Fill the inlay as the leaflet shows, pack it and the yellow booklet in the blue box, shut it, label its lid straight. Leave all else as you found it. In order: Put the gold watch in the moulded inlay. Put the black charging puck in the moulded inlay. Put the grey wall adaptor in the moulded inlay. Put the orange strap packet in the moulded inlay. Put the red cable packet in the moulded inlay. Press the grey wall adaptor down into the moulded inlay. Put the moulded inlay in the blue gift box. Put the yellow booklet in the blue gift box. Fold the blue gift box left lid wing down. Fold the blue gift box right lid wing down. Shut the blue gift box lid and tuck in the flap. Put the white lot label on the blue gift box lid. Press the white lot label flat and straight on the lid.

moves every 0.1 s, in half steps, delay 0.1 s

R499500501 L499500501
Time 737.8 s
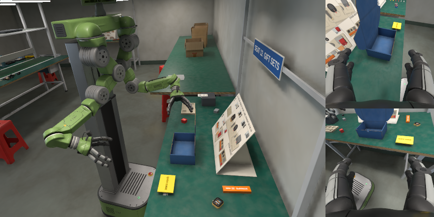C527 R420656453581555521519510402126t518426647i518574647m482574647r482426647e404601505 L516652540510551415401500489126t518574647i518426647m482426647r482574647e435630609

R500502503499498501500
R500514506494488506500
R497536508487472515500
R493558510480454525500
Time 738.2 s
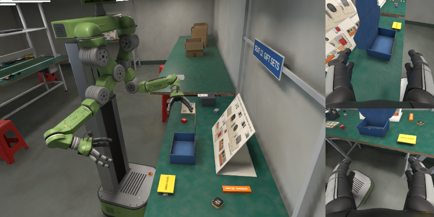C527 R420661454576560526528506404126t518426647i518574647m482574647r482426647e404601505 L516652540510551415401500489126t518574647i518426647m482426647r482574647e435630609

R486574508472434532500e509528489 Le500498500
R477580499467416537500e513536488 Le500496500
R468578484462402542500e516534488 Le500496500
R464570462459390542500
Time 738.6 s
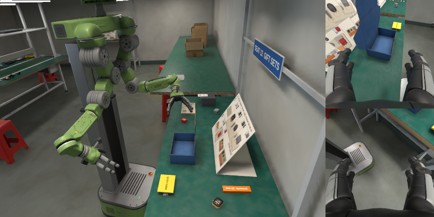C527 R414679454534584543578501438126t518426647i518574647m482574647r482426647e406608501 L516652540510551415401500489126t518574647i518426647m482426647r482574647e435629609

R467554440462382542500
R478532419467380540500
R496510404471382539500
R515494400475390538500
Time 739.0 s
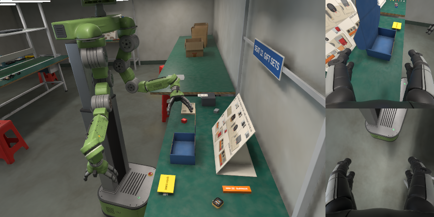C527 R408687437473594523595522520126t518426647i518574647m482574647r482426647e412611496 L516652540510551415401500489126t518574647i518426647m482426647r482574647e435629609

R530482407478404535500
R538476424484422529500
R537476443488442522500
R525484468491464514500
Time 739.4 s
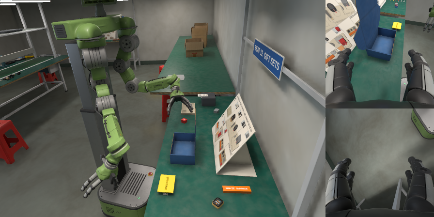C527 R415683418449585488560545566126t518426647i518574647m482574647r482426647e417612495 L516652540510551415401500489126t518574647i518426647m482426647r482574647e435629609

R510490487494484506500
hold
R499498501
hold
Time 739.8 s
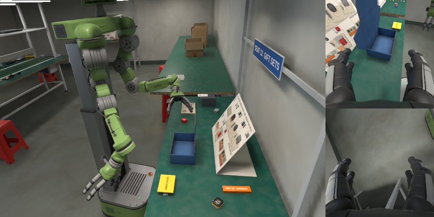C527 R416682416448584483554548569126t518426647i518574647m482574647r482426647e417612495 L516652540510551415401500489126t518574647i518426647m482426647r482574647e435629609

hold
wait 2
R497496503
hold
hold
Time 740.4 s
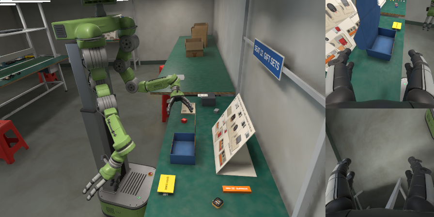C527 R416681416448584483555548569126t518426647i518574647m482574647r482426647e417612496 L516652540510551415401500489126t518574647i518426647m482426647r482574647e435629609

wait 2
R496498498499496501500
R490496490497492503500
R482494481494488506500
R475492471491484508500
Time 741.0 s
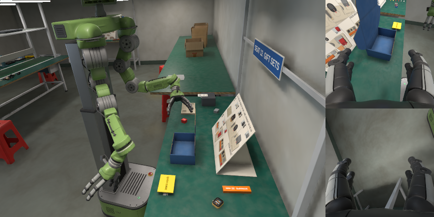C527 R415681414447582479551550570126t518426647i518574647m482574647r482426647e417613496 L516652540510551415401500489126t518574647i518426647m482426647r482574647e435629609

R470488460488478511500
R467482451487472515500
R466478447485466519500e490504513
R466472441483460522500e488502517
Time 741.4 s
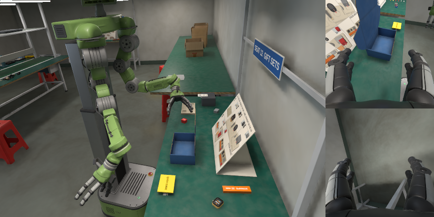C527 R408678404445575463532560573126t518426647i518574647m482574647r482426647e415614498 L516652540510551415401500489126t518574647i518426647m482426647r482574647e435629609

R469466438480456525500e488506520
R476462440481452529500e487508521
R484456440481450532500e488508522
R493454443481446535500e487508524
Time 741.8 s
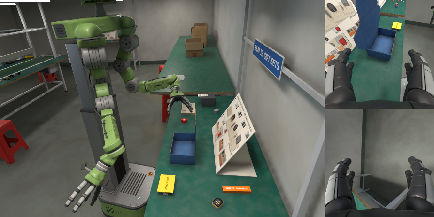C527 R403670390449557436495572569126t518426647i518574647m482574647r482426647e412615501 L516652540510551415401500489126t518574647i518426647m482426647r482574647e435629609

R504454452482444536500e487508527
R515454461482442539500e488506528
R526458469482442539500
R536464482485442539500
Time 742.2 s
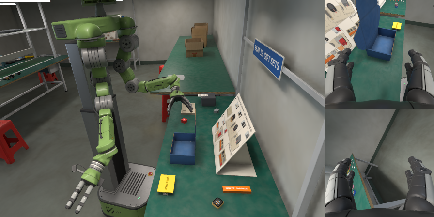C527 R405660378467536413449571548126t518426647i518574647m482574647r482426647e410616506 L516652540510551415401500489126t518574647i518426647m482426647r482574647e435629609

R540468492485442539500
R525466501484448535500
R510464507484456529500
R503464514484462527500
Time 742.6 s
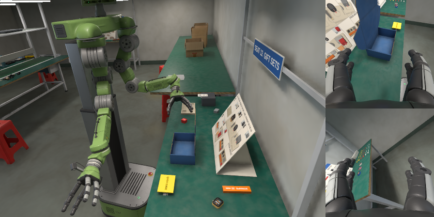C527 R412652376497521402418556514126t518426647i518574647m482574647r482426647e409616512 L516652540510551415401500489126t518574647i518426647m482426647r482574647e435629609

R502466520485464525500
R502472526487466524500
R502478528488470522500e501498516 Le500502500
R505484528490474521500e503498511
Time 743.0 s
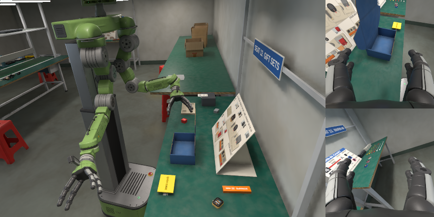C527 R414646381519512403409539487126t518426647i518574647m482574647r482426647e409617516 L516652540510551415401500489126t518574647i518426647m482426647r482574647e435629609

R505488528491476520500e504500510
R505492528493480515500e503500509
R505494523494484511500
R502496517496488510500
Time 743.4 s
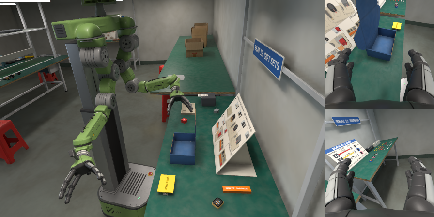C527 R415644386532510406408526471126t518426647i518574647m482574647r482426647e409616518 L516652540510551415401500489126t518574647i518426647m482426647r482574647e435629609

R500496511497492508500
R501498507
R500498503500498500500
hold
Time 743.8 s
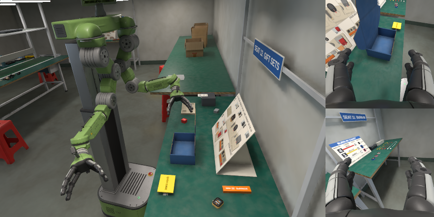C527 R416643389538510408409520465126t518426647i518574647m482574647r482426647e410616519 L516652540510551415401500489126t518574647i518426647m482426647r482574647e435629609

hold
Rt500502500i500498500m500498500r500501500 L514492514503498500500
Rt500507500i500493500m500493500r500507500 L532484528506496500500
Rt500512500i500488500m500488500r500512500 L549478539510492502500
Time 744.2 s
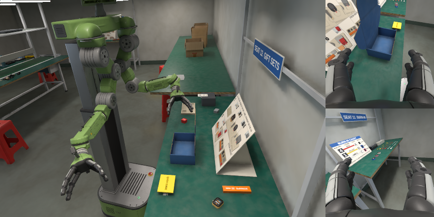C527 R416643389538510408409521464126t518427647i518572647m482572647r482427647e410616519 L519651542511552415401500488126t518574647i518426647m482426647r482574647e438629608

Rt500511500i500489500m500489500r500511500 L561474547511490503500
Rt500509500i500489500m500489500r500511500 L570472552513490502500
Rt500506500i500489500m500489500r500511500 L571468554513490502500
Rt500505500i500489500m500489500r500511500 L568464557513490502500
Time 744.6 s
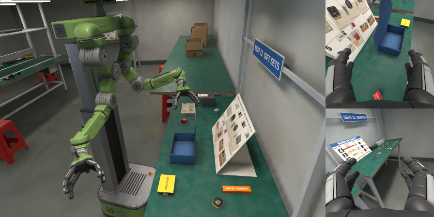C527 R416643389538510408409521464104t518440647i518560647m482560647r482440647e410616519 L531646551515558420402500482126t518574647i518426647m482426647r482574647e447627608

Rt500505500i500496500m500496500r500504500 L565462559510490502500
Rt500506500i500496500m500496500r500504500 L555456563510488502500
Rt500501500i500499500m500499500r500501500 L544454569510486502500
Rt500503501i500487500m500487500r500513500 L527462574511486503500
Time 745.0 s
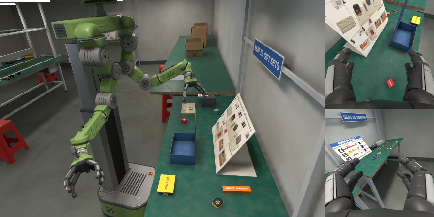C527 R416643389538510408409521464087t518448647i518551647m482551647r482449647e410616519 L546637567521565427404500473126t518574647i518426647m482426647r482574647e462621610

Rt500499500i500499500m500499500r500501500 L515472574510486502500
Rt500503500i500499500m500499500r500500499 L514482558507488502500
Rt500503499i500504499m500504499 L520490539506492500500
R499500501 L515494519504496502500
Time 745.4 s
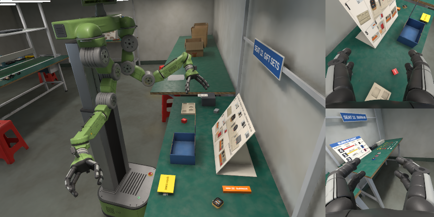C527 R416643389538510408409521464082t518449647i518547647m482547647r482453647e410616519 L551631581526570433407500464126t518574647i518426647m482426647r482574647e465618612

hold
Ri500501500m500501500
hold
hold
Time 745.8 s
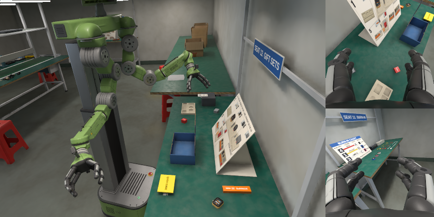C527 R416643389538510408409520465081t518451647i518548646m482548646r482452646e410616519 L552631582526571434407500463126t518574647i518426647m482426647r482574647e466617612

hold
hold
L496498501
hold
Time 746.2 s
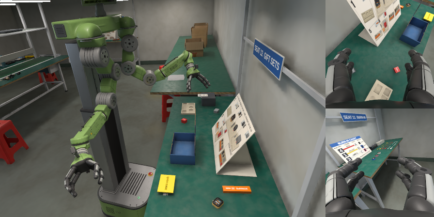C527 R416643389538510408409521465081t518451647i518549646m482549646r482452646e410616519 L552631582526571434407500463126t518574647i518426647m482426647r482574647e466617612

hold
hold
B503500503
B513501510
B526503520
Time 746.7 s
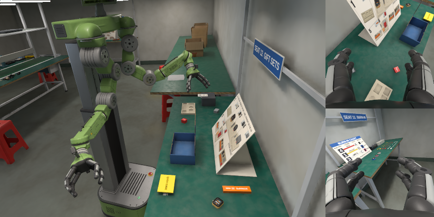C527 R418643389539510408409521464081t518451647i518549646m482549646r482452646e412616518 L552631583527571435407500462126t518574647i518426647m482426647r482574647e467617613

L510504499500500500500 B537504529
B544505535
L511508500 B546505537
B544505534
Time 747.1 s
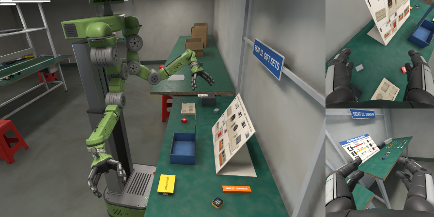C527 R445643388546510412412521457081t518451647i518549646m482549646r482452646e428616517 L565631591532571437411500455126t518574647i518426647m482426647r482574647e477617614

B535504528
B524503519
B510501509
hold
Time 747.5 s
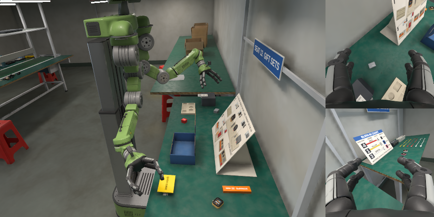C527 R478643389553511416416520450081t518451647i518549646m482549646r482452646e448616516 L579632602537571440415500448126t518574647i518426647m482426647r482574647e487618617

hold
hold
hold
hold
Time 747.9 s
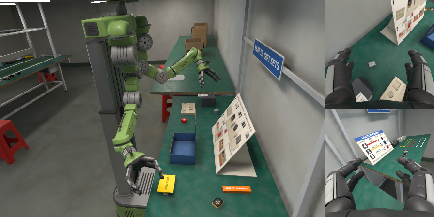C527 R476643389553510416416521449081t518451647i518549646m482549646r482452646e449616516 L577631603538570440415501447126t518574647i518426647m482426647r482574647e488618618

hold
hold
hold
hold
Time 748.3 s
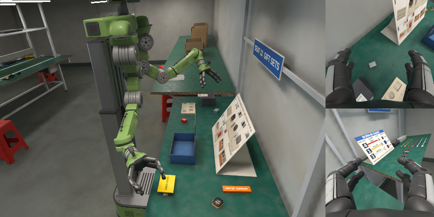C527 R478643389553511416416520449081t518451647i518549646m482549646r482452646e449616516 L579632603537571440415500447126t518574647i518426647m482426647r482574647e488618618

R513506502504498504500
R531514501511496509500
R537516492518492516500
R537518484522490520500
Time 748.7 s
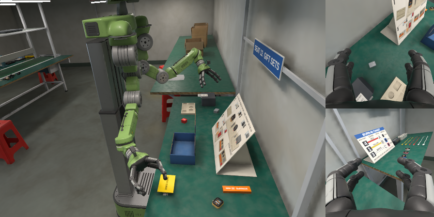C527 R481645389554515417416520449081t518451647i518549646m482549646r482452646e449615515 L578631603537571440415500447126t518574647i518426647m482426647r482574647e488618618

R549522481524490522500
R565526487524492522500
R579530496522492523500e509478463
R586532506522490523500e514498465 Le500500500
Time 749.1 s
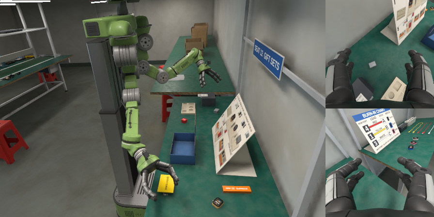C527 R493651386556537426417515446081t518451647i518549646m482549646r482452646e449608507 L578631603537571440415500447126t518574647i518426647m482426647r482574647e488618618

R587532513521490522500e519496465
R587532516521492522500e525488462
R586534520519492523500e529492461
R584534525518492522500e535494461
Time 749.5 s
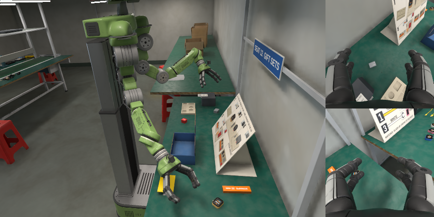C527 R513659389552557436419510442081t518451647i518549646m482549646r482451646e453607499 L578631603537571440415500447126t518574647i518426647m482426647r482574647e488617618

R586534526518492522500e542490460
R587532527518492522500e549486456
R583532529518492522500e555486456
R577530526517492520500
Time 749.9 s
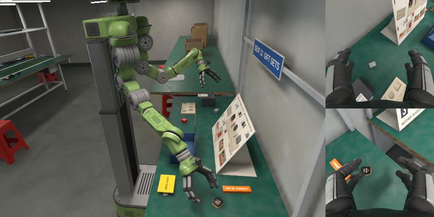C527 R534668395544574449422503438081t518451647i518549646m482549646r482452646e465604488 L578631603537571440415500447126t518574647i518426647m482426647r482574647e488618618

R560524520512492516500
R544516514508494511500
R521506508506498506500
hold
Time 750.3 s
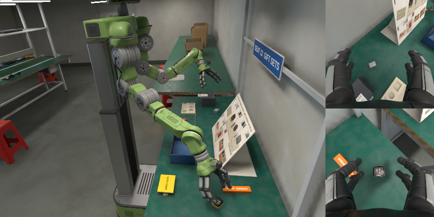C527 R547674399537583457424500435081t518451647i518549646m482549646r482451646e474602482 L578631603537571440415500447126t518574647i518426647m482426647r482574647e488618618

R497498503
hold
R500500500t500503500i500497500m500497500r500504500 Le499490499
R499516499t500509500i500491500m500491500r500509500
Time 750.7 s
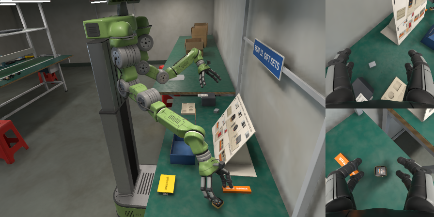C527 R546674399536583458424500435081t518451647i518549646m482549646r482452646e474602482 L578631603537571440415500447126t518574647i518426647m482426647r482574647e488618618

R497532497t500512500i500488500m500488500r500513500e503520494 Le500494500
R496546498t500510500i500488500m500488500r500513500
R497544497t500510500i500488500m500488500r500512500
R497540500t500511500i500488500m500488500r500512500
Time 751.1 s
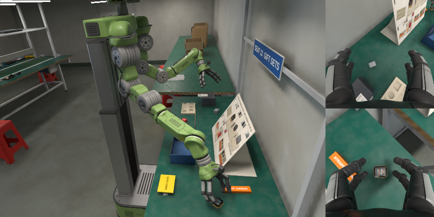C527 R547682399536583458424500435057t518463647i518537646m482537646r482465646e476605480 L578631603537571440415500447126t518574647i518426647m482426647r482574647e487616617

R499532501t500512500i500488500m500488500r500512500
R499516501t500512500i500489500m500489500r500510500
R497504503t500501499i500497499m500496499r500504499
R497502503t500501498i500495498m500491497r500509497
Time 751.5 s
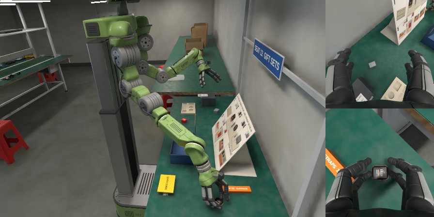C527 R547687398537583458424500435030t518478647i518523647m482528647r482472647e476607479 L578631603537571440415500447126t518574647i518426647m482426647r482574647e487616617

Rt500502498i500493497m500487496r500513496
R499502501500498500500
hold
hold
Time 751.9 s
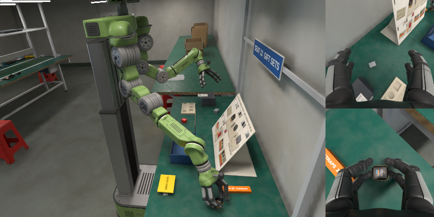C527 R547687398537583458425500434023t518479645i518518644m482528646r482473646e476607479 L578631603537571440415500447126t518574647i518426647m482426647r482574647e487616617

hold
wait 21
R497478503 L485502522
R497452503 L471506545500498500500
R501428501499494499500 L460508568500492500500
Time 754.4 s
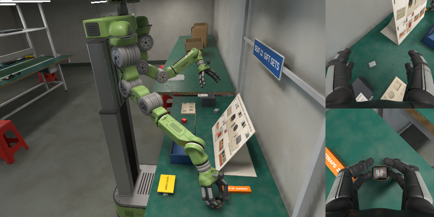C527 R546685399537583458425500434021t518479645i518516644m482528646r482473646e475605480 L576632606537571440415500447126t518574647i518426647m482426647r482574647e485617618

R503420506500488500500 L456508590500484500500
R515414516500478500500 L457512599500476500500
R529408528500468500500 L461520601500472500500
R537410539500464500500 L461526598500470500500
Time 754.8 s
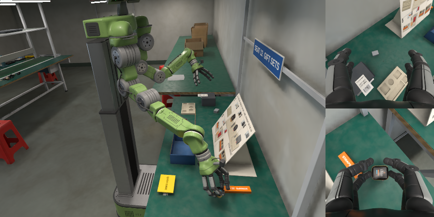C527 R549667401542583462434500425021t518479645i518516643m482528646r482473646e473600483 L567634625546570446423500436126t518574647i518426647m482426647r482574647e478618620

R541416549503466500500 L455528595501470501500
R541420557503466500500 L448528594501470501500
R540422565500466500500 L443526591501472501500
R537426570500468500500 L437522588500474500500
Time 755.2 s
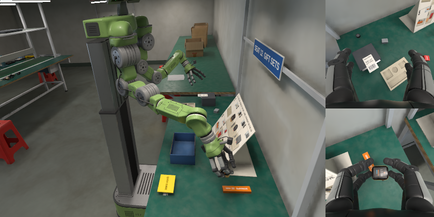C527 R558649413550583474455500411020t518479645i518516643m482528646r482473646e473594485 L558640646556570457439500420126t518574647i518426647m482426647r482574647e472620619

R535432574501468499500 L432520585500474500500
R535438580501468499500 L427518583501474501500
R532442586501468501500 L427516580501474501500
R529448588501468501500e505484509 L426514579501474501500e490516507
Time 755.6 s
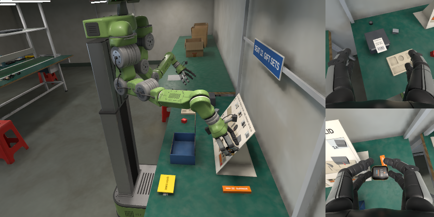C527 R565637427554582485474499403020t518479645i518516643m482528646r482473646e473591489 L545644662563570467454500411126t518574647i518426647m482426647r482574647e468620619

R526452591501468499500 L423512579501476501500
R525458595501468499500 L423510579501476501500
R520462599501468501500 L423510579500474500500
R516468601503468500500 L425508578501476501500
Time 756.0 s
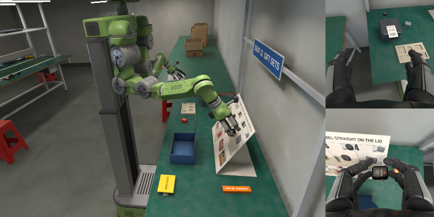C527 R571625450556583499500499400020t518479645i518516643m482528646r482473646e474590494 L527647682569570481473500404126t518574647i518426647m482426647r482574647e465622622

R513474601503468500500 L430508575501480501500
R509478602500468500500 L445508564501486501500
R506484605500468500500 L461506546
R502490606503468500500 L480502525
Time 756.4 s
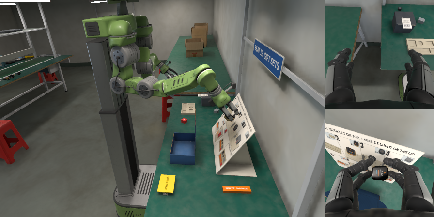C527 R574620473555583512523499403020t518479645i518516643m482528646r482473646e474592499 L513649696570570490486500401126t518574647i518426647m482426647r482574647e464621629

R496496606503468500500 L491500508
R492500605503468500500
R489506604503468500500
R485510603501468501500
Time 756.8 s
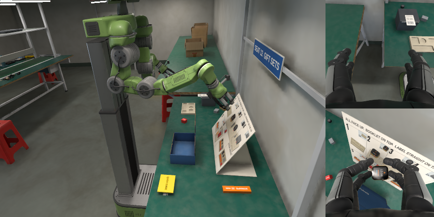C527 R573620496551583524544499410020t518479645i518516643m482528646r482473646e472595504 L512649699570571490486500401126t518574647i518426647m482426647r482574647e464621630

R479514603501468501500
R477518603501468499500
R474524600501468499500
R468526597503470500500
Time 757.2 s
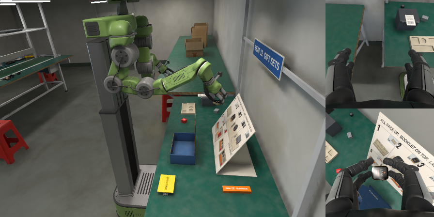C527 R569623516544583534562499421020t518479645i518516643m482528646r482473646e470596507 L512649699570571490486500401126t518574647i518426647m482426647r482574647e464621630

R465528594501472501500
R463532591501482501500
R460534591
R457536591
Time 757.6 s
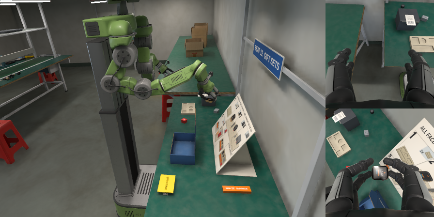C527 R561630540537583542576500434020t518479645i518516643m482528646r482473646e462600512 L512649699570571490486500401126t518574647i518426647m482426647r482574647e464621630

R454534591
R456532590
R458530590
R464524590
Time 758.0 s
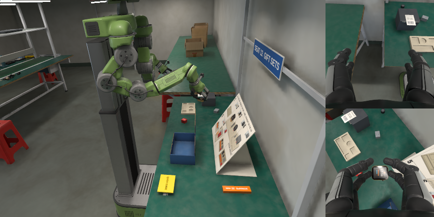C527 R552637558537583542575500434020t518479645i518516643m482528646r482473646e457603513 L512649699570571490486500401126t518574647i518426647m482426647r482574647e464621630

R471514588
R480504575
R490496554
R495496527
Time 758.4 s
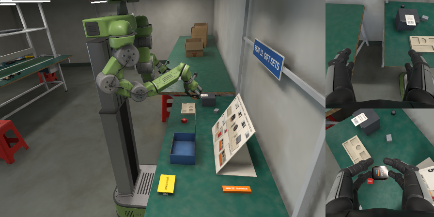C527 R546641577537583542575500434020t518479645i518516643m482528646r482473646e456604515 L512649699570571490486500401126t518574647i518426647m482426647r482574647e464621630

hold
hold
hold
L499498499
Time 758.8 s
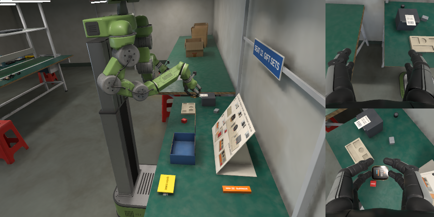C527 R546640581537583542576500435020t518479645i518516643m482528646r482473646e457604516 L512649699570571490486500401126t518574647i518426647m482426647r482574647e464621629

hold
R500500497
R499500496 L501498499
hold
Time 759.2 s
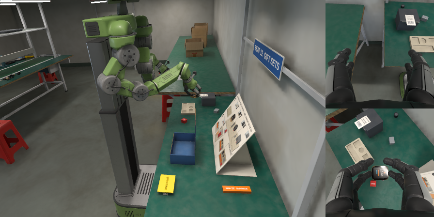C527 R546640581537583542576500435020t518479645i518516643m482528646r482473646e457604516 L512649699570571490486500401126t518574647i518426647m482426647r482574647e464621630

hold
hold
R499500499 L497500497
R499508499e500510500 L497508497e500508500
R499522499e500524500 L499522499e500522503
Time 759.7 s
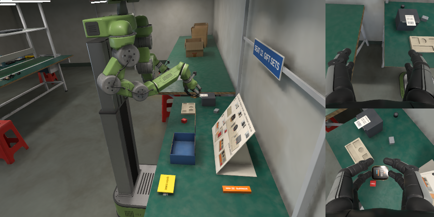C527 R546640580537583542576500435020t518479645i518516643m482528646r482473646e457604516 L512649699570571490486500401126t518574647i518426647m482426647r482574647e464621629

R499534499e500536500 L499536499e500536503
R499546499e499542499 L500544497e500542500
R500550497e499544499 L500546497500500500500e500544500
R499546496e499544499 L499544499e501544501
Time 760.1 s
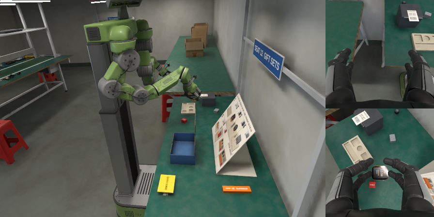C527 R546650580537583542576500435020t518479645i518516643m482528646r482473646e457613516 L512658699570571490486500401126t518574647i518426647m482426647r482574647e464630629

R497544497e500544500 L499544499e500544503
R499542499e500544500 L499542499e500544500
R499542499e500544500 L499542499e500544500
R499542499e500544500 L499542499e500544500
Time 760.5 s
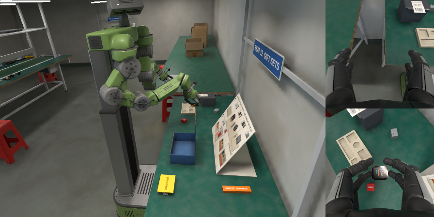C527 R546658580537583543576500435020t518479645i518516643m482528646r482473646e457621516 L512667699570571490486500401126t518574647i518426647m482426647r482574647e464637629

R499544499e500544500 L499542499e500544500
R499540499e500544500 L499538499e500542503
R499530499e500540500 L499528499e500540503
R499516499e500526500 L499516499e500526503
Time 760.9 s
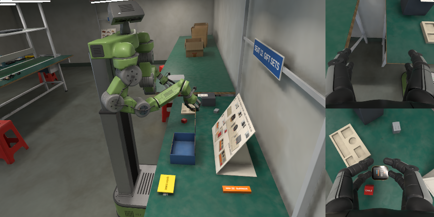C527 R546669580537583542576500435020t518479645i518516643m482528646r482473646e457632516 L512677699570571490486500401126t518574647i518426647m482426647r482574647e464649630

hold
hold
hold
hold
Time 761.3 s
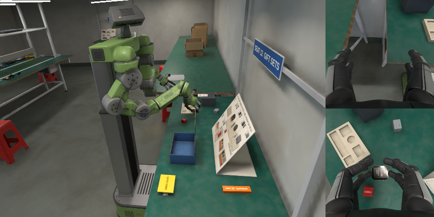C527 R546670580537583543576500435020t518479645i518516643m482528646r482473646e457634516 L512679699570571490486500401126t518574647i518426647m482426647r482574647e464650630

hold
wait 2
R498500518500494500500
R498500544500488500500e524512519 Le500498500
R498498568500482500500e535510528
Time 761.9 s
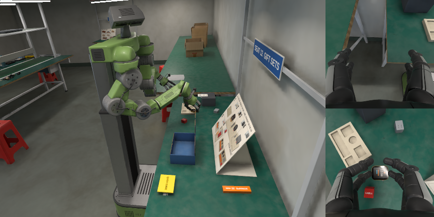C527 R546670583535583544578500437020t518479645i518516643m482528646r482473646e458634517 L512679699570571490486500401126t518574647i518426647m482426647r482574647e464650630

R500498583500478500500e542500538
R499496592500476500500e544492543
R496492595501474499500e546490548 Le500500500
R496486595501474499500
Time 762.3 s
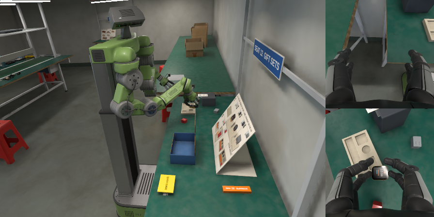C527 R545670605526583549588500453020t518479645i518516643m482528646r482473646e469633528 L512679699570571490486500401126t518574647i518426647m482426647r482574647e464650630

R498486596501476499500
R498484596503476500500
R498484596501476501500
R498490596500474500500
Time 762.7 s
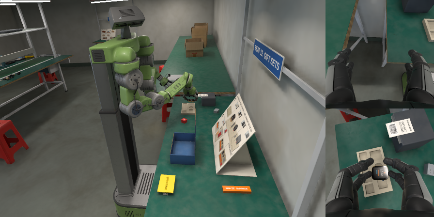C527 R545667627517583553595500470020t518479645i518516643m482528646r482473646e479628541 L512679699570571490486500401126t518574647i518426647m482426647r482574647e464650629

R498500590501474499500
R499526562501480499500
R498550532503486500500
R498556510503492500500
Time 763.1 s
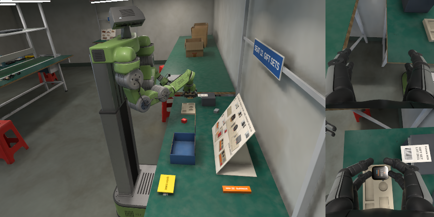C527 R544671641509584554599500484020t518479645i518516643m482528646r482473646e486624550 L512679699570571490486500401126t518574647i518426647m482426647r482574647e464650629

R499544499
R499524496501500499500
R497508497
hold
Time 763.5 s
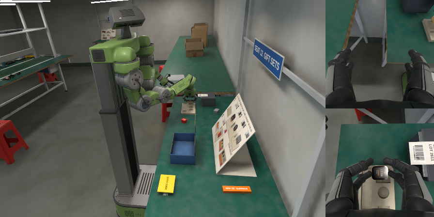C527 R544679642507583555599500487020t518479645i518516643m482528646r482473646e486627551 L512679699570571490486500401126t518574647i518426647m482426647r482574647e464650629

hold
hold
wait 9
R507498487
R513496479501502499500
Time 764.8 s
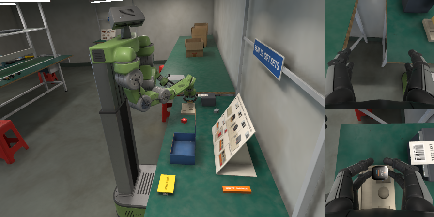C527 R544679642507583555599500487020t518479645i518516643m482528646r482473646e487627550 L512679699570571490486500401126t518574647i518426647m482426647r482574647e464650629

R507496485
R500498494500502500500
hold
hold
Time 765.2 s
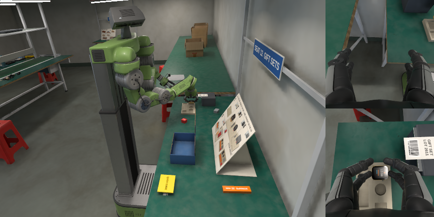C527 R546679639508583556599500485020t518479645i518516643m482528646r482473646e487627549 L512679699570571490486500401126t518574647i518426647m482426647r482574647e464650629

hold
hold
hold
R497496497
hold
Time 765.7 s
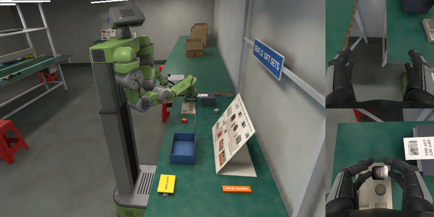C527 R546679639508583555599500485020t518479645i518516643m482528646r482473646e486627549 L512679699570571490486500401126t518574647i518426647m482426647r482574647e464650629

hold
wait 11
R497506500
R497514500500498500500
R499518499
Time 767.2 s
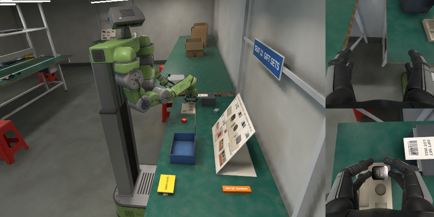C527 R546680639508583556599500485020t518479645i518516643m482528646r482473646e487628550 L512679699570571490486500401126t518574647i518426647m482426647r482574647e464650629

R497520497
R497516497
R497510497
R499504499
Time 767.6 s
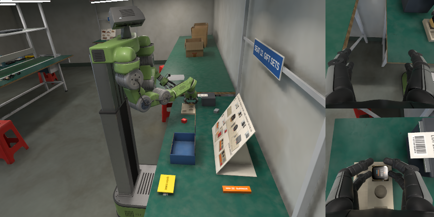C527 R546683639508583556599500486020t518479645i518516643m482528646r482473646e487629550 L512679699570571490486500401126t518574647i518426647m482426647r482574647e464650629

hold
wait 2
Rt500499500i500502500m500489497r500510497
Rt500493501i500509502m500497499r500503499
Rt500488502i500516503m500504500r500495500
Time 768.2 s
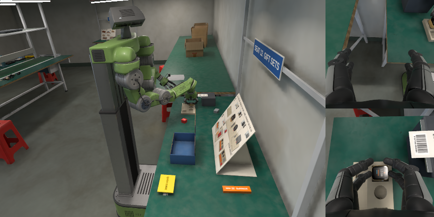C527 R546684639508583555599500486022t518479645i518517644m482528646r482473646e487629550 L512679699570571490486500401126t518574647i518426647m482426647r482574647e464650629

Rt500488502i500516503m500506501r500493501
Rm500507500r500493500
Rm500506500r500496500
hold
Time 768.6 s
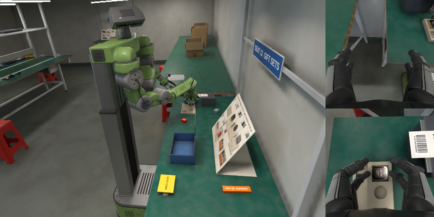C527 R546684639508583556599500486050t518466647i518533647m482533647r482466647e487629550 L512679699570571490486500401126t518574647i518426647m482426647r482574647e464650629

Rm500501500
Ri500501500m500499500
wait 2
R497478497 L519496485t500497500i500503500m500503500r500497500
R497454497 L543492470t500491500i500509500m500509500r500491500
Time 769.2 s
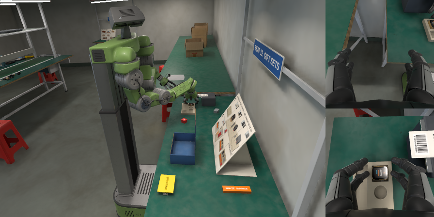C527 R546684639508583555599500486052t518466647i518534647m482535646r482465646e487628549 L513679698570571490486500401126t518574647i518426647m482426647r482574647e464650629

R497434491 L563482453500498500500t500488500i500512500m500512500r500488500
R496426482 L575472442500494500500t500490500i500511500m500511500r500489500
R491440450 L579460438500494497500t500492500i500511500m500511500r500489500
R485464418 L579450441500494497500t500494500i500511500m500511500r500489500
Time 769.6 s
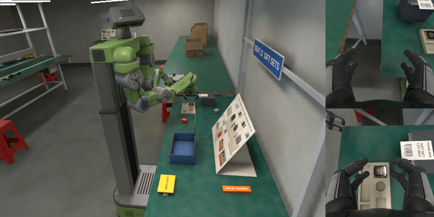C527 R546671638508583556599500486052t518466647i518534647m482535646r482465646e486625548 L525676690570571491488500401108t518562647i518438647m482438647r482562647e466651622

R481482402 L579446444500494500500t500495500i500511500m500511500r500489500
R482490398 L582446447499494499500t500495500i500511500m500511500r500489500
R482494398 L585450452500494497500t500493500i500510500m500510500r500490500
R484492399 L586454454500494497500t500492500i500504500m500504500r500496500
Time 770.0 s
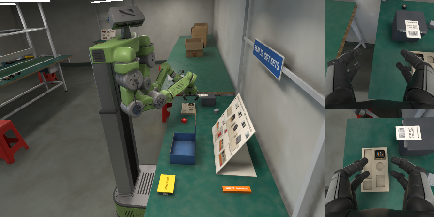C527 R543666615509582556599499486052t518466647i518534647m482535646r482465646e476629532 L546663677570571495493500400085t518554647i518452647m482452647r482548647e468649618

R484486402 L590458452499494499500t500491500i500504500m500504500r500496500
R485482409 L593460453501494499500t500501500i500504500m500504500r500496500
R487484426 L594468454501494499500t500494500i500517498m500517498r500483498
R490488446 L596474455500494497500t500499500i500501500m500501500r500499500
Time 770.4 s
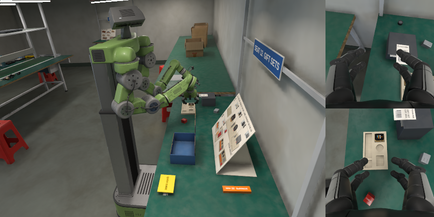C527 R540663595509582556599499486052t518466647i518534647m482535646r482465646e469629522 L567655667570571499498500400073t518548647i518458647m482458647r482542647e475647621

R494494470 L599484456500494497500t500496500i500497500m500497500r500503500
L600494454499494499500t500498500
L597504454500494500500r500504500
L596514455501494499500
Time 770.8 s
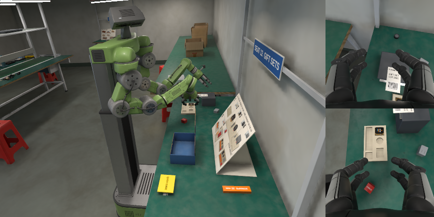C527 R539662590508583556599500486052t518466647i518534647m482535646r482465646e467629521 L589653657570571501502499400068t518543647i518459647m482459647r482541647e487644622

L593528455500494497500
L590538455500494497500
L586548457501494499500
L583554457501494499500
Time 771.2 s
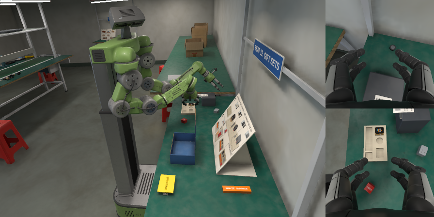C527 R539662590508583555599500486052t518466647i518534647m482535646r482465646e467629521 L607659649570571504506500400068t518542647i518458647m482458647r482542647e496643621

L582554458501494499500
L577550459501494499500
L563534465500494497500
L546516473
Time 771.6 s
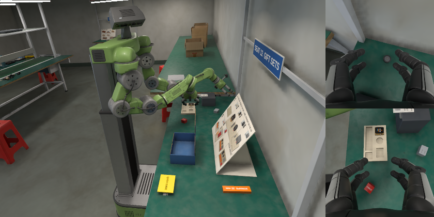C527 R539662590508583555599500486052t518466647i518534647m482535646r482465646e467629521 L626670640570571508511500401068t518542647i518458647m482458647r482542647e508641619

L523502486
L504498496
L497498500500500500500
hold
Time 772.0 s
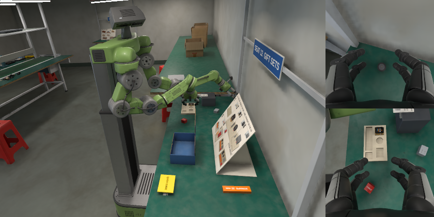C527 R539662590508583555599500486052t518466647i518534647m482535646r482465646e467629521 L633673636571570509512500401068t518542647i518458647m482458647r482542647e513639618

L499500499500498500500
L499506496500490500500
L500510492500482500500
L502516487500474500500
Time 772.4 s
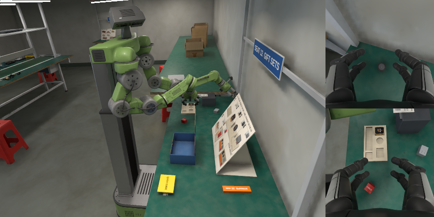C527 R539662590508583555599500486052t518466647i518534647m482535646r482465646e467629521 L633673636570571511515500401068t518542647i518458647m482458647r482542647e513639617

L503522486500468500500
L503528486500466500500
L503532486501470499500
L499538490503482500500
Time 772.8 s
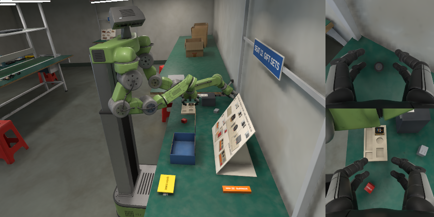C527 R539662590508583555599500486052t518466647i518534647m482535646r482465646e467629521 L634679634565571527540499408068t518542647i518458647m482458647r482542647e516639611

L497538494
L497522500
L497506500
hold
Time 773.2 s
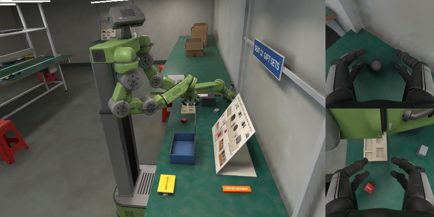C527 R539662590508583556599500486052t518466647i518534647m482535646r482465646e467629521 L634686633563571532544500410068t518542647i518458647m482458647r482542647e517639611

hold
hold
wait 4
Lt500495500i500506500m500506500r500494500
L497500500t500489500i500511500m500511500r500489500
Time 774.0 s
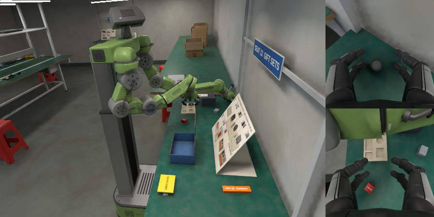C527 R539662590508583556599500486052t518466647i518534647m482535646r482465646e467629521 L634686633563571531544500410067t518542647i518459647m482459647r482541647e517639611

Lt500488500i500512500m500512500r500488500
Lt500488500i500512500m500512500r500488500
Lt500487500i500512500m500512500r500488500
Lt500487500i500512500m500512500r500488500
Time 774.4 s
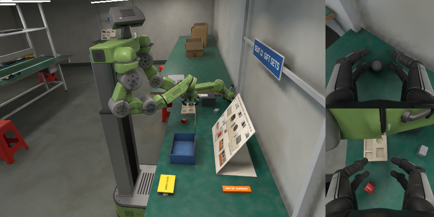C527 R539662590508583556599500486052t518466647i518534647m482535646r482465646e467629521 L634687633563571531544500410037t518526647i518473647m482473647r482527647e517640611

Lt500488500i500512500m500512500r500488500
Lt500493500i500505500m500506500r500495500
Lt500496499i500506499m500500499r500500499
L499498499t500497499m500507498r500493498
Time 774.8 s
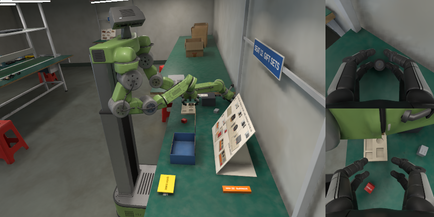C527 R539662590508583556599500486052t518466647i518534647m482535646r482465646e467629521 L634686633563571531544500410016t518515647i518483647m482478648r482522648e517640611

Lt500494497i500508497m500512496r500487496
Lt500492496i500511495m500517494r500483494
hold
Lt500497499
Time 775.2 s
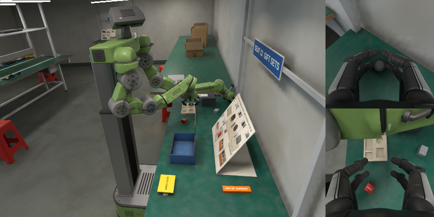C527 R539662590508583556599500486052t518466647i518534647m482535646r482465646e467629521 L634687633563571531544500410000t518508644i518492643m482479647r482521647e517640611

Li500502500
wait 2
Li500502499
R497498494 L499494499
R496494476501504499500e489506488 L499476499
R495490452501510499500e479516481 L496454498
R503484428501516501500 L494434497t500502501i500498501m500512497r500488497
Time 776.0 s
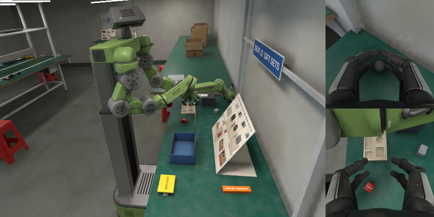C527 R539661588509583556599500485052t518466647i518534647m482535646r482465646e466629520 L634685633563571531544500410000t518507644i518494643m482479647r482521647e517639611

R519474413501520501500 L494422494t500505501i500493502m500507498r500493498
R533466407501522499500 L481418480500504500500t500503501i500495502m500510498r500491498
R542464410501522499500 L464420465500506500500t500498499i500502499m500515495r500485495
R547462413500520500500 L453428454500506500500t500495498i500506497m500517494r500484494
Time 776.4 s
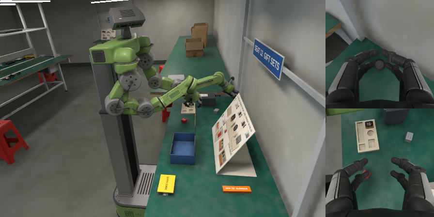C527 R544656570517582555596500471052t518466647i518534647m482535646r482465646e463630515 L632669631564570531543500410006t518511645i518489644m482478647r482521647e516637610

R549458415500520500500 L447434445500506500500
R547458413501520499500 L445436442499508501500i500503499
R546458412501520499500 L445434445499508501500t500499500
R543458412501522499500 L447432448501506501500
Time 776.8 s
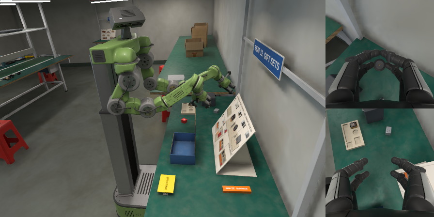C527 R556646549526581553589500455052t518466647i518534647m482535646r482465646e470627512 L620652618566570526537500407000t518507643i518493642m482479647r482521647e506638606

R539460410501522499500 L453434454501506501500r500484495
R535460409500520497500 L464446462
R529460409500520497500 L474462473499502501500
R523462406499520499500 L485480484499502501500
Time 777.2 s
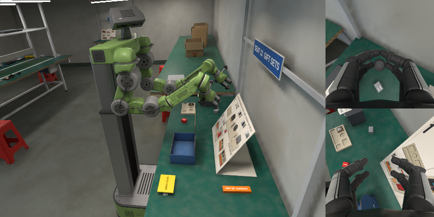C527 R564639531534580550582500443052t518466647i518534647m482535646r482465646e475625508 L612640610567570524534500406000t518507644i518493643m482479647r482521647e504636603

R518464403500520500500
R511466401501522499500 L499498501
R505470401500522497500
R495472399500520497500
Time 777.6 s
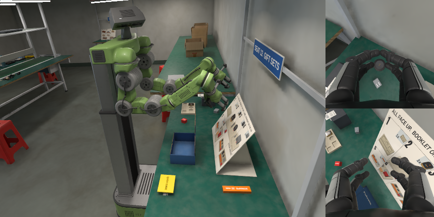C527 R569631510541579545573501431052t518466647i518534647m482535646r482465646e479620501 L610638608567571523533500406000t518507644i518493643m482479647r482521647e503635603

R488474398500520497500
R480480398500522497500
R471484400500522497500
R464490404501520499500
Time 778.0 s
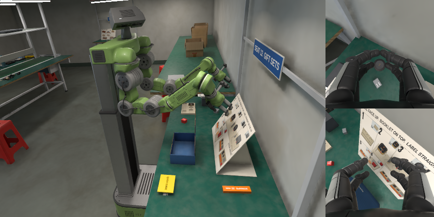C527 R568626487550578539561500421052t518466647i518534647m482535646r482465646e479618494 L610638608567571523533500406000t518507644i518493643m482479647r482521647e503635603

R457492406501520499500
R448498408500520497500
R440504414499520499500
R434510419499520499500
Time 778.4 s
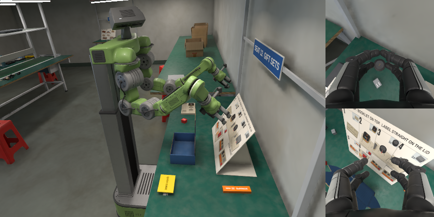C527 R559624465556576532548500413052t518466647i518534647m482535646r482465646e475618488 L610638608567571523533500406000t518507644i518493643m482479647r482521647e503635603

R428514425500520497500
R424518432501520499500
R421522435501520499500
R418528440500522497500
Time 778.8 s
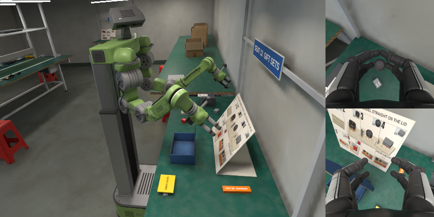C527 R542628446562575522533500405052t518466647i518534647m482535646r482465646e465623486 L610638608567571523533500406000t518507644i518493643m482479647r482521647e503635603

R415530446500522497500
R412534451500520500500
R410536456500520500500
R410538458500520497500
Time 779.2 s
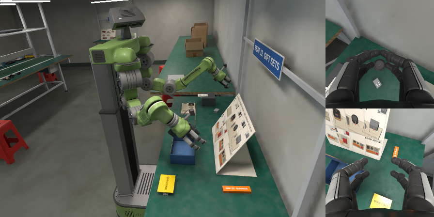C527 R525634434566574513519500402052t518466647i518534647m482535646r482465646e458626488 L610638608567571523533500406000t518507644i518493643m482479647r482521647e503635603

R412540460500520497500
R412542457500520500500
R413540456500522500500
R421536449500522497500
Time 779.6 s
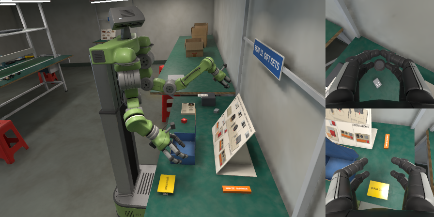C527 R506643424569572503504500400052t518466647i518534647m482535646r482465646e452630491 L610638608567571523533500406000t518507644i518493643m482479647r482521647e503635603

R431528442499520499500
R449516444499516499500
R470506454499512499500
R486500474
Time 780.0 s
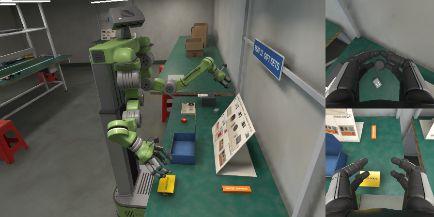C527 R491649411570570492488501401052t518466647i518534647m482535646r482465646e448633487 L610638608567571523533500406000t518507644i518493643m482479647r482521647e503635603

R496498493499504501500
hold
hold
hold
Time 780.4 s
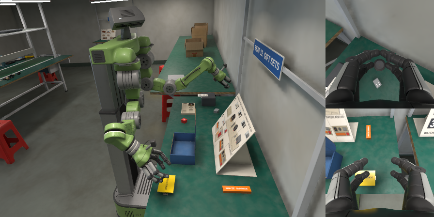C527 R490649408570571490485500401052t518466647i518534647m482535646r482465646e448633486 L610638608567571523533500406000t518507644i518493643m482479647r482521647e503635603

hold
R498498504
R500498506 L497500503
hold
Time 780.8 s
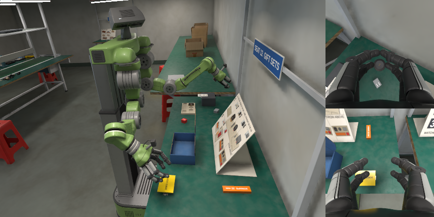C527 R490649409570571490485500401052t518466647i518534647m482535646r482465646e448633487 L610638608567571523533500406000t518507644i518493643m482479647r482521647e503635603

hold
hold
B499500501
B492501510
B478502527
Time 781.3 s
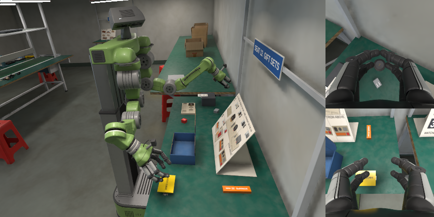C527 R491649409570571490486500401052t518466647i518534647m482535646r482465646e447633487 L610638609567571524533500406000t518507644i518493643m482479647r482521647e502635604

B463503544
B454504555
B450504559
B452503556
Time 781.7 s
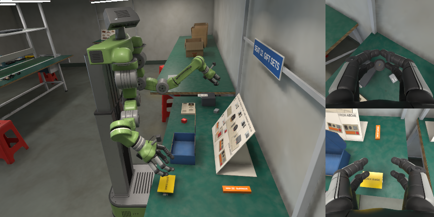C527 R495649422571571500500500400052t518466647i518534647m482535646r482465646e441633494 L585638636563570533546500411000t518507644i518493643m482479647r482521647e476635617

B461503546
B476502530
B491501512
hold
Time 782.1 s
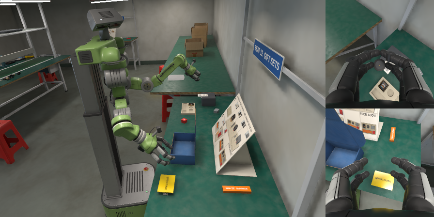C527 R495649432571570508511500401052t518466647i518534647m482535646r482465646e436633497 L559637656559570540556499417000t518507644i518493643m482479647r482521647e459635623

hold
L500500503
R491496503
hold
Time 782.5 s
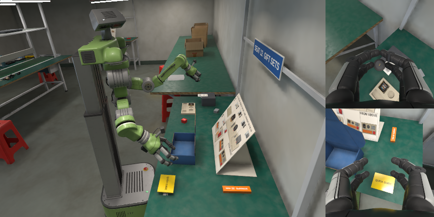C527 R498650432570571508511500401052t518466647i518534647m482535646r482465646e436633497 L563639656558571540556500417000t518507644i518493643m482479647r482521647e460635623

hold
hold
hold
hold
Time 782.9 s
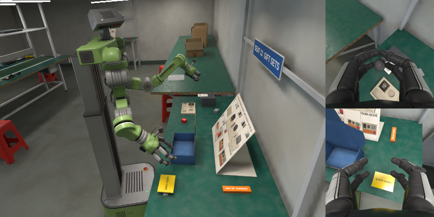C527 R497649432570571508511500401052t518466647i518534647m482535646r482465646e436633497 L561638656559570540556500417000t518507644i518493643m482479647r482521647e460635623

hold
hold
L488514487500502500500
L479534470500504500500
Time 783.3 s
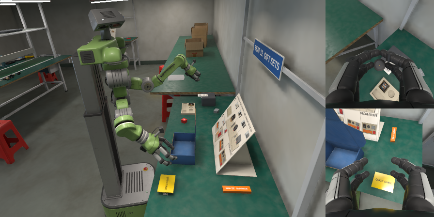C527 R497649432570571508511500401052t518466647i518534647m482535646r482465646e436633497 L561638656559571540556500417000t518507644i518493643m482479647r482521647e460635623

L470550451500506500500
L463560438500506500500
L456564431500508500500
L453562428500508500500
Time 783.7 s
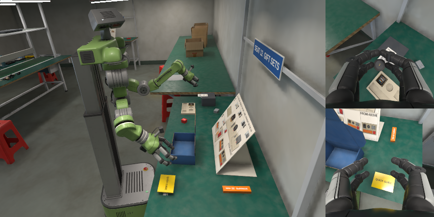C527 R497649432570571508511500401052t518466647i518534647m482535646r482465646e436633497 L555650644560570537552500415000t518507644i518493643m482479647r482521647e447643619

L455562430499508501500
L459566434499508501500
L471572453500506500500
L485576476500504500500
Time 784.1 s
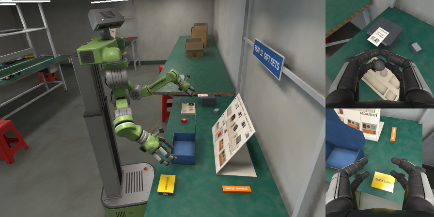C527 R497649432570571508511500401052t518466647i518534647m482535646r482465646e436633497 L546664628562571534547500412000t518507644i518493643m482479647r482521647e435649616

L493568493
L497552500
L497526500
L497508500
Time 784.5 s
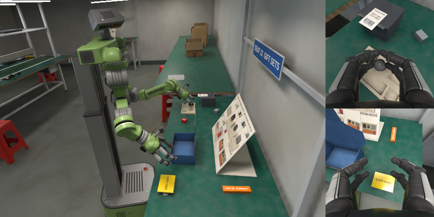C527 R497649432570571508511500401052t518466647i518534647m482535646r482465646e436633497 L545678626562571533546501411000t518507644i518493643m482479647r482521647e431652617

L497498503500502500500
L497498503
hold
L499500501e500488500
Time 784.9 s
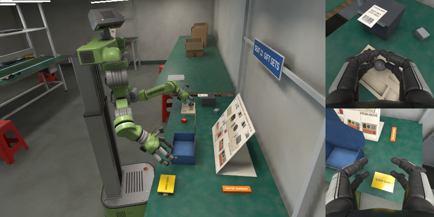C527 R497649432570571508511500401052t518466647i518534647m482535646r482465646e436633497 L545678626563571533546501411000t518507644i518493643m482479647r482521647e431652617

L503504497499502499500e500490500
L507510496
L504514496500502500500
L501510499
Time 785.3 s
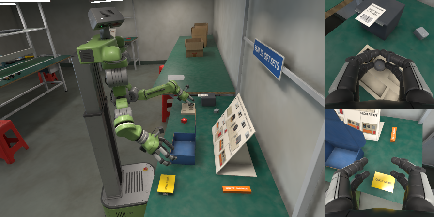C527 R497650432570571508512500401052t518466647i518534647m482535646r482465646e436632497 L546679625563571532545500411000t518507644i518493643m482479647r482521647e431651617

L499512501
L497512503
L499510501
L499508501
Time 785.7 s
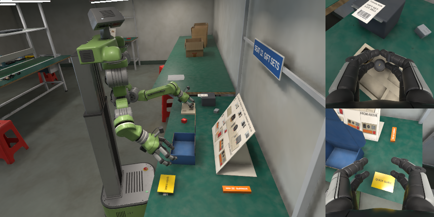C527 R497649432570571508511500401052t518466647i518534647m482535646r482465646e436632497 L546682625563571532544500410000t518507644i518493643m482479647r482521647e431651617

hold
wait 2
Lt500501500i500499500m500514495r500486495
Lt500509502i500491502m500506498r500494498
Lt500518502i500482503m500496499r500504499
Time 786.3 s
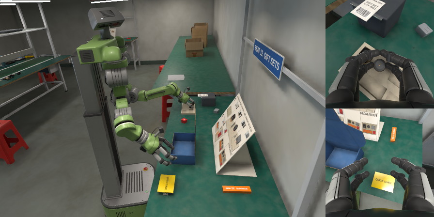C527 R497649432570571508511500401052t518466647i518534647m482535646r482465646e436632497 L546683625563571531544500410000t518508644i518493643m482479647r482521647e431652617

Lt500519503i500480504m500493500r500507500
Lm500492500r500507500
Lm500495500
Lt500502500i500497500m500498500r500502500
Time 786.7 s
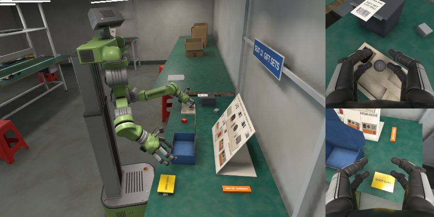C527 R497649432570571508511500401052t518466647i518534647m482535646r482465646e436632497 L546683625563571531544500410040t518528647i518472647m482471647r482529647e431652617

hold
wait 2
L499478501t500502500i500497500m500498500r500502500
L499452501500502500500t500508500i500492500m500492500r500508500
L501436499499508501500t500513500i500487500m500487500r500513500
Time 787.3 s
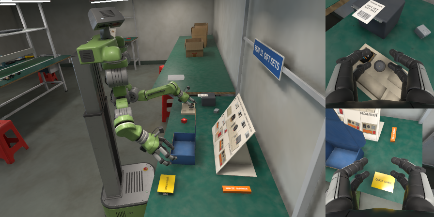C527 R497649432570571508511500401052t518466647i518534647m482535646r482465646e436632497 L546680625564571531544500410043t518530647i518470647m482470647r482530647e431651617

L509428495497514503500t500517500i500483500m500483500r500517500
L526428484498524504500m500487500r500514500
L544430471497532506500
L556438463497534506500m500496500
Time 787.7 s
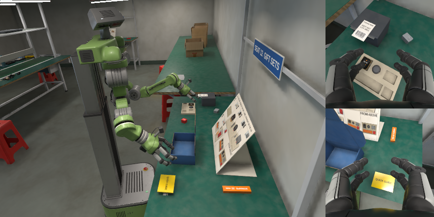C527 R497649432570571508511500401052t518466647i518534647m482535646r482465646e436632497 L550665622566572521531500405077t518547647i518454647m482454647r482546647e436647617

L560442459498534507500i500498500
L562450455498536507500i500499500m500499500
L560462453498536504500
L556480457498536504500
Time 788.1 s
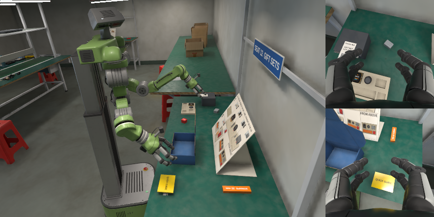C527 R497649432570571508511500401052t518466647i518534647m482535646r482465646e436632497 L566653610565576501501500400080t518548647i518452647m482452647r482549647e456637616

L553498463500536506500
L550522474500536506500
L547544485500536506500
L545558495500534506500
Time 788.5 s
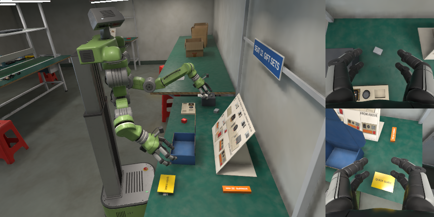C527 R497649432570571508511500401052t518466647i518534647m482535646r482465646e436632497 L578657603558580485474500403080t518548647i518452647m482452647r482549647e468632616

L545562501501534504500
L547558502501534504500
L549550503501532504500
L542532498501526501500
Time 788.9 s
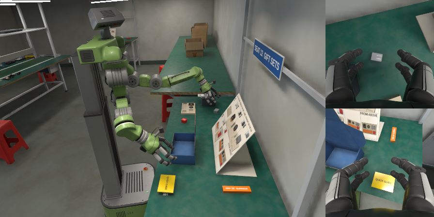C527 R497649432570571508511500401052t518466647i518534647m482535646r482465646e436632497 L587668603550582473453500412080t518548647i518452647m482452647r482549647e477628619

L530516496501518501500
L514506497
hold
hold
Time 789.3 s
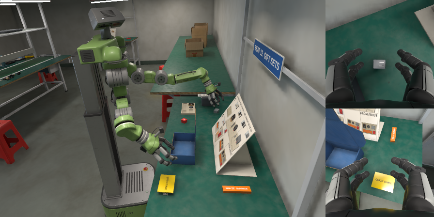C527 R497649432570571508511500401052t518466647i518534647m482535646r482465646e436632497 L593672602546583468443500418080t518548647i518452647m482452647r482549647e487621620

hold
hold
hold
L497516503500502500500t500495500i500505500m500505500r500495500
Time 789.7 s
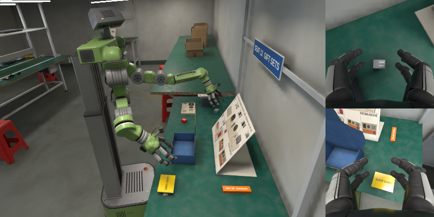C527 R497649432570571508511500401052t518466647i518534647m482535646r482465646e436632497 L593672602546583468444500417080t518548647i518452647m482452647r482549647e487621620

L496534504t500489500i500511500m500511500r500489500
L496544504t500489500i500512500m500512500r500489500
L496548504t500490500i500512500m500512500r500488500
L497544503t500489500i500512500m500512500r500488500
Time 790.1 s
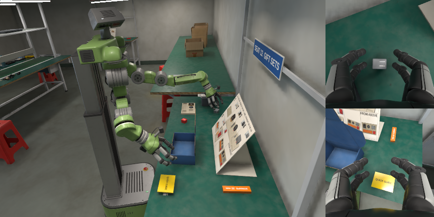C527 R497649432570571508511500401052t518466647i518534647m482535646r482465646e436632497 L593681602545583468443500418057t518536647i518463647m482463647r482538647e487624620

L499532501t500488500i500512500m500512500r500488500
L499516501t500487500i500512500m500512500r500487500
Lt500498499i500503499m500503499r500497499
Lt500497498i500506498m500507498r500492498
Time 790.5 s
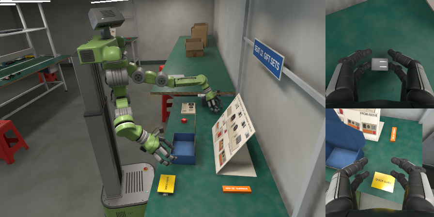C527 R497649432570571508511500401052t518466647i518534647m482535646r482465646e436632497 L593686602546583468443500418032t518523647i518475647m482472647r482529647e488624620

Lt500496498i500509497m500513496r500487496
Lt500493498i500510497m500514496r500486496
Lr500486496
Lt500498499
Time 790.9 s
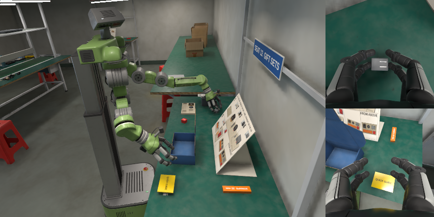C527 R497649432570571508511500401052t518466647i518534647m482535646r482465646e436632497 L593686602546583468443500418019t518519645i518484644m482473646r482528646e487624620

Li500501500
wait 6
L496476501
L496452501
L496430501499498499500
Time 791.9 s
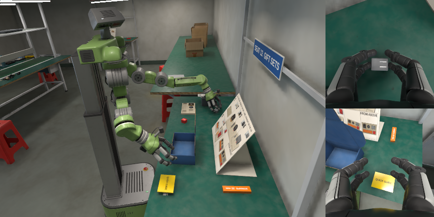C527 R497649432570571508511500401052t518466647i518534647m482535646r482465646e436632497 L593683602546583468443500418016t518518644i518485643m482473646r482528646e487624620

L486426503500492500500e483500497
L452444507500484500500e455534493
L418466512500478500500
L399484516500476500500
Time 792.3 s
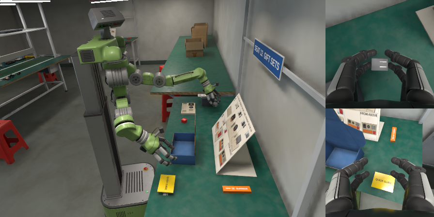C527 R497649432570571508511500401052t518466647i518534647m482535646r482465646e436632497 L588670603548583471448500414016t518518644i518485643m482473646r482528646e481627620

L395492515499476501500
L395492515499476501500
L398488515499476501500
L398488515500476503500
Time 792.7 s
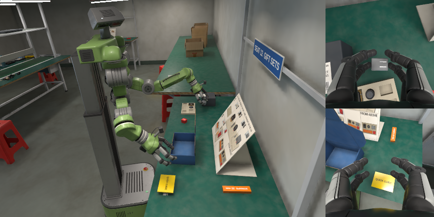C527 R497649432570571508511500401052t518466647i518534647m482535646r482465646e436632497 L563667606554582481467500406016t518518644i518485643m482473646r482528646e454640618

L403492515500476503500
L428520511499478501500
L456548506500482503500
L480558502
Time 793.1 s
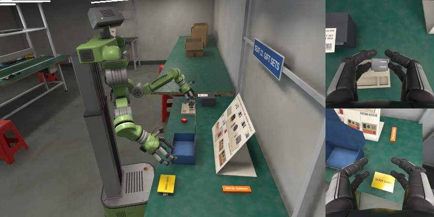C527 R497649432570571508511500401052t518466647i518534647m482535646r482465646e436632497 L546669609556583490484499401016t518518644i518485643m482473646r482528646e438645618

L494548503500498500500
L497528503
hold
hold
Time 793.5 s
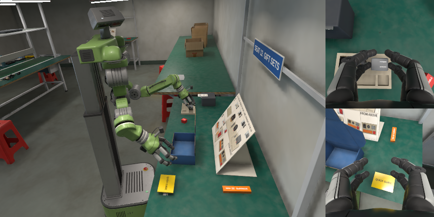C527 R497649432570571508511500401052t518466647i518534647m482535646r482465646e436632497 L545677609555583492486500401016t518518644i518485643m482473646r482528646e436646618

hold
hold
hold
hold
hold
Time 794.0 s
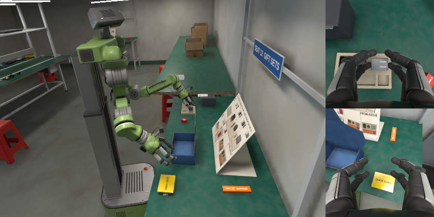C527 R497649432570571508511500401052t518466647i518534647m482535646r482465646e436632497 L544677609555583492486500401016t518518644i518485643m482473646r482528646e436647618

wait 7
L499504501500498500500
L500510503
L499514501
L499516501
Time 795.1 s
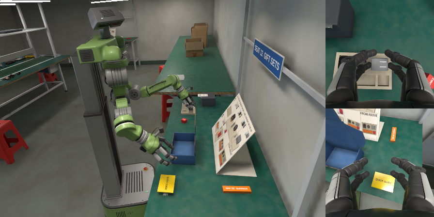C527 R497649432570571508511500401052t518466647i518534647m482535646r482465646e436632497 L545679609555583492487500401016t518518644i518485643m482473646r482528646e435647618

L497514500
L499510501
L497508503
L497506503
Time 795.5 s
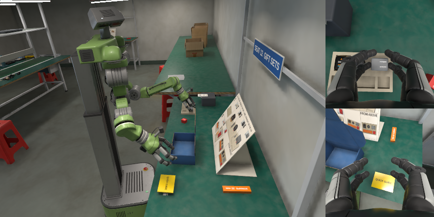C527 R497649432570571508511500401052t518466647i518534647m482535646r482465646e436632497 L545682609555583492487500401016t518518644i518485643m482473646r482528646e435648618

L499508501
L499508501
L499504501
hold
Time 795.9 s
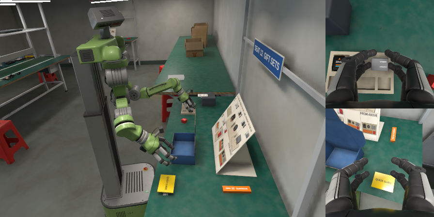C527 R497649432570571508511500401052t518466647i518534647m482535646r482465646e436632497 L545684609555583492487500401016t518518644i518485643m482473646r482528646e435648618

hold
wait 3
Lt500504501i500495501m500508498r500491498
Lt500511502i500487502m500500499r500500499
Lt500515502i500481503m500494500r500506500
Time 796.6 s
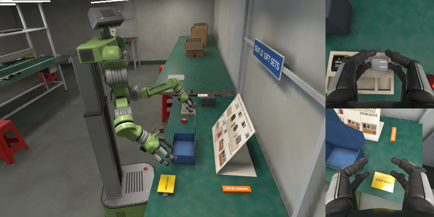C527 R497649432570571508511500401052t518466647i518534647m482535646r482465646e436632497 L545684609555583492487500401025t518522645i518481644m482472646r482528646e435648618

Lt500512501m500493500r500507500
Lt500507501m500493500r500507500
Lm500497500r500503500
hold
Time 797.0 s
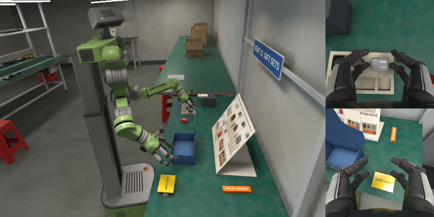C527 R497649432570571508511500401052t518466647i518534647m482535646r482465646e436632497 L545684609555583492487500401052t518535647i518466647m482465646r482535646e435648618

Li500499500
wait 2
R518508496499502499500t500494500i500506500m500505500r500495500 L497480500
R541518488500504497500t500493500i500507500m500507500r500493500 L497460500
R561532477502506496500m500506500 L499452501
R574540468500508494500t500497500 L499458501
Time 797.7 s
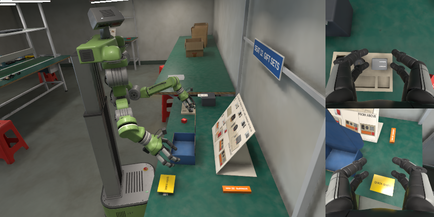C527 R504652430571570507510501400063t518460647i518539647m482539647r482461646e439634495 L545679609556583492487500401053t518535647i518466647m482465646r482535646e436646618

R582540458499510493500 L499474501
R584534455499512493500
R591520462499512493500
R595506472496512493500
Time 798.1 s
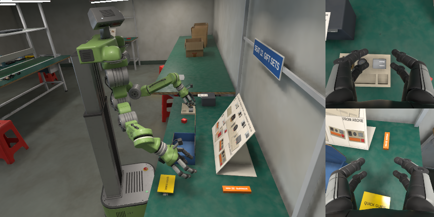C527 R522661421574567503503502400066t518459647i518541647m482541646r482459646e446636487 L545674609555583492487500401053t518535647i518466647m482465646r482535646e436645618

R599506485496512493500
R602514494497512494500
R602520497499512493500
R600526498499510493500 L499498501
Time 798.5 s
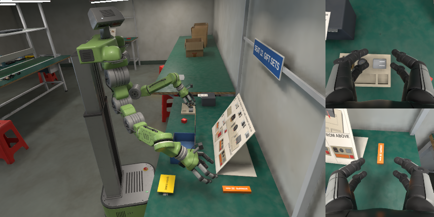C527 R545664418577564497496501400066t518459647i518541647m482541646r482459646e456635483 L545674609555583492487500401053t518535647i518466647m482465646r482535646e436645618

R595530498497508494500
R589532498
R571526496
R551516495
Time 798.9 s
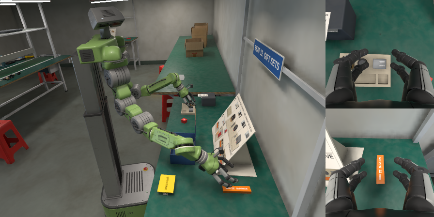C527 R564670417578562494492501400066t518459647i518541647m482541646r482459646e465633480 L545674609555583492487500401053t518535647i518466647m482465646r482535646e436645618

R526506498
hold
hold
hold
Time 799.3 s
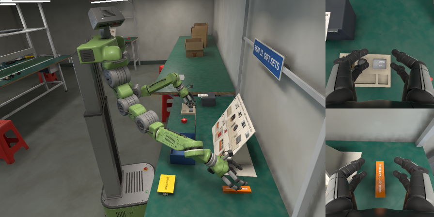C527 R571672416578562493491500400066t518459647i518541647m482541646r482459646e469631478 L545674609555583492487500401053t518535647i518466647m482465646r482535646e436645618

hold
hold
R501514501t500506500i500494500m500494500r500506500
R500532503t500511500i500489500m500489500r500511500
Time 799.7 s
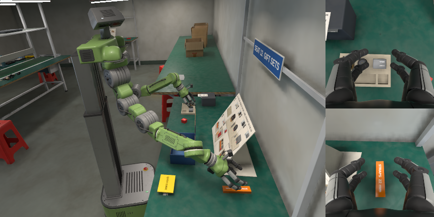C527 R571674416579561493491500400065t518460647i518540647m482540647r482459646e470631477 L545674609555583492487500401053t518535647i518466647m482465646r482535646e436645618

R499544501t500512500i500488500m500488500r500512500
R497544500t500512500i500488500m500488500r500512500
R497540500t500513500i500488500m500488500r500512500
R497532503t500513500i500487500m500488500r500512500
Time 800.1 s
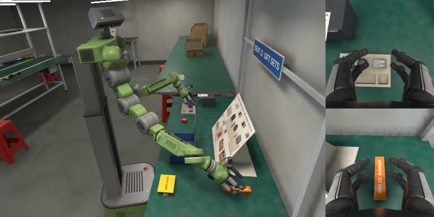C527 R571683416578562493492500400039t518473647i518528647m482528647r482472646e470633477 L545674609555583492487500401053t518535647i518466647m482465646r482535646e436645618

R497516503t500512500i500487500m500488500r500512500
Rt500506500i500494500m500495500r500510500
Rt500501499i500497499m500498499r500502499
Rt500502498i500496498m500493497r500507497
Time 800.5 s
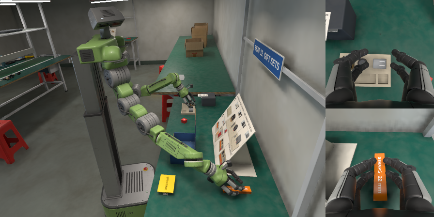C527 R571686416579561493491500400014t518486647i518516647m482521648r482479648e470633477 L545674609555583492487500401053t518535647i518466647m482465646r482535646e436645618

Rt500506497i500491496m500487495r500511495
Rt500508497i500489496m500484495r500515495
R499498501m500484495
Rm500485495
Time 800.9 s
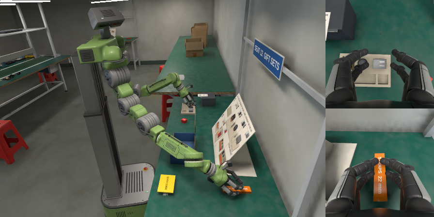C527 R571686416579561493491500400000t518492644i518506643m482520647r482479647e470633477 L545674609555583492487500401053t518535647i518466647m482465646r482535646e436645618

hold
Rt500499501i500502501m500489497r500510497
Rt500496502i500506502m500494498r500506498
Rm500493498
R497484503t500501499i500499499m500488496r500512496 L500494497499504499500
R497460503t500504498i500494497m500485495r500515495 L503488489499512496500
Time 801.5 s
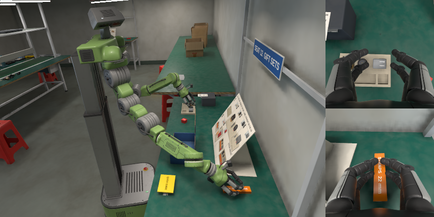C527 R571686416579562493491500400005t518489645i518510644m482521647r482479647e471633476 L545674609555583492487500401053t518535647i518466647m482465646r482535646e436645618

R497436503500498500500 L517482486497520494500
R493420504500496500500m500485495 L538480491499526493500
R481412512500492500500 L539470515497532491500
R467408523500488500500 L524456549496534490500
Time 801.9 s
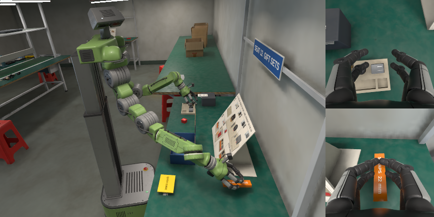C527 R570672417579562495493500400000t518492644i518506642m482520647r482479646e468631478 L551670606557580482470500405053t518535647i518466647m482465646r482535646e443644619

R458406532500484500500e477496508 L494444566495534489500
R455404537500484500500e479492507 L462438567495534489500e502496517
R457406541501484499500e491492503 L439440552495532491500e485492525
R458410546501484499500 L428444535493530493500
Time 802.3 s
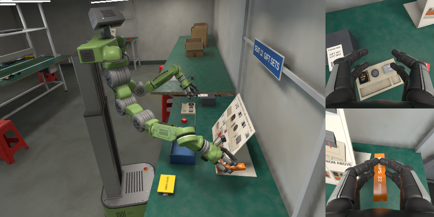C527 R561652424579562502503499400000t518492644i518506642m482520647r482479646e463630481 L547658619556575465447500415053t518535647i518466647m482465646r482535646e442642625

R462414550500484500500 L436454520494528494500
R466414554501484501500 L453468512496522496500
R473414562501484501500 L473480506496514498500
R479418567503484500500
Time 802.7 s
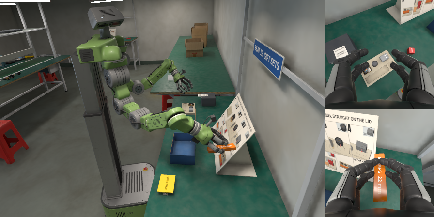C527 R553633435578562510514499401000t518492644i518506642m482520647r482479646e460626484 L535649623553571452432501426053t518535647i518466647m482465646r482535646e439639627

R484424576503482500500
R490430582500482500500
R498440588500484500500
R505452595501484501500
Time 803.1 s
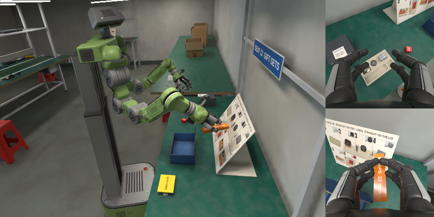C527 R551620449577562518524499403000t518492644i518506642m482520647r482479646e459622487 L535649623551570451431500427053t518535647i518466647m482465646r482535646e439639627

R512466599501482501500
R520480602501482499500
R526496602501484499500
R529510602501484501500
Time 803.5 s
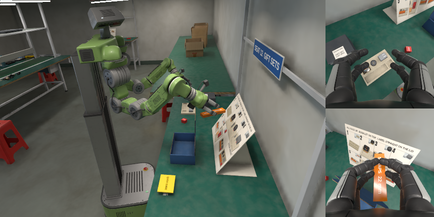C527 R553612471574562527535499406000t518492644i518506642m482520647r482479646e461620494 L535649623551571451431499427053t518535647i518466647m482465646r482535646e439639627

R529520600501484501500e512520533
R529530597501484499500e512528530 Le504504502
R528538593501484499500
R528540590500486500500
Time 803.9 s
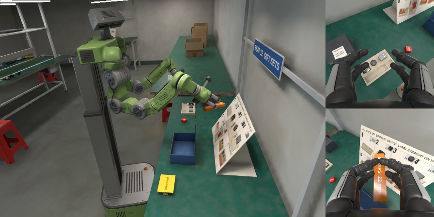C527 R561618495570562536547500411000t518492644i518506642m482520647r482479646e463626503 L535649623551570451432499427053t518535647i518466647m482465646r482535646e439640627

R526546588500486500500
R523548591501484499500
R519548590501486499500
R518546588500486500500
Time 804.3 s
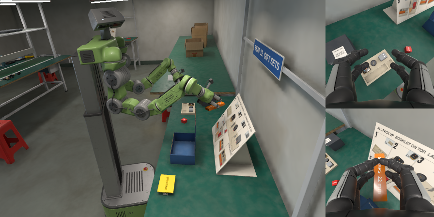C527 R566627513566562543555500416000t518492644i518506642m482520647r482479646e464630508 L535649623551571451432499427053t518535647i518466647m482465646r482535646e439640627

R515542591500488500500
R511534592501492499500
R507520582
R501504562
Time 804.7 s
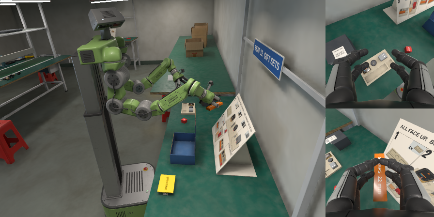C527 R570637536562562549562500422000t518492644i518506642m482520647r482479646e463634516 L535649623551571451432499427053t518535647i518466647m482465646r482535646e439640627

R498496538
R498496516
hold
hold
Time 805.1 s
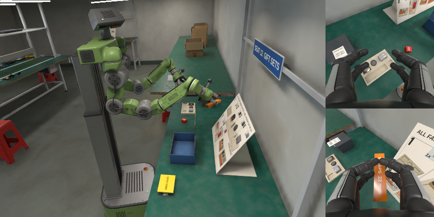C527 R570637543562562549562500421000t518492644i518506642m482520647r482479646e463634518 L535649623551570451431499427053t518535647i518466647m482465646r482535646e439640627

hold
R497498500
hold
R496498498 L497498500
hold
R496498498
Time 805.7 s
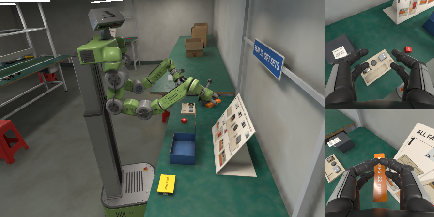C527 R570637542562561549562500421000t518492644i518506642m482520647r482479646e463635518 L535649623551570451431499427053t518535647i518466647m482465646r482535646e439640627

hold
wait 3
B500501500
B500503500
B500504500
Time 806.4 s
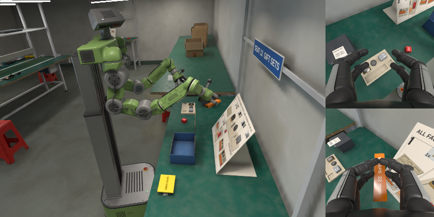C527 R570637542562561549562500421000t518492644i518506642m482520647r482479646e463635518 L535649623551571451431499427053t518535647i518466647m482465646r482535646e439640628

B500506500
B500507500
B500508500
B499508500
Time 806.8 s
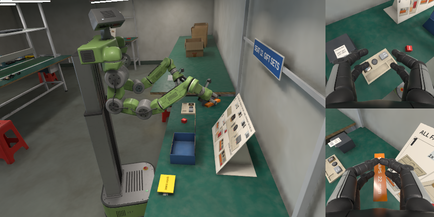C527 R570637545562561549562500421000t518492644i518506642m482520647r482479646e463635520 L535649625551571451431499427053t518535647i518466647m482465646r482535646e439640630

B499509500
B500510500
B500510500
B500510500
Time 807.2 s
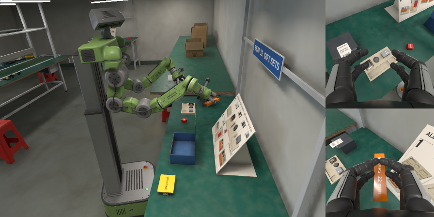C527 R569637549562561549562500421000t518492644i518506642m482520647r482479646e462635525 L534648630551570451431499427053t518535647i518466647m482465646r482535646e438640635

B500510500
B500510500
B499509500
B500508500
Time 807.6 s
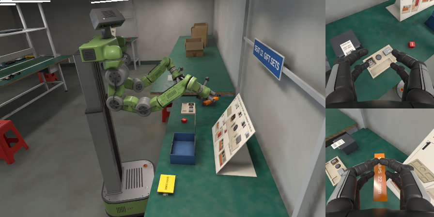C527 R568637553562562549562500421000t518492644i518506642m482520647r482479646e461635528 L533649634551570451431499427053t518535647i518466647m482465646r482535646e438640638

B500508500
B500507500
B500505500
B500503501
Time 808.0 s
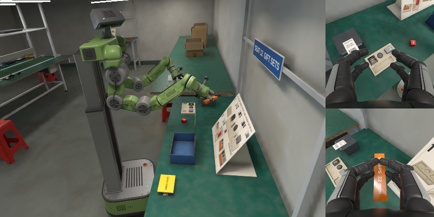C527 R568637557562562549562500421000t518492644i518506642m482520647r482479646e461635532 L533649637551570451431499427053t518535647i518466647m482465646r482535646e437640642

hold
B500501500
hold
B500502500
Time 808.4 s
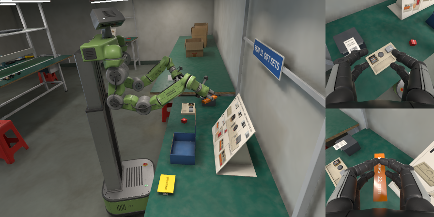C527 R568637558562561549562500422000t518492644i518506642m482520647r482479646e461635533 L533648638551570451432499427053t518535647i518466647m482465646r482535646e437640642

B500504500
B500506500
B499507500
B499508500
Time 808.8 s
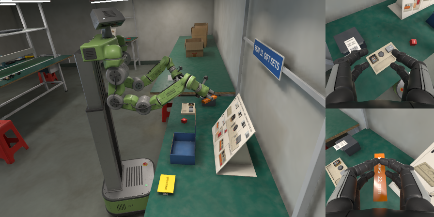C527 R568637559562561549562500422000t518492644i518506642m482520647r482479646e460635535 L532649640551571451432499427053t518535647i518466647m482465646r482535646e437640645

B500508500
B500509500
B500510500
B500510500
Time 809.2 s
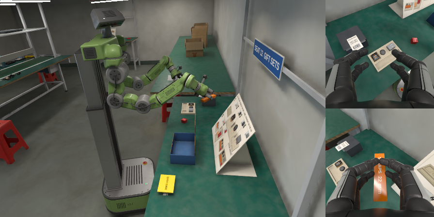C527 R567637563562562549562500422000t518492644i518506642m482520647r482479646e460635539 L532649644551571451432499427053t518535647i518466647m482465646r482535646e436640649

B500510500
B500510500
B500510500
B499509500
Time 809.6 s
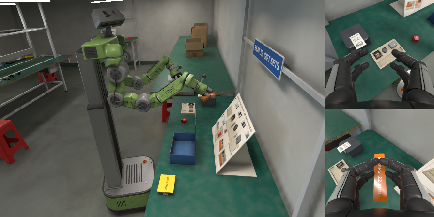C527 R566637568562562549562500422000t518492644i518506642m482520647r482479646e459635543 L531649648551570451432499427053t518535647i518466647m482465646r482535646e435640653

B499509500
B500508500
B500506500
B500505500
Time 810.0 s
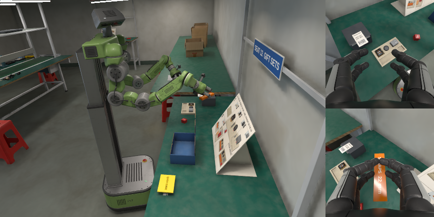C527 R566637571562561549562500422000t518492644i518506642m482520647r482479646e459635546 L530648651551570451432499427053t518535647i518466647m482465646r482535646e435640656

B500504500
B500503500
hold
B500508500
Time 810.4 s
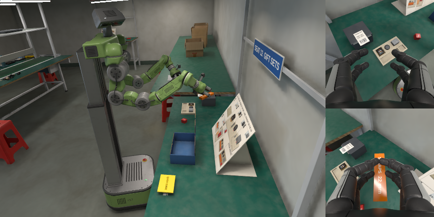C527 R565637573562562549562500422000t518492644i518506642m482520647r482479646e459635548 L530649653551570451432499427053t518535647i518466647m482465646r482535646e435640658

B499520500
L497500506500500500500 B499529500
B499527501
B500516501
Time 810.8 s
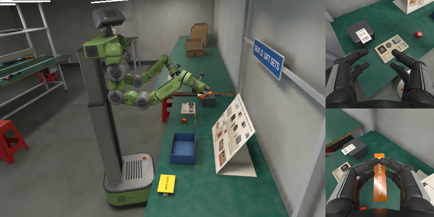C527 R564637581562561549562500422000t518492644i518506642m482520647r482479646e457635558 L529648662551571451432500427053t518535647i518466647m482465646r482535646e433639668

hold
hold
hold
hold
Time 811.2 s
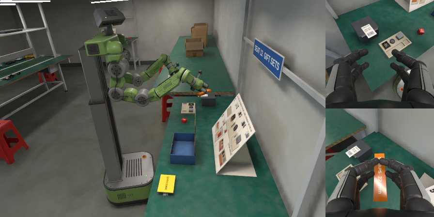C527 R564637585562562549562500422000t518492644i518506642m482520647r482479646e457635559 L529649665551571451432499427053t518535647i518466647m482465646r482535646e433640669

hold
hold
hold
hold
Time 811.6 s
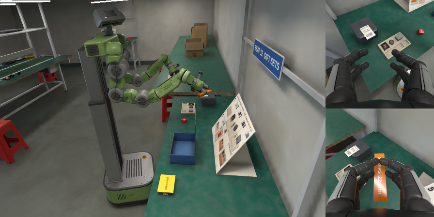C527 R564637584562562549562500422000t518492644i518506642m482520647r482479646e457635559 L529649665551571451432499427053t518535647i518466647m482465646r482535646e433639669

hold
hold
hold
hold
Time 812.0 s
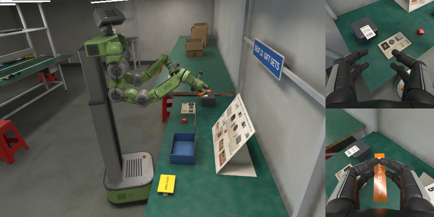C527 R564637584562561549562500422000t518492644i518506642m482520647r482479646e457635559 L529649664551571451432500427053t518535647i518466647m482465646r482535646e433639669

R487508518500492500500
R475522535500484500500
R465534550500476500500
R456542561500470500500
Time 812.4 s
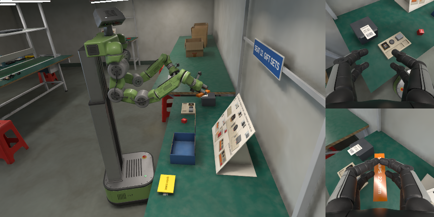C527 R560641589558562554568500427000t518492644i518506642m482520647r482479646e455636560 L529649665551571451432499427053t518535647i518466647m482465646r482535646e433639669

R450544570500468500500
R449542574501468499500
R447542575500468500500
R447540575501468501500
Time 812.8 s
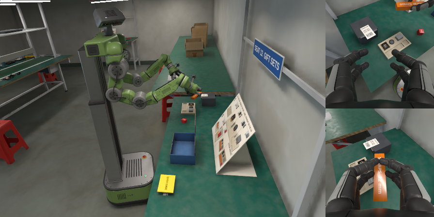C527 R551649603546561564582499442000t518492644i518506642m482520647r482479646e451639562 L529649665551571451432499427053t518535647i518466647m482465646r482535646e433639669

R449536577501466501500
R447538575500466500500
R449542574500466500500
R453550567501468501500
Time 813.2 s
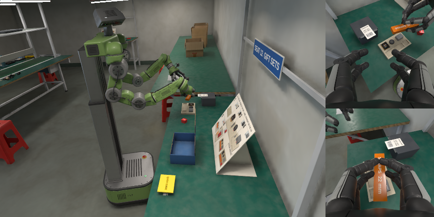C527 R538659622526562574594499467000t518492644i518506642m482520647r482479646e448642566 L529649665551571451432499427053t518535647i518466647m482465646r482535646e433639669

R468560545501472501500
R484566524500478500500
R496558507
R497546500
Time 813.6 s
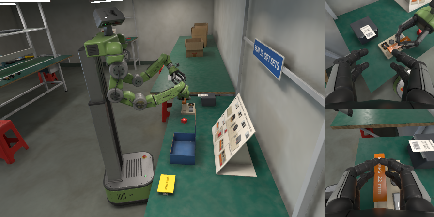C527 R532671631512562578599500484000t518492644i518506642m482520647r482479646e449644567 L529649665551571451432499427053t518535647i518466647m482465646r482535646e433640669

R497526497
hold
R499498499500500500500
hold
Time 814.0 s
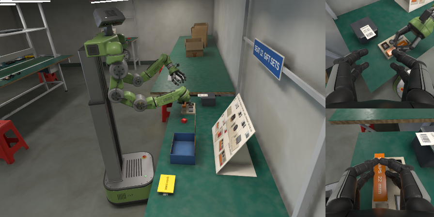C527 R532678631511562578599500485000t518492644i518506642m482520647r482479646e449646567 L529649665551571451432499427053t518535647i518466647m482465646r482535646e433639669

hold
hold
hold
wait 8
R500506497
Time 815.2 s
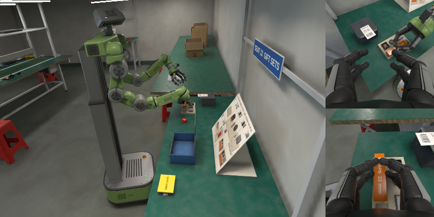C527 R532678631511562578599500485000t518492644i518506642m482520647r482479646e449646567 L529649665551571451432499427053t518535647i518466647m482465646r482535646e433639669

R502514496501500499500
R503516497
R500516497
R497516500
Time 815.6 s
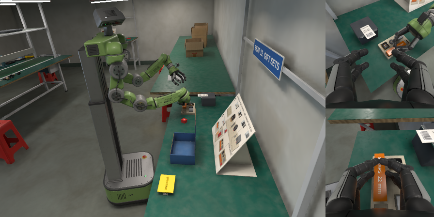C527 R532681631512561578599500486000t518492644i518506642m482520647r482479646e449647567 L529649665551571451432499427053t518535647i518466647m482465646r482535646e433639669

R497514500
hold
hold
hold
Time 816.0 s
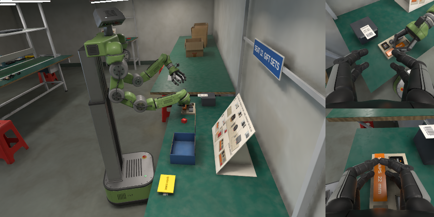C527 R532683631512561578599500485000t518492644i518506642m482520647r482479646e449647567 L529649665551571451432499427053t518535647i518466647m482465646r482535646e433639669

Ri500499500
Rt500496501i500505501m500491497r500509497
Rt500486502i500515503m500501499r500500499
Rt500481503i500520504m500507500r500494500
Ri500517503m500507500r500493500
Rm500507500
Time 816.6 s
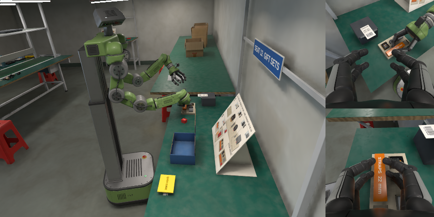C527 R532683631512561578599500485028t518477646i518521646m482524646r482476646e449647567 L529649665551571451432499427053t518535647i518466647m482465646r482535646e433639669

Rm500503500
Rr500499500
hold
Rm500499500
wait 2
R499478499 L502504479t500504500i500496500m500497500r500503500
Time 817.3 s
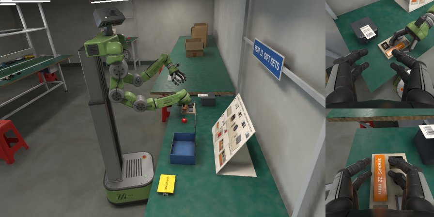C527 R532683631512561578599500485038t518473647i518527646m482528646r482472646e449647567 L529649665551571451432499427053t518535647i518466647m482465646r482535646e433639669

R499452499 L507510455t500507500i500493500m500493500r500506500
R500432492500502500500 L517516434
R499424479499506501500 L529522420
R504430452499508501500 L529524412
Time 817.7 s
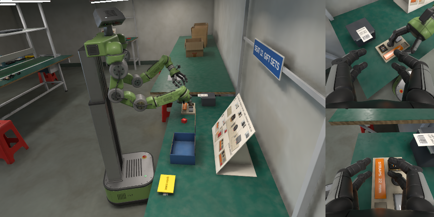C527 R532674630512561578599500485038t518473647i518527646m482527646r482472646e449645567 L531651656551571451432499427064t518540647i518460647m482460646r482539646e433641666

R507442427496510501500 L523524406
R509452411496512501500 L515524403500502500500
R509458405497512500500e500488480 L505522401
R509464403496512501500e503488480 L494520401
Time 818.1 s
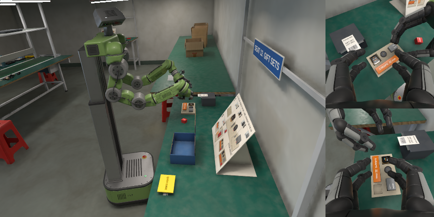C527 R534661615518563575597500477039t518473647i518527646m482527646r482472646e448641564 L537657636550571451431499428066t518541647i518459646m482459646r482541646e435643662

R509464403496512501500e509484480 L485518401
R511464404497512503500e513482476 L480518403
R511466404497512503500 L475518405501502499500
R511464404496512501500 L471516406
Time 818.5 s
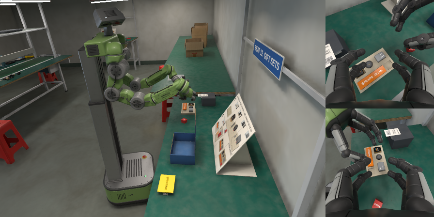C527 R537652591525565571594500466039t518473647i518527646m482527646r482472646e450637557 L534662612550572452431500428066t518541647i518459646m482459646r482541646e432646656

R511462404496512501500 L468514406
R509462405496512501500 L467516404
R509460405496512501500 L468516406499502499500
R511458407496512501500 L479518409
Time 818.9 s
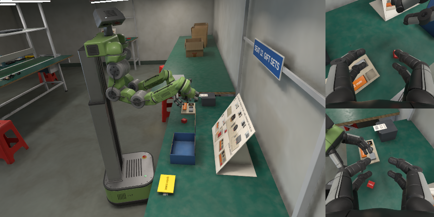C527 R540644570531567567591500458039t518473647i518527646m482527646r482472646e454630551 L528666590550572452430500428066t518541647i518459646m482459646r482541646e431647651

R509456408494512503500 L491520415
R508458412494512503500 L496516432
R507458418496512501500 L498510452
R507466435499510501500 L499504476
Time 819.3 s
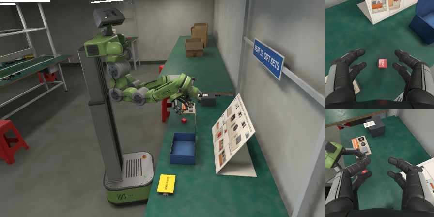C527 R543636552535569563587500451039t518473647i518527646m482527646r482472646e457624545 L526670574550572451430501429066t518541647i518459646m482459646r482541646e433646646

R504474455497508500500
R499486479 L497498503497500500500
hold
hold
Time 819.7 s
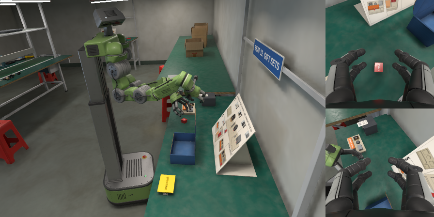C527 R544631541538570560584500446039t518473647i518527646m482527646r482472646e460619540 L526670571550571451430500429066t518541647i518459646m482459646r482541646e434646645

R499498501
hold
hold
hold
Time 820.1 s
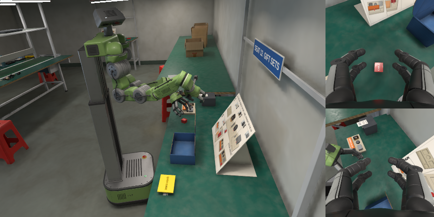C527 R544631541538570560584500446039t518473647i518527646m482527646r482472646e460619540 L526670571550571450430500429066t518541647i518459646m482459646r482541646e434646645

R498498504 L498498504
hold
hold
hold
L497516503t500494500i500506500m500506500r500494500
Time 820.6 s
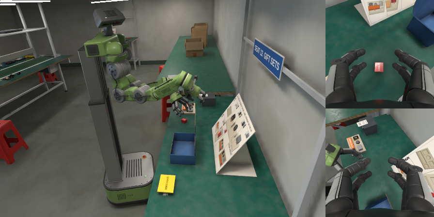C527 R544631541538570560584500446039t518473647i518527646m482527646r482472646e460619540 L527670571550571450430500429066t518541647i518459646m482459646r482541646e434646645

L497534506500502497500t500489500i500511500m500511500r500489500
L496544507t500488500i500512500m500512500r500488500
L497546506500502500500t500488500i500512500m500512500r500488500
L497542503t500488500i500512500m500512500r500488500
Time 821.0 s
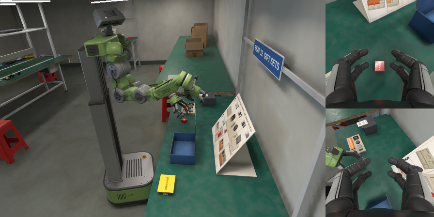C527 R544631541538570560584500446039t518473647i518527646m482527646r482472646e460619540 L526678572550571450429501429045t518530647i518469647m482469646r482531646e432649647

L499534501t500488500i500512500m500511500r500489500
L499518501t500488500i500512500m500511500r500489500
Lt500494500i500505500m500510500r500494500
L497500503t500496500i500505500m500499500r500501500
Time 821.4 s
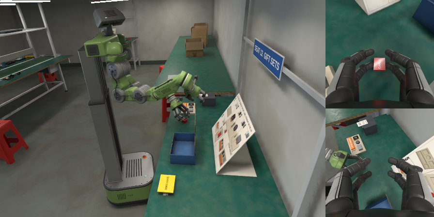C527 R544631541538570560584500446039t518473647i518527646m482527646r482472646e460619540 L526684572550571450429500430017t518516647i518483647m482479647r482521647e432650647

Lt500498499i500503499m500505498r500495498
Lt500495498i500508497m500510496r500489496
Lt500492496i500511495m500515495r500484495
Li500510496m500515495r500484495
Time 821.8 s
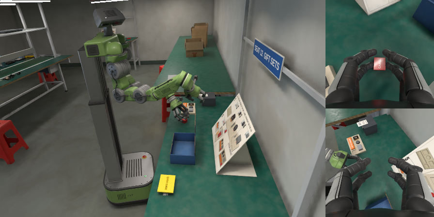C527 R544631541538570560584500446039t518473647i518527646m482527646r482472646e460619540 L526684572550571450429500430007t518511645i518488645m482479647r482521647e432650647

hold
Li500503499
Lt500504502i500494502m500506498r500494498
hold
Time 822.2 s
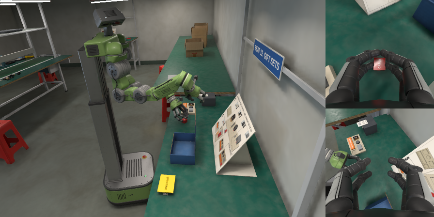C527 R544631541538570560584500446039t518473647i518527646m482527646r482472646e460619540 L526684572550571450429500430000t518508644i518493643m482479647r482520647e432650647

hold
Lt500499500i500501500m500510497r500490497
Lt500495498i500507497m500515495r500485495
L499494501
L499476501r500485495e503500497
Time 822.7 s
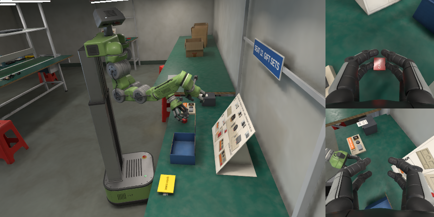C527 R544631541538570560584500446039t518473647i518527646m482527646r482472646e460619540 L526684572550571450429500430000t518508644i518493643m482479646r482520647e432650647

L499456501e504496499
L497442503500504500500t500501500i500499501m500511497r500489497e509488497
Re504504499 L498438504500510500500t500504502i500494503m500506499r500494499e514484497
L500452517500522500500e518488502
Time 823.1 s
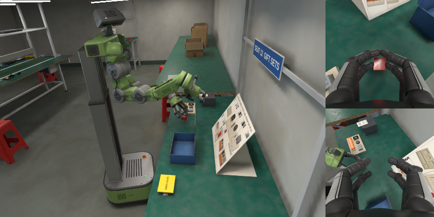C527 R544631541538570560584500446039t518473647i518527646m482527646r482472646e460619540 L526674572549571449427500431000t518508644i518493643m482479647r482521647e434648646

L502470531500532500500t500500499i500500499m500511497r500489497
L505484543500534500500t500495498i500507497m500515495r500484495
L505492551499536501500
L506492555500536500500t500497499
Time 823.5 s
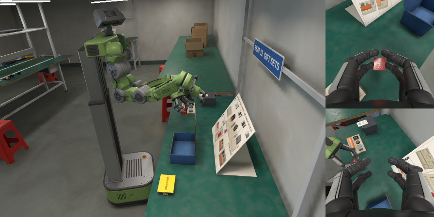C527 R544631541538570560584500446039t518473647i518527646m482527646r482472646e460619540 L526669578538571441416501446001t518509644i518492643m482479647r482520647e436647648

L506492558500536500500
L506492558500536500500t500505501i500494502m500506498r500494498
L506490558500536500500
L504488557501536501500t500502501i500496501m500509497r500492497
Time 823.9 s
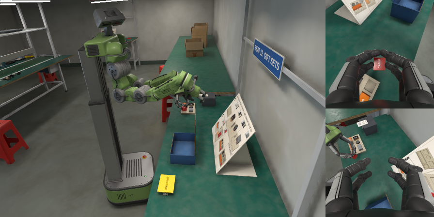C527 R544631541538570560584500446039t518473647i518527646m482527646r482472646e460619540 L527668590521570432404501471000t518508644i518493643m482479647r482520647e442644652

L504488554501534501500t500496499i500504498m500514495r500487495
L505492548501534501500t500495498i500507497m500516495r500485495
L503502541501534501500t500496498m500515495r500485495
L502518528500530500500
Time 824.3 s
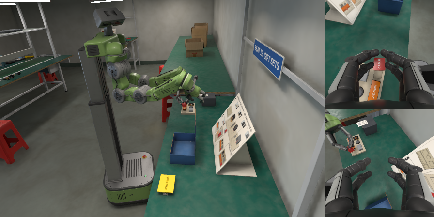C527 R544631541538570560584500446039t518473647i518527646m482527646r482472646e460619540 L528666602500571429400501501000t518507644i518493643m482479647r482520647e454638656

L501536516500522500500
L498544507t500504502i500494503m500506499r500494499
L497542503
L497524500t500502501i500497501m500508497r500492497
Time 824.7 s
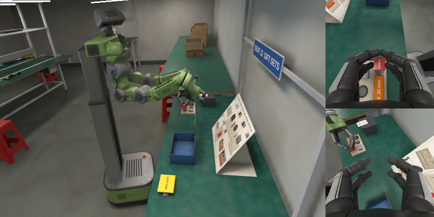C527 R544631541538570560584500446039t518473647i518527646m482527646r482472646e460619540 L528672605490571430401500514000t518508644i518493643m482479647r482520647e458638656

L497506500t500497499i500505498m500514495r500486495
Lt500495498i500507497m500516495r500485495
Lm500515495r500485495
L500500503500502500500t500498499
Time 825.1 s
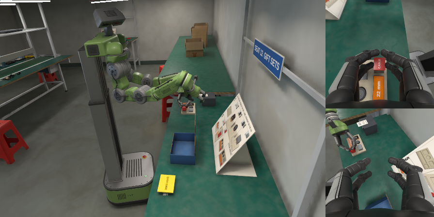C527 R544631541538570560584500446039t518473647i518527646m482527646r482472646e460619540 L528676605491571430401500514000t518508644i518493643m482479647r482520647e457639656

L500504508t500501501i500499501m500511497r500489497
L498510513t500504501i500494502m500506498r500494498
L498514510t500504501
L498514504t500500499i500500499m500511497r500489497
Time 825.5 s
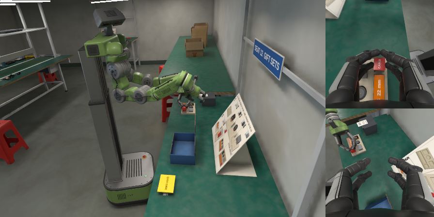C527 R544631541538570560584500446039t518473647i518527646m482527646r482472646e460619540 L528678606490571430401500514002t518510645i518491644m482479647r482521647e458639657

L499512501t500495498i500507497m500515495r500485495
L499510501t500495498
L499508501i500505499m500515495r500485495
L497508503i500502499
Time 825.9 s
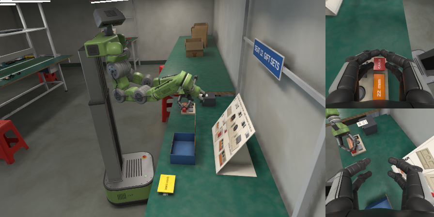C527 R544631541538570560584500446039t518473647i518527646m482527646r482472646e460619540 L529681606490571430401500515000t518507644i518494642m482479647r482520647e458640657

L497508503t500504502i500494502m500506498r500494498
L499508501i500494502
L499504501t500503501i500497502m500508498r500492498
Lt500497499i500504499m500514496r500486496
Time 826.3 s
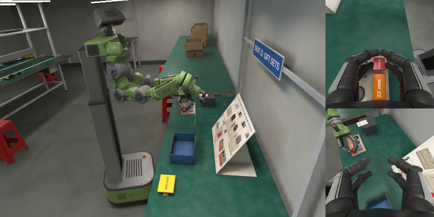C527 R544631541538570560584500446039t518473647i518527646m482527646r482472646e460619540 L529683607490571430401500514005t518510645i518490644m482479647r482521647e458641657

Lt500495498i500507497m500515495r500485495
Lm500515495r500485495
Lt500498499
Lt500503501i500497501m500510497r500490497
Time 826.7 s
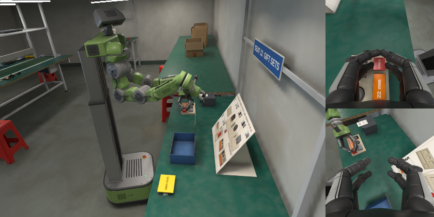C527 R544631541538570560584500446039t518473647i518527646m482527646r482472646e460619540 L529683607490571430401500514000t518507644i518494643m482479647r482520647e458641657

Lt500512502i500488503m500501499r500499499
Lt500517503i500481504m500496500r500505500
Lt500515502i500483503m500495500r500506500
Lm500495500r500505500
Lm500495500
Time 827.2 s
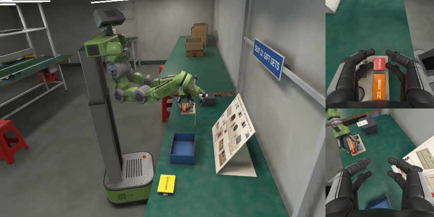C527 R544631541538570560584500446039t518473647i518527646m482527646r482472646e460619540 L529683607490571430401500514028t518523647i518478646m482477646r482524647e458641657

Lr500501500
hold
Lr500499500
Lm500496501
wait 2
L499488501
L499478501
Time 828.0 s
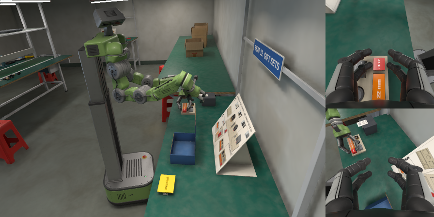C527 R544631541538570560584500446039t518473647i518527646m482527646r482472646e460619540 L529682607490571430401500514036t518526647i518474647m482474647r482526647e458640657

L497474500m500499500
L497476500m500502500
L497484503
hold
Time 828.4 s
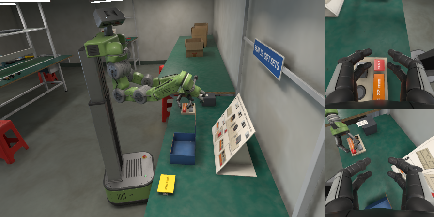C527 R544631541538570560584500446039t518473647i518527646m482527646r482472646e460619540 L529678606490571430401500514036t518526647i518474647m482472647r482526647e458639657

L499498501
Lm500501500
R497500506t500497500i500503500m500503500r500498500 L499496501
R498508524t500491500i500508500m500508500r500492500 L497476503
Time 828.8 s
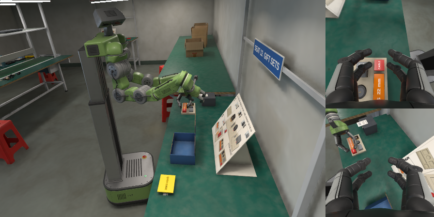C527 R544631541538570560584500446039t518473647i518527646m482527646r482472646e460619540 L529677607490571430401500514036t518526647i518474647m482473647r482526647e458639657

R500520547t500486500i500514500m500514500r500487500 L496456507500496500500
R505532572497498503500t500483500i500517500m500517500r500483500 L495450527500484500500
R506540591491496505500t500483500i500519500m500519500r500482500e500514520 L493454554500472500500e467508520
R503542602484492510500t500483500i500519500m500519500r500481500 L493470579499468501500e460516527
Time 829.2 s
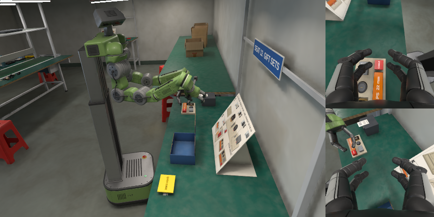C527 R545637553536572559585501447070t518456647i518542647m482542647r482458647e459624547 L528669611496571430400501506036t518526647i518474647m482474647r482526647e453638659

R498540605480488511500t500485500i500519500m500519500r500481500 L495488596499468501500
R488536603477486511500t500483500i500518500m500518500r500481500 L495498602500468500500
R479534603476486512500t500486500i500515500m500515500r500485500 L495500602500468500500
R472534601476484512500t500490500 L494502600501468501500
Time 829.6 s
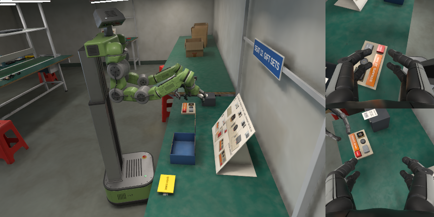C527 R544647575525583549589500455114t518435647i518566647m482566647r482434647e459626558 L528666631514571431402500481036t518526647i518474647m482474647r482526647e444641665

R471534600477484511500 L494500600501468501500
R472536601477486511500 L494500600500466500500
R475540601476486509500 L495498602500466500500
R485546600476486509500 L495496602500466500500
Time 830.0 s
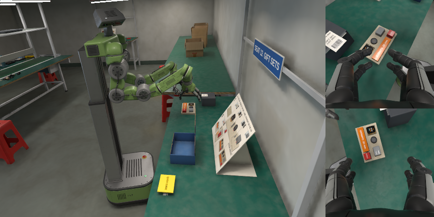C527 R538655597513593535594500465126t518428647i518572647m482572647r482428647e459626568 L527666654531571436410500457036t518526647i518474647m482474647r482526647e437642669

R496548598477486508500 L495492599500466500500
R505552595477486505500 L495492593501468501500
R512554594477486505500 L495492588503468500500
R518554591477488505500 L496492571501474499500
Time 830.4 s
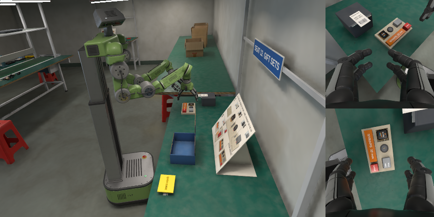C527 R537665616505598520597501474126t518428647i518572647m482572647r482428647e464625577 L527665673544571444422499438036t518526647i518474647m482474647r482526647e434642672

R521552585477488502500 L495492549500482500500
R514540570482488501500 L497496525501490501500
R506526550489492500500
R502512523496496498500
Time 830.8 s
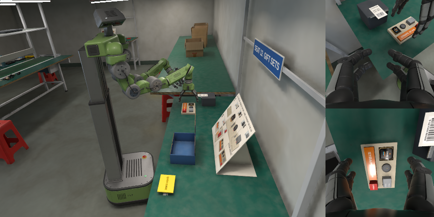C527 R541677635499600501599501484126t518428647i518572647m482572647r482428647e476621595 L526664686551571452432500427036t518526647i518474647m482474647r482526647e433642674

R501502504 L497496494
hold
hold
hold
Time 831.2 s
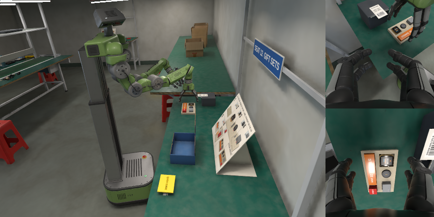C527 R541678637500600500599500485126t518428647i518572647m482572647r482428647e476621595 L526663685551571452432500427036t518526647i518474647m482474647r482526647e433642674

hold
R499500496e504524502 Le501512501
R499498493 L499498496
hold
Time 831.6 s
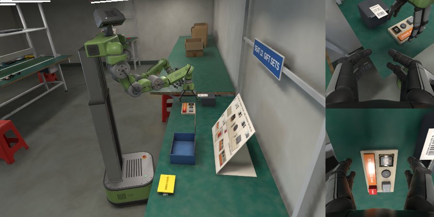C527 R541679637500600500599500485126t518428647i518572647m482572647r482428647e476623595 L526664685551571452432500427036t518526647i518474647m482474647r482526647e433642674

hold
hold
hold
R497514497 Le499492499
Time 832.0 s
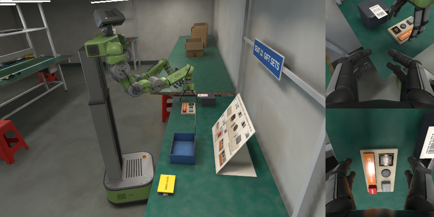C527 R541678637500600500599500485126t518428647i518572647m482572647r482428647e476624595 L526664685551571452432500427036t518526647i518474647m482474647r482526647e433642674

R494530494500498500500
R494534494
R496532496
R497530497
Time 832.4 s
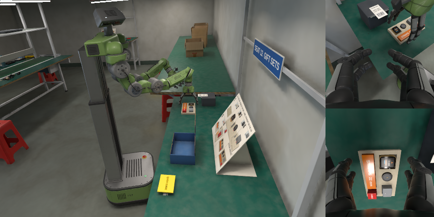C527 R541685636500600500599500486126t518428647i518572647m482572647r482428647e475627595 L526664685551571452432500427036t518526647i518474647m482474647r482526647e433641674

R499528499
R499516499
hold
R497498497
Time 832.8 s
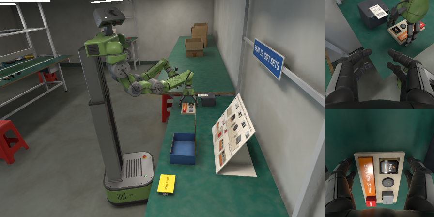C527 R541689636500600500599500486126t518428647i518572647m482572647r482428647e475628595 L526664685551571452432500427036t518526647i518474647m482474647r482526647e433641674

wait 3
Rt500505500i500495500m500495500r500505500
R497500497t500510500i500490500m500490500r500510500
Rt500511499i500489499m500489499r500511499
R499500499t500509499i500490499m500490499r500510499
Rt500506500i500489500m500494500r500511500
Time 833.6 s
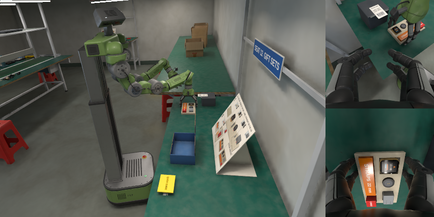C527 R540690636500600500599500486108t518438647i518562647m482562647r482438647e475629594 L526664685551571452432500427036t518526647i518474647m482474647r482526647e433641674

Rt500503502i500488502m500488502r500512502
Rt500512503i500474502m500474502r500526502
Rt500522503i500462500m500461500r500538500
Ri500464500m500464500r500539500
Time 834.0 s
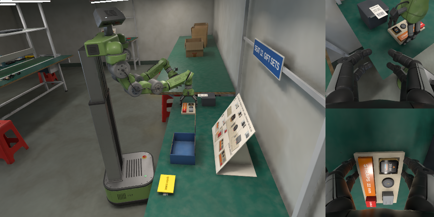C527 R541690636500600500599500486104t518439647i518559647m482559647r482440646e475629594 L526664685551571452432500427036t518526647i518474647m482474647r482526647e433641674

hold
hold
Rr500538499
R497496497499500499500 Lt500502500i500498500m500498500r500503500
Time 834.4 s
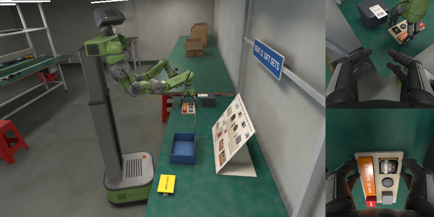C527 R541690636500600500599500486099t518442649i518556648m482556648r482442647e475628594 L526664685551571452432500427036t518526647i518474647m482474647r482526647e433641674

R497482497 Lt500508500i500492500m500492500r500508500
R499466499 Lt500513500i500487500m500487500r500513500
R499454499 Lt500517500i500483500m500483500r500517500
R497452497 Lt500518500i500482500m500482500r500518500
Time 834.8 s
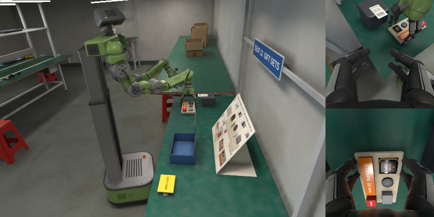C527 R541685636500600500599500486100t518441648i518557648m482557648r482441647e475626594 L526664685551571452432500427054t518536647i518465647m482465647r482535647e433641674

R499448499500498500500 Lt500518500i500481500m500481500r500519500
R496446501503494500500 Lt500515500i500483500m500483500r500517500
R484438512508488500500 Lm500489499
R473430523513484499500 Lr500505499
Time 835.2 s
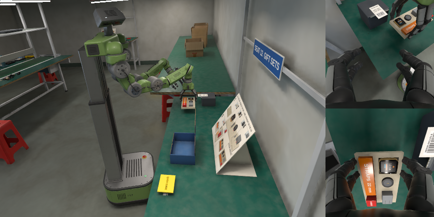C527 R540676637501600501599500488101t518441648i518557648m482557648r482441647e475623594 L526664685551571452432500427093t518555647i518446647m482446647r482554647e433641674

R468428528514482500500 L497498497
R468430528513482502500
R475442524511484503500
R483458517508488503500
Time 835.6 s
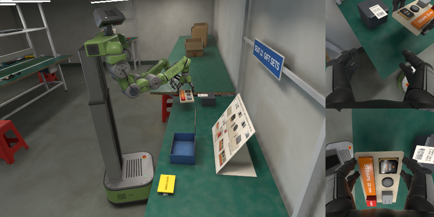C527 R534659643500599513600500502101t518441648i518557648m482558648r482441647e472617594 L526664685551571452432500427102t518559647i518441647m482441646r482559646e433641674

R491478508504494502500
R496492501
hold
hold
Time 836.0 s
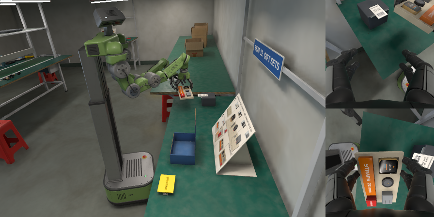C527 R532655645499599516600500506101t518441648i518557648m482558648r482441647e471615594 L526664685551571452432500427102t518559647i518440647m482441646r482559646e433641674

hold
hold
L497498497
hold
L497496497
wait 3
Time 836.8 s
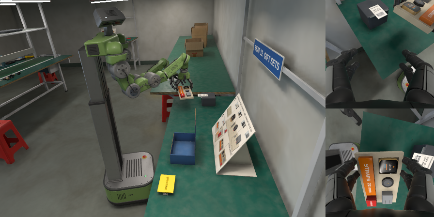C527 R532655645498599516600501506101t518441648i518557648m482558648r482441647e472615594 L526663685551571452432500427102t518559647i518440647m482441646r482559646e432641674

B496495496
B490485490
B483475482
L493492487501500499500 B476466475
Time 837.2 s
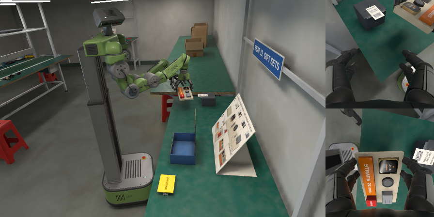C527 R530656636499599515600501503101t518441648i518557648m482558648r482441647e468615585 L525664676550571450430499429102t518559647i518440647m482441646r482559646e431641666

B470458470
B466453467
B464450464
B463449463
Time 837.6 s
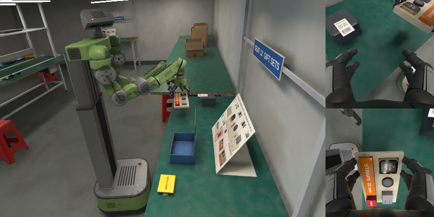C527 R521655605500599516600501495101t518441648i518557648m482558648r482441647e457615565 L519663645545571446424500435102t518559647i518440647m482441646r482559646e426641648

B464450464
B467454466
R497498500 B471459470
B476466475
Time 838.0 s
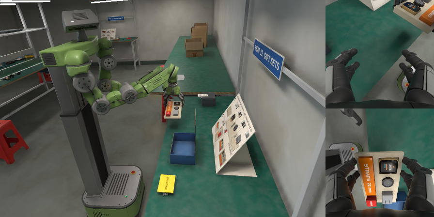C527 R507655569502599516599501484101t518441648i518557648m482558648r482441647e439615536 L510663609540571442417500444102t518559647i518440647m482441646r482559646e417641622

B482475482
B490485489
hold
hold
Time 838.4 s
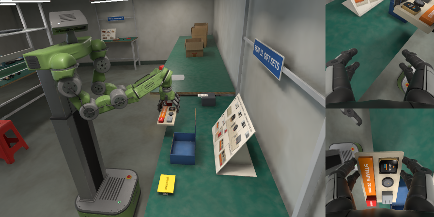C527 R499655553503599516598500479101t518441648i518557648m482558648r482441647e428615521 L504663593537571440415500448102t518559647i518440647m482441646r482559646e411641608

hold
hold
hold
hold
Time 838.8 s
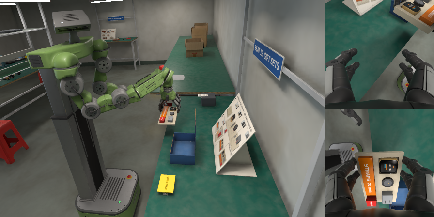C527 R500655555503599515598501480101t518441648i518557648m482558648r482441647e428615521 L505664595537571440415500448102t518559647i518440647m482441646r482559646e411641608

hold
hold
hold
hold
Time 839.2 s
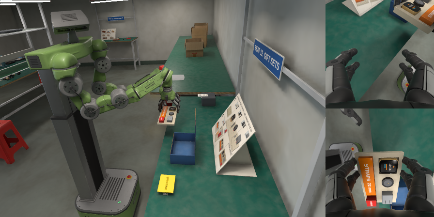C527 R500655555503599515598501479101t518441648i518557648m482558648r482441647e428615521 L504663594537571440415500448102t518559647i518440647m482441646r482559646e411641608

R486498477 L510494482501494504500
R473498451500498500500 L525490462504486510500
R456496431503498500500 L546482450505480517500
R444496418503498500500 L568474446505474520500
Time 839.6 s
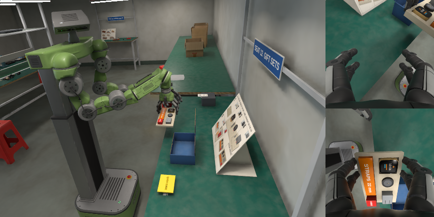C527 R496655548503599516598500480101t518441648i518557648m482558648r482441647e425616519 L509663590536574443419496442103t518559647i518440647m482441646r482559646e413640607

R440496411 L580466448504472521500
R443496405501496501500t500519501m500465499r500539499e447512459 L580462451502470523500
R456494401e464516462 L566456453502470523500
R474494398 L545458449502470523500
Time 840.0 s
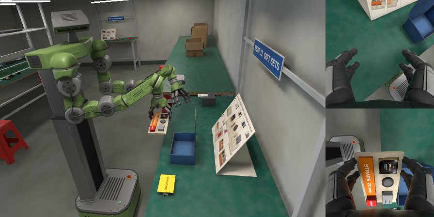C527 R484655528504598518598500482101t518440648i518557648m482557648r482441647e412620509 L526656579533581452434484427103t518559647i518440647m482441646r482559646e430631604

R506494400500496503500 L511474439499470523500
R539498407501496501500 L482492429497470523500
R569500431 L465510420497472523500
R590504455500498500500e587478478 L459522414495472524500
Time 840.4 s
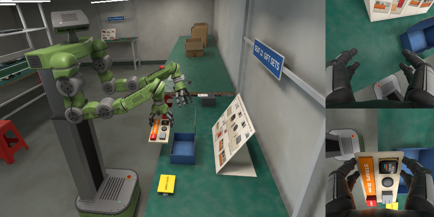C527 R489654508502598520599501484101t518440648i518557648m482557648r482441647e413620501 L527652565528587458456473414103t518559647i518440647m482441646r482559646e437622598

R598512484500496497500e589474489 L464530413494472522500e488506467
R592516503e545486498 L471528417492474521500e498508466
R561520506499498496500 L482518432494480517500
R528520498 L493506452494486511500
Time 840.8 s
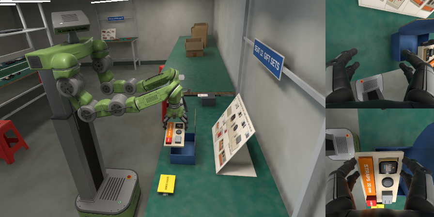C527 R509658505502598521599501486101t518440648i518557648m482557648r482441647e431614498 L521658546521589459480463409103t518559647i518440647m482441646r482559646e434623590

R507512496500500497500 L496502476496492507500
hold
hold
L499498501
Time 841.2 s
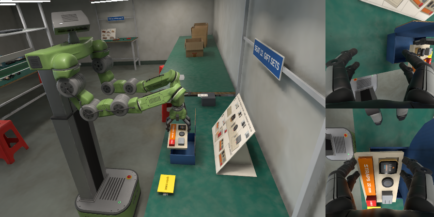C527 R511660504502598521599501487101t518440648i518557648m482557648r482441647e434614498 L520659541519589459486461409103t518559647i518440647m482441646r482559646e436622587

hold
hold
R496498501
L499498501
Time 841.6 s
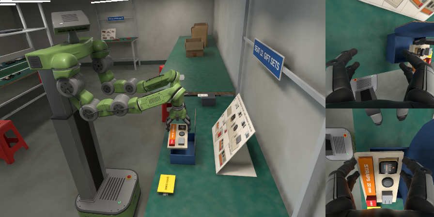C527 R511661504502598521599501487101t518440648i518557648m482557648r482441647e434615498 L521659541519589459486461409103t518559647i518440647m482441646r482559646e436622587

R496498501
hold
hold
hold
R507494496507500499500
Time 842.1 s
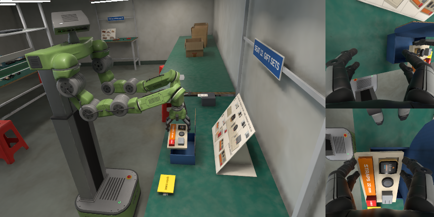C527 R511661504502598521599501487101t518440648i518557648m482557648r482441647e434615498 L521659541519589459486461409103t518559647i518440647m482441646r482559646e436622588

R517492489517500498500
R522494482524500496500
R520498475528500495500 L497502497
R510506473530500494500 L495514486
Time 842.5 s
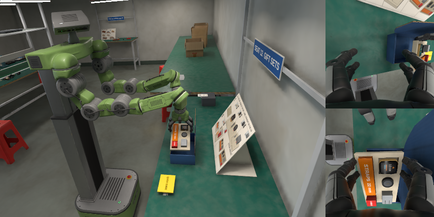C527 R516660501504593538599501487101t518440648i518557648m482557648r482441647e438613492 L521660541519589459486461409103t518559647i518440647m482441646r482559646e436622587

R501516477527502494500 L492528472
R493528484517502498500 L490536463
R493534490 L490540460
R496534493 L490542460
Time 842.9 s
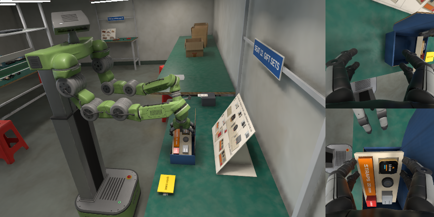C527 R516665498506586550599501487101t518440648i518557648m482557648r482441647e437615487 L519666534519589459486461409103t518559647i518440647m482441646r482559646e435624585

R497528494 L491538462
R496520496499500499500 L492526466
R496512496 L491516470
R496504498 L491506476
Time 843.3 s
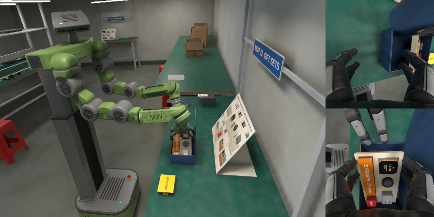C527 R516671496506586550599501487101t518440648i518557648m482557648r482441647e437619486 L518674525519589459486461409103t518559647i518440647m482441646r482559646e435627581

Re507514499 L493500481
Re507512499 L496500487
L496500490
L496498493r500502500
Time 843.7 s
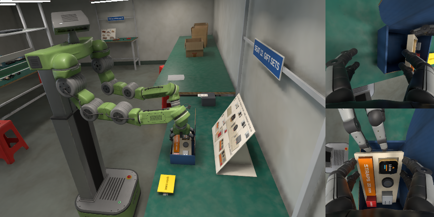C527 R516671496506587550599501487101t518440648i518557648m482557648r482441647e437620486 L517674522519589459486461409102t518559647i518440647m482441646r482556647e435627580

hold
Lr500505500
Lt500502499r500506499
R498498504t500513502i500474501m500474501r500531501 Lr500507499
Rt500505501i500491501m500491501r500510501 Lt500502499r500508499
R496498504t500499500i500501500m500501500r500499500 Lr500509499
R493498504t500499500i500501500m500501500r500499500 Lr500509499
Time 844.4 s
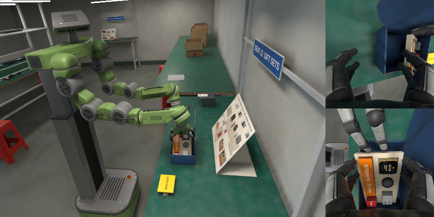C527 R516671496506587550599501487103t518439648i518558648m482558648r482440647e437620486 L517674522519589458486461409103t518560646i518440647m482441646r482556647e435627580

R491498505t500498500i500501500m500501500r500498500 Lr500510498
Rt500498500i500501500m500501500r500498500 Lt500499500
Rt500494499i500505500m500505500r500495500
Rt500496499i500507500m500507500
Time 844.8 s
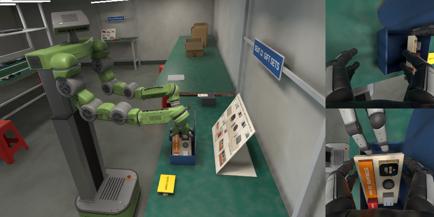C527 R515671496507587550599500487108t518437648i518560647m482561647r482438647e436621486 L517674521519589458485461409103t518560646i518440647m482441646r482562646e435627579

Rm500507500
Ri500503499m500505499 Lr500501500
R497490497m500503499
R496472487r500499499 Lr500499500
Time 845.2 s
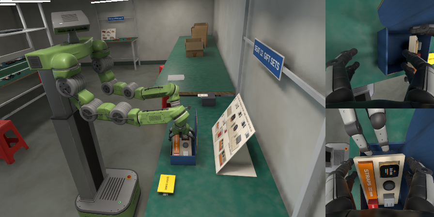C527 R515671496506587550599500487117t518433647i518567647m482568647r482434647e436620486 L517674521519589459486461409103t518559646i518440647m482441646r482564646e435627579

R492460474m500502499 Lr500499500
R484456463e499480482 Lr500498500
R469466450m500499500e489492474
R452486435m500498500 Lr500499500
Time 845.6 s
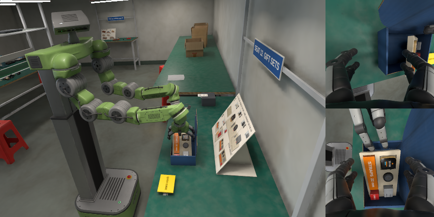C527 R513664491507587550599500486118t518433647i518567647m482570646r482433646e435617483 L517674521519589459486461409103t518559646i518440647m482441646r482561646e435627579

R438504426501502501500m500497500
R432510424m500498500
R432512424500500500500 Lr500501500
R435512424500500500500
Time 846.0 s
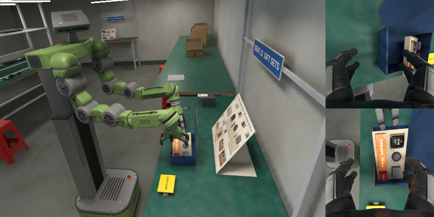C527 R500664473508586550599500485118t518433647i518567646m482567647r482433646e425619476 L517674521519589459486461409103t518559646i518440647m482441646r482559646e435627579

R439520431
R450536445499502501500 Lr500502500
R467550462
R483560483
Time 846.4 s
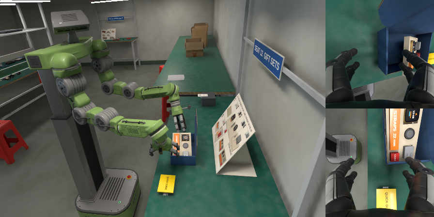C527 R488671459508586550599500484118t518433647i518567646m482567647r482433646e419623471 L517674521519589459486461409103t518559646i518440647m482441646r482559647e435627579

R496558498
R498546510e501536504 Le503498500
R500530514 Lr500503500
R500516517
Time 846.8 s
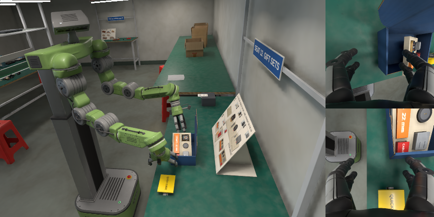C527 R487682458508586550599500484118t518433647i518567646m482567647r482433646e419630472 L517674521519589459486461409103t518559646i518440647m482441646r482559647e435627580

R500506514 L498500504501500499500
L500508508509500497500
Ri500498501 L501514510514500497500
L504516510517500498500r500505499
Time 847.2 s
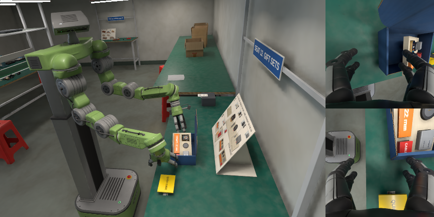C527 R488684459509587549599500483120t518433647i518569646m482567647r482433646e418631473 L517675522520590462485465408103t518559646i518440647m482441646r482558647e435627579

L504518510514500497500
Ri500497501 L503516509514500497500r500506499
L501514507518498496500
Ri500497501 L500514506523498495500
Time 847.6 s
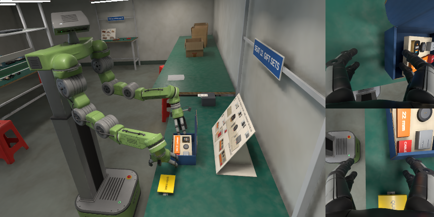C527 R488684459509587549599500483119t518433647i518568646m482567647r482433646e418631473 L518679524521593471484474405103t518559646i518440647m482441646r482558647e436626577

L500514503526500495500
Ri500496501 L501512501526500495500r500505498
L500512500523500495500
L500512500516500496500
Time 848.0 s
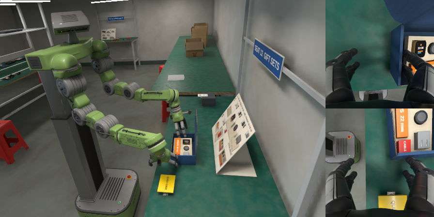C527 R488684460509587549599500483119t518433647i518568646m482567647r482433646e419631473 L519683526525596491484495401103t518559646i518440647m482441646r482559647e437624571

Ri500496502 L500514500511500497500
L500514500r500506499
Ri500495502 L500512503504500499500r500506499
Ri500496501 L500510506r500504500
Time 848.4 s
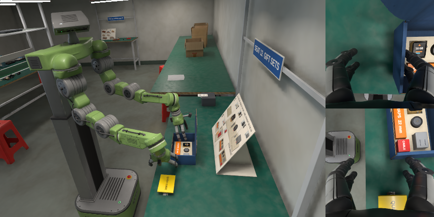C527 R488684460508587549599500484118t518433647i518567647m482567647r482433646e419631473 L520686525526597498484502401102t518559646i518440647m482441646r482560646e438624569

L500508506r500503500
Rt500500499 L500506506
L498502507
L498500510
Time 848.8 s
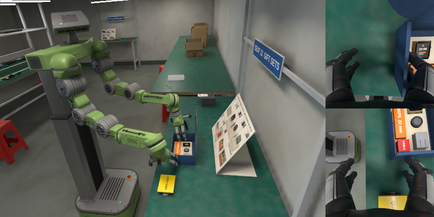C527 R488684460508587549599500484117t518433647i518566647m482567647r482433646e419631473 L520687526526597499484503401102t518559646i518440647m482441646r482561646e438625569

L498498510r500501500
Ri500498500 L498498507r500499500
Lr500497500
L499494501
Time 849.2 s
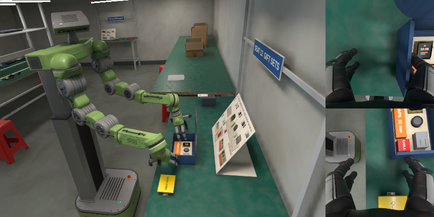C527 R488684460508587549599500484116t518433646i518565647m482567647r482433646e419631473 L520687527526597499484503401103t518559646i518440647m482441646r482562646e438625570

L499488501
Ri500501500 L499480501
L497474503
L497472500
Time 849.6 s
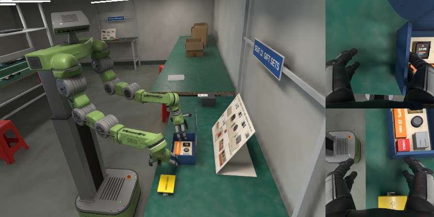C527 R488684460508587549599500484116t518433646i518565647m482567647r482433646e419631473 L520684527526596499484503401103t518559646i518440647m482441646r482560646e438624570

L497478500
Ri500501499
Ri500502499 L499496501
hold
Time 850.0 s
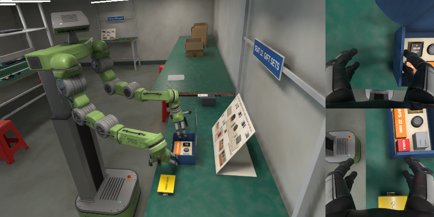C527 R488684460508587549599500484117t518433646i518566647m482567647r482433646e419631473 L520681527526596499484503401103t518559646i518440647m482441646r482560646e438622569

hold
hold
Ri500501500
hold
R498496504 L497498506
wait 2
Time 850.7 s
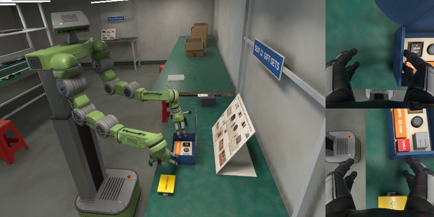C527 R488684460508587549599500484119t518433646i518568646m482567647r482433646e419631473 L520681527526597499484503401103t518559646i518440647m482441646r482560646e438623569

R497498503i500499500 L499498501
R497498500 Lt500498500i500501499m500503500r500496500e503488497
R496494490 L500498489499498493500t500492500i500507499m500506500r500494500
R495490477 L502496473496498484500t500490501i500510500r500494501
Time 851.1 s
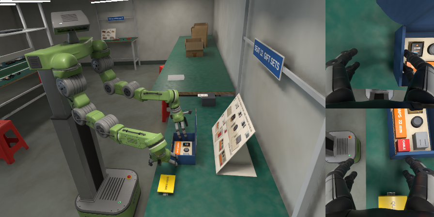C527 R488683459508587549599500484118t518433646i518567646m482567647r482433646e419630472 L520681526528596499485503401098t518557646i518443646m482443646r482557646e438621569

R493492481 L502498456495498477500t500497500i500506500m500506500r500501500
R496494493 L507494444492498472500i500505500m500506500
L507496441491498470500t500501500r500503500
L507496444491498470500t500498500i500502500
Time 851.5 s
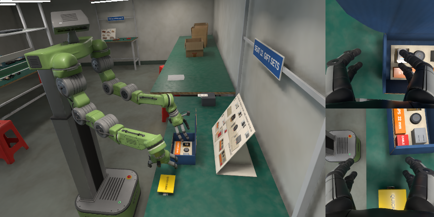C527 R487683456508586550599500484118t518433646i518567646m482567647r482433646e419629471 L522680516543590496487502401087t518553646i518450646m482449646r482557646e434625567

L505502456493500476500t500496500
L503508472495500483500t500498501i500505501m500505501r500494501
L500514486t500500501i500501500m500501500r500498500
L499518499499500496500t500499500r500495500
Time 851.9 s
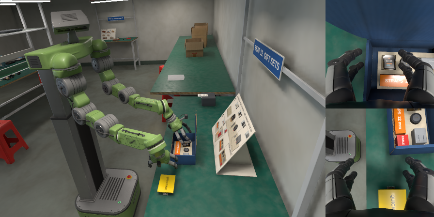C527 R487683456508587549599500484118t518433646i518567646m482567647r482433646e419629471 L524681507556583493487500401081t518550647i518453647m482453647r482556647e431628564

L499510501i500498500m500498500r500496500
L497504503r500496500
Li500501500m500501500r500498500
Lt500496500i500508500m500508500r500493500
Lt500499500i500502500m500502500r500498500
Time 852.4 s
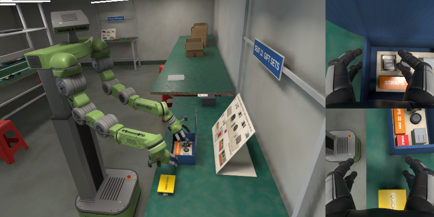C527 R487683456508587549599500484118t518433646i518567646m482567647r482433646e419629471 L524684507557582493487500401081t518549647i518451647m482451647r482551647e430630563

L500498506t500494500i500505500m500505500r500494500
L503498509t500492500i500505500m500505500r500495500
L504498510i500505500m500505500
L503498509t500498500i500504500m500504500r500501500
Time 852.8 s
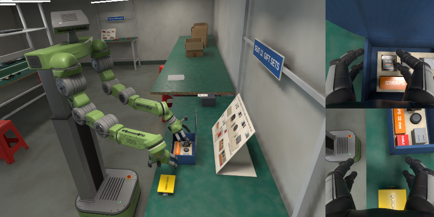C527 R487683456508587549599500484118t518433646i518567646m482567647r482433646e419629471 L524684508557582493487500401070t518543647i518457647m482457647r482547647e430630564

L500500508t500499500i500503500m500503500r500496500
L500500506t500495499i500508499m500508499r500490499
Lt500491499i500513498m500513498r500484499
Lt500490499i500514498m500514498r500483499
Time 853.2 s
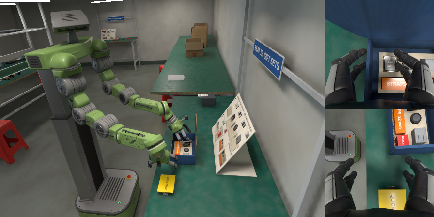C527 R487683456508587549599500484118t518433646i518567646m482567647r482433646e419629471 L525683509557582492487500401060t518539646i518462646m482462647r482545646e431630564

Lt500503501i500495501m500495501r500497501
Li500491501m500491501
Li500489501m500490501
Li500495500m500496500
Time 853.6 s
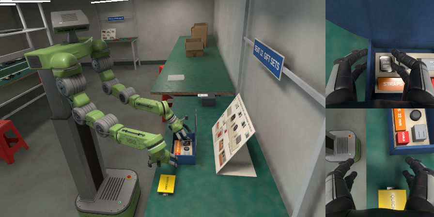C527 R487683457508587549599500484118t518433646i518567646m482567647r482433646e419629471 L525683509557582492488500401055t518536647i518465647m482465647r482536646e431630564

Li500499500r500502501
Li500502500m500501500r500503501
Lr500503500
hold
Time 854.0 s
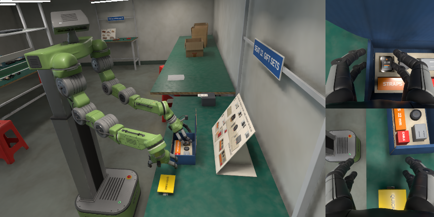C527 R487683456508587549599500484118t518433646i518567646m482567647r482433646e419629471 L525683509557582492487500401061t518538647i518461647m482461647r482538647e431630564

hold
hold
hold
hold
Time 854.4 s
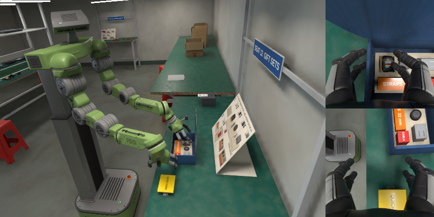C527 R487683456508587549599500484118t518433646i518567646m482567647r482433646e419629471 L525683509557582493487500401061t518538647i518461647m482461647r482539647e431630564

hold
hold
R500474497500498500500t500497500i500503500m500503500r500497500 L497476503t500505500i500495500m500496500r500506500
R502450490500496500500 L497452503t500506500i500494500m500494500r500508500
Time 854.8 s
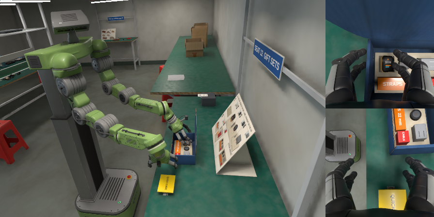C527 R487683456508587549599500484118t518433646i518567646m482567647r482433646e419629471 L525683509557582493487500401061t518538647i518461647m482461647r482540647e431630564

R503434486 L499436501m500495500r500505500
R503432486500500500500 L497434503r500501500
R502448487503514500500 L497428506t500501500
R499472493504528499500 L493430518
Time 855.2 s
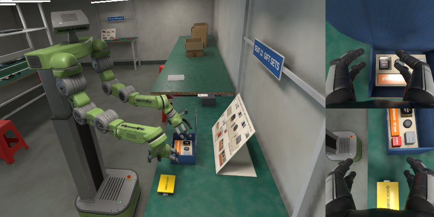C527 R488670453507587550599500486124t518430646i518570646m482570646r482430646e421620468 L525672509557582493487500401072t518544647i518456647m482456647r482546647e430626564

R497488491504534499500 L479444550
R497492489504536499500 L467462581
R497496486506538497500 L461470595
R499500484504536496500 L463470594
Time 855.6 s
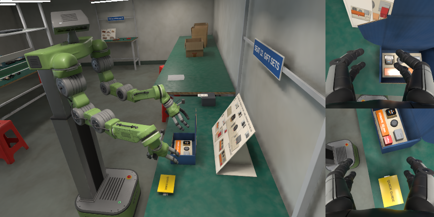C527 R489666450522584549591500459124t518430646i518570646m482570646r482430646e415622469 L520659521557582492487499401072t518544647i518456647m482456647r482545647e423627574

R499504482503536497500 L470474576
R501506477503536497500 L479480553
R501508477504536496500e489510503 L489490529e496506510
R502506479504536496500
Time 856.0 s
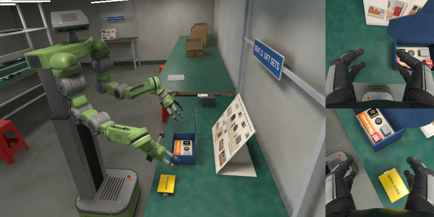C527 R489667445536582543577500436124t518430646i518570646m482570646r482430646e410625470 L514653535557581492487499401072t518544647i518456647m482456647r482545647e418629581

R500506480502538496500
R500504480502538496500
R499504482502536496500
R499504482502536496500
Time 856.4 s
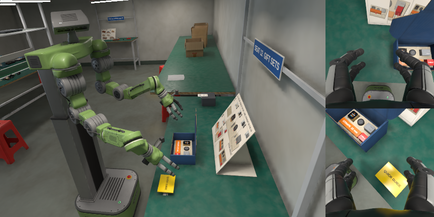C527 R490669440549580533555500417124t518430646i518570646m482570646r482430646e404629473 L514654536557582493487500401072t518544647i518456647m482456647r482545647e418630581

R499504482502536496500
R500504483502536496500 L499498501
R503502483500536494500
R502502484500536494500
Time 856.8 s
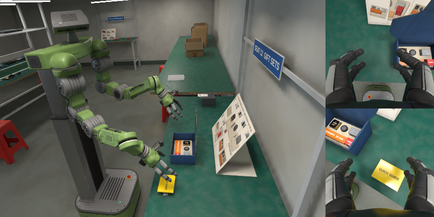C527 R491670435559578520531501405124t518430646i518570646m482570646r482430646e400633478 L514654536557582493487500401072t518544647i518456647m482456647r482545647e418629581

R499502484500536494500
R500500486500536494500
R500500486500536494500
R500500486499534496500
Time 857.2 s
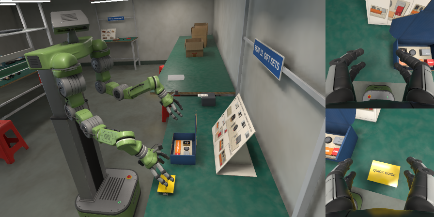C527 R492671431565576505507501400124t518430646i518570646m482570646r482430646e397635481 L514653536557582493487500401072t518544647i518456647m482456647r482545647e418629581

R500500489499528496500
R502498493497520497500
R500498497499510499500
R499498501
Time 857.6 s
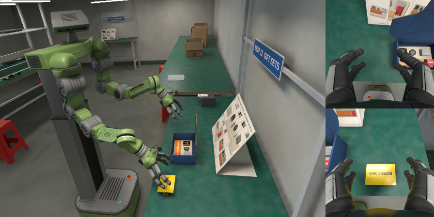C527 R492671428566574490485500401124t518430646i518570646m482570646r482430646e394637485 L514653536557582493487500401072t518544647i518456647m482456647r482545647e418629581

hold
hold
R499514501
R500532503
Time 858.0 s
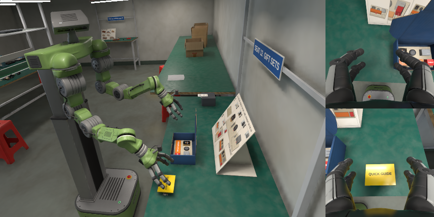C527 R492672428566574490485500401124t518430646i518570646m482570646r482430646e394638485 L514653536557582493487500401072t518544647i518456647m482456647r482545647e418629581

R498544504
R498546504
R499540501
R499532501
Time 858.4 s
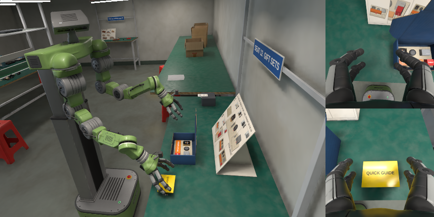C527 R493681428566574490485500401124t518430646i518570646m482570646r482430646e394640486 L514654536557582493487500401072t518544647i518456647m482456647r482545647e418629581

R499516501
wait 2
R497498503
Rt500505500i500496500m500497500r500504500
Rt500511500i500490500m500491500r500509500
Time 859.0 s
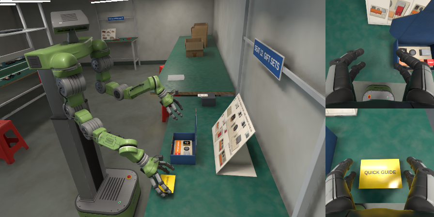C527 R492685428566574490485500401124t518430646i518570646m482570646r482430646e393641486 L514653536557582493487500401072t518544647i518456647m482456647r482545647e418629581

R500500503t500513500i500487500m500488500r500513500
Ri500487500m500488500r500512500
R499498501t500506500i500487500m500488500r500513500
Rt500504500i500487500m500501500r500500501
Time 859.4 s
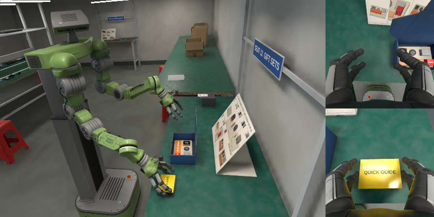C527 R493685428566574490485500401096t518444646i518555646m482559646r482441646e393641486 L514654536557582493487500401072t518544647i518456647m482456647r482545647e418629581

Rt500504500i500494500m500501500
Rt500506500i500495500
Rt500507500
Rt500500501m500497501r500501500
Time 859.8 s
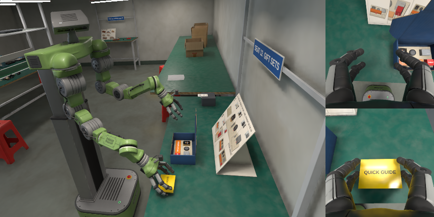C527 R493685428566574490485500401082t518448646i518547646m482560646r482440647e393641486 L514653536557582493487500401072t518544647i518456647m482456647r482545647e418629581

Rt500498501i500493500m500491501r500507501
Rt500501501i500488500m500485502r500513502
Rt500505500i500487499m500483501r500516501
hold
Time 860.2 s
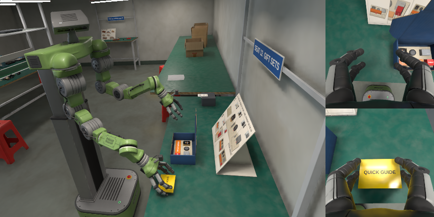C527 R493685428566574490485500401071t518451647i518538646m482558647r482441647e393641486 L514654536557582493487500401072t518544647i518456647m482456647r482545647e418629581

Rt500503500
Ri500498500
hold
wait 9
R499476501
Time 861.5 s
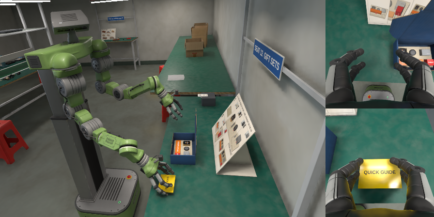C527 R493685428566574490485500401060t518455647i518531646m482558647r482441647e393641486 L514654536557582493487500401072t518544647i518456647m482456647r482545647e418629581

R500452503
R500432506
R503424511499500501500
R516424531
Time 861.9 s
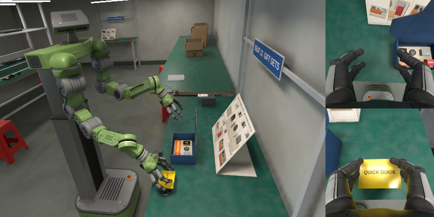C527 R493676428566574490485500401060t518455647i518531646m482558647r482441647e394639486 L514654536557582493487500401072t518544647i518456647m482456647r482545647e418629581

R530430557496498501500
R537442576
R538454586496498501500
R539462590
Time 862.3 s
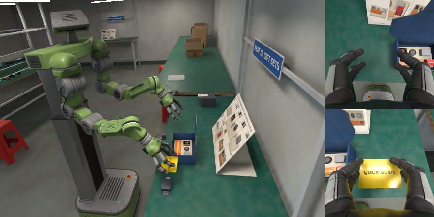C527 R498662439566574488485498401060t518455647i518531646m482558647r482441647e395634489 L514654536557582493487500401072t518544647i518456647m482456647r482545647e418629581

R536472593497498500500
R533482596497498500500
R532496597496498501500
R530514595496498501500
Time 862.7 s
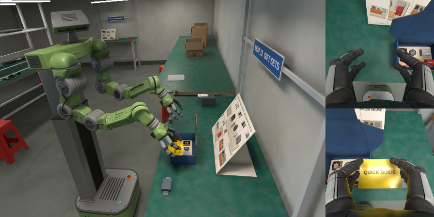C527 R507656461565574486486494401060t518455647i518531646m482558647r482441647e397633496 L514653536557582493487500401072t518544647i518456647m482456647r482545647e418629581

R528530593497498500500
R524540588497498500500
R522542581496498498500
R518530565
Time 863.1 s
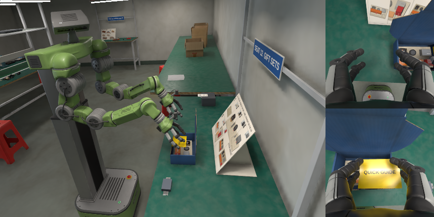C527 R513662479565575485487491401060t518455647i518531646m482558647r482441647e398634499 L514654536557582493487500401072t518544647i518456647m482456647r482545647e418629581

R513514548
R506504527500498500500
hold
hold
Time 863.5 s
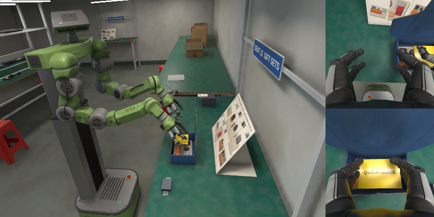C527 R516666490565574484488490401060t518455647i518531646m482558647r482441647e400636502 L514654536557582493487500401072t518544647i518456647m482456647r482545647e418629581

hold
hold
hold
R499498499
hold
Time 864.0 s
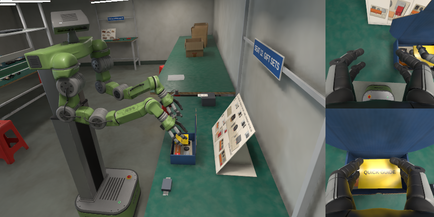C527 R516666490565574485488490401060t518455647i518531646m482558647r482441647e400636502 L514654536557582493487500401072t518544647i518456647m482456647r482545647e418629581

hold
hold
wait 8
R500516503
R501532504
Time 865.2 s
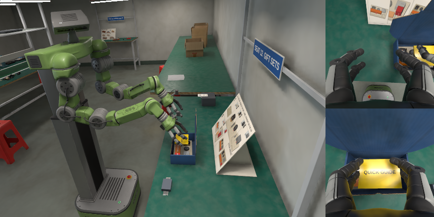C527 R517668490565574485488490401060t518455647i518531646m482558647r482441647e400636502 L514653536557582493487500401072t518544647i518456647m482456647r482545647e418629581

R498540504
R497540503
R497540503
R499534501
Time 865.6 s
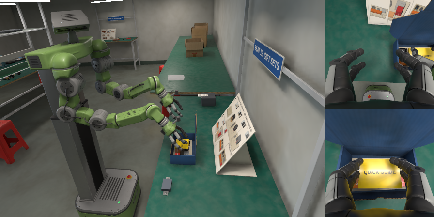C527 R517677490565574485488490401060t518455647i518531646m482558647r482441647e399639502 L514654536557582493487500401072t518544647i518456647m482456647r482545647e418629581

R497526500
R497518500
hold
R499500501
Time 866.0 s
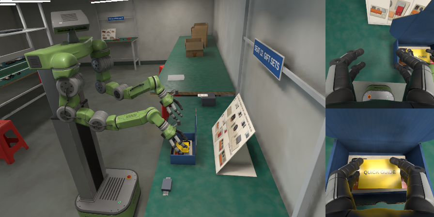C527 R517681490565574485488490401060t518455647i518531646m482558647r482441647e399640502 L514654536557582493487500401072t518544647i518456647m482456647r482545647e418629581

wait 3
Rt500498500i500504501m500487501r500512501
Rt500490500i500517502m500496501r500504501
Rt500483499i500529501m500504500r500497500
Rt500484499i500529500m500507500r500494500
Rt500489500m500507500r500494500
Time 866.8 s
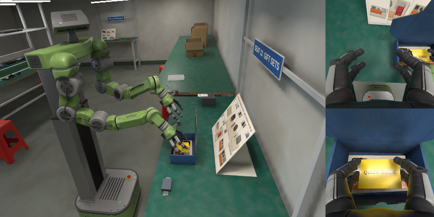C527 R517681490565574485488490401092t518442647i518551648m482560647r482440647e398640502 L514653536557582493487500401072t518544647i518456647m482456647r482545647e418629581

Rt500495500m500504500
hold
Rr500500499
Rr500501500
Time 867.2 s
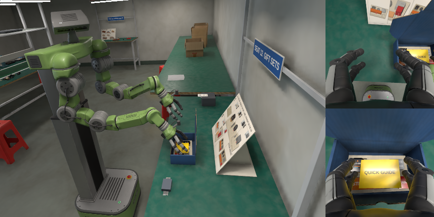C527 R517681490565574485488490401113t518435647i518564647m482565647r482435647e399640502 L514654536557582493487500401072t518544647i518456647m482456647r482545647e418629581

hold
Rt500501500
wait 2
R496476501t500503500i500497500m500497500r500503500 L502496520501508499500t500497500i500503500m500503500r500497500
R496450501t500508500i500492500m500492500r500508500 L512492538500516497500t500491500i500509500m500509500r500491500
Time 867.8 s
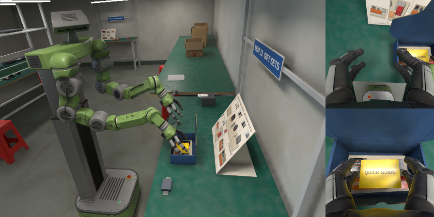C527 R516681490565574485488490401112t518436647i518564647m482565647r482436647e399640502 L514653536557582492487500401072t518544647i518456647m482456647r482545647e418629581

R494430503t500511500i500489500m500489500r500511500 L529486550499524496500t500488500i500512500m500512500r500488500
R493422501500498500500t500509500i500489500m500489500r500511500 L547478558497530494500t500488500i500512500m500512500r500488500
R487416493500494503500t500506500i500489500m500489500r500511500 L554474565497534494500t500488500i500512500m500512500r500488500
R482414478501488507500t500504500i500489500m500489500r500511500 L549470572497534494500t500494500i500511500m500511500r500488500
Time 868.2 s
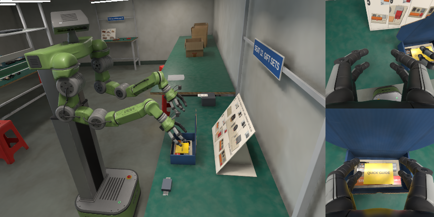C527 R515665490566574486490490401089t518447647i518552647m482553647r482447647e399636502 L522650547557580480467500405047t518531647i518468647m482468647r482533647e420630586

R471422456503482509500t500505500i500489500m500489500r500511500e513480479 L528470581496534493500t500494500i500505500m500505500r500495500e518492519
R460430433501478510500t500506500i500488500m500489500r500512500 L504474588496534493500i500504500m500504500r500495500e505500545
R452442418500476511500t500508500i500488500m500488500r500512500 L478484590496534493500t500494499i500505499m500505499r500495499e489508546
R447456413501476513500t500509500i500488500m500488500r500512500 L458494590496534493500t500499500i500502500m500502500r500498500
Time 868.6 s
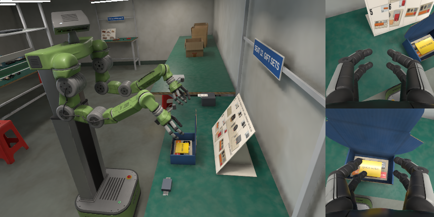C527 R507648477562579497507491401067t518454647i518537647m482539647r482462647e400629497 L525644567553576462441500419031t518523647i518476647m482476647r482524647e422629598

R437478414501476513500t500509500i500488500m500488500r500512500 L443508585496534496500
R427494423500476511500t500510500i500489500m500488500r500511500 L435514579497534497500t500501500
R415510449501480510500t500512500i500494500m500494500r500506500 L433518572496534498500
R409518471500486508500t500512500i500496500m500495500r500504500 L436520566496532498500e481510526
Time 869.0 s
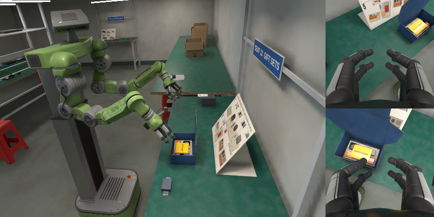C527 R494646462556583506523492403045t518465647i518525647m482526647r482474647e398625491 L513646583546573449425501434029t518523647i518477647m482477647r482523647e416631604

R421514481t500502499i500496499m500496499r500504499 L453514558496526498500e497512523
R444504485t500504499i500491498m500490498r500510498 L474508545497518500500
R472500491t500504500i500499500m500499500r500501500 L488504522
Rt500505499i500497499m500497499r500503499
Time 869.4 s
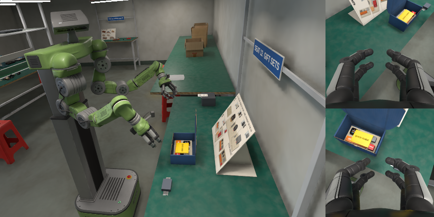C527 R479648458554584508527492404031t518473646i518519646m482520646r482481646e389628493 L505648594538570440415501447029t518523647i518477647m482477647r482523647e413633609

Rt500501500i500504501m500504501r500496501 L499502499
Rt500501500
L497498500500502500500
hold
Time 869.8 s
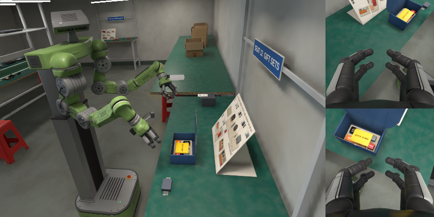C527 R479648458553584508527492404030t518476646i518522647m482522647r482478647e389628493 L505648593537571440414500448029t518523647i518477647m482477647r482523647e414633609

L499498501500500500500 B502497500
B508488500
B516475501
L502500490 B524463501
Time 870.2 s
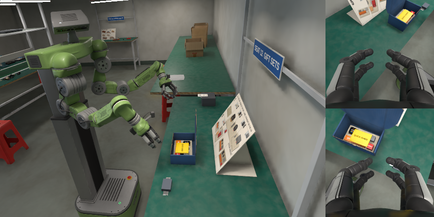C527 R481647456553584508527492404030t518477646i518522647m482523647r482478647e390628490 L506648592537570439415500448029t518523647i518477647m482477647r482523647e415633607

B529456501
B531453500
B529455500
B525461501
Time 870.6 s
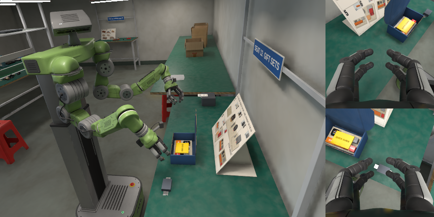C527 R493649430553585509527493404030t518477646i518522647m482523647r482478647e402628465 L518649566537571440415500448029t518523647i518477647m482477647r482523647e426633582

B519470501
R493492510 B512482500
hold
hold
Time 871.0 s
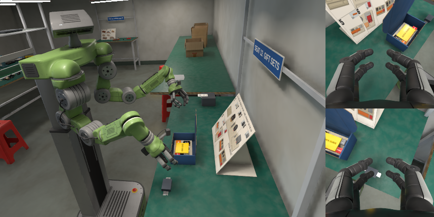C527 R497648420553584509527493404030t518477646i518522647m482523647r482478647e406628456 L522648556537571440415500448029t518523647i518477647m482477647r482523647e430633573

hold
hold
hold
hold
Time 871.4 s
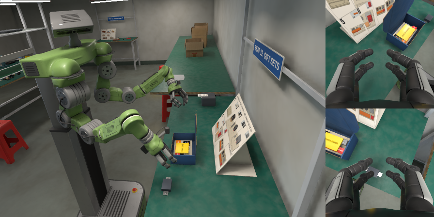C527 R496648422553584508527492404030t518477646i518522647m482523647r482478647e406628456 L521648558537571440415500448029t518523647i518477647m482477647r482523647e430633573

hold
hold
hold
hold
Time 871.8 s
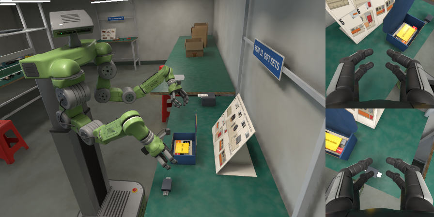C527 R496648422553584508527492404030t518477646i518522647m482523647r482478647e406628456 L521648558537571440415500448029t518523647i518477647m482477647r482523647e430633573

R513492505500492503500 L512492486504504502500
R532486508498484507500e546490476 L528486471510510504500
R558476503497476511500e577484459 L549478459515516507500
R578466495497470514500e603468449 L566472453518518510500
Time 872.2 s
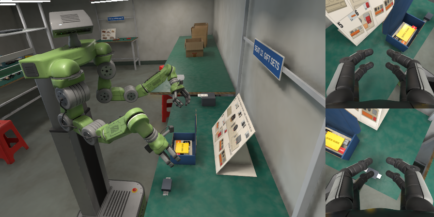C527 R501646423549586512536493407030t518477646i518522647m482523647r482478647e411627454 L525647554532575441412500452029t518523647i518477647m482477647r482523647e435631573

R588456491495468513500 L576466449521520510500
R591452491494468511500 L579464452521520508500
R588452496494468511500 L576460455521520505500
R586452500493468510500 L573458458523520503500
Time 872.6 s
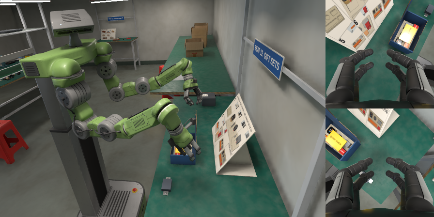C527 R523637422533592520560496420030t518477646i518522647m482523647r482478647e439610441 L545639542515586451405499469029t518523647i518477647m482477647r482523647e462612568

R582454507490468510500 L569458459523520503500e597420463
R577460517490468510500 L560460462523520503500
R564470535489468508500 L525474465524520502500
R546482551487468507500e562462521 L484494469525522501500
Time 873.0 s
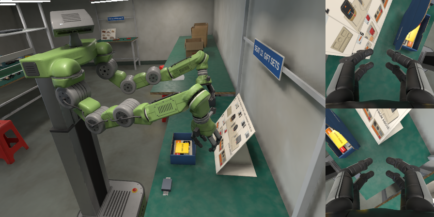C527 R540629425519596521579498438030t518477646i518522647m482523647r482477647e459592440 L557632534504594465401499485029t518523647i518477647m482477647r482523647e479594560

R514500564487468507500e536494532 L447512471527522499500
R484514573489468505500e510516543 L426522469527522499500
R462528573489466505500e489532546 L422528464524522499500
R450536570487466507500 L429530460523522501500
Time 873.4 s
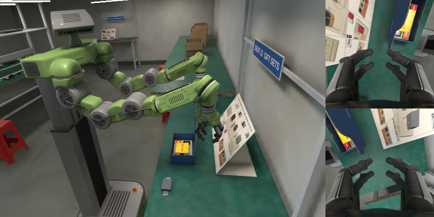C527 R539632440509598516592498460030t518477646i518522647m482523647r482477647e461594449 L543636527501599483400501502029t518523647i518477647m482477647r482523647e470599551

R448538567486468508500 L453522462520518500500
R452536563487468507500 L477512467516514502500
R469526552490474507500 L491506481
R486514538491482505500 L496502496503502500500
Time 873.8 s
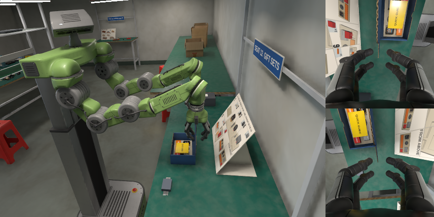C527 R530638452503600508598498481030t518477646i518522647m482523647r482477647e455600456 L537640520499600494401500512029t518523647i518477647m482477647r482523647e467601546

R494506522496488504500
hold
hold
hold
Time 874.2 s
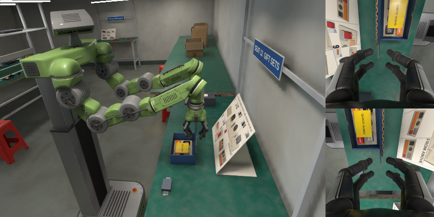C527 R529640456500600505599500488030t518477646i518522647m482523647r482477647e455601460 L537640520499600495401500512029t518523647i518477647m482477647r482523647e467601545

L497498500
hold
R499498501 L497498500
hold
L497498500
hold
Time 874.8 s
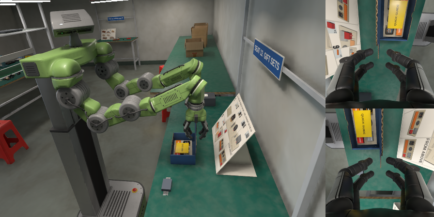C527 R529640455500600505599500488030t518477646i518522647m482523647r482477647e455601460 L537640520499600495401500512029t518523647i518477647m482477647r482523647e467601545

hold
R494514503t500504500i500495500m500495500r500505500 L497514503t500496500i500505500m500505500r500495500
R490528504499502499500 L496528504500502500500t500495500
R493534504t500504500i500495500m500495500r500505500 L493536504t500495500i500506500m500506500r500495500
R496534501t500504500i500495500m500495500r500505500 L494534503t500495500i500506500m500506500r500495500
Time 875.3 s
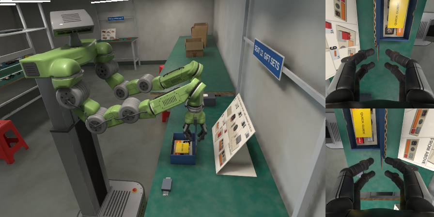C527 R528644456501600505599500487022t518480646i518519647m482519647r482481647e454604460 L537644520499600495401500513022t518519647i518481647m482481647r482519647e466604545

R496532501t500504500i500495500m500495500r500505500e497514500 L497532503t500495500i500506500m500506500r500495500e499516501
R496528501t500504500i500495500m500495500r500505500 L499528501t500495500i500506500m500506500r500495500
R497516500t500504500i500495500m500495500r500505500 L497518500t500495500i500506500m500506500r500495500
Rt500504500i500495500m500495500r500505500 Lt500495500i500506500m500506500r500495500
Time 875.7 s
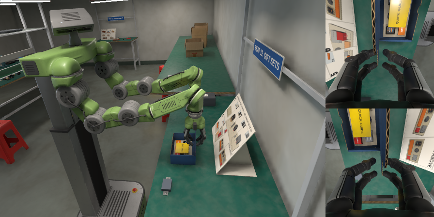C527 R528651456501600505599500487011t518485646i518513647m482513647r482487647e453609460 L537651520499600495401500513008t518512647i518488647m482488647r482513647e465608546

Rt500504500i500495500m500495500r500505500 Lt500495500i500506500m500506500r500495500
Rt500504501i500494500m500494500r500505500 Lt500495500i500506500m500506500r500495500
R497498503t500504501i500494500m500494500r500506500 Lt500495500r500494500
R497498503500502500500t500505500i500499500 L496498501500498500500t500498499i500504498m500504498r500497499
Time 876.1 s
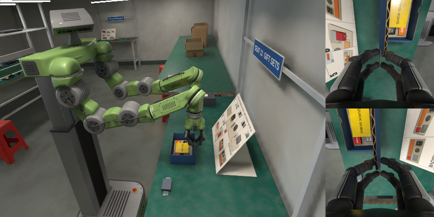C527 R528651456501600505599500487002t518490647i518508647m482508647r482492647e453609460 L537651520499600495401500513000t518508647i518493648m482493648r482509647e465608546

R494498503500508500500t500502499i500497499m500497499r500503499 L494498500500492500500t500495497i500509495m500508495r500492496
R491500503500516500500t500504498i500492496m500493496r500507496 L493500501500484500500t500492495i500514492m500514492r500488493
R490500504501526499500t500507497i500487494m500487494r500512494 L490498501500474500500t500490495m500514493r500487493
R489498505501532499500t500508496i500485493m500485493r500514493 L487498501500466500500i500512494r500488494
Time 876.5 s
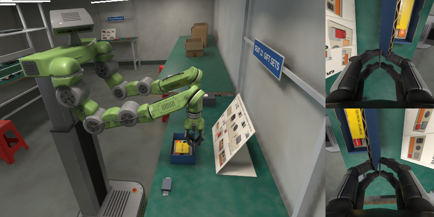C527 R527651456502600505597499475000t518492647i518507647m482507647r482493647e451609461 L536651520500600495400500501000t518508646i518495646m482494646r482507646e464608546

R487498504500536500500m500485493 L486496500500464500500t500491496
R487498507500538500500 L487496498500464500500
R489498508500536500500i500487494 L487498498500462500500
R489498508500536500500 L487498498500462500500
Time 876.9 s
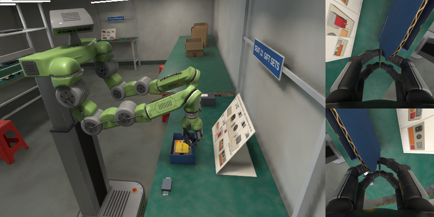C527 R525651457503600504588499452000t518493646i518506647m482507647r482493647e449608461 L534651520501600495403500477000t518508646i518495646m482494646r482507646e462608546

R489498508500536500500 L487498495499464499500
R487500510501536499500e493510504 L486498494499464499500
R487500510501538499500 L485498495500462497500
R487500512500538497500 L485498495500462497500e489512497
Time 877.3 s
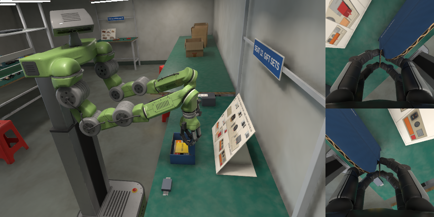C527 R523651458505600504571499430000t518493646i518506647m482507647r482493647e446609462 L531651519503600495413500451000t518508646i518495646m482494646r482507646e458608547

R487498512500536497500 L486498494500464497500e489514497
R487500512502536496500 L486500494499464496500
R488500511500536494500 L485500493496464496500
R487500512500536494500 L485500493496464496500
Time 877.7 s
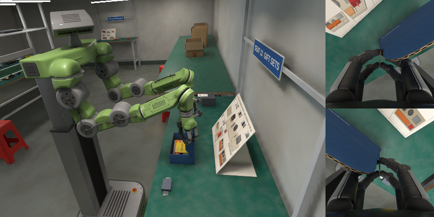C527 R521652460509600502545497411000t518493646i518506647m482507647r482494647e441610464 L528652518508600495433502426000t518507646i518494646m482494646r482507646e453611547

R488500514502536493500 L485500493497464494500
R488502514502536493500e483518505 L485500493497464494500e490502498
R487502512503536492500e493512504 L485500493496464493500e480510500
R487502512503536492500 L486502491495464491500
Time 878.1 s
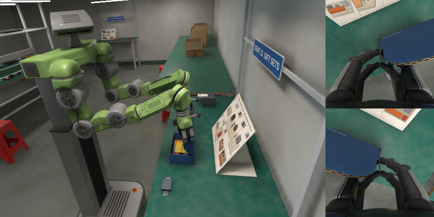C527 R519652462514599500522497403000t518493646i518506647m482506647r482494647e437612465 L526652516513599496453503412000t518507646i518494646m482494646r482507646e450611547

R486504514503534489500 L483502491495464491500
R484506515503532486500 L482504493495466489500
R483506514503530483500e480510505 L478506494492470483500e472562502
R479510512503528477500 L475508494491474479500
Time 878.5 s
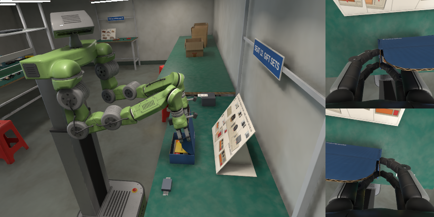C527 R516653465523597497493499400000t518493646i518506647m482506647r482494647e428616467 L523653514524597496481501402000t518507646i518494647m482494646r482507646e442619547

R473518512501520469500 L472516497491480473500
R469522511498512466500 L469520499492488469500
R469526508497506465500 L467522504492494466500
R470528506497502465500 L470526504495498463500
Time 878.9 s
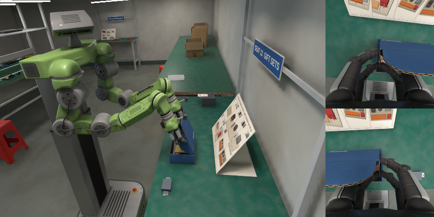C527 R512656467543590494482502402000t518493646i518506647m482506647r482494646e415626467 L518656514543590494492498400000t518506646i518493647m482494646r482507646e431629551

R472530505495500463500 L472528502495500463500
R473534504494500462500 L473530504495500463500
R474536505492498463500 L476532504497500462500
R477538502492498463500 L477532502497502462500
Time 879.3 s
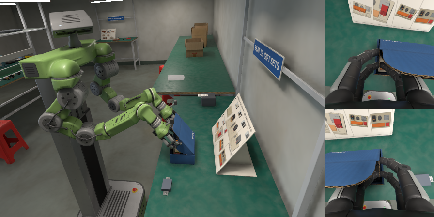C527 R506663468569572490482504402000t518493646i518506647m482506647r482494646e389639466 L512663515569572492492496400000t518506646i518493647m482494646r482507646e409643561

R480538502495500463500 L480532502495502463500
R484536504495500466500 L483534502495500466500
R489532503495500472500 L487528504496500470500
R493524501496498479500 L490520501498500477500
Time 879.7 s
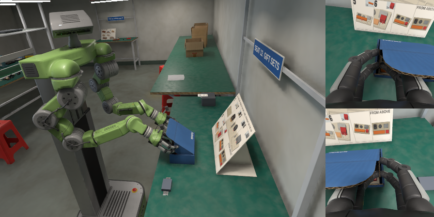C527 R503669468584553488483505402000t518493646i518506647m482506647r482494646e374644464 L509669515584553489490495401000t518507646i518493647m482494646r482507646e398649570

R496514501497498489500 L494510500
hold
R500504500 L500502500500502500500
hold
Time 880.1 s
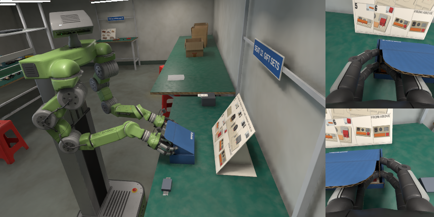C527 R502670468587548489484505401000t518493646i518506647m482506647r482494646e372645464 L508670515587549489490495401000t518506646i518493647m482494646r482507646e396650572

R500504500497500500500
hold
hold
Lt500494497i500510495m500510495r500491496
Lt500498499i500504499m500503499r500497499
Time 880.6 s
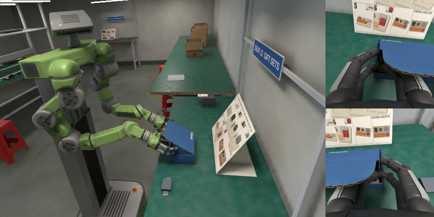C527 R502670468587548488484505401000t518493646i518506647m482506647r482494646e372645464 L509671515587549489490495401000t518506646i518493647m482494646r482507646e396650572

Lt500501500i500499500m500499500r500501500
Lt500502500i500499500m500499500r500501500
Lt500502500i500499500m500498500r500502500
Lt500503500i500498500m500498500r500502500
Lt500506500i500494499m500493500r500505500
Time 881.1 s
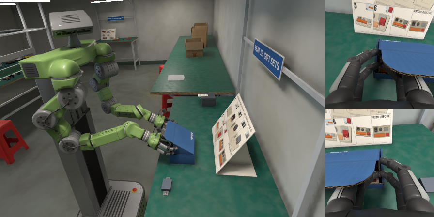C527 R502670468587548488484504401000t518493646i518506647m482506647r482494646e372645464 L508671515587549489489495401001t518508646i518491647m482492647r482509646e396650572

Lt500511500i500488499m500486499r500511500
Lt500515500i500484499m500480498r500516500
Lt500514500i500486500m500479498r500514500
Lm500489500
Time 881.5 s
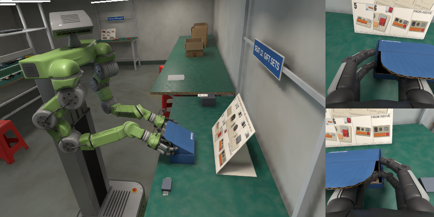C527 R502670468587548488484504401000t518492646i518505646m482506647r482494646e372645464 L509670515587549489489495401028t518522646i518478646m482476646r482521646e396650572

Lm500498501
L496498501m500503501
L479488504500500497500r500501500
R500500500501500501500 L463478510m500502500
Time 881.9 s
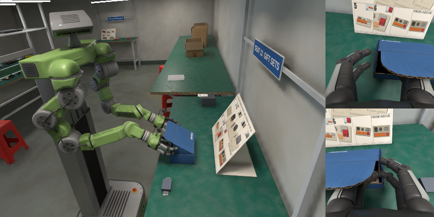C527 R502670468587548488484504401000t518492646i518505646m482506647r482494646e372645464 L508670515587548489489495401040t518528646i518472646m482470646r482527646e395650573

R503492500501500507500 L462478536e465494533
R507484499503500514500 L473480559e456502529
R510476499504500524500e544500508 L497480561500502508500e466508499
R513472499504500530500 L521480551501506521500e495508466
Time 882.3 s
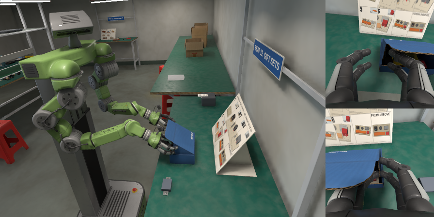C527 R503669468583555489484504401000t518492646i518505646m482506647r482494647e377645465 L501666524587549488489495401040t518528646i518472646m482472646r482528646e387650578

R517470498505500531500 L536478526498510530500e534506446
R517472498505500531500 L541478505499512534500
R514478497505500526500 L542480498501514535500
R510482499504500518500 L542478498498514535500
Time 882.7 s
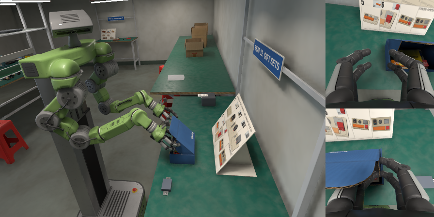C527 R506663468569572491483503402000t518492646i518505646m482506647r482494646e390639467 L508661529573566481483492402040t518528646i518472646m482472646r482528646e399649567

R506488500501500510500e531504504 L542476498498514535500
L540476498499514537500
L540476498499512537500
Ri500488494m500485492r500512494 L540478498499512534500
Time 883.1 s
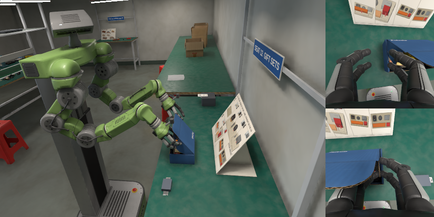C527 R507661467564576491483503402000t518492646i518505646m482506647r482494646e394640467 L516658528553581475476485404040t518528646i518472646m482472646r482528646e416643561

L541478499499514534500
L541480497498514535500
L541482488499512534500
L539486474501510533500
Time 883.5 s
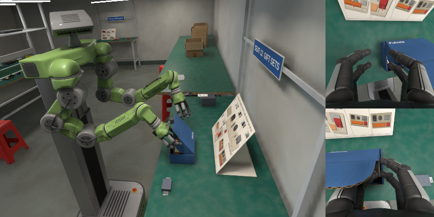C527 R507661467564576491483503402000t518492646i518505646m482506646r482493646e394640467 L525654528527591469471477407040t518528646i518472646m482472646r482528646e439629559

R497500500 L524494455501506521500
L507502441500504508500
L491510447501502501500
L485512461
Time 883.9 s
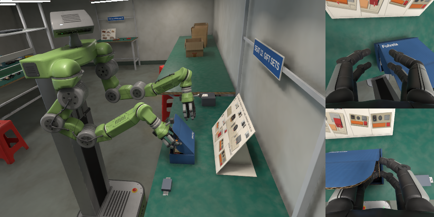C527 R507661467564576491483503402000t518492646i518505646m482506646r482493646e394640467 L530653517509595469470473409040t518528646i518472646m482472646r482528646e453618553

L489508480
L494502494
hold
hold
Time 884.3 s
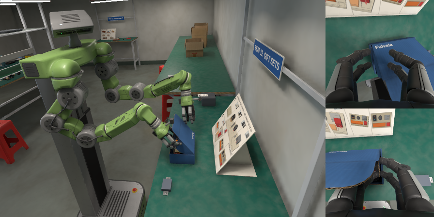C527 R507662467564576491483503402000t518492646i518505646m482506646r482493646e394640467 L529655513510595469470473408040t518528646i518472646m482472646r482528646e452619552

Rt500506497i500491496m500489495r500510496 L499498501
Rt500502499i500497499m500496499r500503499
Rt500499500i500501500m500501500r500499500
Rt500499500i500501500m500501500r500499500
Rt500498500i500502500m500502500r500498500
Rt500498500i500502500r500498500
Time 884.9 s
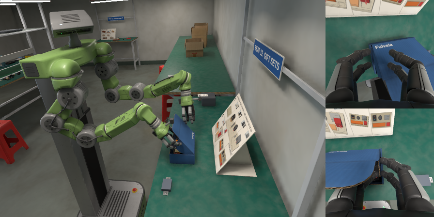C527 R507661467564576491483503402001t518490646i518507647m482508647r482491647e394640467 L529655513510595469470473408040t518528646i518472646m482472646r482528646e452619552

Rt500494500i500508500m500506499r500494500
Rt500489500i500513500m500513499r500489500
Rt500485500i500517500m500521498r500484500
Rt500487500i500515500m500517500r500486500
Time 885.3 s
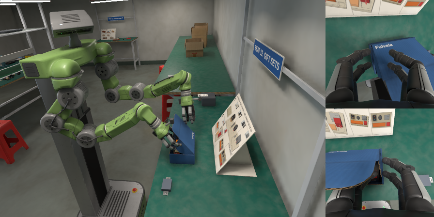C527 R507662467564576491483503402018t518482646i518516647m482516646r482484647e394640467 L529655513510595469470473408040t518528646i518472646m482472646r482528646e452619552

Rt500493500m500509500r500490500
Rm500502501
R496496501
R483482502
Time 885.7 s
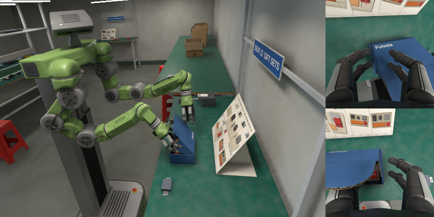C527 R506661467564576491483503402040t518472646i518528647m482529647r482472647e394640467 L529655513510595469470473408040t518528646i518472646m482472646r482528646e452619552

R469464505500500497500m500499500
R457452508499500496500e475500497
R453448509496496498500
R461454515490486504500
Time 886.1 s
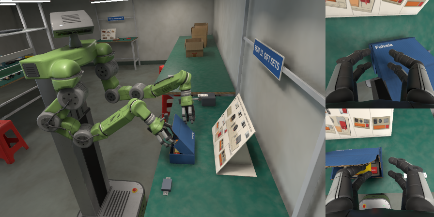C527 R498652469566575491484502401040t518472646i518528647m482528647r482472647e388639466 L529655513510595469470473408040t518528646i518472646m482472646r482528646e452620552

R475462521484476507500
R485470525481472509500
R490476524479470512500
R491478522480470514500
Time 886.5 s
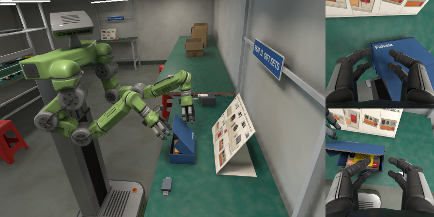C527 R495646473563577493501490400040t518472646i518528647m482528647r482472647e389636466 L529655513510595469470473408040t518528646i518472646m482472646r482528646e452620552

R491476522481470512500
R491476522480470511500
R491478522480470511500
R492480521480470511500
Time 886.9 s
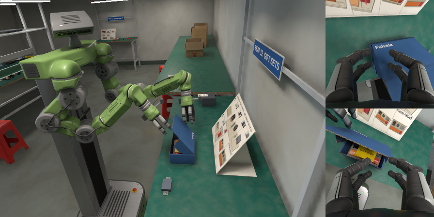C527 R493641478557582494525476406040t518472646i518528647m482528647r482472647e393633467 L529654513510595469470473408040t518528646i518472646m482472646r482528646e452620552

R495480521480470511500
R497482523480470508500
R499484523480470505500
R504486521477470502500
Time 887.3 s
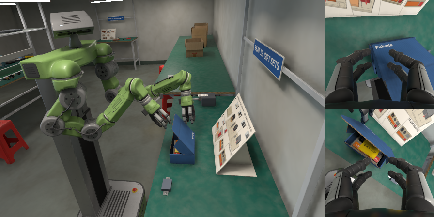C527 R492638482553585494547464420040t518472646i518528647m482528647r482472647e400632469 L529655513510595469470473408040t518528646i518472646m482472646r482528646e452620552

R507490521477470499500
R509492519479472498500
R512494519479472498500
R512496519477470497500
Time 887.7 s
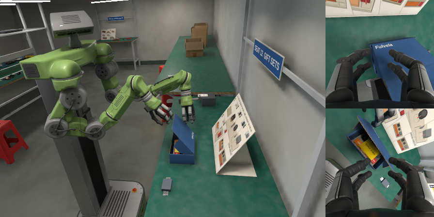C527 R495635487555583491565451442040t518472646i518528647m482528647r482472647e404632472 L529655513510595469470473408040t518528646i518472646m482472646r482528646e452620552

R511494520479470495500
R511494520479470495500
R512494519479470495500
R512494519479470495500
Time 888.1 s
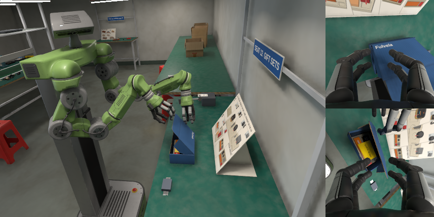C527 R497635491559580491573442464040t518472646i518528647m482528647r482472647e406634473 L529655513510595469470473408040t518528646i518472646m482472646r482528646e452620552

R511494517479472495500
R508496514483478497500
R507496510487484498500
hold
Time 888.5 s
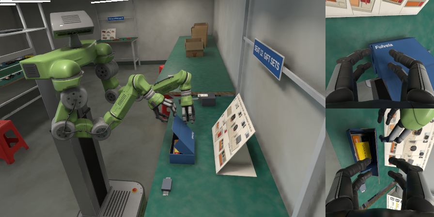C527 R500634494563577491576436487040t518472646i518528647m482528647r482472647e408636475 L529655513510595469470473408040t518528646i518472646m482472646r482528646e452620552

R499498501499498499500
hold
hold
R510516499t500505500i500495500m500495500r500505500e496498496
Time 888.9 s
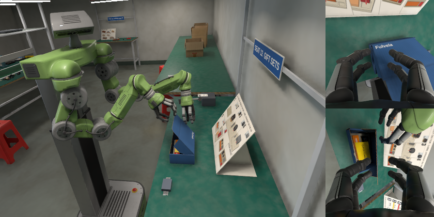C527 R501633495564577491576436490040t518472646i518528647m482528647r482472647e408636475 L529655513510595469470473408040t518528646i518472646m482472646r482528646e452620552

R521532496
R523536495t500505500i500495500m500495500r500505500
R518530496t500505500i500495500m500495500r500505500
R511516497t500505500i500495500m500495500r500505500
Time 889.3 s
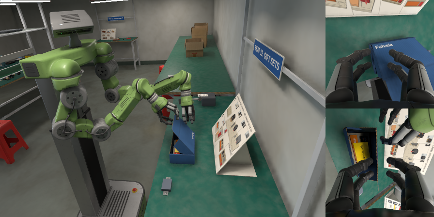C527 R505640494563577491576436490030t518478646i518523647m482523647r482477647e408637474 L529655513510595469470473408040t518528646i518472646m482472646r482528646e452619552

Rt500505500i500495500m500495500r500505500
Rt500505500i500495500m500495500r500506500
Rt500505500i500495500m500495500r500506500
Rt500505500i500495500m500495500r500506500
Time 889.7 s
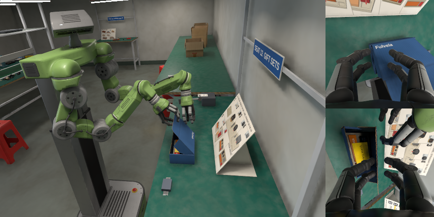C527 R506641494564577491576436490016t518485646i518517647m482517647r482484647e408638474 L529654513510595469470473408040t518528646i518472646m482472646r482528646e452619552

R499500501t500505500i500495500m500495500r500506500
Rt500505500i500495500m500495500r500506500
Rt500505500i500495500m500495500r500506500
R497498500t500505500i500495500m500495500r500506500
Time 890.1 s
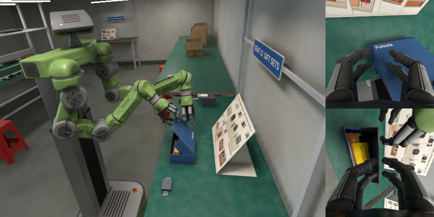C527 R506641494564577491576436490004t518491646i518511647m482511647r482490647e408638474 L529655513510595469470473408040t518528646i518472646m482472646r482528646e452619552

Rt500505500i500495500m500495500r500506500 L500500497
R494502500500500492500i500494500m500495500 L513512490497496506500
R492506500498500483500t500502499i500496498m500497498r500504498 L526526481496494510500
R490510501496500476500t500505497i500491495m500491495r500509495 L536536474495492513500
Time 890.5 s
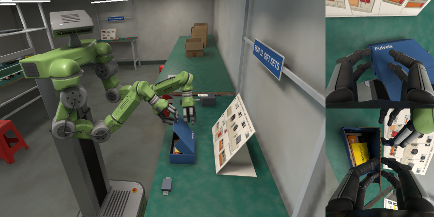C527 R505642494568573491572431490000t518494647i518509648m482509647r482493648e405640473 L532658511506594468473470408040t518528646i518472646m482472646r482528646e456618551

R487512501496500470500t500508495i500487492m500487493r500514492 L542540471494492514500
R484514501495500466500t500508496i500486493m500487494 L542542468493492513500
R484514501494500464500 L537542470494492511500
R487516501495500463500m500487494r500512494 L523538469496494507500
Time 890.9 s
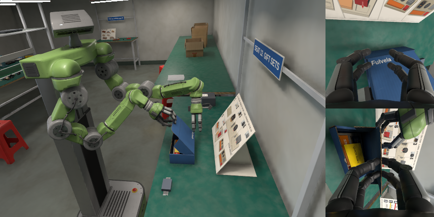C527 R503644495583554489554416493000t518495646i518508646m482508646r482495646e393648468 L541667505497593464483464408040t518528646i518472646m482472646r482528646e468614547

R489518500495500463500 L512536469497496503500
R489520500494500464500 L502536470
R492522500492500463500 L498532472
R494526500494500462500 L495532474
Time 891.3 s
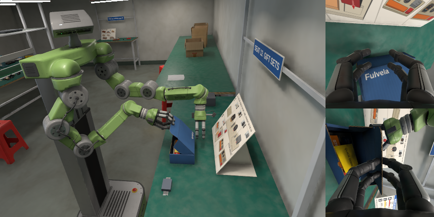C527 R502646495593533487533406495000t518495646i518509646m482508646r482495646e385652462 L542674499496593463485463408040t518528646i518472646m482472646r482528646e471614545

R497530500495500463500 L492530477
R500534500495500466500 L492524489
R503538500494500467500 L492518497
R511544500495500472500r500510496 L490514501
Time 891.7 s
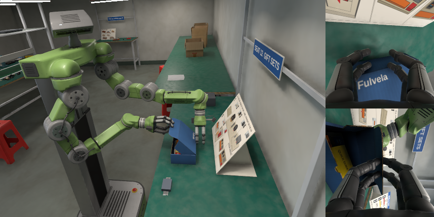C527 R501652494599504486504400499000t518496645i518509646m482509646r482496645e378657457 L541679495497593463484463409040t518528646i518472646m482471646r482528646e470617543

R516540499498498480500
R511524500
R504510502500500497500
Lm500501501
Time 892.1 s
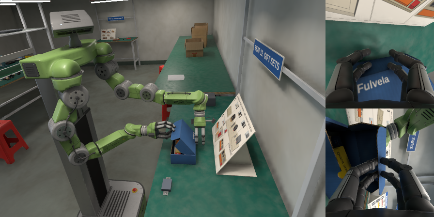C527 R503657494599495487495400500000t518494646i518508646m482508646r482494647e378660457 L541681495497593463484463408040t518528646i518472646m482472646r482528646e470618543

Ri500488495r500513494
Lr500500501
Rt500504498i500494498m500493498r500506497
Rt500499500i500499500m500499500r500500501
Ri500501500m500501500r500499500
Rt500499500i500502500m500502500r500499500
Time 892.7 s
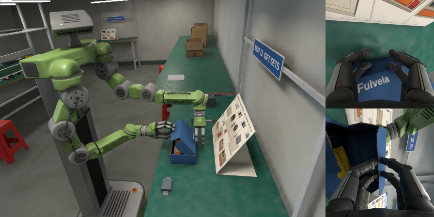C527 R503657494599494487494400500000t518492647i518508646m482508646r482493648e378660457 L541680495497593463484463409040t518528646i518472646m482472647r482528647e470618543

Rt500498500i500502500m500502500r500498499 Lm500502499
Rt500497500i500503500m500503500r500497500
Rt500491500i500509500m500509500r500490500
Rt500487500i500517500m500517500r500485500 Lr500500499
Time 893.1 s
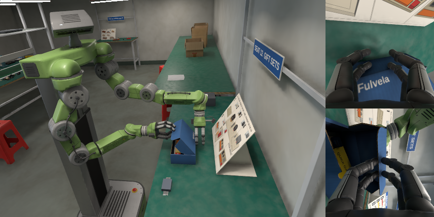C527 R503657494599495487495400500005t518491647i518511646m482511646r482491647e379660458 L541680495497593463484463409040t518528646i518472646m482472647r482528647e470618543

Rt500488500i500518500m500519500
Ri500515500m500516500
Ri500510499m500510499
Ri500505499m500499500 Lm500499500
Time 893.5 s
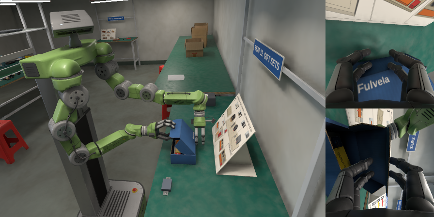C527 R503658494599495487495400500036t518477647i518530646m482530646r482478647e379660458 L541681495497593463485463409040t518528646i518472646m482473646r482528646e469618543

R500502500500500503500i500501500m500494501
R501510499500500508500i500495501m500493501
R503516500501500516500i500491501m500492500
R503516500504500521500i500491501
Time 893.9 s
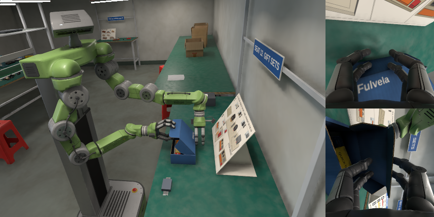C527 R504659494599499487499400500040t518477647i518532646m482530647r482477647e379659458 L541681495497593463485463408040t518528646i518472646m482472646r482528646e469618543

R501516499505500528500i500493500m500493499
R500516500505500531500i500495500
R501516501505500531500i500495500 Lr500500501
R501516501504500533500i500495500
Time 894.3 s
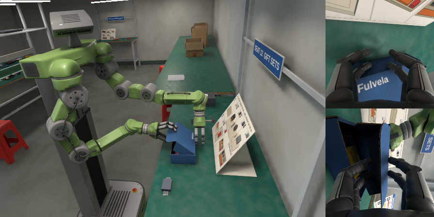C527 R504663494597520487519402497033t518476647i518526647m482526647r482476647e380657459 L541681495497593463485463409040t518528646i518472646m482472646r482528646e469618543

R500512500504500533500i500496499 L496496501
R497510500505500534500 L496486501
R494506503505500531500m500501500 L496468498
R494500503504500527500m500502500 L496446496
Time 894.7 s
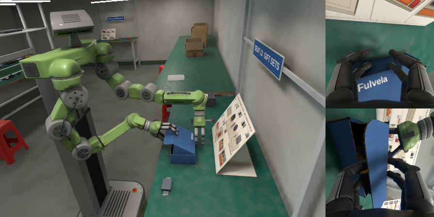C527 R505667494591540488540409495031t518476647i518523647m482524646r482476647e383655462 L541680495497593463485463408040t518528646i518472646m482472646r482528647e469618543

R496498501504500521500 L483430494500500497500
R496496501502500517500 L461422491499496493500
R496496501503500514500m500499500 L446434493497496491500e445512509
R496496501503500511500i500499499 L449458502e459518506
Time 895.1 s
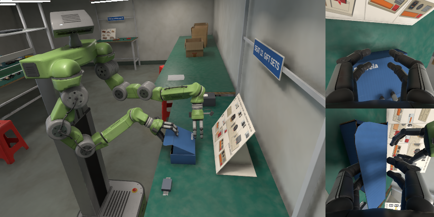C527 R504667494582556489556417492031t518476647i518523647m482525646r482476647e388652465 L536664493502593462485463408040t518528646i518472646m482472646r482528647e461616544

R496500501501500510500e507496504 L462482503e476510507
R494502503500500508500 L477498502
R491504503500500508500 L486502503500500500500
R487510501501500507500i500498500 L486502503499498496500
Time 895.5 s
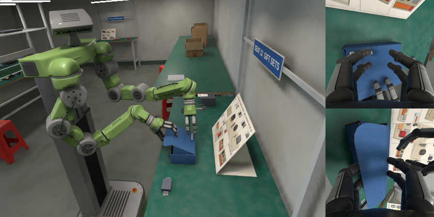C527 R503667495578561490561421492032t518476647i518524646m482525646r482476647e389651465 L529660494503592462484463409040t518528646i518472646m482472646r482528647e456618545

R484512501501500504500 L482504504499498496500
R484514501501500504500 L482506504500498494500
R486518503m500499500 L482508504499498493500
R486520503 L482508504499498493500
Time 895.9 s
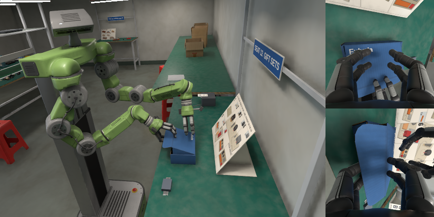C527 R500670495576565491564424491032t518476647i518525647m482525647r482476647e388651465 L526661494507592461484463409040t518528646i518472646m482472646r482528647e452621546

R486520503499500501500i500497500m500498500 L483506502499498493500
R489520503 L486508503499498496500
R490520501t501499500 L486508503499498496500
R490518501i500496499m500497500 L486508503499498496500
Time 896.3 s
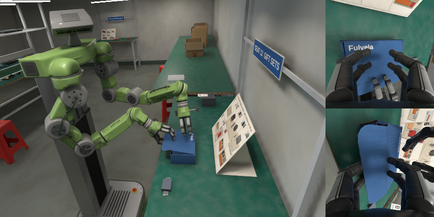C527 R498675495575566490565424491033t518476647i518525647m482525647r482476647e386652464 L523663495512591461484463409040t518528646i518472646m482472646r482528647e446625548

R491514503 L487506501502498496500
R493510501 L490504498506498494500
R489506503t500501499i500496499m500497499 L492504500509498495500
R483502502 L492504500509498495500
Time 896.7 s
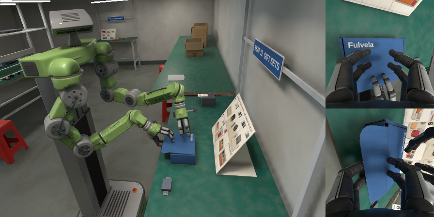C527 R496678495575565490565424491033t519475647i518525647m482525647r482476647e385652463 L521665495516591462484465408040t518528646i518472646m482472646r482528647e442628548

R476496501i500496499m500497499 L489504500509500495500
R470492498 L489504500511500495500
R465486492i500498499m500501500 L486508500514498492500
R461478479i500501500 L483512497517498489500
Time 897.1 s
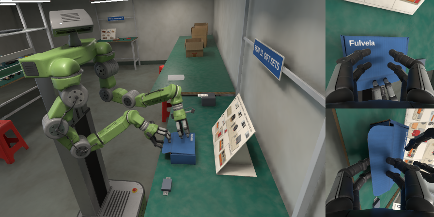C527 R491677495575566490565425492029t519476646i518521646m482522646r482476647e380651459 L519666495521593471484474405040t518528646i518472646m482472646r482528647e439629547

R461470465t499500501i500503501 L483516497520498486500
R466464455i500503501 L482518498520498486500
R471460450e461494491 L484518498519498488500e487506495
R479458446 L486518500517498489500m500499501
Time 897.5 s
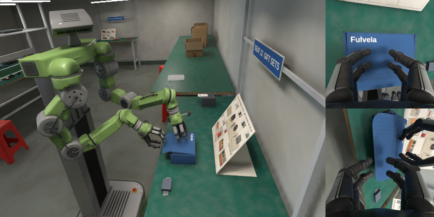C527 R484672488575566491565425491031t518476647i518523647m482523646r482476647e373649455 L516670495529594483483487402040t518528646i518472646m482473646r482528647e435631545

R486462450 L490516501510500490500
R490466460 L493512501503500494500
R492476472 L496514501500500497500
R495484483 L496516501499500499500
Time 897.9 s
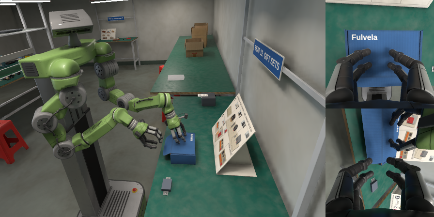C527 R480663477575566491565425492031t518476647i518523647m482524646r482476647e365646457 L514672495536593491483497401040t518528646i518472646m482473646r482528647e432633545

R499492490e497496503 Le497516503
Lr500500499
R500500500 Lm500497502
hold
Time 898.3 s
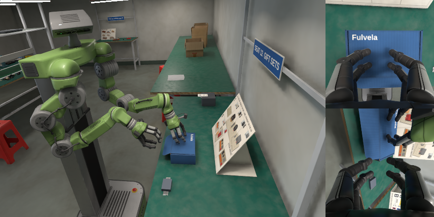C527 R480661475575566490565425492031t518476647i518523647m482524646r482476647e364646457 L514672495537593491483497401040t518528646i518472646m482473646r482528647e432634545

hold
hold
hold
R501500501 Lm500496503
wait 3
R494516511500502494500t500498500i500503500m500502500r500498500e490510484 Lm500495502e496504504
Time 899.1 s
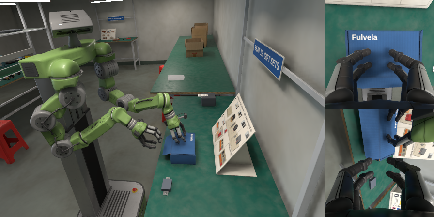C527 R480661475575566490565425492031t518476647i518523647m482524646r482476647e364646457 L514672495537593491483497401040t518528646i518472646m482473646r482528646e432634544

R484534524499502487500t500496500i500505500m500504500r500496500
R477550536496500482500i500504500m500504500r500496500
R474560545496500476500
R485556551496500470500 Lm500494502
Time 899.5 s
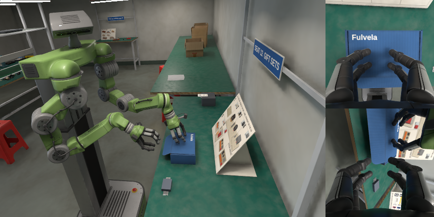C527 R475671482583555488555417492039t518472647i518528647m482527646r482473647e361648446 L514672494537593491483497401040t518528646i518472646m482473646r482528646e432634544

R499544554495500466500
R513532554495500466500
R523520553495500469500
R527514543496500473500
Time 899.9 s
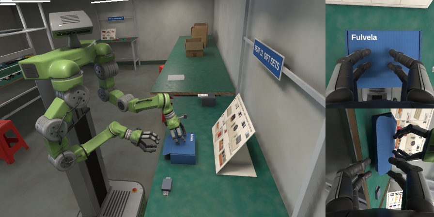C527 R478678493594533486532405495040t518472647i518528647m482528646r482472647e371654442 L514672494537593491483497401040t518528646i518472646m482472646r482528646e432634544

R530510532496498479500
R532506516497498489500 Lm500495503
R532502502 Lm500494503
R533500496
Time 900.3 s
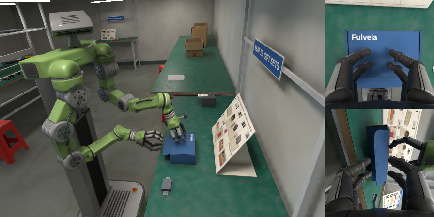C527 R485680497596523486522403497040t518472647i518528647m482528646r482472647e375658448 L514672494537593491483497401040t518528646i518472646m482473647r482528646e432634544

R530498496
R517498498501500499500
R504500499
hold
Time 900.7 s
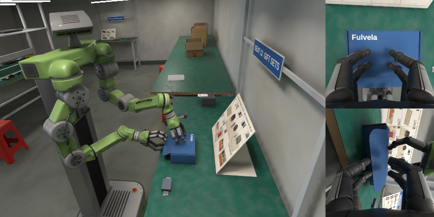C527 R489679497597522486522402496040t518472647i518528647m482528646r482472647e375658450 L514672494537593491483497401040t518528646i518472646m482473647r482528646e432634544

R500500500 Lm500493502
Rt500504500i500497500m500497500r500504500
Rt500506500i500495500m500495500r500506500
Ri500495500
Rt500506500i500495500m500495500r500506500 Lm500493502
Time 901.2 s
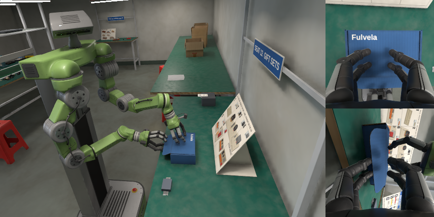C527 R489679497597522487522403496031t518477647i518524647m482524646r482477647e375658450 L514672494537593491483497401040t518528646i518472646m482472647r482528646e432634544

Rt500506500i500495500m500495500r500506500
Rt500506500i500495500m500495500r500506500
Rt500500499i500495500m500495500r500506499
Ri500495500m500495500r500506499
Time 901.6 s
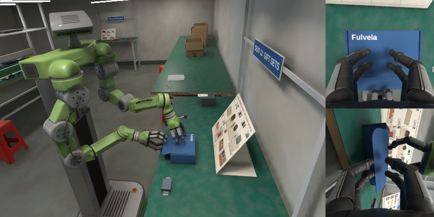C527 R489679497597522487522403496021t518482647i518519647m482519646r482482647e375658450 L514672494537593491483497401040t518528646i518472646m482472647r482528646e432634544

Ri500495500m500495500r500506500
Ri500495500m500495500r500501500
Ri500495500m500495500r500499500 Lm500493502
Ri500495500m500495500
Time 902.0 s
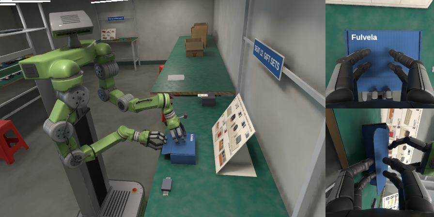C527 R489679497597522487522403496018t518480646i518514647m482514647r482486647e375658450 L514672494537593491483497401040t518528646i518472646m482472647r482528646e432634544

Ri500495500m500495500
Ri500495500m500495500 Lm500492502
Ri500494500m500495500
Ri500499499m500499499r500502499
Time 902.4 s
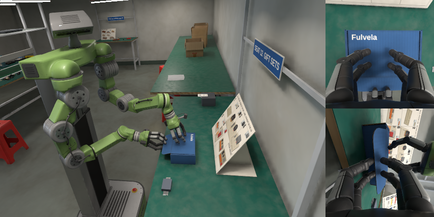C527 R489679497597522487522403496012t518480646i518508647m482508647r482484647e375658450 L514672494537593491483497401040t518528646i518472646m482472647r482528646e432634544

Rt500504499i500494497m500495497r500508497
Rt500508498i500491495m500491495r500513495
Rt500509498i500488495m500488495r500514495
Rt500506498i500490495m500491496
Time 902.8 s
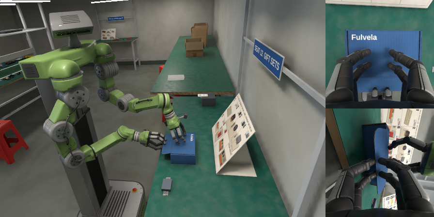C527 R489679497597522487522402496001t518486645i518503645m482503644r482488646e375658450 L514672494537593491483497401040t518528646i518472646m482472646r482528646e432634544

hold
Rm500492496r500512495
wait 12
L498512504
L498496504
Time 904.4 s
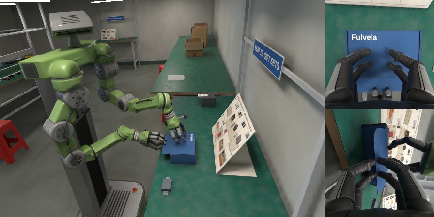C527 R489679497597522487522402496000t518487645i518503645m482503644r482488646e375658450 L514672494537593491483497401040t518528646i518472646m482472646r482528646e432634545

L501476504497500503500
L521466502491500508500m500496501
Ri500492496 L542472501485502517500m500504499
L558488503484506524500m500506498
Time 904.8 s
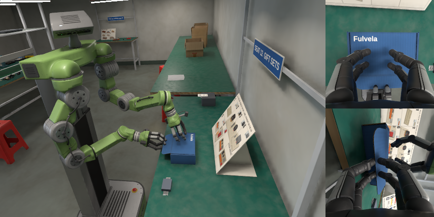C527 R489679497597522487522402496000t518486645i518503645m482503644r482488646e375658450 L516668495534593489483494402040t518528646i518472646m482465648r482528646e434631544

L566500503481506526500m500506498
L571508504480506528500
R499498501r500513495 L569510506480506525500
R499486501 L565510504481506524500
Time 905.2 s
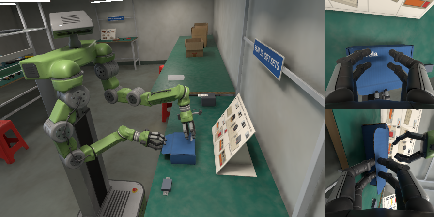C527 R489679497597522486522402496000t518486645i518503645m482503644r482488646e375658450 L531668495511596474482476405040t518528646i518472646m482471646r482528646e457619542

R499474501 L556516504483504522500
R501468501 L537528504486502514500
R503466500499500499500r500512495 L516538502491500505500
R503466500497500497500 L501540501
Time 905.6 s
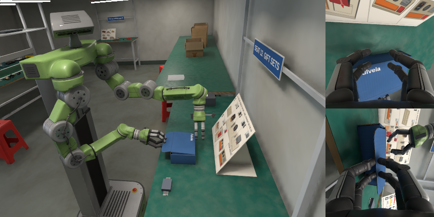C527 R489675497597522487522403496000t518487645i518503645m482503644r482488646e375658450 L541672495497593464484464408040t518528646i518472646m482472646r482528646e470613543

R504466502499500496500 L496534501
R507470499500500494500t500502499m500492496 L493526501
R510470499499500493500 L493516501
R511470500497500491500 L494508503
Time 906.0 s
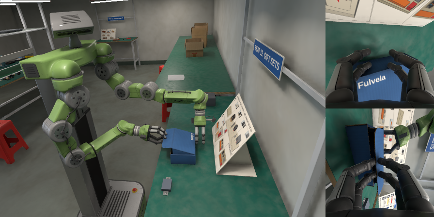C527 R491667496597519486519402496000t518487644i518503645m482503644r482489645e375657451 L541680495497593462484462409040t518528646i518472646m482472646r482528646e470616543

R513470499497500491500 L496502501
R516472499497500491500
R518474499499500490500 Lr500500501
R520478498497498489500
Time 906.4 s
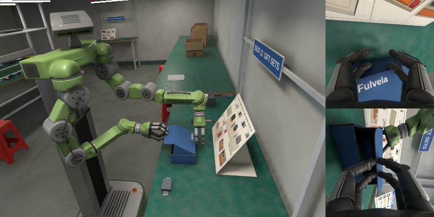C527 R494661496598512486512401498000t518487644i518503645m482502644r482489645e376658453 L541681495497592462484462409040t518528646i518472646m482472646r482528646e470617543

R521482496496500487500
R526488498497500486500
R530492496499500484500
R527500496497500486500
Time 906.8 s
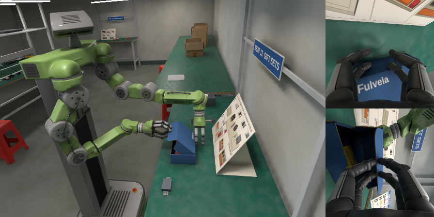C527 R500657495599502486502400499000t518487644i518503644m482503644r482489645e378659456 L541681495497593462484462409040t518528646i518472646m482472646r482528647e470617543

R523508498496500487500 Lm500501500
R516508499m500491496
R506504500 Lr500499500
Rm500491496
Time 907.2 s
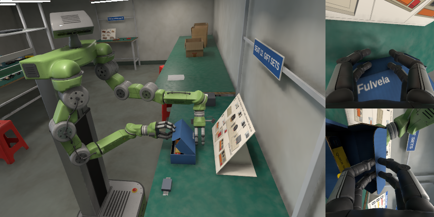C527 R504657495599494486494400500001t518486645i518503645m482503644r482488646e380661458 L541681495497592462484462409040t518528646i518472646m482472646r482528647e470617543

Rr500513494 Lm500501501
Rt500502500i500493497m500493497r500510496
R499504501t500501500i500498499m500498499r500503499
R499506501t500499500i500501500m500501500r500499500 Lm500501500
R500512500500500508500i500501500m500501500r500499500
R503516500501500513500t500498500i500502500m500502500r500498500
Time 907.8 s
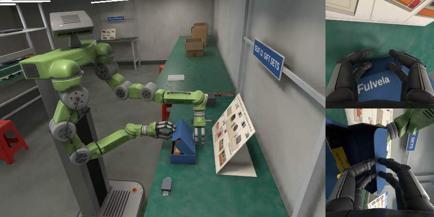C527 R504657495599494486494400500002t518486645i518504645m482504644r482487646e379661458 L541681495497592462484462409040t518528646i518472646m482472647r482528647e470617543

R503518500502500520500t500498500i500502500m500502500r500498500 Lm500501499
R503518500504500527500t500494500i500507500m500507500r500494499 Lr500500499
R501518499504500530500t500489500i500517500m500518500r500491499
R500516500505500531500t500490501i500519500m500520501r500491499
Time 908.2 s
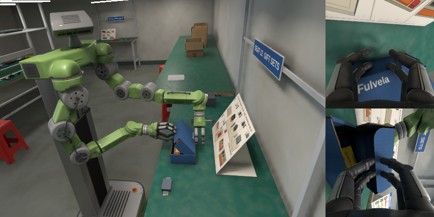C527 R505662494598511486511401498015t518480645i518511645m482510645r482482646e380659459 L541681495497592462484462409040t518528646i518472646m482473647r482528646e470617543

R500514500506500533500t500495501i500518500m500514501r500495500 Lm500499500
R501512501505500534500t500501501i500513501m500504501r500499501 Lr500499500
R499510501504500533500t500504500i500503501m500500501
R499508501505500531500i500496501m500498501
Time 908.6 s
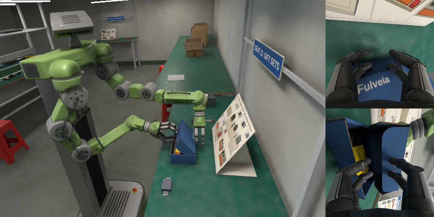C527 R505666494593535487534406495041t518474646i518531646m482527646r482475647e383656461 L541681495497593462484462409040t518528646i518472646m482473646r482528646e470617543

R497504500505500528500i500493501m500498501r500501500
R496500501504500527500i500493500m500498500
R497496500504500521500i500494501 Lr500499501
R499494501503500514500 Lm500499500
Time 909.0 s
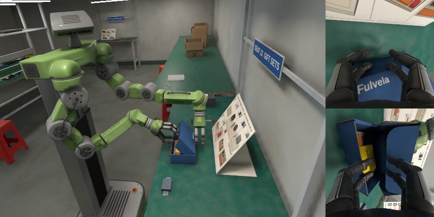C527 R504667495584553488552415493032t518476646i518524646m482524647r482476647e387654464 L541681495497593462484462409040t518528646i518472646m482472646r482528646e470617543

R499496501500500508500i500499500
Ri500501500
Ri500502500
Ri500502500
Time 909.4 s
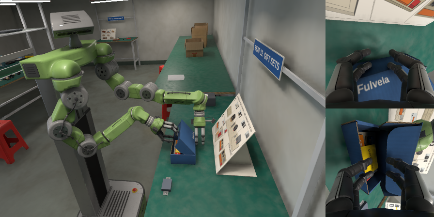C527 R504667495581557489557418493030t518476646i518522647m482523646r482476647e389654465 L541681495497592462484462409040t518528646i518472646m482472646r482528647e470617543

Ri500502500
Rm500501501 L496490501
Ri500502500 L497478500e500496500
Ri500503500 L497458497r500500499e503488497
Ri500501500m500502500e501500501 L493438496r500501499e497478497
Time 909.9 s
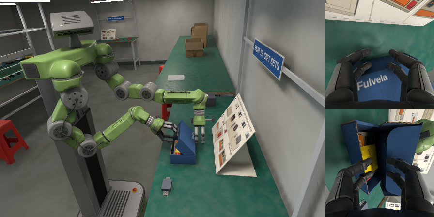C527 R504667495581557489557418493031t518476646i518524646m482523647r482476647e389654465 L541678495497593462484462409040t518528646i518472646m482472646r482527647e469617543

Re501502501 L473424492500498494500e470488501
R499500501501500501500 L451424492500498492500r500501500
R496498501501500504500 L446444496499498493500
R496498501501500507500 L455472502
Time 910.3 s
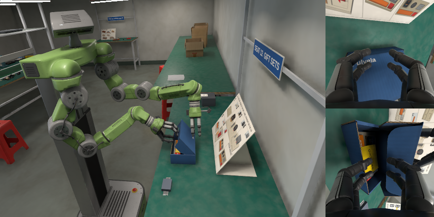C527 R503667495580559489558419492032t518476646i518524646m482524646r482476647e389654465 L533661494503592462484463409040t518528646i518472646m482472646r482528646e459615544

R496500501503500509500 L470492504
R493504501501500510500 L484500504
R491506503501500507500 L486504503499500499500
R489510503501500504500 L483506502499498496500
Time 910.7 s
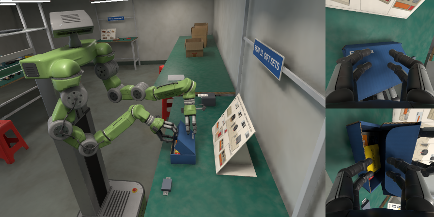C527 R502668495577564490563423491031t518476646i518523646m482524646r482476647e390653466 L529661494504592461484462409040t518528646i518472646m482472646r482528646e455617545

R486514503501500504500 L479506504500496494500
R486514503500500506500m500502501 L479506504500498494500
R490508501i500501501 Lm500500501
L496504501
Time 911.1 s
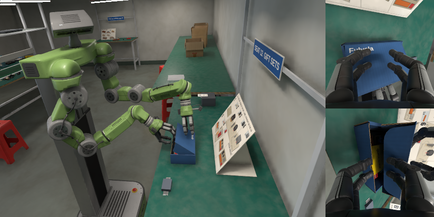C527 R500671495575566490565425491031t518476646i518523646m482523646r482476647e389653465 L525662495508592461483463409040t518528646i518472646m482472646r482528646e450620546

L497502500499498501500
hold
Ri500502501
Rm500503501 Lm500499500
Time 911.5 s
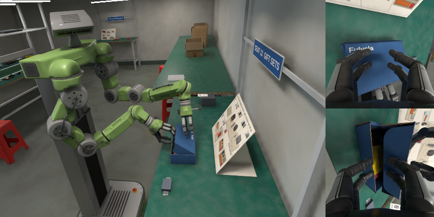C527 R500671495574566490565425491031t518476646i518523647m482523647r482476647e389653465 L525662495508592461484463409040t518528646i518472646m482473647r482528646e450620547

R497504500 L494504500500500497500
R492512500i500503500 L489508503499498496500
R489518500 L484510501497498494500
R490518501 L483510502499498493500m500498501
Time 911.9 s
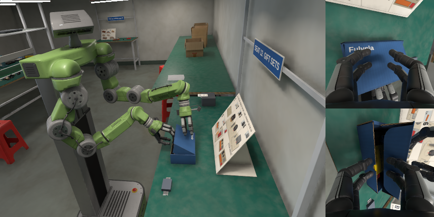C527 R498674495574566490565425491031t518476646i518524647m482524647r482476647e387653464 L524663495511591461484462409040t518528646i518472646m482473646r482528646e447622548

R491518503i500503500m500503500 L483510502499498496500
R493518501 L484510501499498496500m500497501
R493514501 L487510501502498496500
R494510503 L489510500507498496500
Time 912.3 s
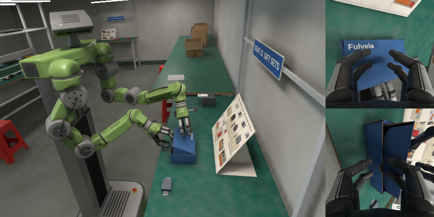C527 R497678496575566490565425491031t518476646i518524646m482524647r482476647e385654463 L521664495515591461483463409040t518528646i518472646m482474646r482528646e443625549

R491506503 L489510500509498497500m500496501
R486500503 L489508500507498496500
R479494501 L489506500509498495500m500495501
R472492499 L487506498511498495500
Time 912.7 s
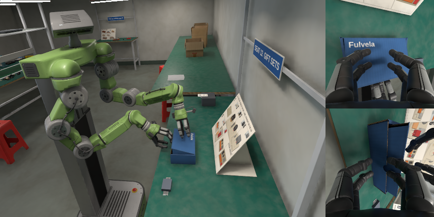C527 R494678496575566490565425491033t518476646i518526647m482526647r482476647e383654462 L520666495519593467483470406040t518528646i518472646m482472647r482528646e440626548

R465488492i500499500m500499500 L486508500514498492500
R461478479m500498500 L484512498517498489500
R460470467i500498500 L482516498520498486500
R464464454 L483518497520498486500
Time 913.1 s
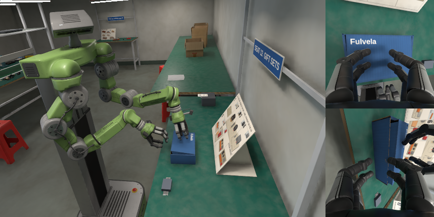C527 R486674491575566490565425491033t518476646i518525647m482525647r482476647e376652457 L517669495526594479483484403040t518528646i518472646m482470647r482528646e436628546

R470460448 L484518498517498486500
R477458447499502499500e466502499 L486516500514498489500m500499500e487508498
R484462452 L489516500510500490500m500500501
R490468460 L494512500504500493500m500501500
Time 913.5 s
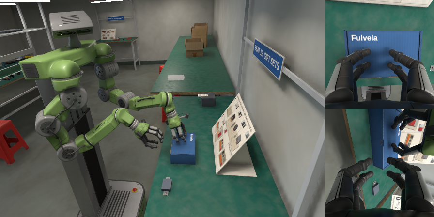C527 R481665480575566490565424491032t518476646i518524647m482524647r482476647e368650456 L514673495534593490483496402040t518528646i518472646m482470647r482528646e432631545

R494476473 L497508503
R498484483500500500500 L499510501499500499500
R499490490 L497510500m500501500
hold
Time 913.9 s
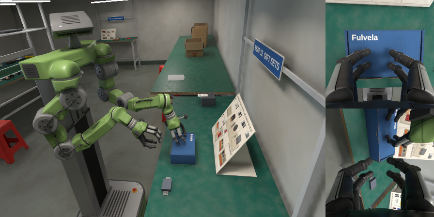C527 R480661476575566490565424491032t518476646i518524647m482524647r482476647e366649457 L514673495536593491483497402040t518528646i518472646m482471646r482528646e431631545

Re508522503 Le497514503
Lm500502501
hold
hold
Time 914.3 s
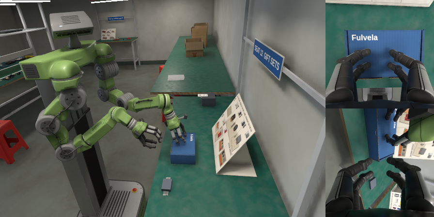C527 R480661475575565490565424491032t518476646i518524647m482524647r482476647e367652458 L514673495537593491483498402040t518528646i518472646m482471646r482528646e431632545

R510500487506502506500 L497486500i500501500m500501500r500499500
R526502469510504513500 L496464501t500496500i500507499m500506499r500494499
R549500456515506519500 L500440506t500492498i500512497m500511497r500488497
R569498448521508522500 L501434516501502499500t500491498i500514497m500513497r500486497
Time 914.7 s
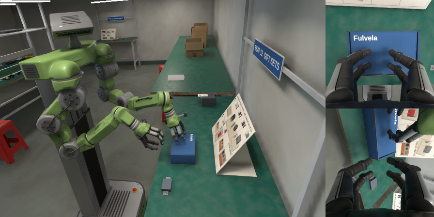C527 R484662471570571492570430486032t518476646i518524647m482524647r482476647e370652462 L514668495536593491483497402035t518526646i518475646m482474646r482525646e431631545

R580496442522510523500 L510444540510512499500t500502501i500496501m500497501r500504501e511490503
R583496440521510522500 L520460570518522499500t500506502e518506507
R585494438521510519500e628474483 L528474590523526498500
R585492438519512517500e624472470 L529486600526526498500
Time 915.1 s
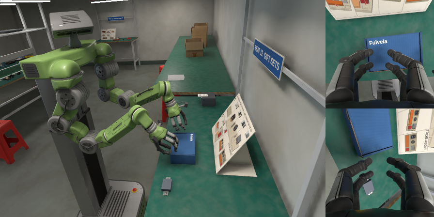C527 R504662456555583502579448468032t518476646i518524647m482524647r482476647e403648465 L518657509537593496469508405035t518526647i518475646m482474646r482525646e434629547

R582488438518512516500 L529494602524526496500
R578486434518512513500 L532498603523526495500i500499500
R571482429518514510500 L532502603523524495500
R555478425521514508500 L532504603523524492500
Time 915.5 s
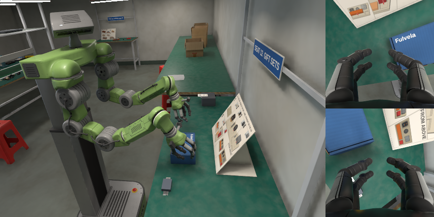C527 R522659442546588509581463455032t518476646i518524647m482524647r482476647e427638456 L525656531540592504452525416037t518527647i518473646m482473646r482527646e435631553

R513472427524516505500 L532506603521524491500
R465470431527518505500 L532506603520524489500
R425482450528516501500 L527508604520524489500
R405498467530514499500 L527510604520524489500
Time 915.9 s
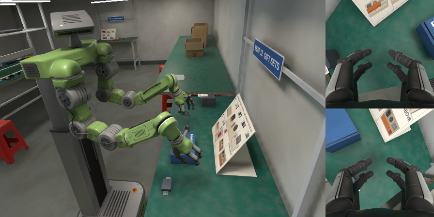C527 R517654427545587522576477439032t518476646i518524647m482524647r482476647e427631447 L533658554547588510440540431038t518527647i518473646m482473646r482527646e434636560

R404516475531514498500e463504496 L527510604520524486500e499532528
R416530475533512496500e442524497 L529510605519524485500e500520514
R443542466534512495500 L529512605519524485500
R470544460531510495500 L526510605517524483500
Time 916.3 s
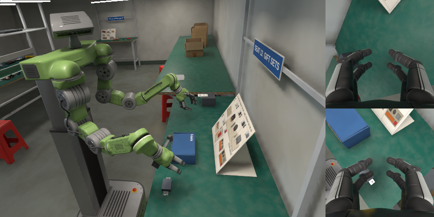C527 R501658422549580535570489429032t518476646i518524647m482524647r482476647e416635446 L538660574556582512433553447038t518527647i518473646m482473646r482527646e433640564

R490534460527506496500 L522510604516524482500
R501516469518504496500 L519510607516524482500
R502504484509502497500 L516508609516526482500
R499500496 L513506609515526481500
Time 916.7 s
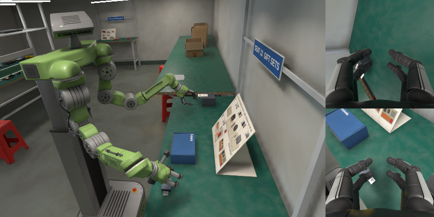C527 R499664414553571547566500425032t518476646i518524647m482524647r482476647e415636441 L543662598567573510432566468038t518527647i518473646m482473646r482527646e432644571

L509504611513526479500
L506502610512526478500
L506500610512526478500
R499500501 L506498610512526478500
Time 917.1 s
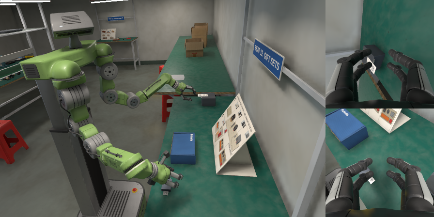C527 R499664414553571547566500425032t518476646i518524647m482524647r482476647e415636440 L546663625580560500440579490038t518527647i518473646m482473646r482527646e434646583

L506496608509526478500
L506496602508524479500
L505496584507516485500
L506496558504508490500
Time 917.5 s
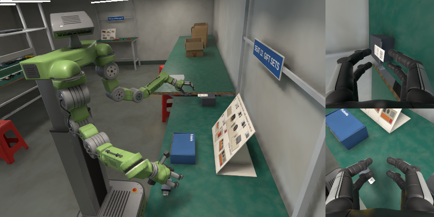C527 R499664414553571547566500425032t518476646i518524647m482524647r482476647e415636440 L548662646587549489452587505038t518527647i518473646m482473646r482527646e439642599

L502496528
L500496506501500499500
hold
hold
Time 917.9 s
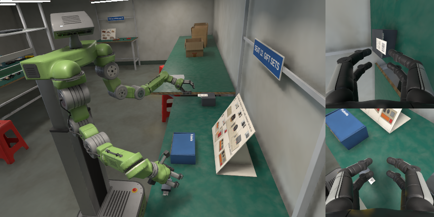C527 R499664414553571547566500425032t518476646i518524647m482524647r482476647e415636440 L549662650588547489453588506038t518527647i518473646m482473646r482527646e441641602

hold
hold
L499500499
L500500497
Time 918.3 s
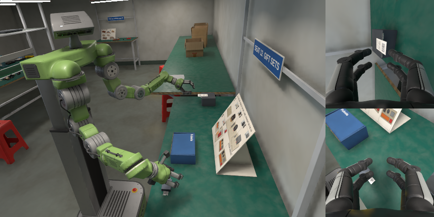C527 R499664414553571547566500425032t518476646i518524647m482524647r482476647e415636440 L549662650588547489453588506038t518527647i518473646m482473646r482527646e441641601

hold
hold
hold
Re500490500 L506514497t500495500i500505500m500505500r500496500e506486500
L516532496e511488503
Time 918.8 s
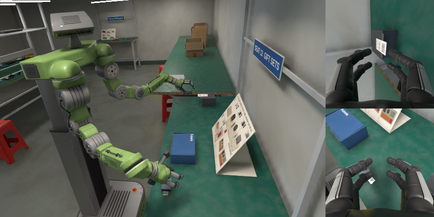C527 R499664414553571547566500425032t518476646i518524647m482524647r482476647e415636440 L549662649588547489453588506038t518527647i518473646m482473646r482527646e441641601

L526544495t500495500r500496500
R497500500 L530550494500500500500t500495500i500505500m500505500r500496500
L534534492t500495500i500505500m500504500r500496500
L534520492t500495500i500505500m500504500r500496500
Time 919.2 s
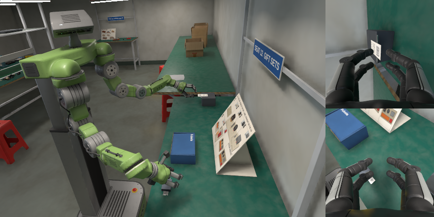C527 R499664414553571547566500425032t518476646i518524647m482524647r482476647e415635440 L554671649587547488453588506027t518521647i518478646m482478646r482522646e444639602

L533506494t500495500i500505500m500505500r500496500
L527500496t500495500i500505500r500496500
L516498496t500495500i500505500m500505500r500496500
L503498497500500500500t500495500i500505500m500505500r500496500
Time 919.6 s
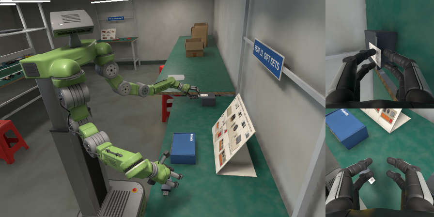C527 R499664414553571547566500425032t518476646i518524647m482524647r482476647e415635441 L562674647588547488454588506014t518515647i518484647m482484646r482518646e450636604

Lt500495500i500505500m500505500r500496500
Lt500495500i500505500m500505500r500496500
Lt500495500i500505500m500505500r500496500
Lt500496500i500505500m500505500r500496500
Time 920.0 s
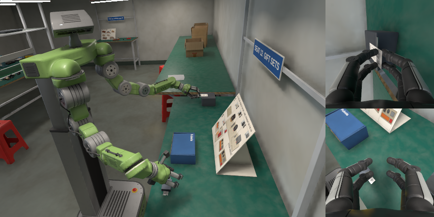C527 R499664414553571547566500425032t518476646i518524647m482524647r482476647e415635441 L563674647587547488453588506002t518508647i518490647m482489647r482513646e450636604

Li500501500m500505500r500496500
Lt500499499i500500499m500500499r500495500
Lm500499499r500495500
Lr500495500
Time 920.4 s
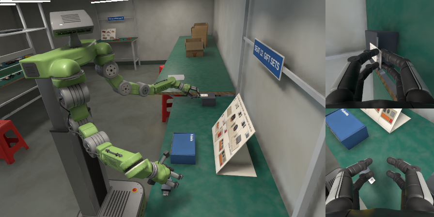C527 R499664414553571547566500425032t518476646i518524647m482524647r482476647e415635440 L563674647588547488454588506000t518507647i518491647m482491647r482508647e450636604

Lt500495498i500507498m500508498r500496498
Lt500492497i500512496m500514495r500493496
Lt500490496i500516494m500517493r500489494
Li500514494r500489494
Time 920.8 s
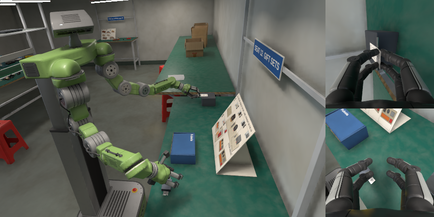C527 R499664414553571547566500425032t518476646i518524647m482524647r482476647e415635440 L563674647588547488454588506000t518506646i518492647m482492647r482506646e450636604

R500498503t500497501i500503500m500503500r500497500 L494500500
R512496519499494501500t500491501i500509500m500508500r500491500 L483496502m500514494
R526494539496486501500t500486500i500514500m500514500r500486500 L469490505
R540488562493478501500t500483500i500517500m500517500r500483500 L446480507
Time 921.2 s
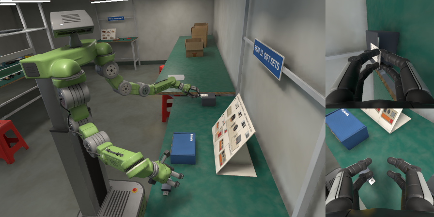C527 R501664416552571547567500426038t518473647i518527647m482527647r482473647e415635441 L562673647588547488454588506000t518505647i518492647m482493646r482506646e450636604

R549486577492474500500t500486500i500514500m500515500r500486500 L438470507i500514493m500515493
R555486583492472500500 L432468510
R559486588492472500500 L435466504
R560486586490472498500 L457456478
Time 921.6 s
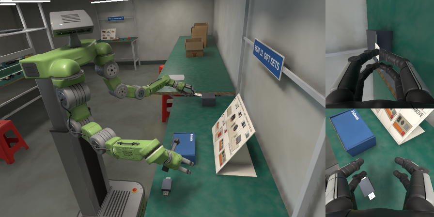C527 R511661432542574552580496440072t518455647i518544647m482544647r482456647e423632443 L549669649587547489453588506000t518504646i518493647m482493646r482505645e441640601

R559486588492472497500 L480450447
R558486586492472497500 L498454419501502501500
R558486586492472497500 L506460403
R558484583492472494500 L509466394499502501500
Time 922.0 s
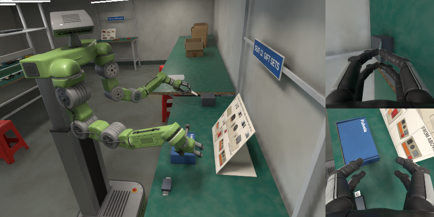C527 R526658454530578555592492462074t518454647i518545647m482545647r482455647e439626449 L544659637587548489452588507000t518504646i518493647m482494646r482505645e434644590

R553486579492472494500 L509472394499502501500
R541488566493478496500 L509476394
R527490546496486496500 L509476394500500500500
R514492523 L508476393500500503500
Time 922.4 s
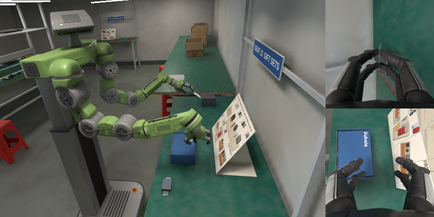C527 R536656471521581555597488481074t518454647i518545647m482546647r482455647e449620453 L547653614586549489451587506000t518504646i518493647m482494646r482505645e430646579

R501496504499498499500 L507478391
L507480391
L508482393500502500500
L507484394
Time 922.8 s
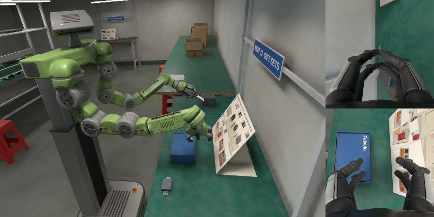C527 R537655472521581555598487483074t518454647i518545647m482546647r482455647e450620454 L549649590586550489450586507000t518504646i518493647m482494646r482505645e427646572

L504482394499502501500
L501486394500502503500
L501486394r500491496
L500488392
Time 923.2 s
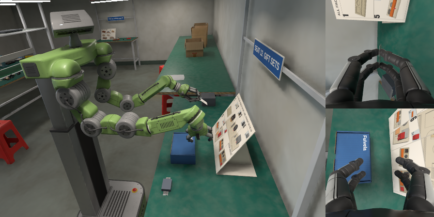C527 R537656472521581555598487483074t518454647i518545647m482546647r482455647e450620454 L550646566585551489449586507000t518504646i518493647m482494646r482505645e427645566

L497488392499500501500
L491490392500500503500
L484494394
L475500396
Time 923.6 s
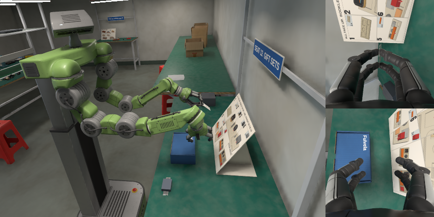C527 R537656472521581555598487483074t518454647i518545647m482546647r482455647e450620454 L550644546584552489448585507000t518504646i518493647m482494646r482505645e428644561

L467506399499502501500
R499498501 L454514406500502503500
L442520417
L429526426
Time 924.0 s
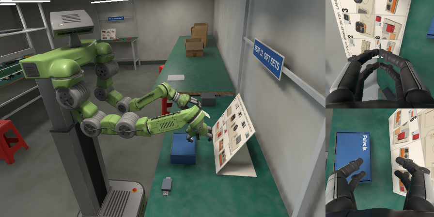C527 R537656472521581555598487483074t518454647i518545647m482546647r482455647e450620454 L542646521584554489447584508000t518504646i518493647m482494646r482505645e424645556

L421534435500500503500
L418538443
L418538446
L424532440499502501500
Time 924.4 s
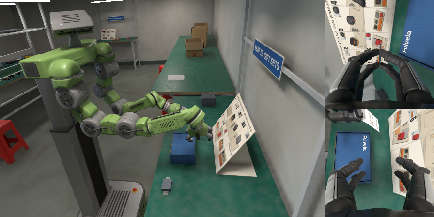C527 R537655472521581555598487483074t518454647i518545647m482546647r482455647e450620454 L525654507583555489446584508000t518504646i518493647m482494646r482505645e414648557

L434524433500502503500
L455514438500500503500
L474506450
L488502473
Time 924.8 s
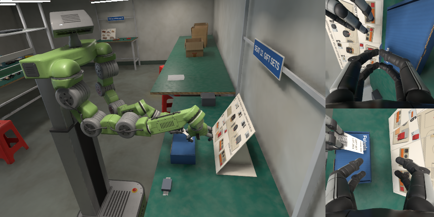C527 R537656472521581555598487483074t518454647i518545647m482546647r482455647e450620454 L513659493583555489445583507000t518504646i518493647m482494646r482505645e413648555

hold
L499498501
hold
hold
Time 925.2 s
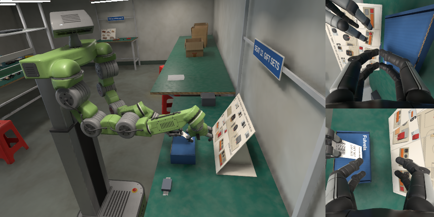C527 R537656472521581555598487483074t518454647i518545647m482546647r482455647e450620454 L512659491582556489445583508000t518504646i518493647m482494646r482505645e413648554

Li500515493r500492497
L499498501
hold
hold
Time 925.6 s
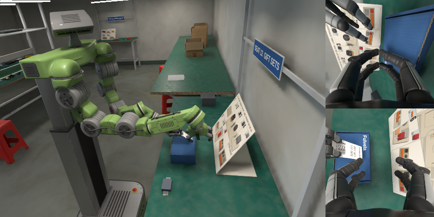C527 R537656472521581555598487483074t518454647i518545647m482546647r482455647e450620454 L512659491582556489445583508000t518504646i518493647m482494646r482506645e413648554

R494510520 L499516501
R492520538 L499534501500502500500
R489526549501502499500e488532522 L497540503e497504506
R489528552 L494538503
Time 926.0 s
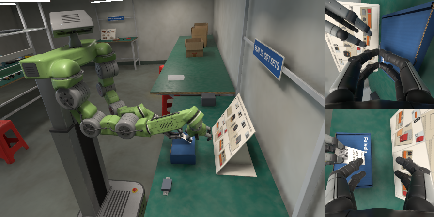C527 R536659479521581555597486482074t518454647i518545647m482546647r482455647e448624457 L512665491582556488445583508000t518504646i518493647m482494646r482506645e413649556

R488532551 L490532501
R489530544 L489526503
R491528534 L489520503
R492526521 L487518501
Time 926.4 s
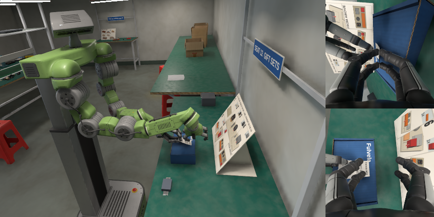C527 R534666487522581555597486482074t518454647i518545647m482546647r482455647e445628461 L511671491582556488445583508000t518504646i518493647m482494646r482506645e411650557

R494522511
R496518507
R496514504
R497514503 L499500501
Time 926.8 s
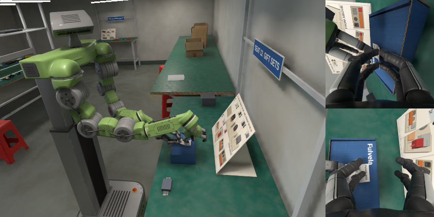C527 R534670490522581555597486482074t518454647i518545647m482546647r482455647e444631462 L509672491582556488445583508000t518504646i518493646m482494646r482506645e410651558

R499514501r500499500
hold
hold
Rr500499501
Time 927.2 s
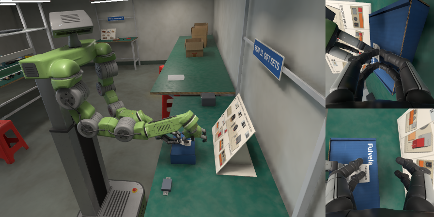C527 R534670490521581555597487482074t518454647i518545647m482546647r482455646e444631462 L509673491582556488445583508000t518504646i518493646m482494646r482506645e410651558

R496512501 Lt500494497i500511495m500511495r500494498
Rr500499502 L500496500t500498499i500504498m500504498r500498499
R496514501 Lt500501500i500499500m500499500r500501500
Rr500498502 L500496500t500501500r500501500
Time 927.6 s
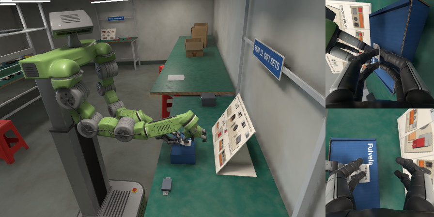C527 R534670490521581555597487482074t518454647i518545647m482546647r482455646e444631462 L509672491582556488445583508000t518505647i518493647m482494647r482506646e410651558

L500496500t500502500i500498500m500498500r500502500
L500494500t500502500i500497500m500497500r500503500
Rr500497502 L500494500t500507500i500494500m500494500r500507500
L500494500t500514499i500489500m500489500r500514500
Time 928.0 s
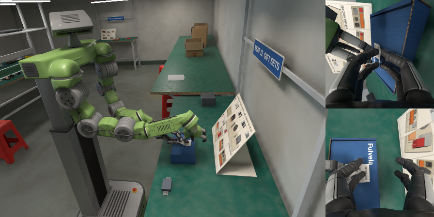C527 R534670490521581555597487482074t518454647i518545647m482546647r482455646e445631462 L510671491582556488445583508002t518508647i518490647m482491647r482509646e411650558

L500494500t500517499i500489500m500488500r500518500
L499494501t500514498i500492500r500516500
Rr500497501 L496496501t500508499r500513500
L493496501r500511500
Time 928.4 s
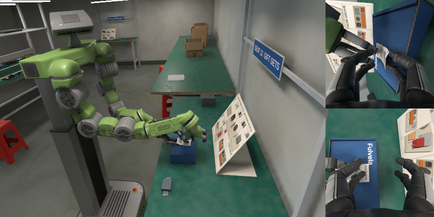C527 R534670490521581555598487482074t518454647i518545647m482546647r482454647e445630462 L511670491582555488445583508032t518527646i518479647m482479647r482523646e411650557

Lt501499500i500505499m500505499r500501500
L493498501t501493499i500510497m500510497r500491498
Lt500489498i500514495m500515495r500484496
Lm500511496
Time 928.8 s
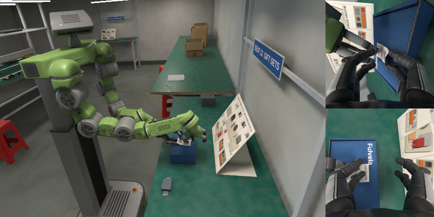C527 R534670490521581555598487482074t518454647i518545647m482546647r482455647e445630462 L510670491582555488445583508023t518524646i518485645m482485645r482522646e411650557

Lt500493499i500508498m500508498r500489497
Lt500498500i500502501m500502501r500495499
Li500499502m500498502r500498500
Lt500501501i500497502m500497502
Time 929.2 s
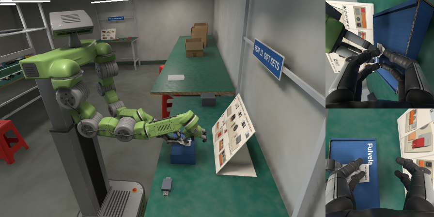C527 R534670490521581555598487482074t518454647i518545647m482546647r482455647e445630462 L510670491582556488445583508006t518516644i518493643m482493643r482513644e411650557

Li500497502m500497502r500501501
Lt500501501i500497502m500497502r500501501
Lt500505501i500487502m500487502r500509502
Lr500510502
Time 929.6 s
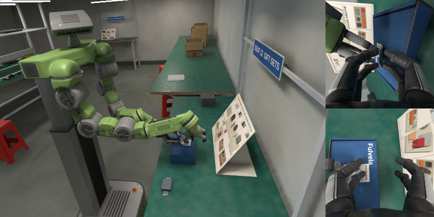C527 R534670490521581555597487482074t518454647i518545647m482546647r482455647e445631462 L510669491582556488445583508014t518518646i518488646m482488646r482515646e411650557

Lr500511501
hold
Rr500496501 Lr500504500
hold
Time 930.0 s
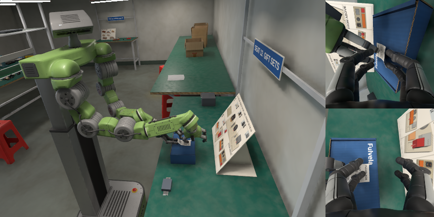C527 R534670490521581555598487482074t518454647i518545647m482546647r482455647e445631462 L510669491582556488445583508027t518522646i518479646m482478646r482525647e411650557

Lr500501500
Rr500496500 Lr500500501
Lr500499500
hold
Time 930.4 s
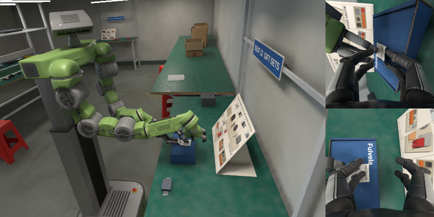C527 R534670490521581555597487482074t518454647i518545647m482546647r482455646e445631462 L510669491582556488445583508027t518522646i518478646m482478646r482525647e411650557

Rr500495501 Lr500498499
L497500500
L494498500r500498500
L490498501r500498500
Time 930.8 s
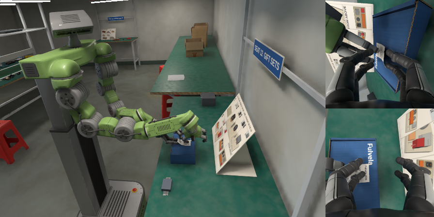C527 R534670490521581555597487482074t518454647i518545647m482546647r482455646e445631462 L509670491582556488445583508027t518522646i518478646m482478646r482523647e411650557

L486498505
L481498507r500498499
L477498508
Rr500499502 L476498507
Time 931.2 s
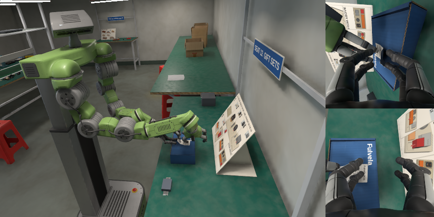C527 R534670490521581555597487482074t518454647i518545647m482546647r482449646e445631462 L506669492582556488445583508027t518522646i518478646m482478646r482521647e409650560

Rr500502502 L474498505
Rr500503502 L483498502r500501500
hold
Rr500504501
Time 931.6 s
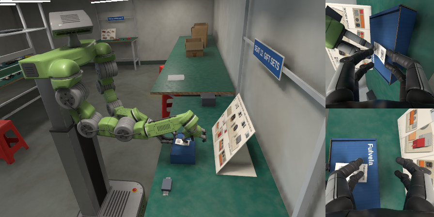C527 R533670490521581555598487482074t518454647i518545647m482546647r482450647e445630462 L502669492582556488445583508027t518522646i518478646m482478646r482521646e407650561

R499516501r500505501 L500500500
Rr500506501
R497508500r500506501 L489498503t500506500i500494500m500494500r500507500
R497494500r500507501 L467496506
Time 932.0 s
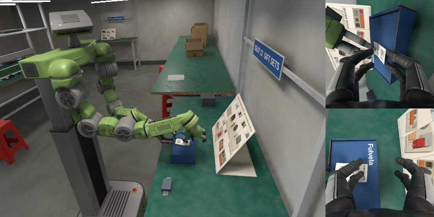C527 R533670490520581555598488482074t518454647i518545647m482546647r482451647e445630462 L501669492582556488445583508029t518523646i518477646m482477646r482522646e407650562

R489488503 L453486520
R473488506r500503500 L444472540
R467500506r500499499 L441460557
R479514504r500498499 L443456565
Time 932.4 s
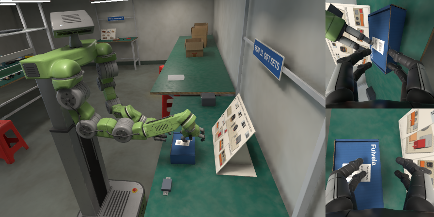C527 R529669491522581555597486482075t518454647i518545647m482546647r482457647e440633462 L490664500582556487445583508039t518527646i518473646m482472646r482528646e401648572

R493518501 L455460560
L469470546
R501504499r500498501 L481482529
R500492500r500498501
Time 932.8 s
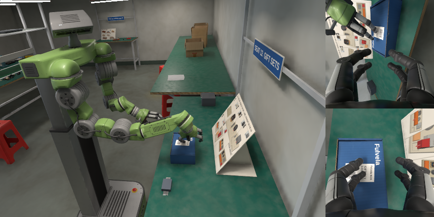C527 R529670491521581555597486482075t518454647i518545647m482546647r482456646e440633462 L482657510582556487445583508039t518527646i518473646m482472646r482528646e396645582

R490486501
R473490504
R467502504 L496498501500500500500
R482514504500500500500
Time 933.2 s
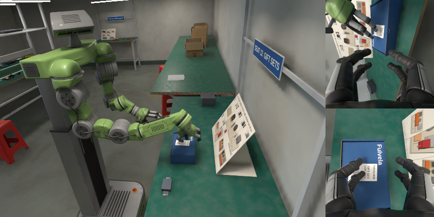C527 R525669491522581555597486482075t518454647i518545647m482546647r482454647e437633463 L483657510582556488445583508039t518527646i518473646m482472646r482528646e396645582

R494518503
hold
R499504499
R499492499
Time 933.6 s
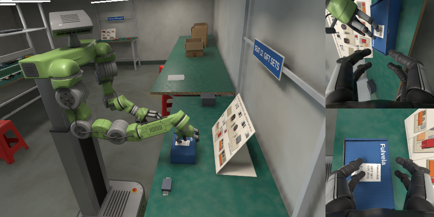C527 R524670492521581555597487482075t518454647i518545647m482546647r482455646e435635463 L482657510582556488445583508039t518527646i518473646m482472646r482528646e395645582

R490488501
R474490505
R469502505
R482514501
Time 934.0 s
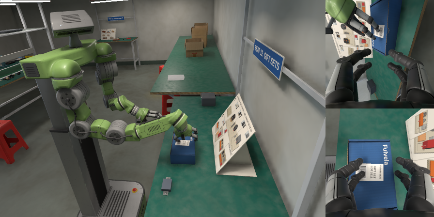C527 R520669492522581555597486482075t518454647i518545647m482546647r482454647e431636463 L482657510582556488445583508039t518527646i518473646m482472646r482528646e395645582

R494518500
Rr500501500
hold
hold
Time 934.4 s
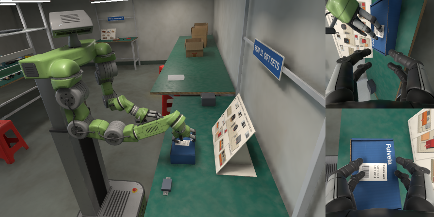C527 R519670492521581555597487482075t518454647i518545647m482546647r482454646e431636463 L482657510582556488445583508039t518527646i518473646m482472646r482528646e395645582

hold
R499488499
R497464497
R495440483
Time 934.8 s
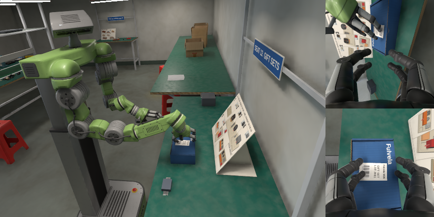C527 R520667492521581555597487482075t518454647i518545647m482546647r482455647e431635463 L483657510582556488445583508039t518527646i518473646m482472646r482528646e395645582

R487432466
R480436447
R479442434
R482454440
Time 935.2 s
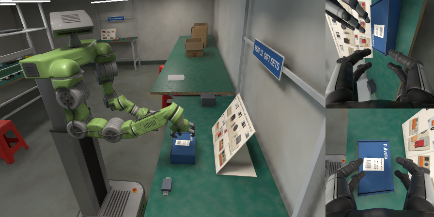C527 R517655483522581555597486482075t518454647i518545647m482546647r482455647e431630461 L482657510582556488445583508039t518527646i518473646m482472646r482528646e395645582

R485468456
R492484477
hold
R499498499
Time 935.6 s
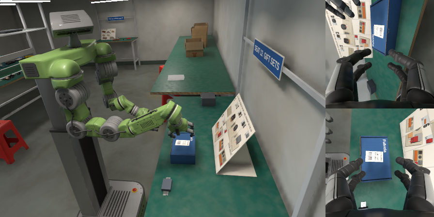C527 R515650475522580555597486482075t518454647i518545647m482546647r482455647e430626457 L482657510582556488445583508039t518527646i518473646m482472646r482528646e395645582

hold
hold
hold
hold
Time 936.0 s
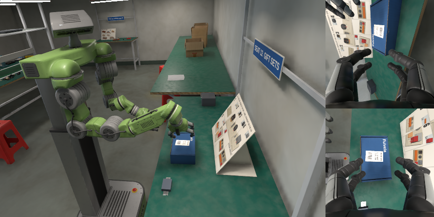C527 R515649475522581555597486482075t518454647i518545647m482546647r482455647e431625457 L482657510582556488445583508039t518527646i518473646m482472646r482528646e395645582

hold
hold
hold
hold
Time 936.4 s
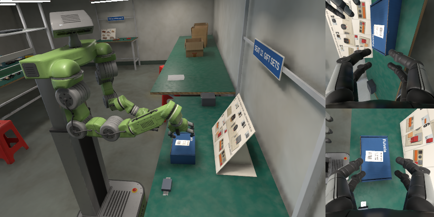C527 R515649475522581555597486482075t518454647i518545647m482546647r482455647e431625457 L482657510582556488445583508039t518527646i518473646m482472646r482528646e395645582

done
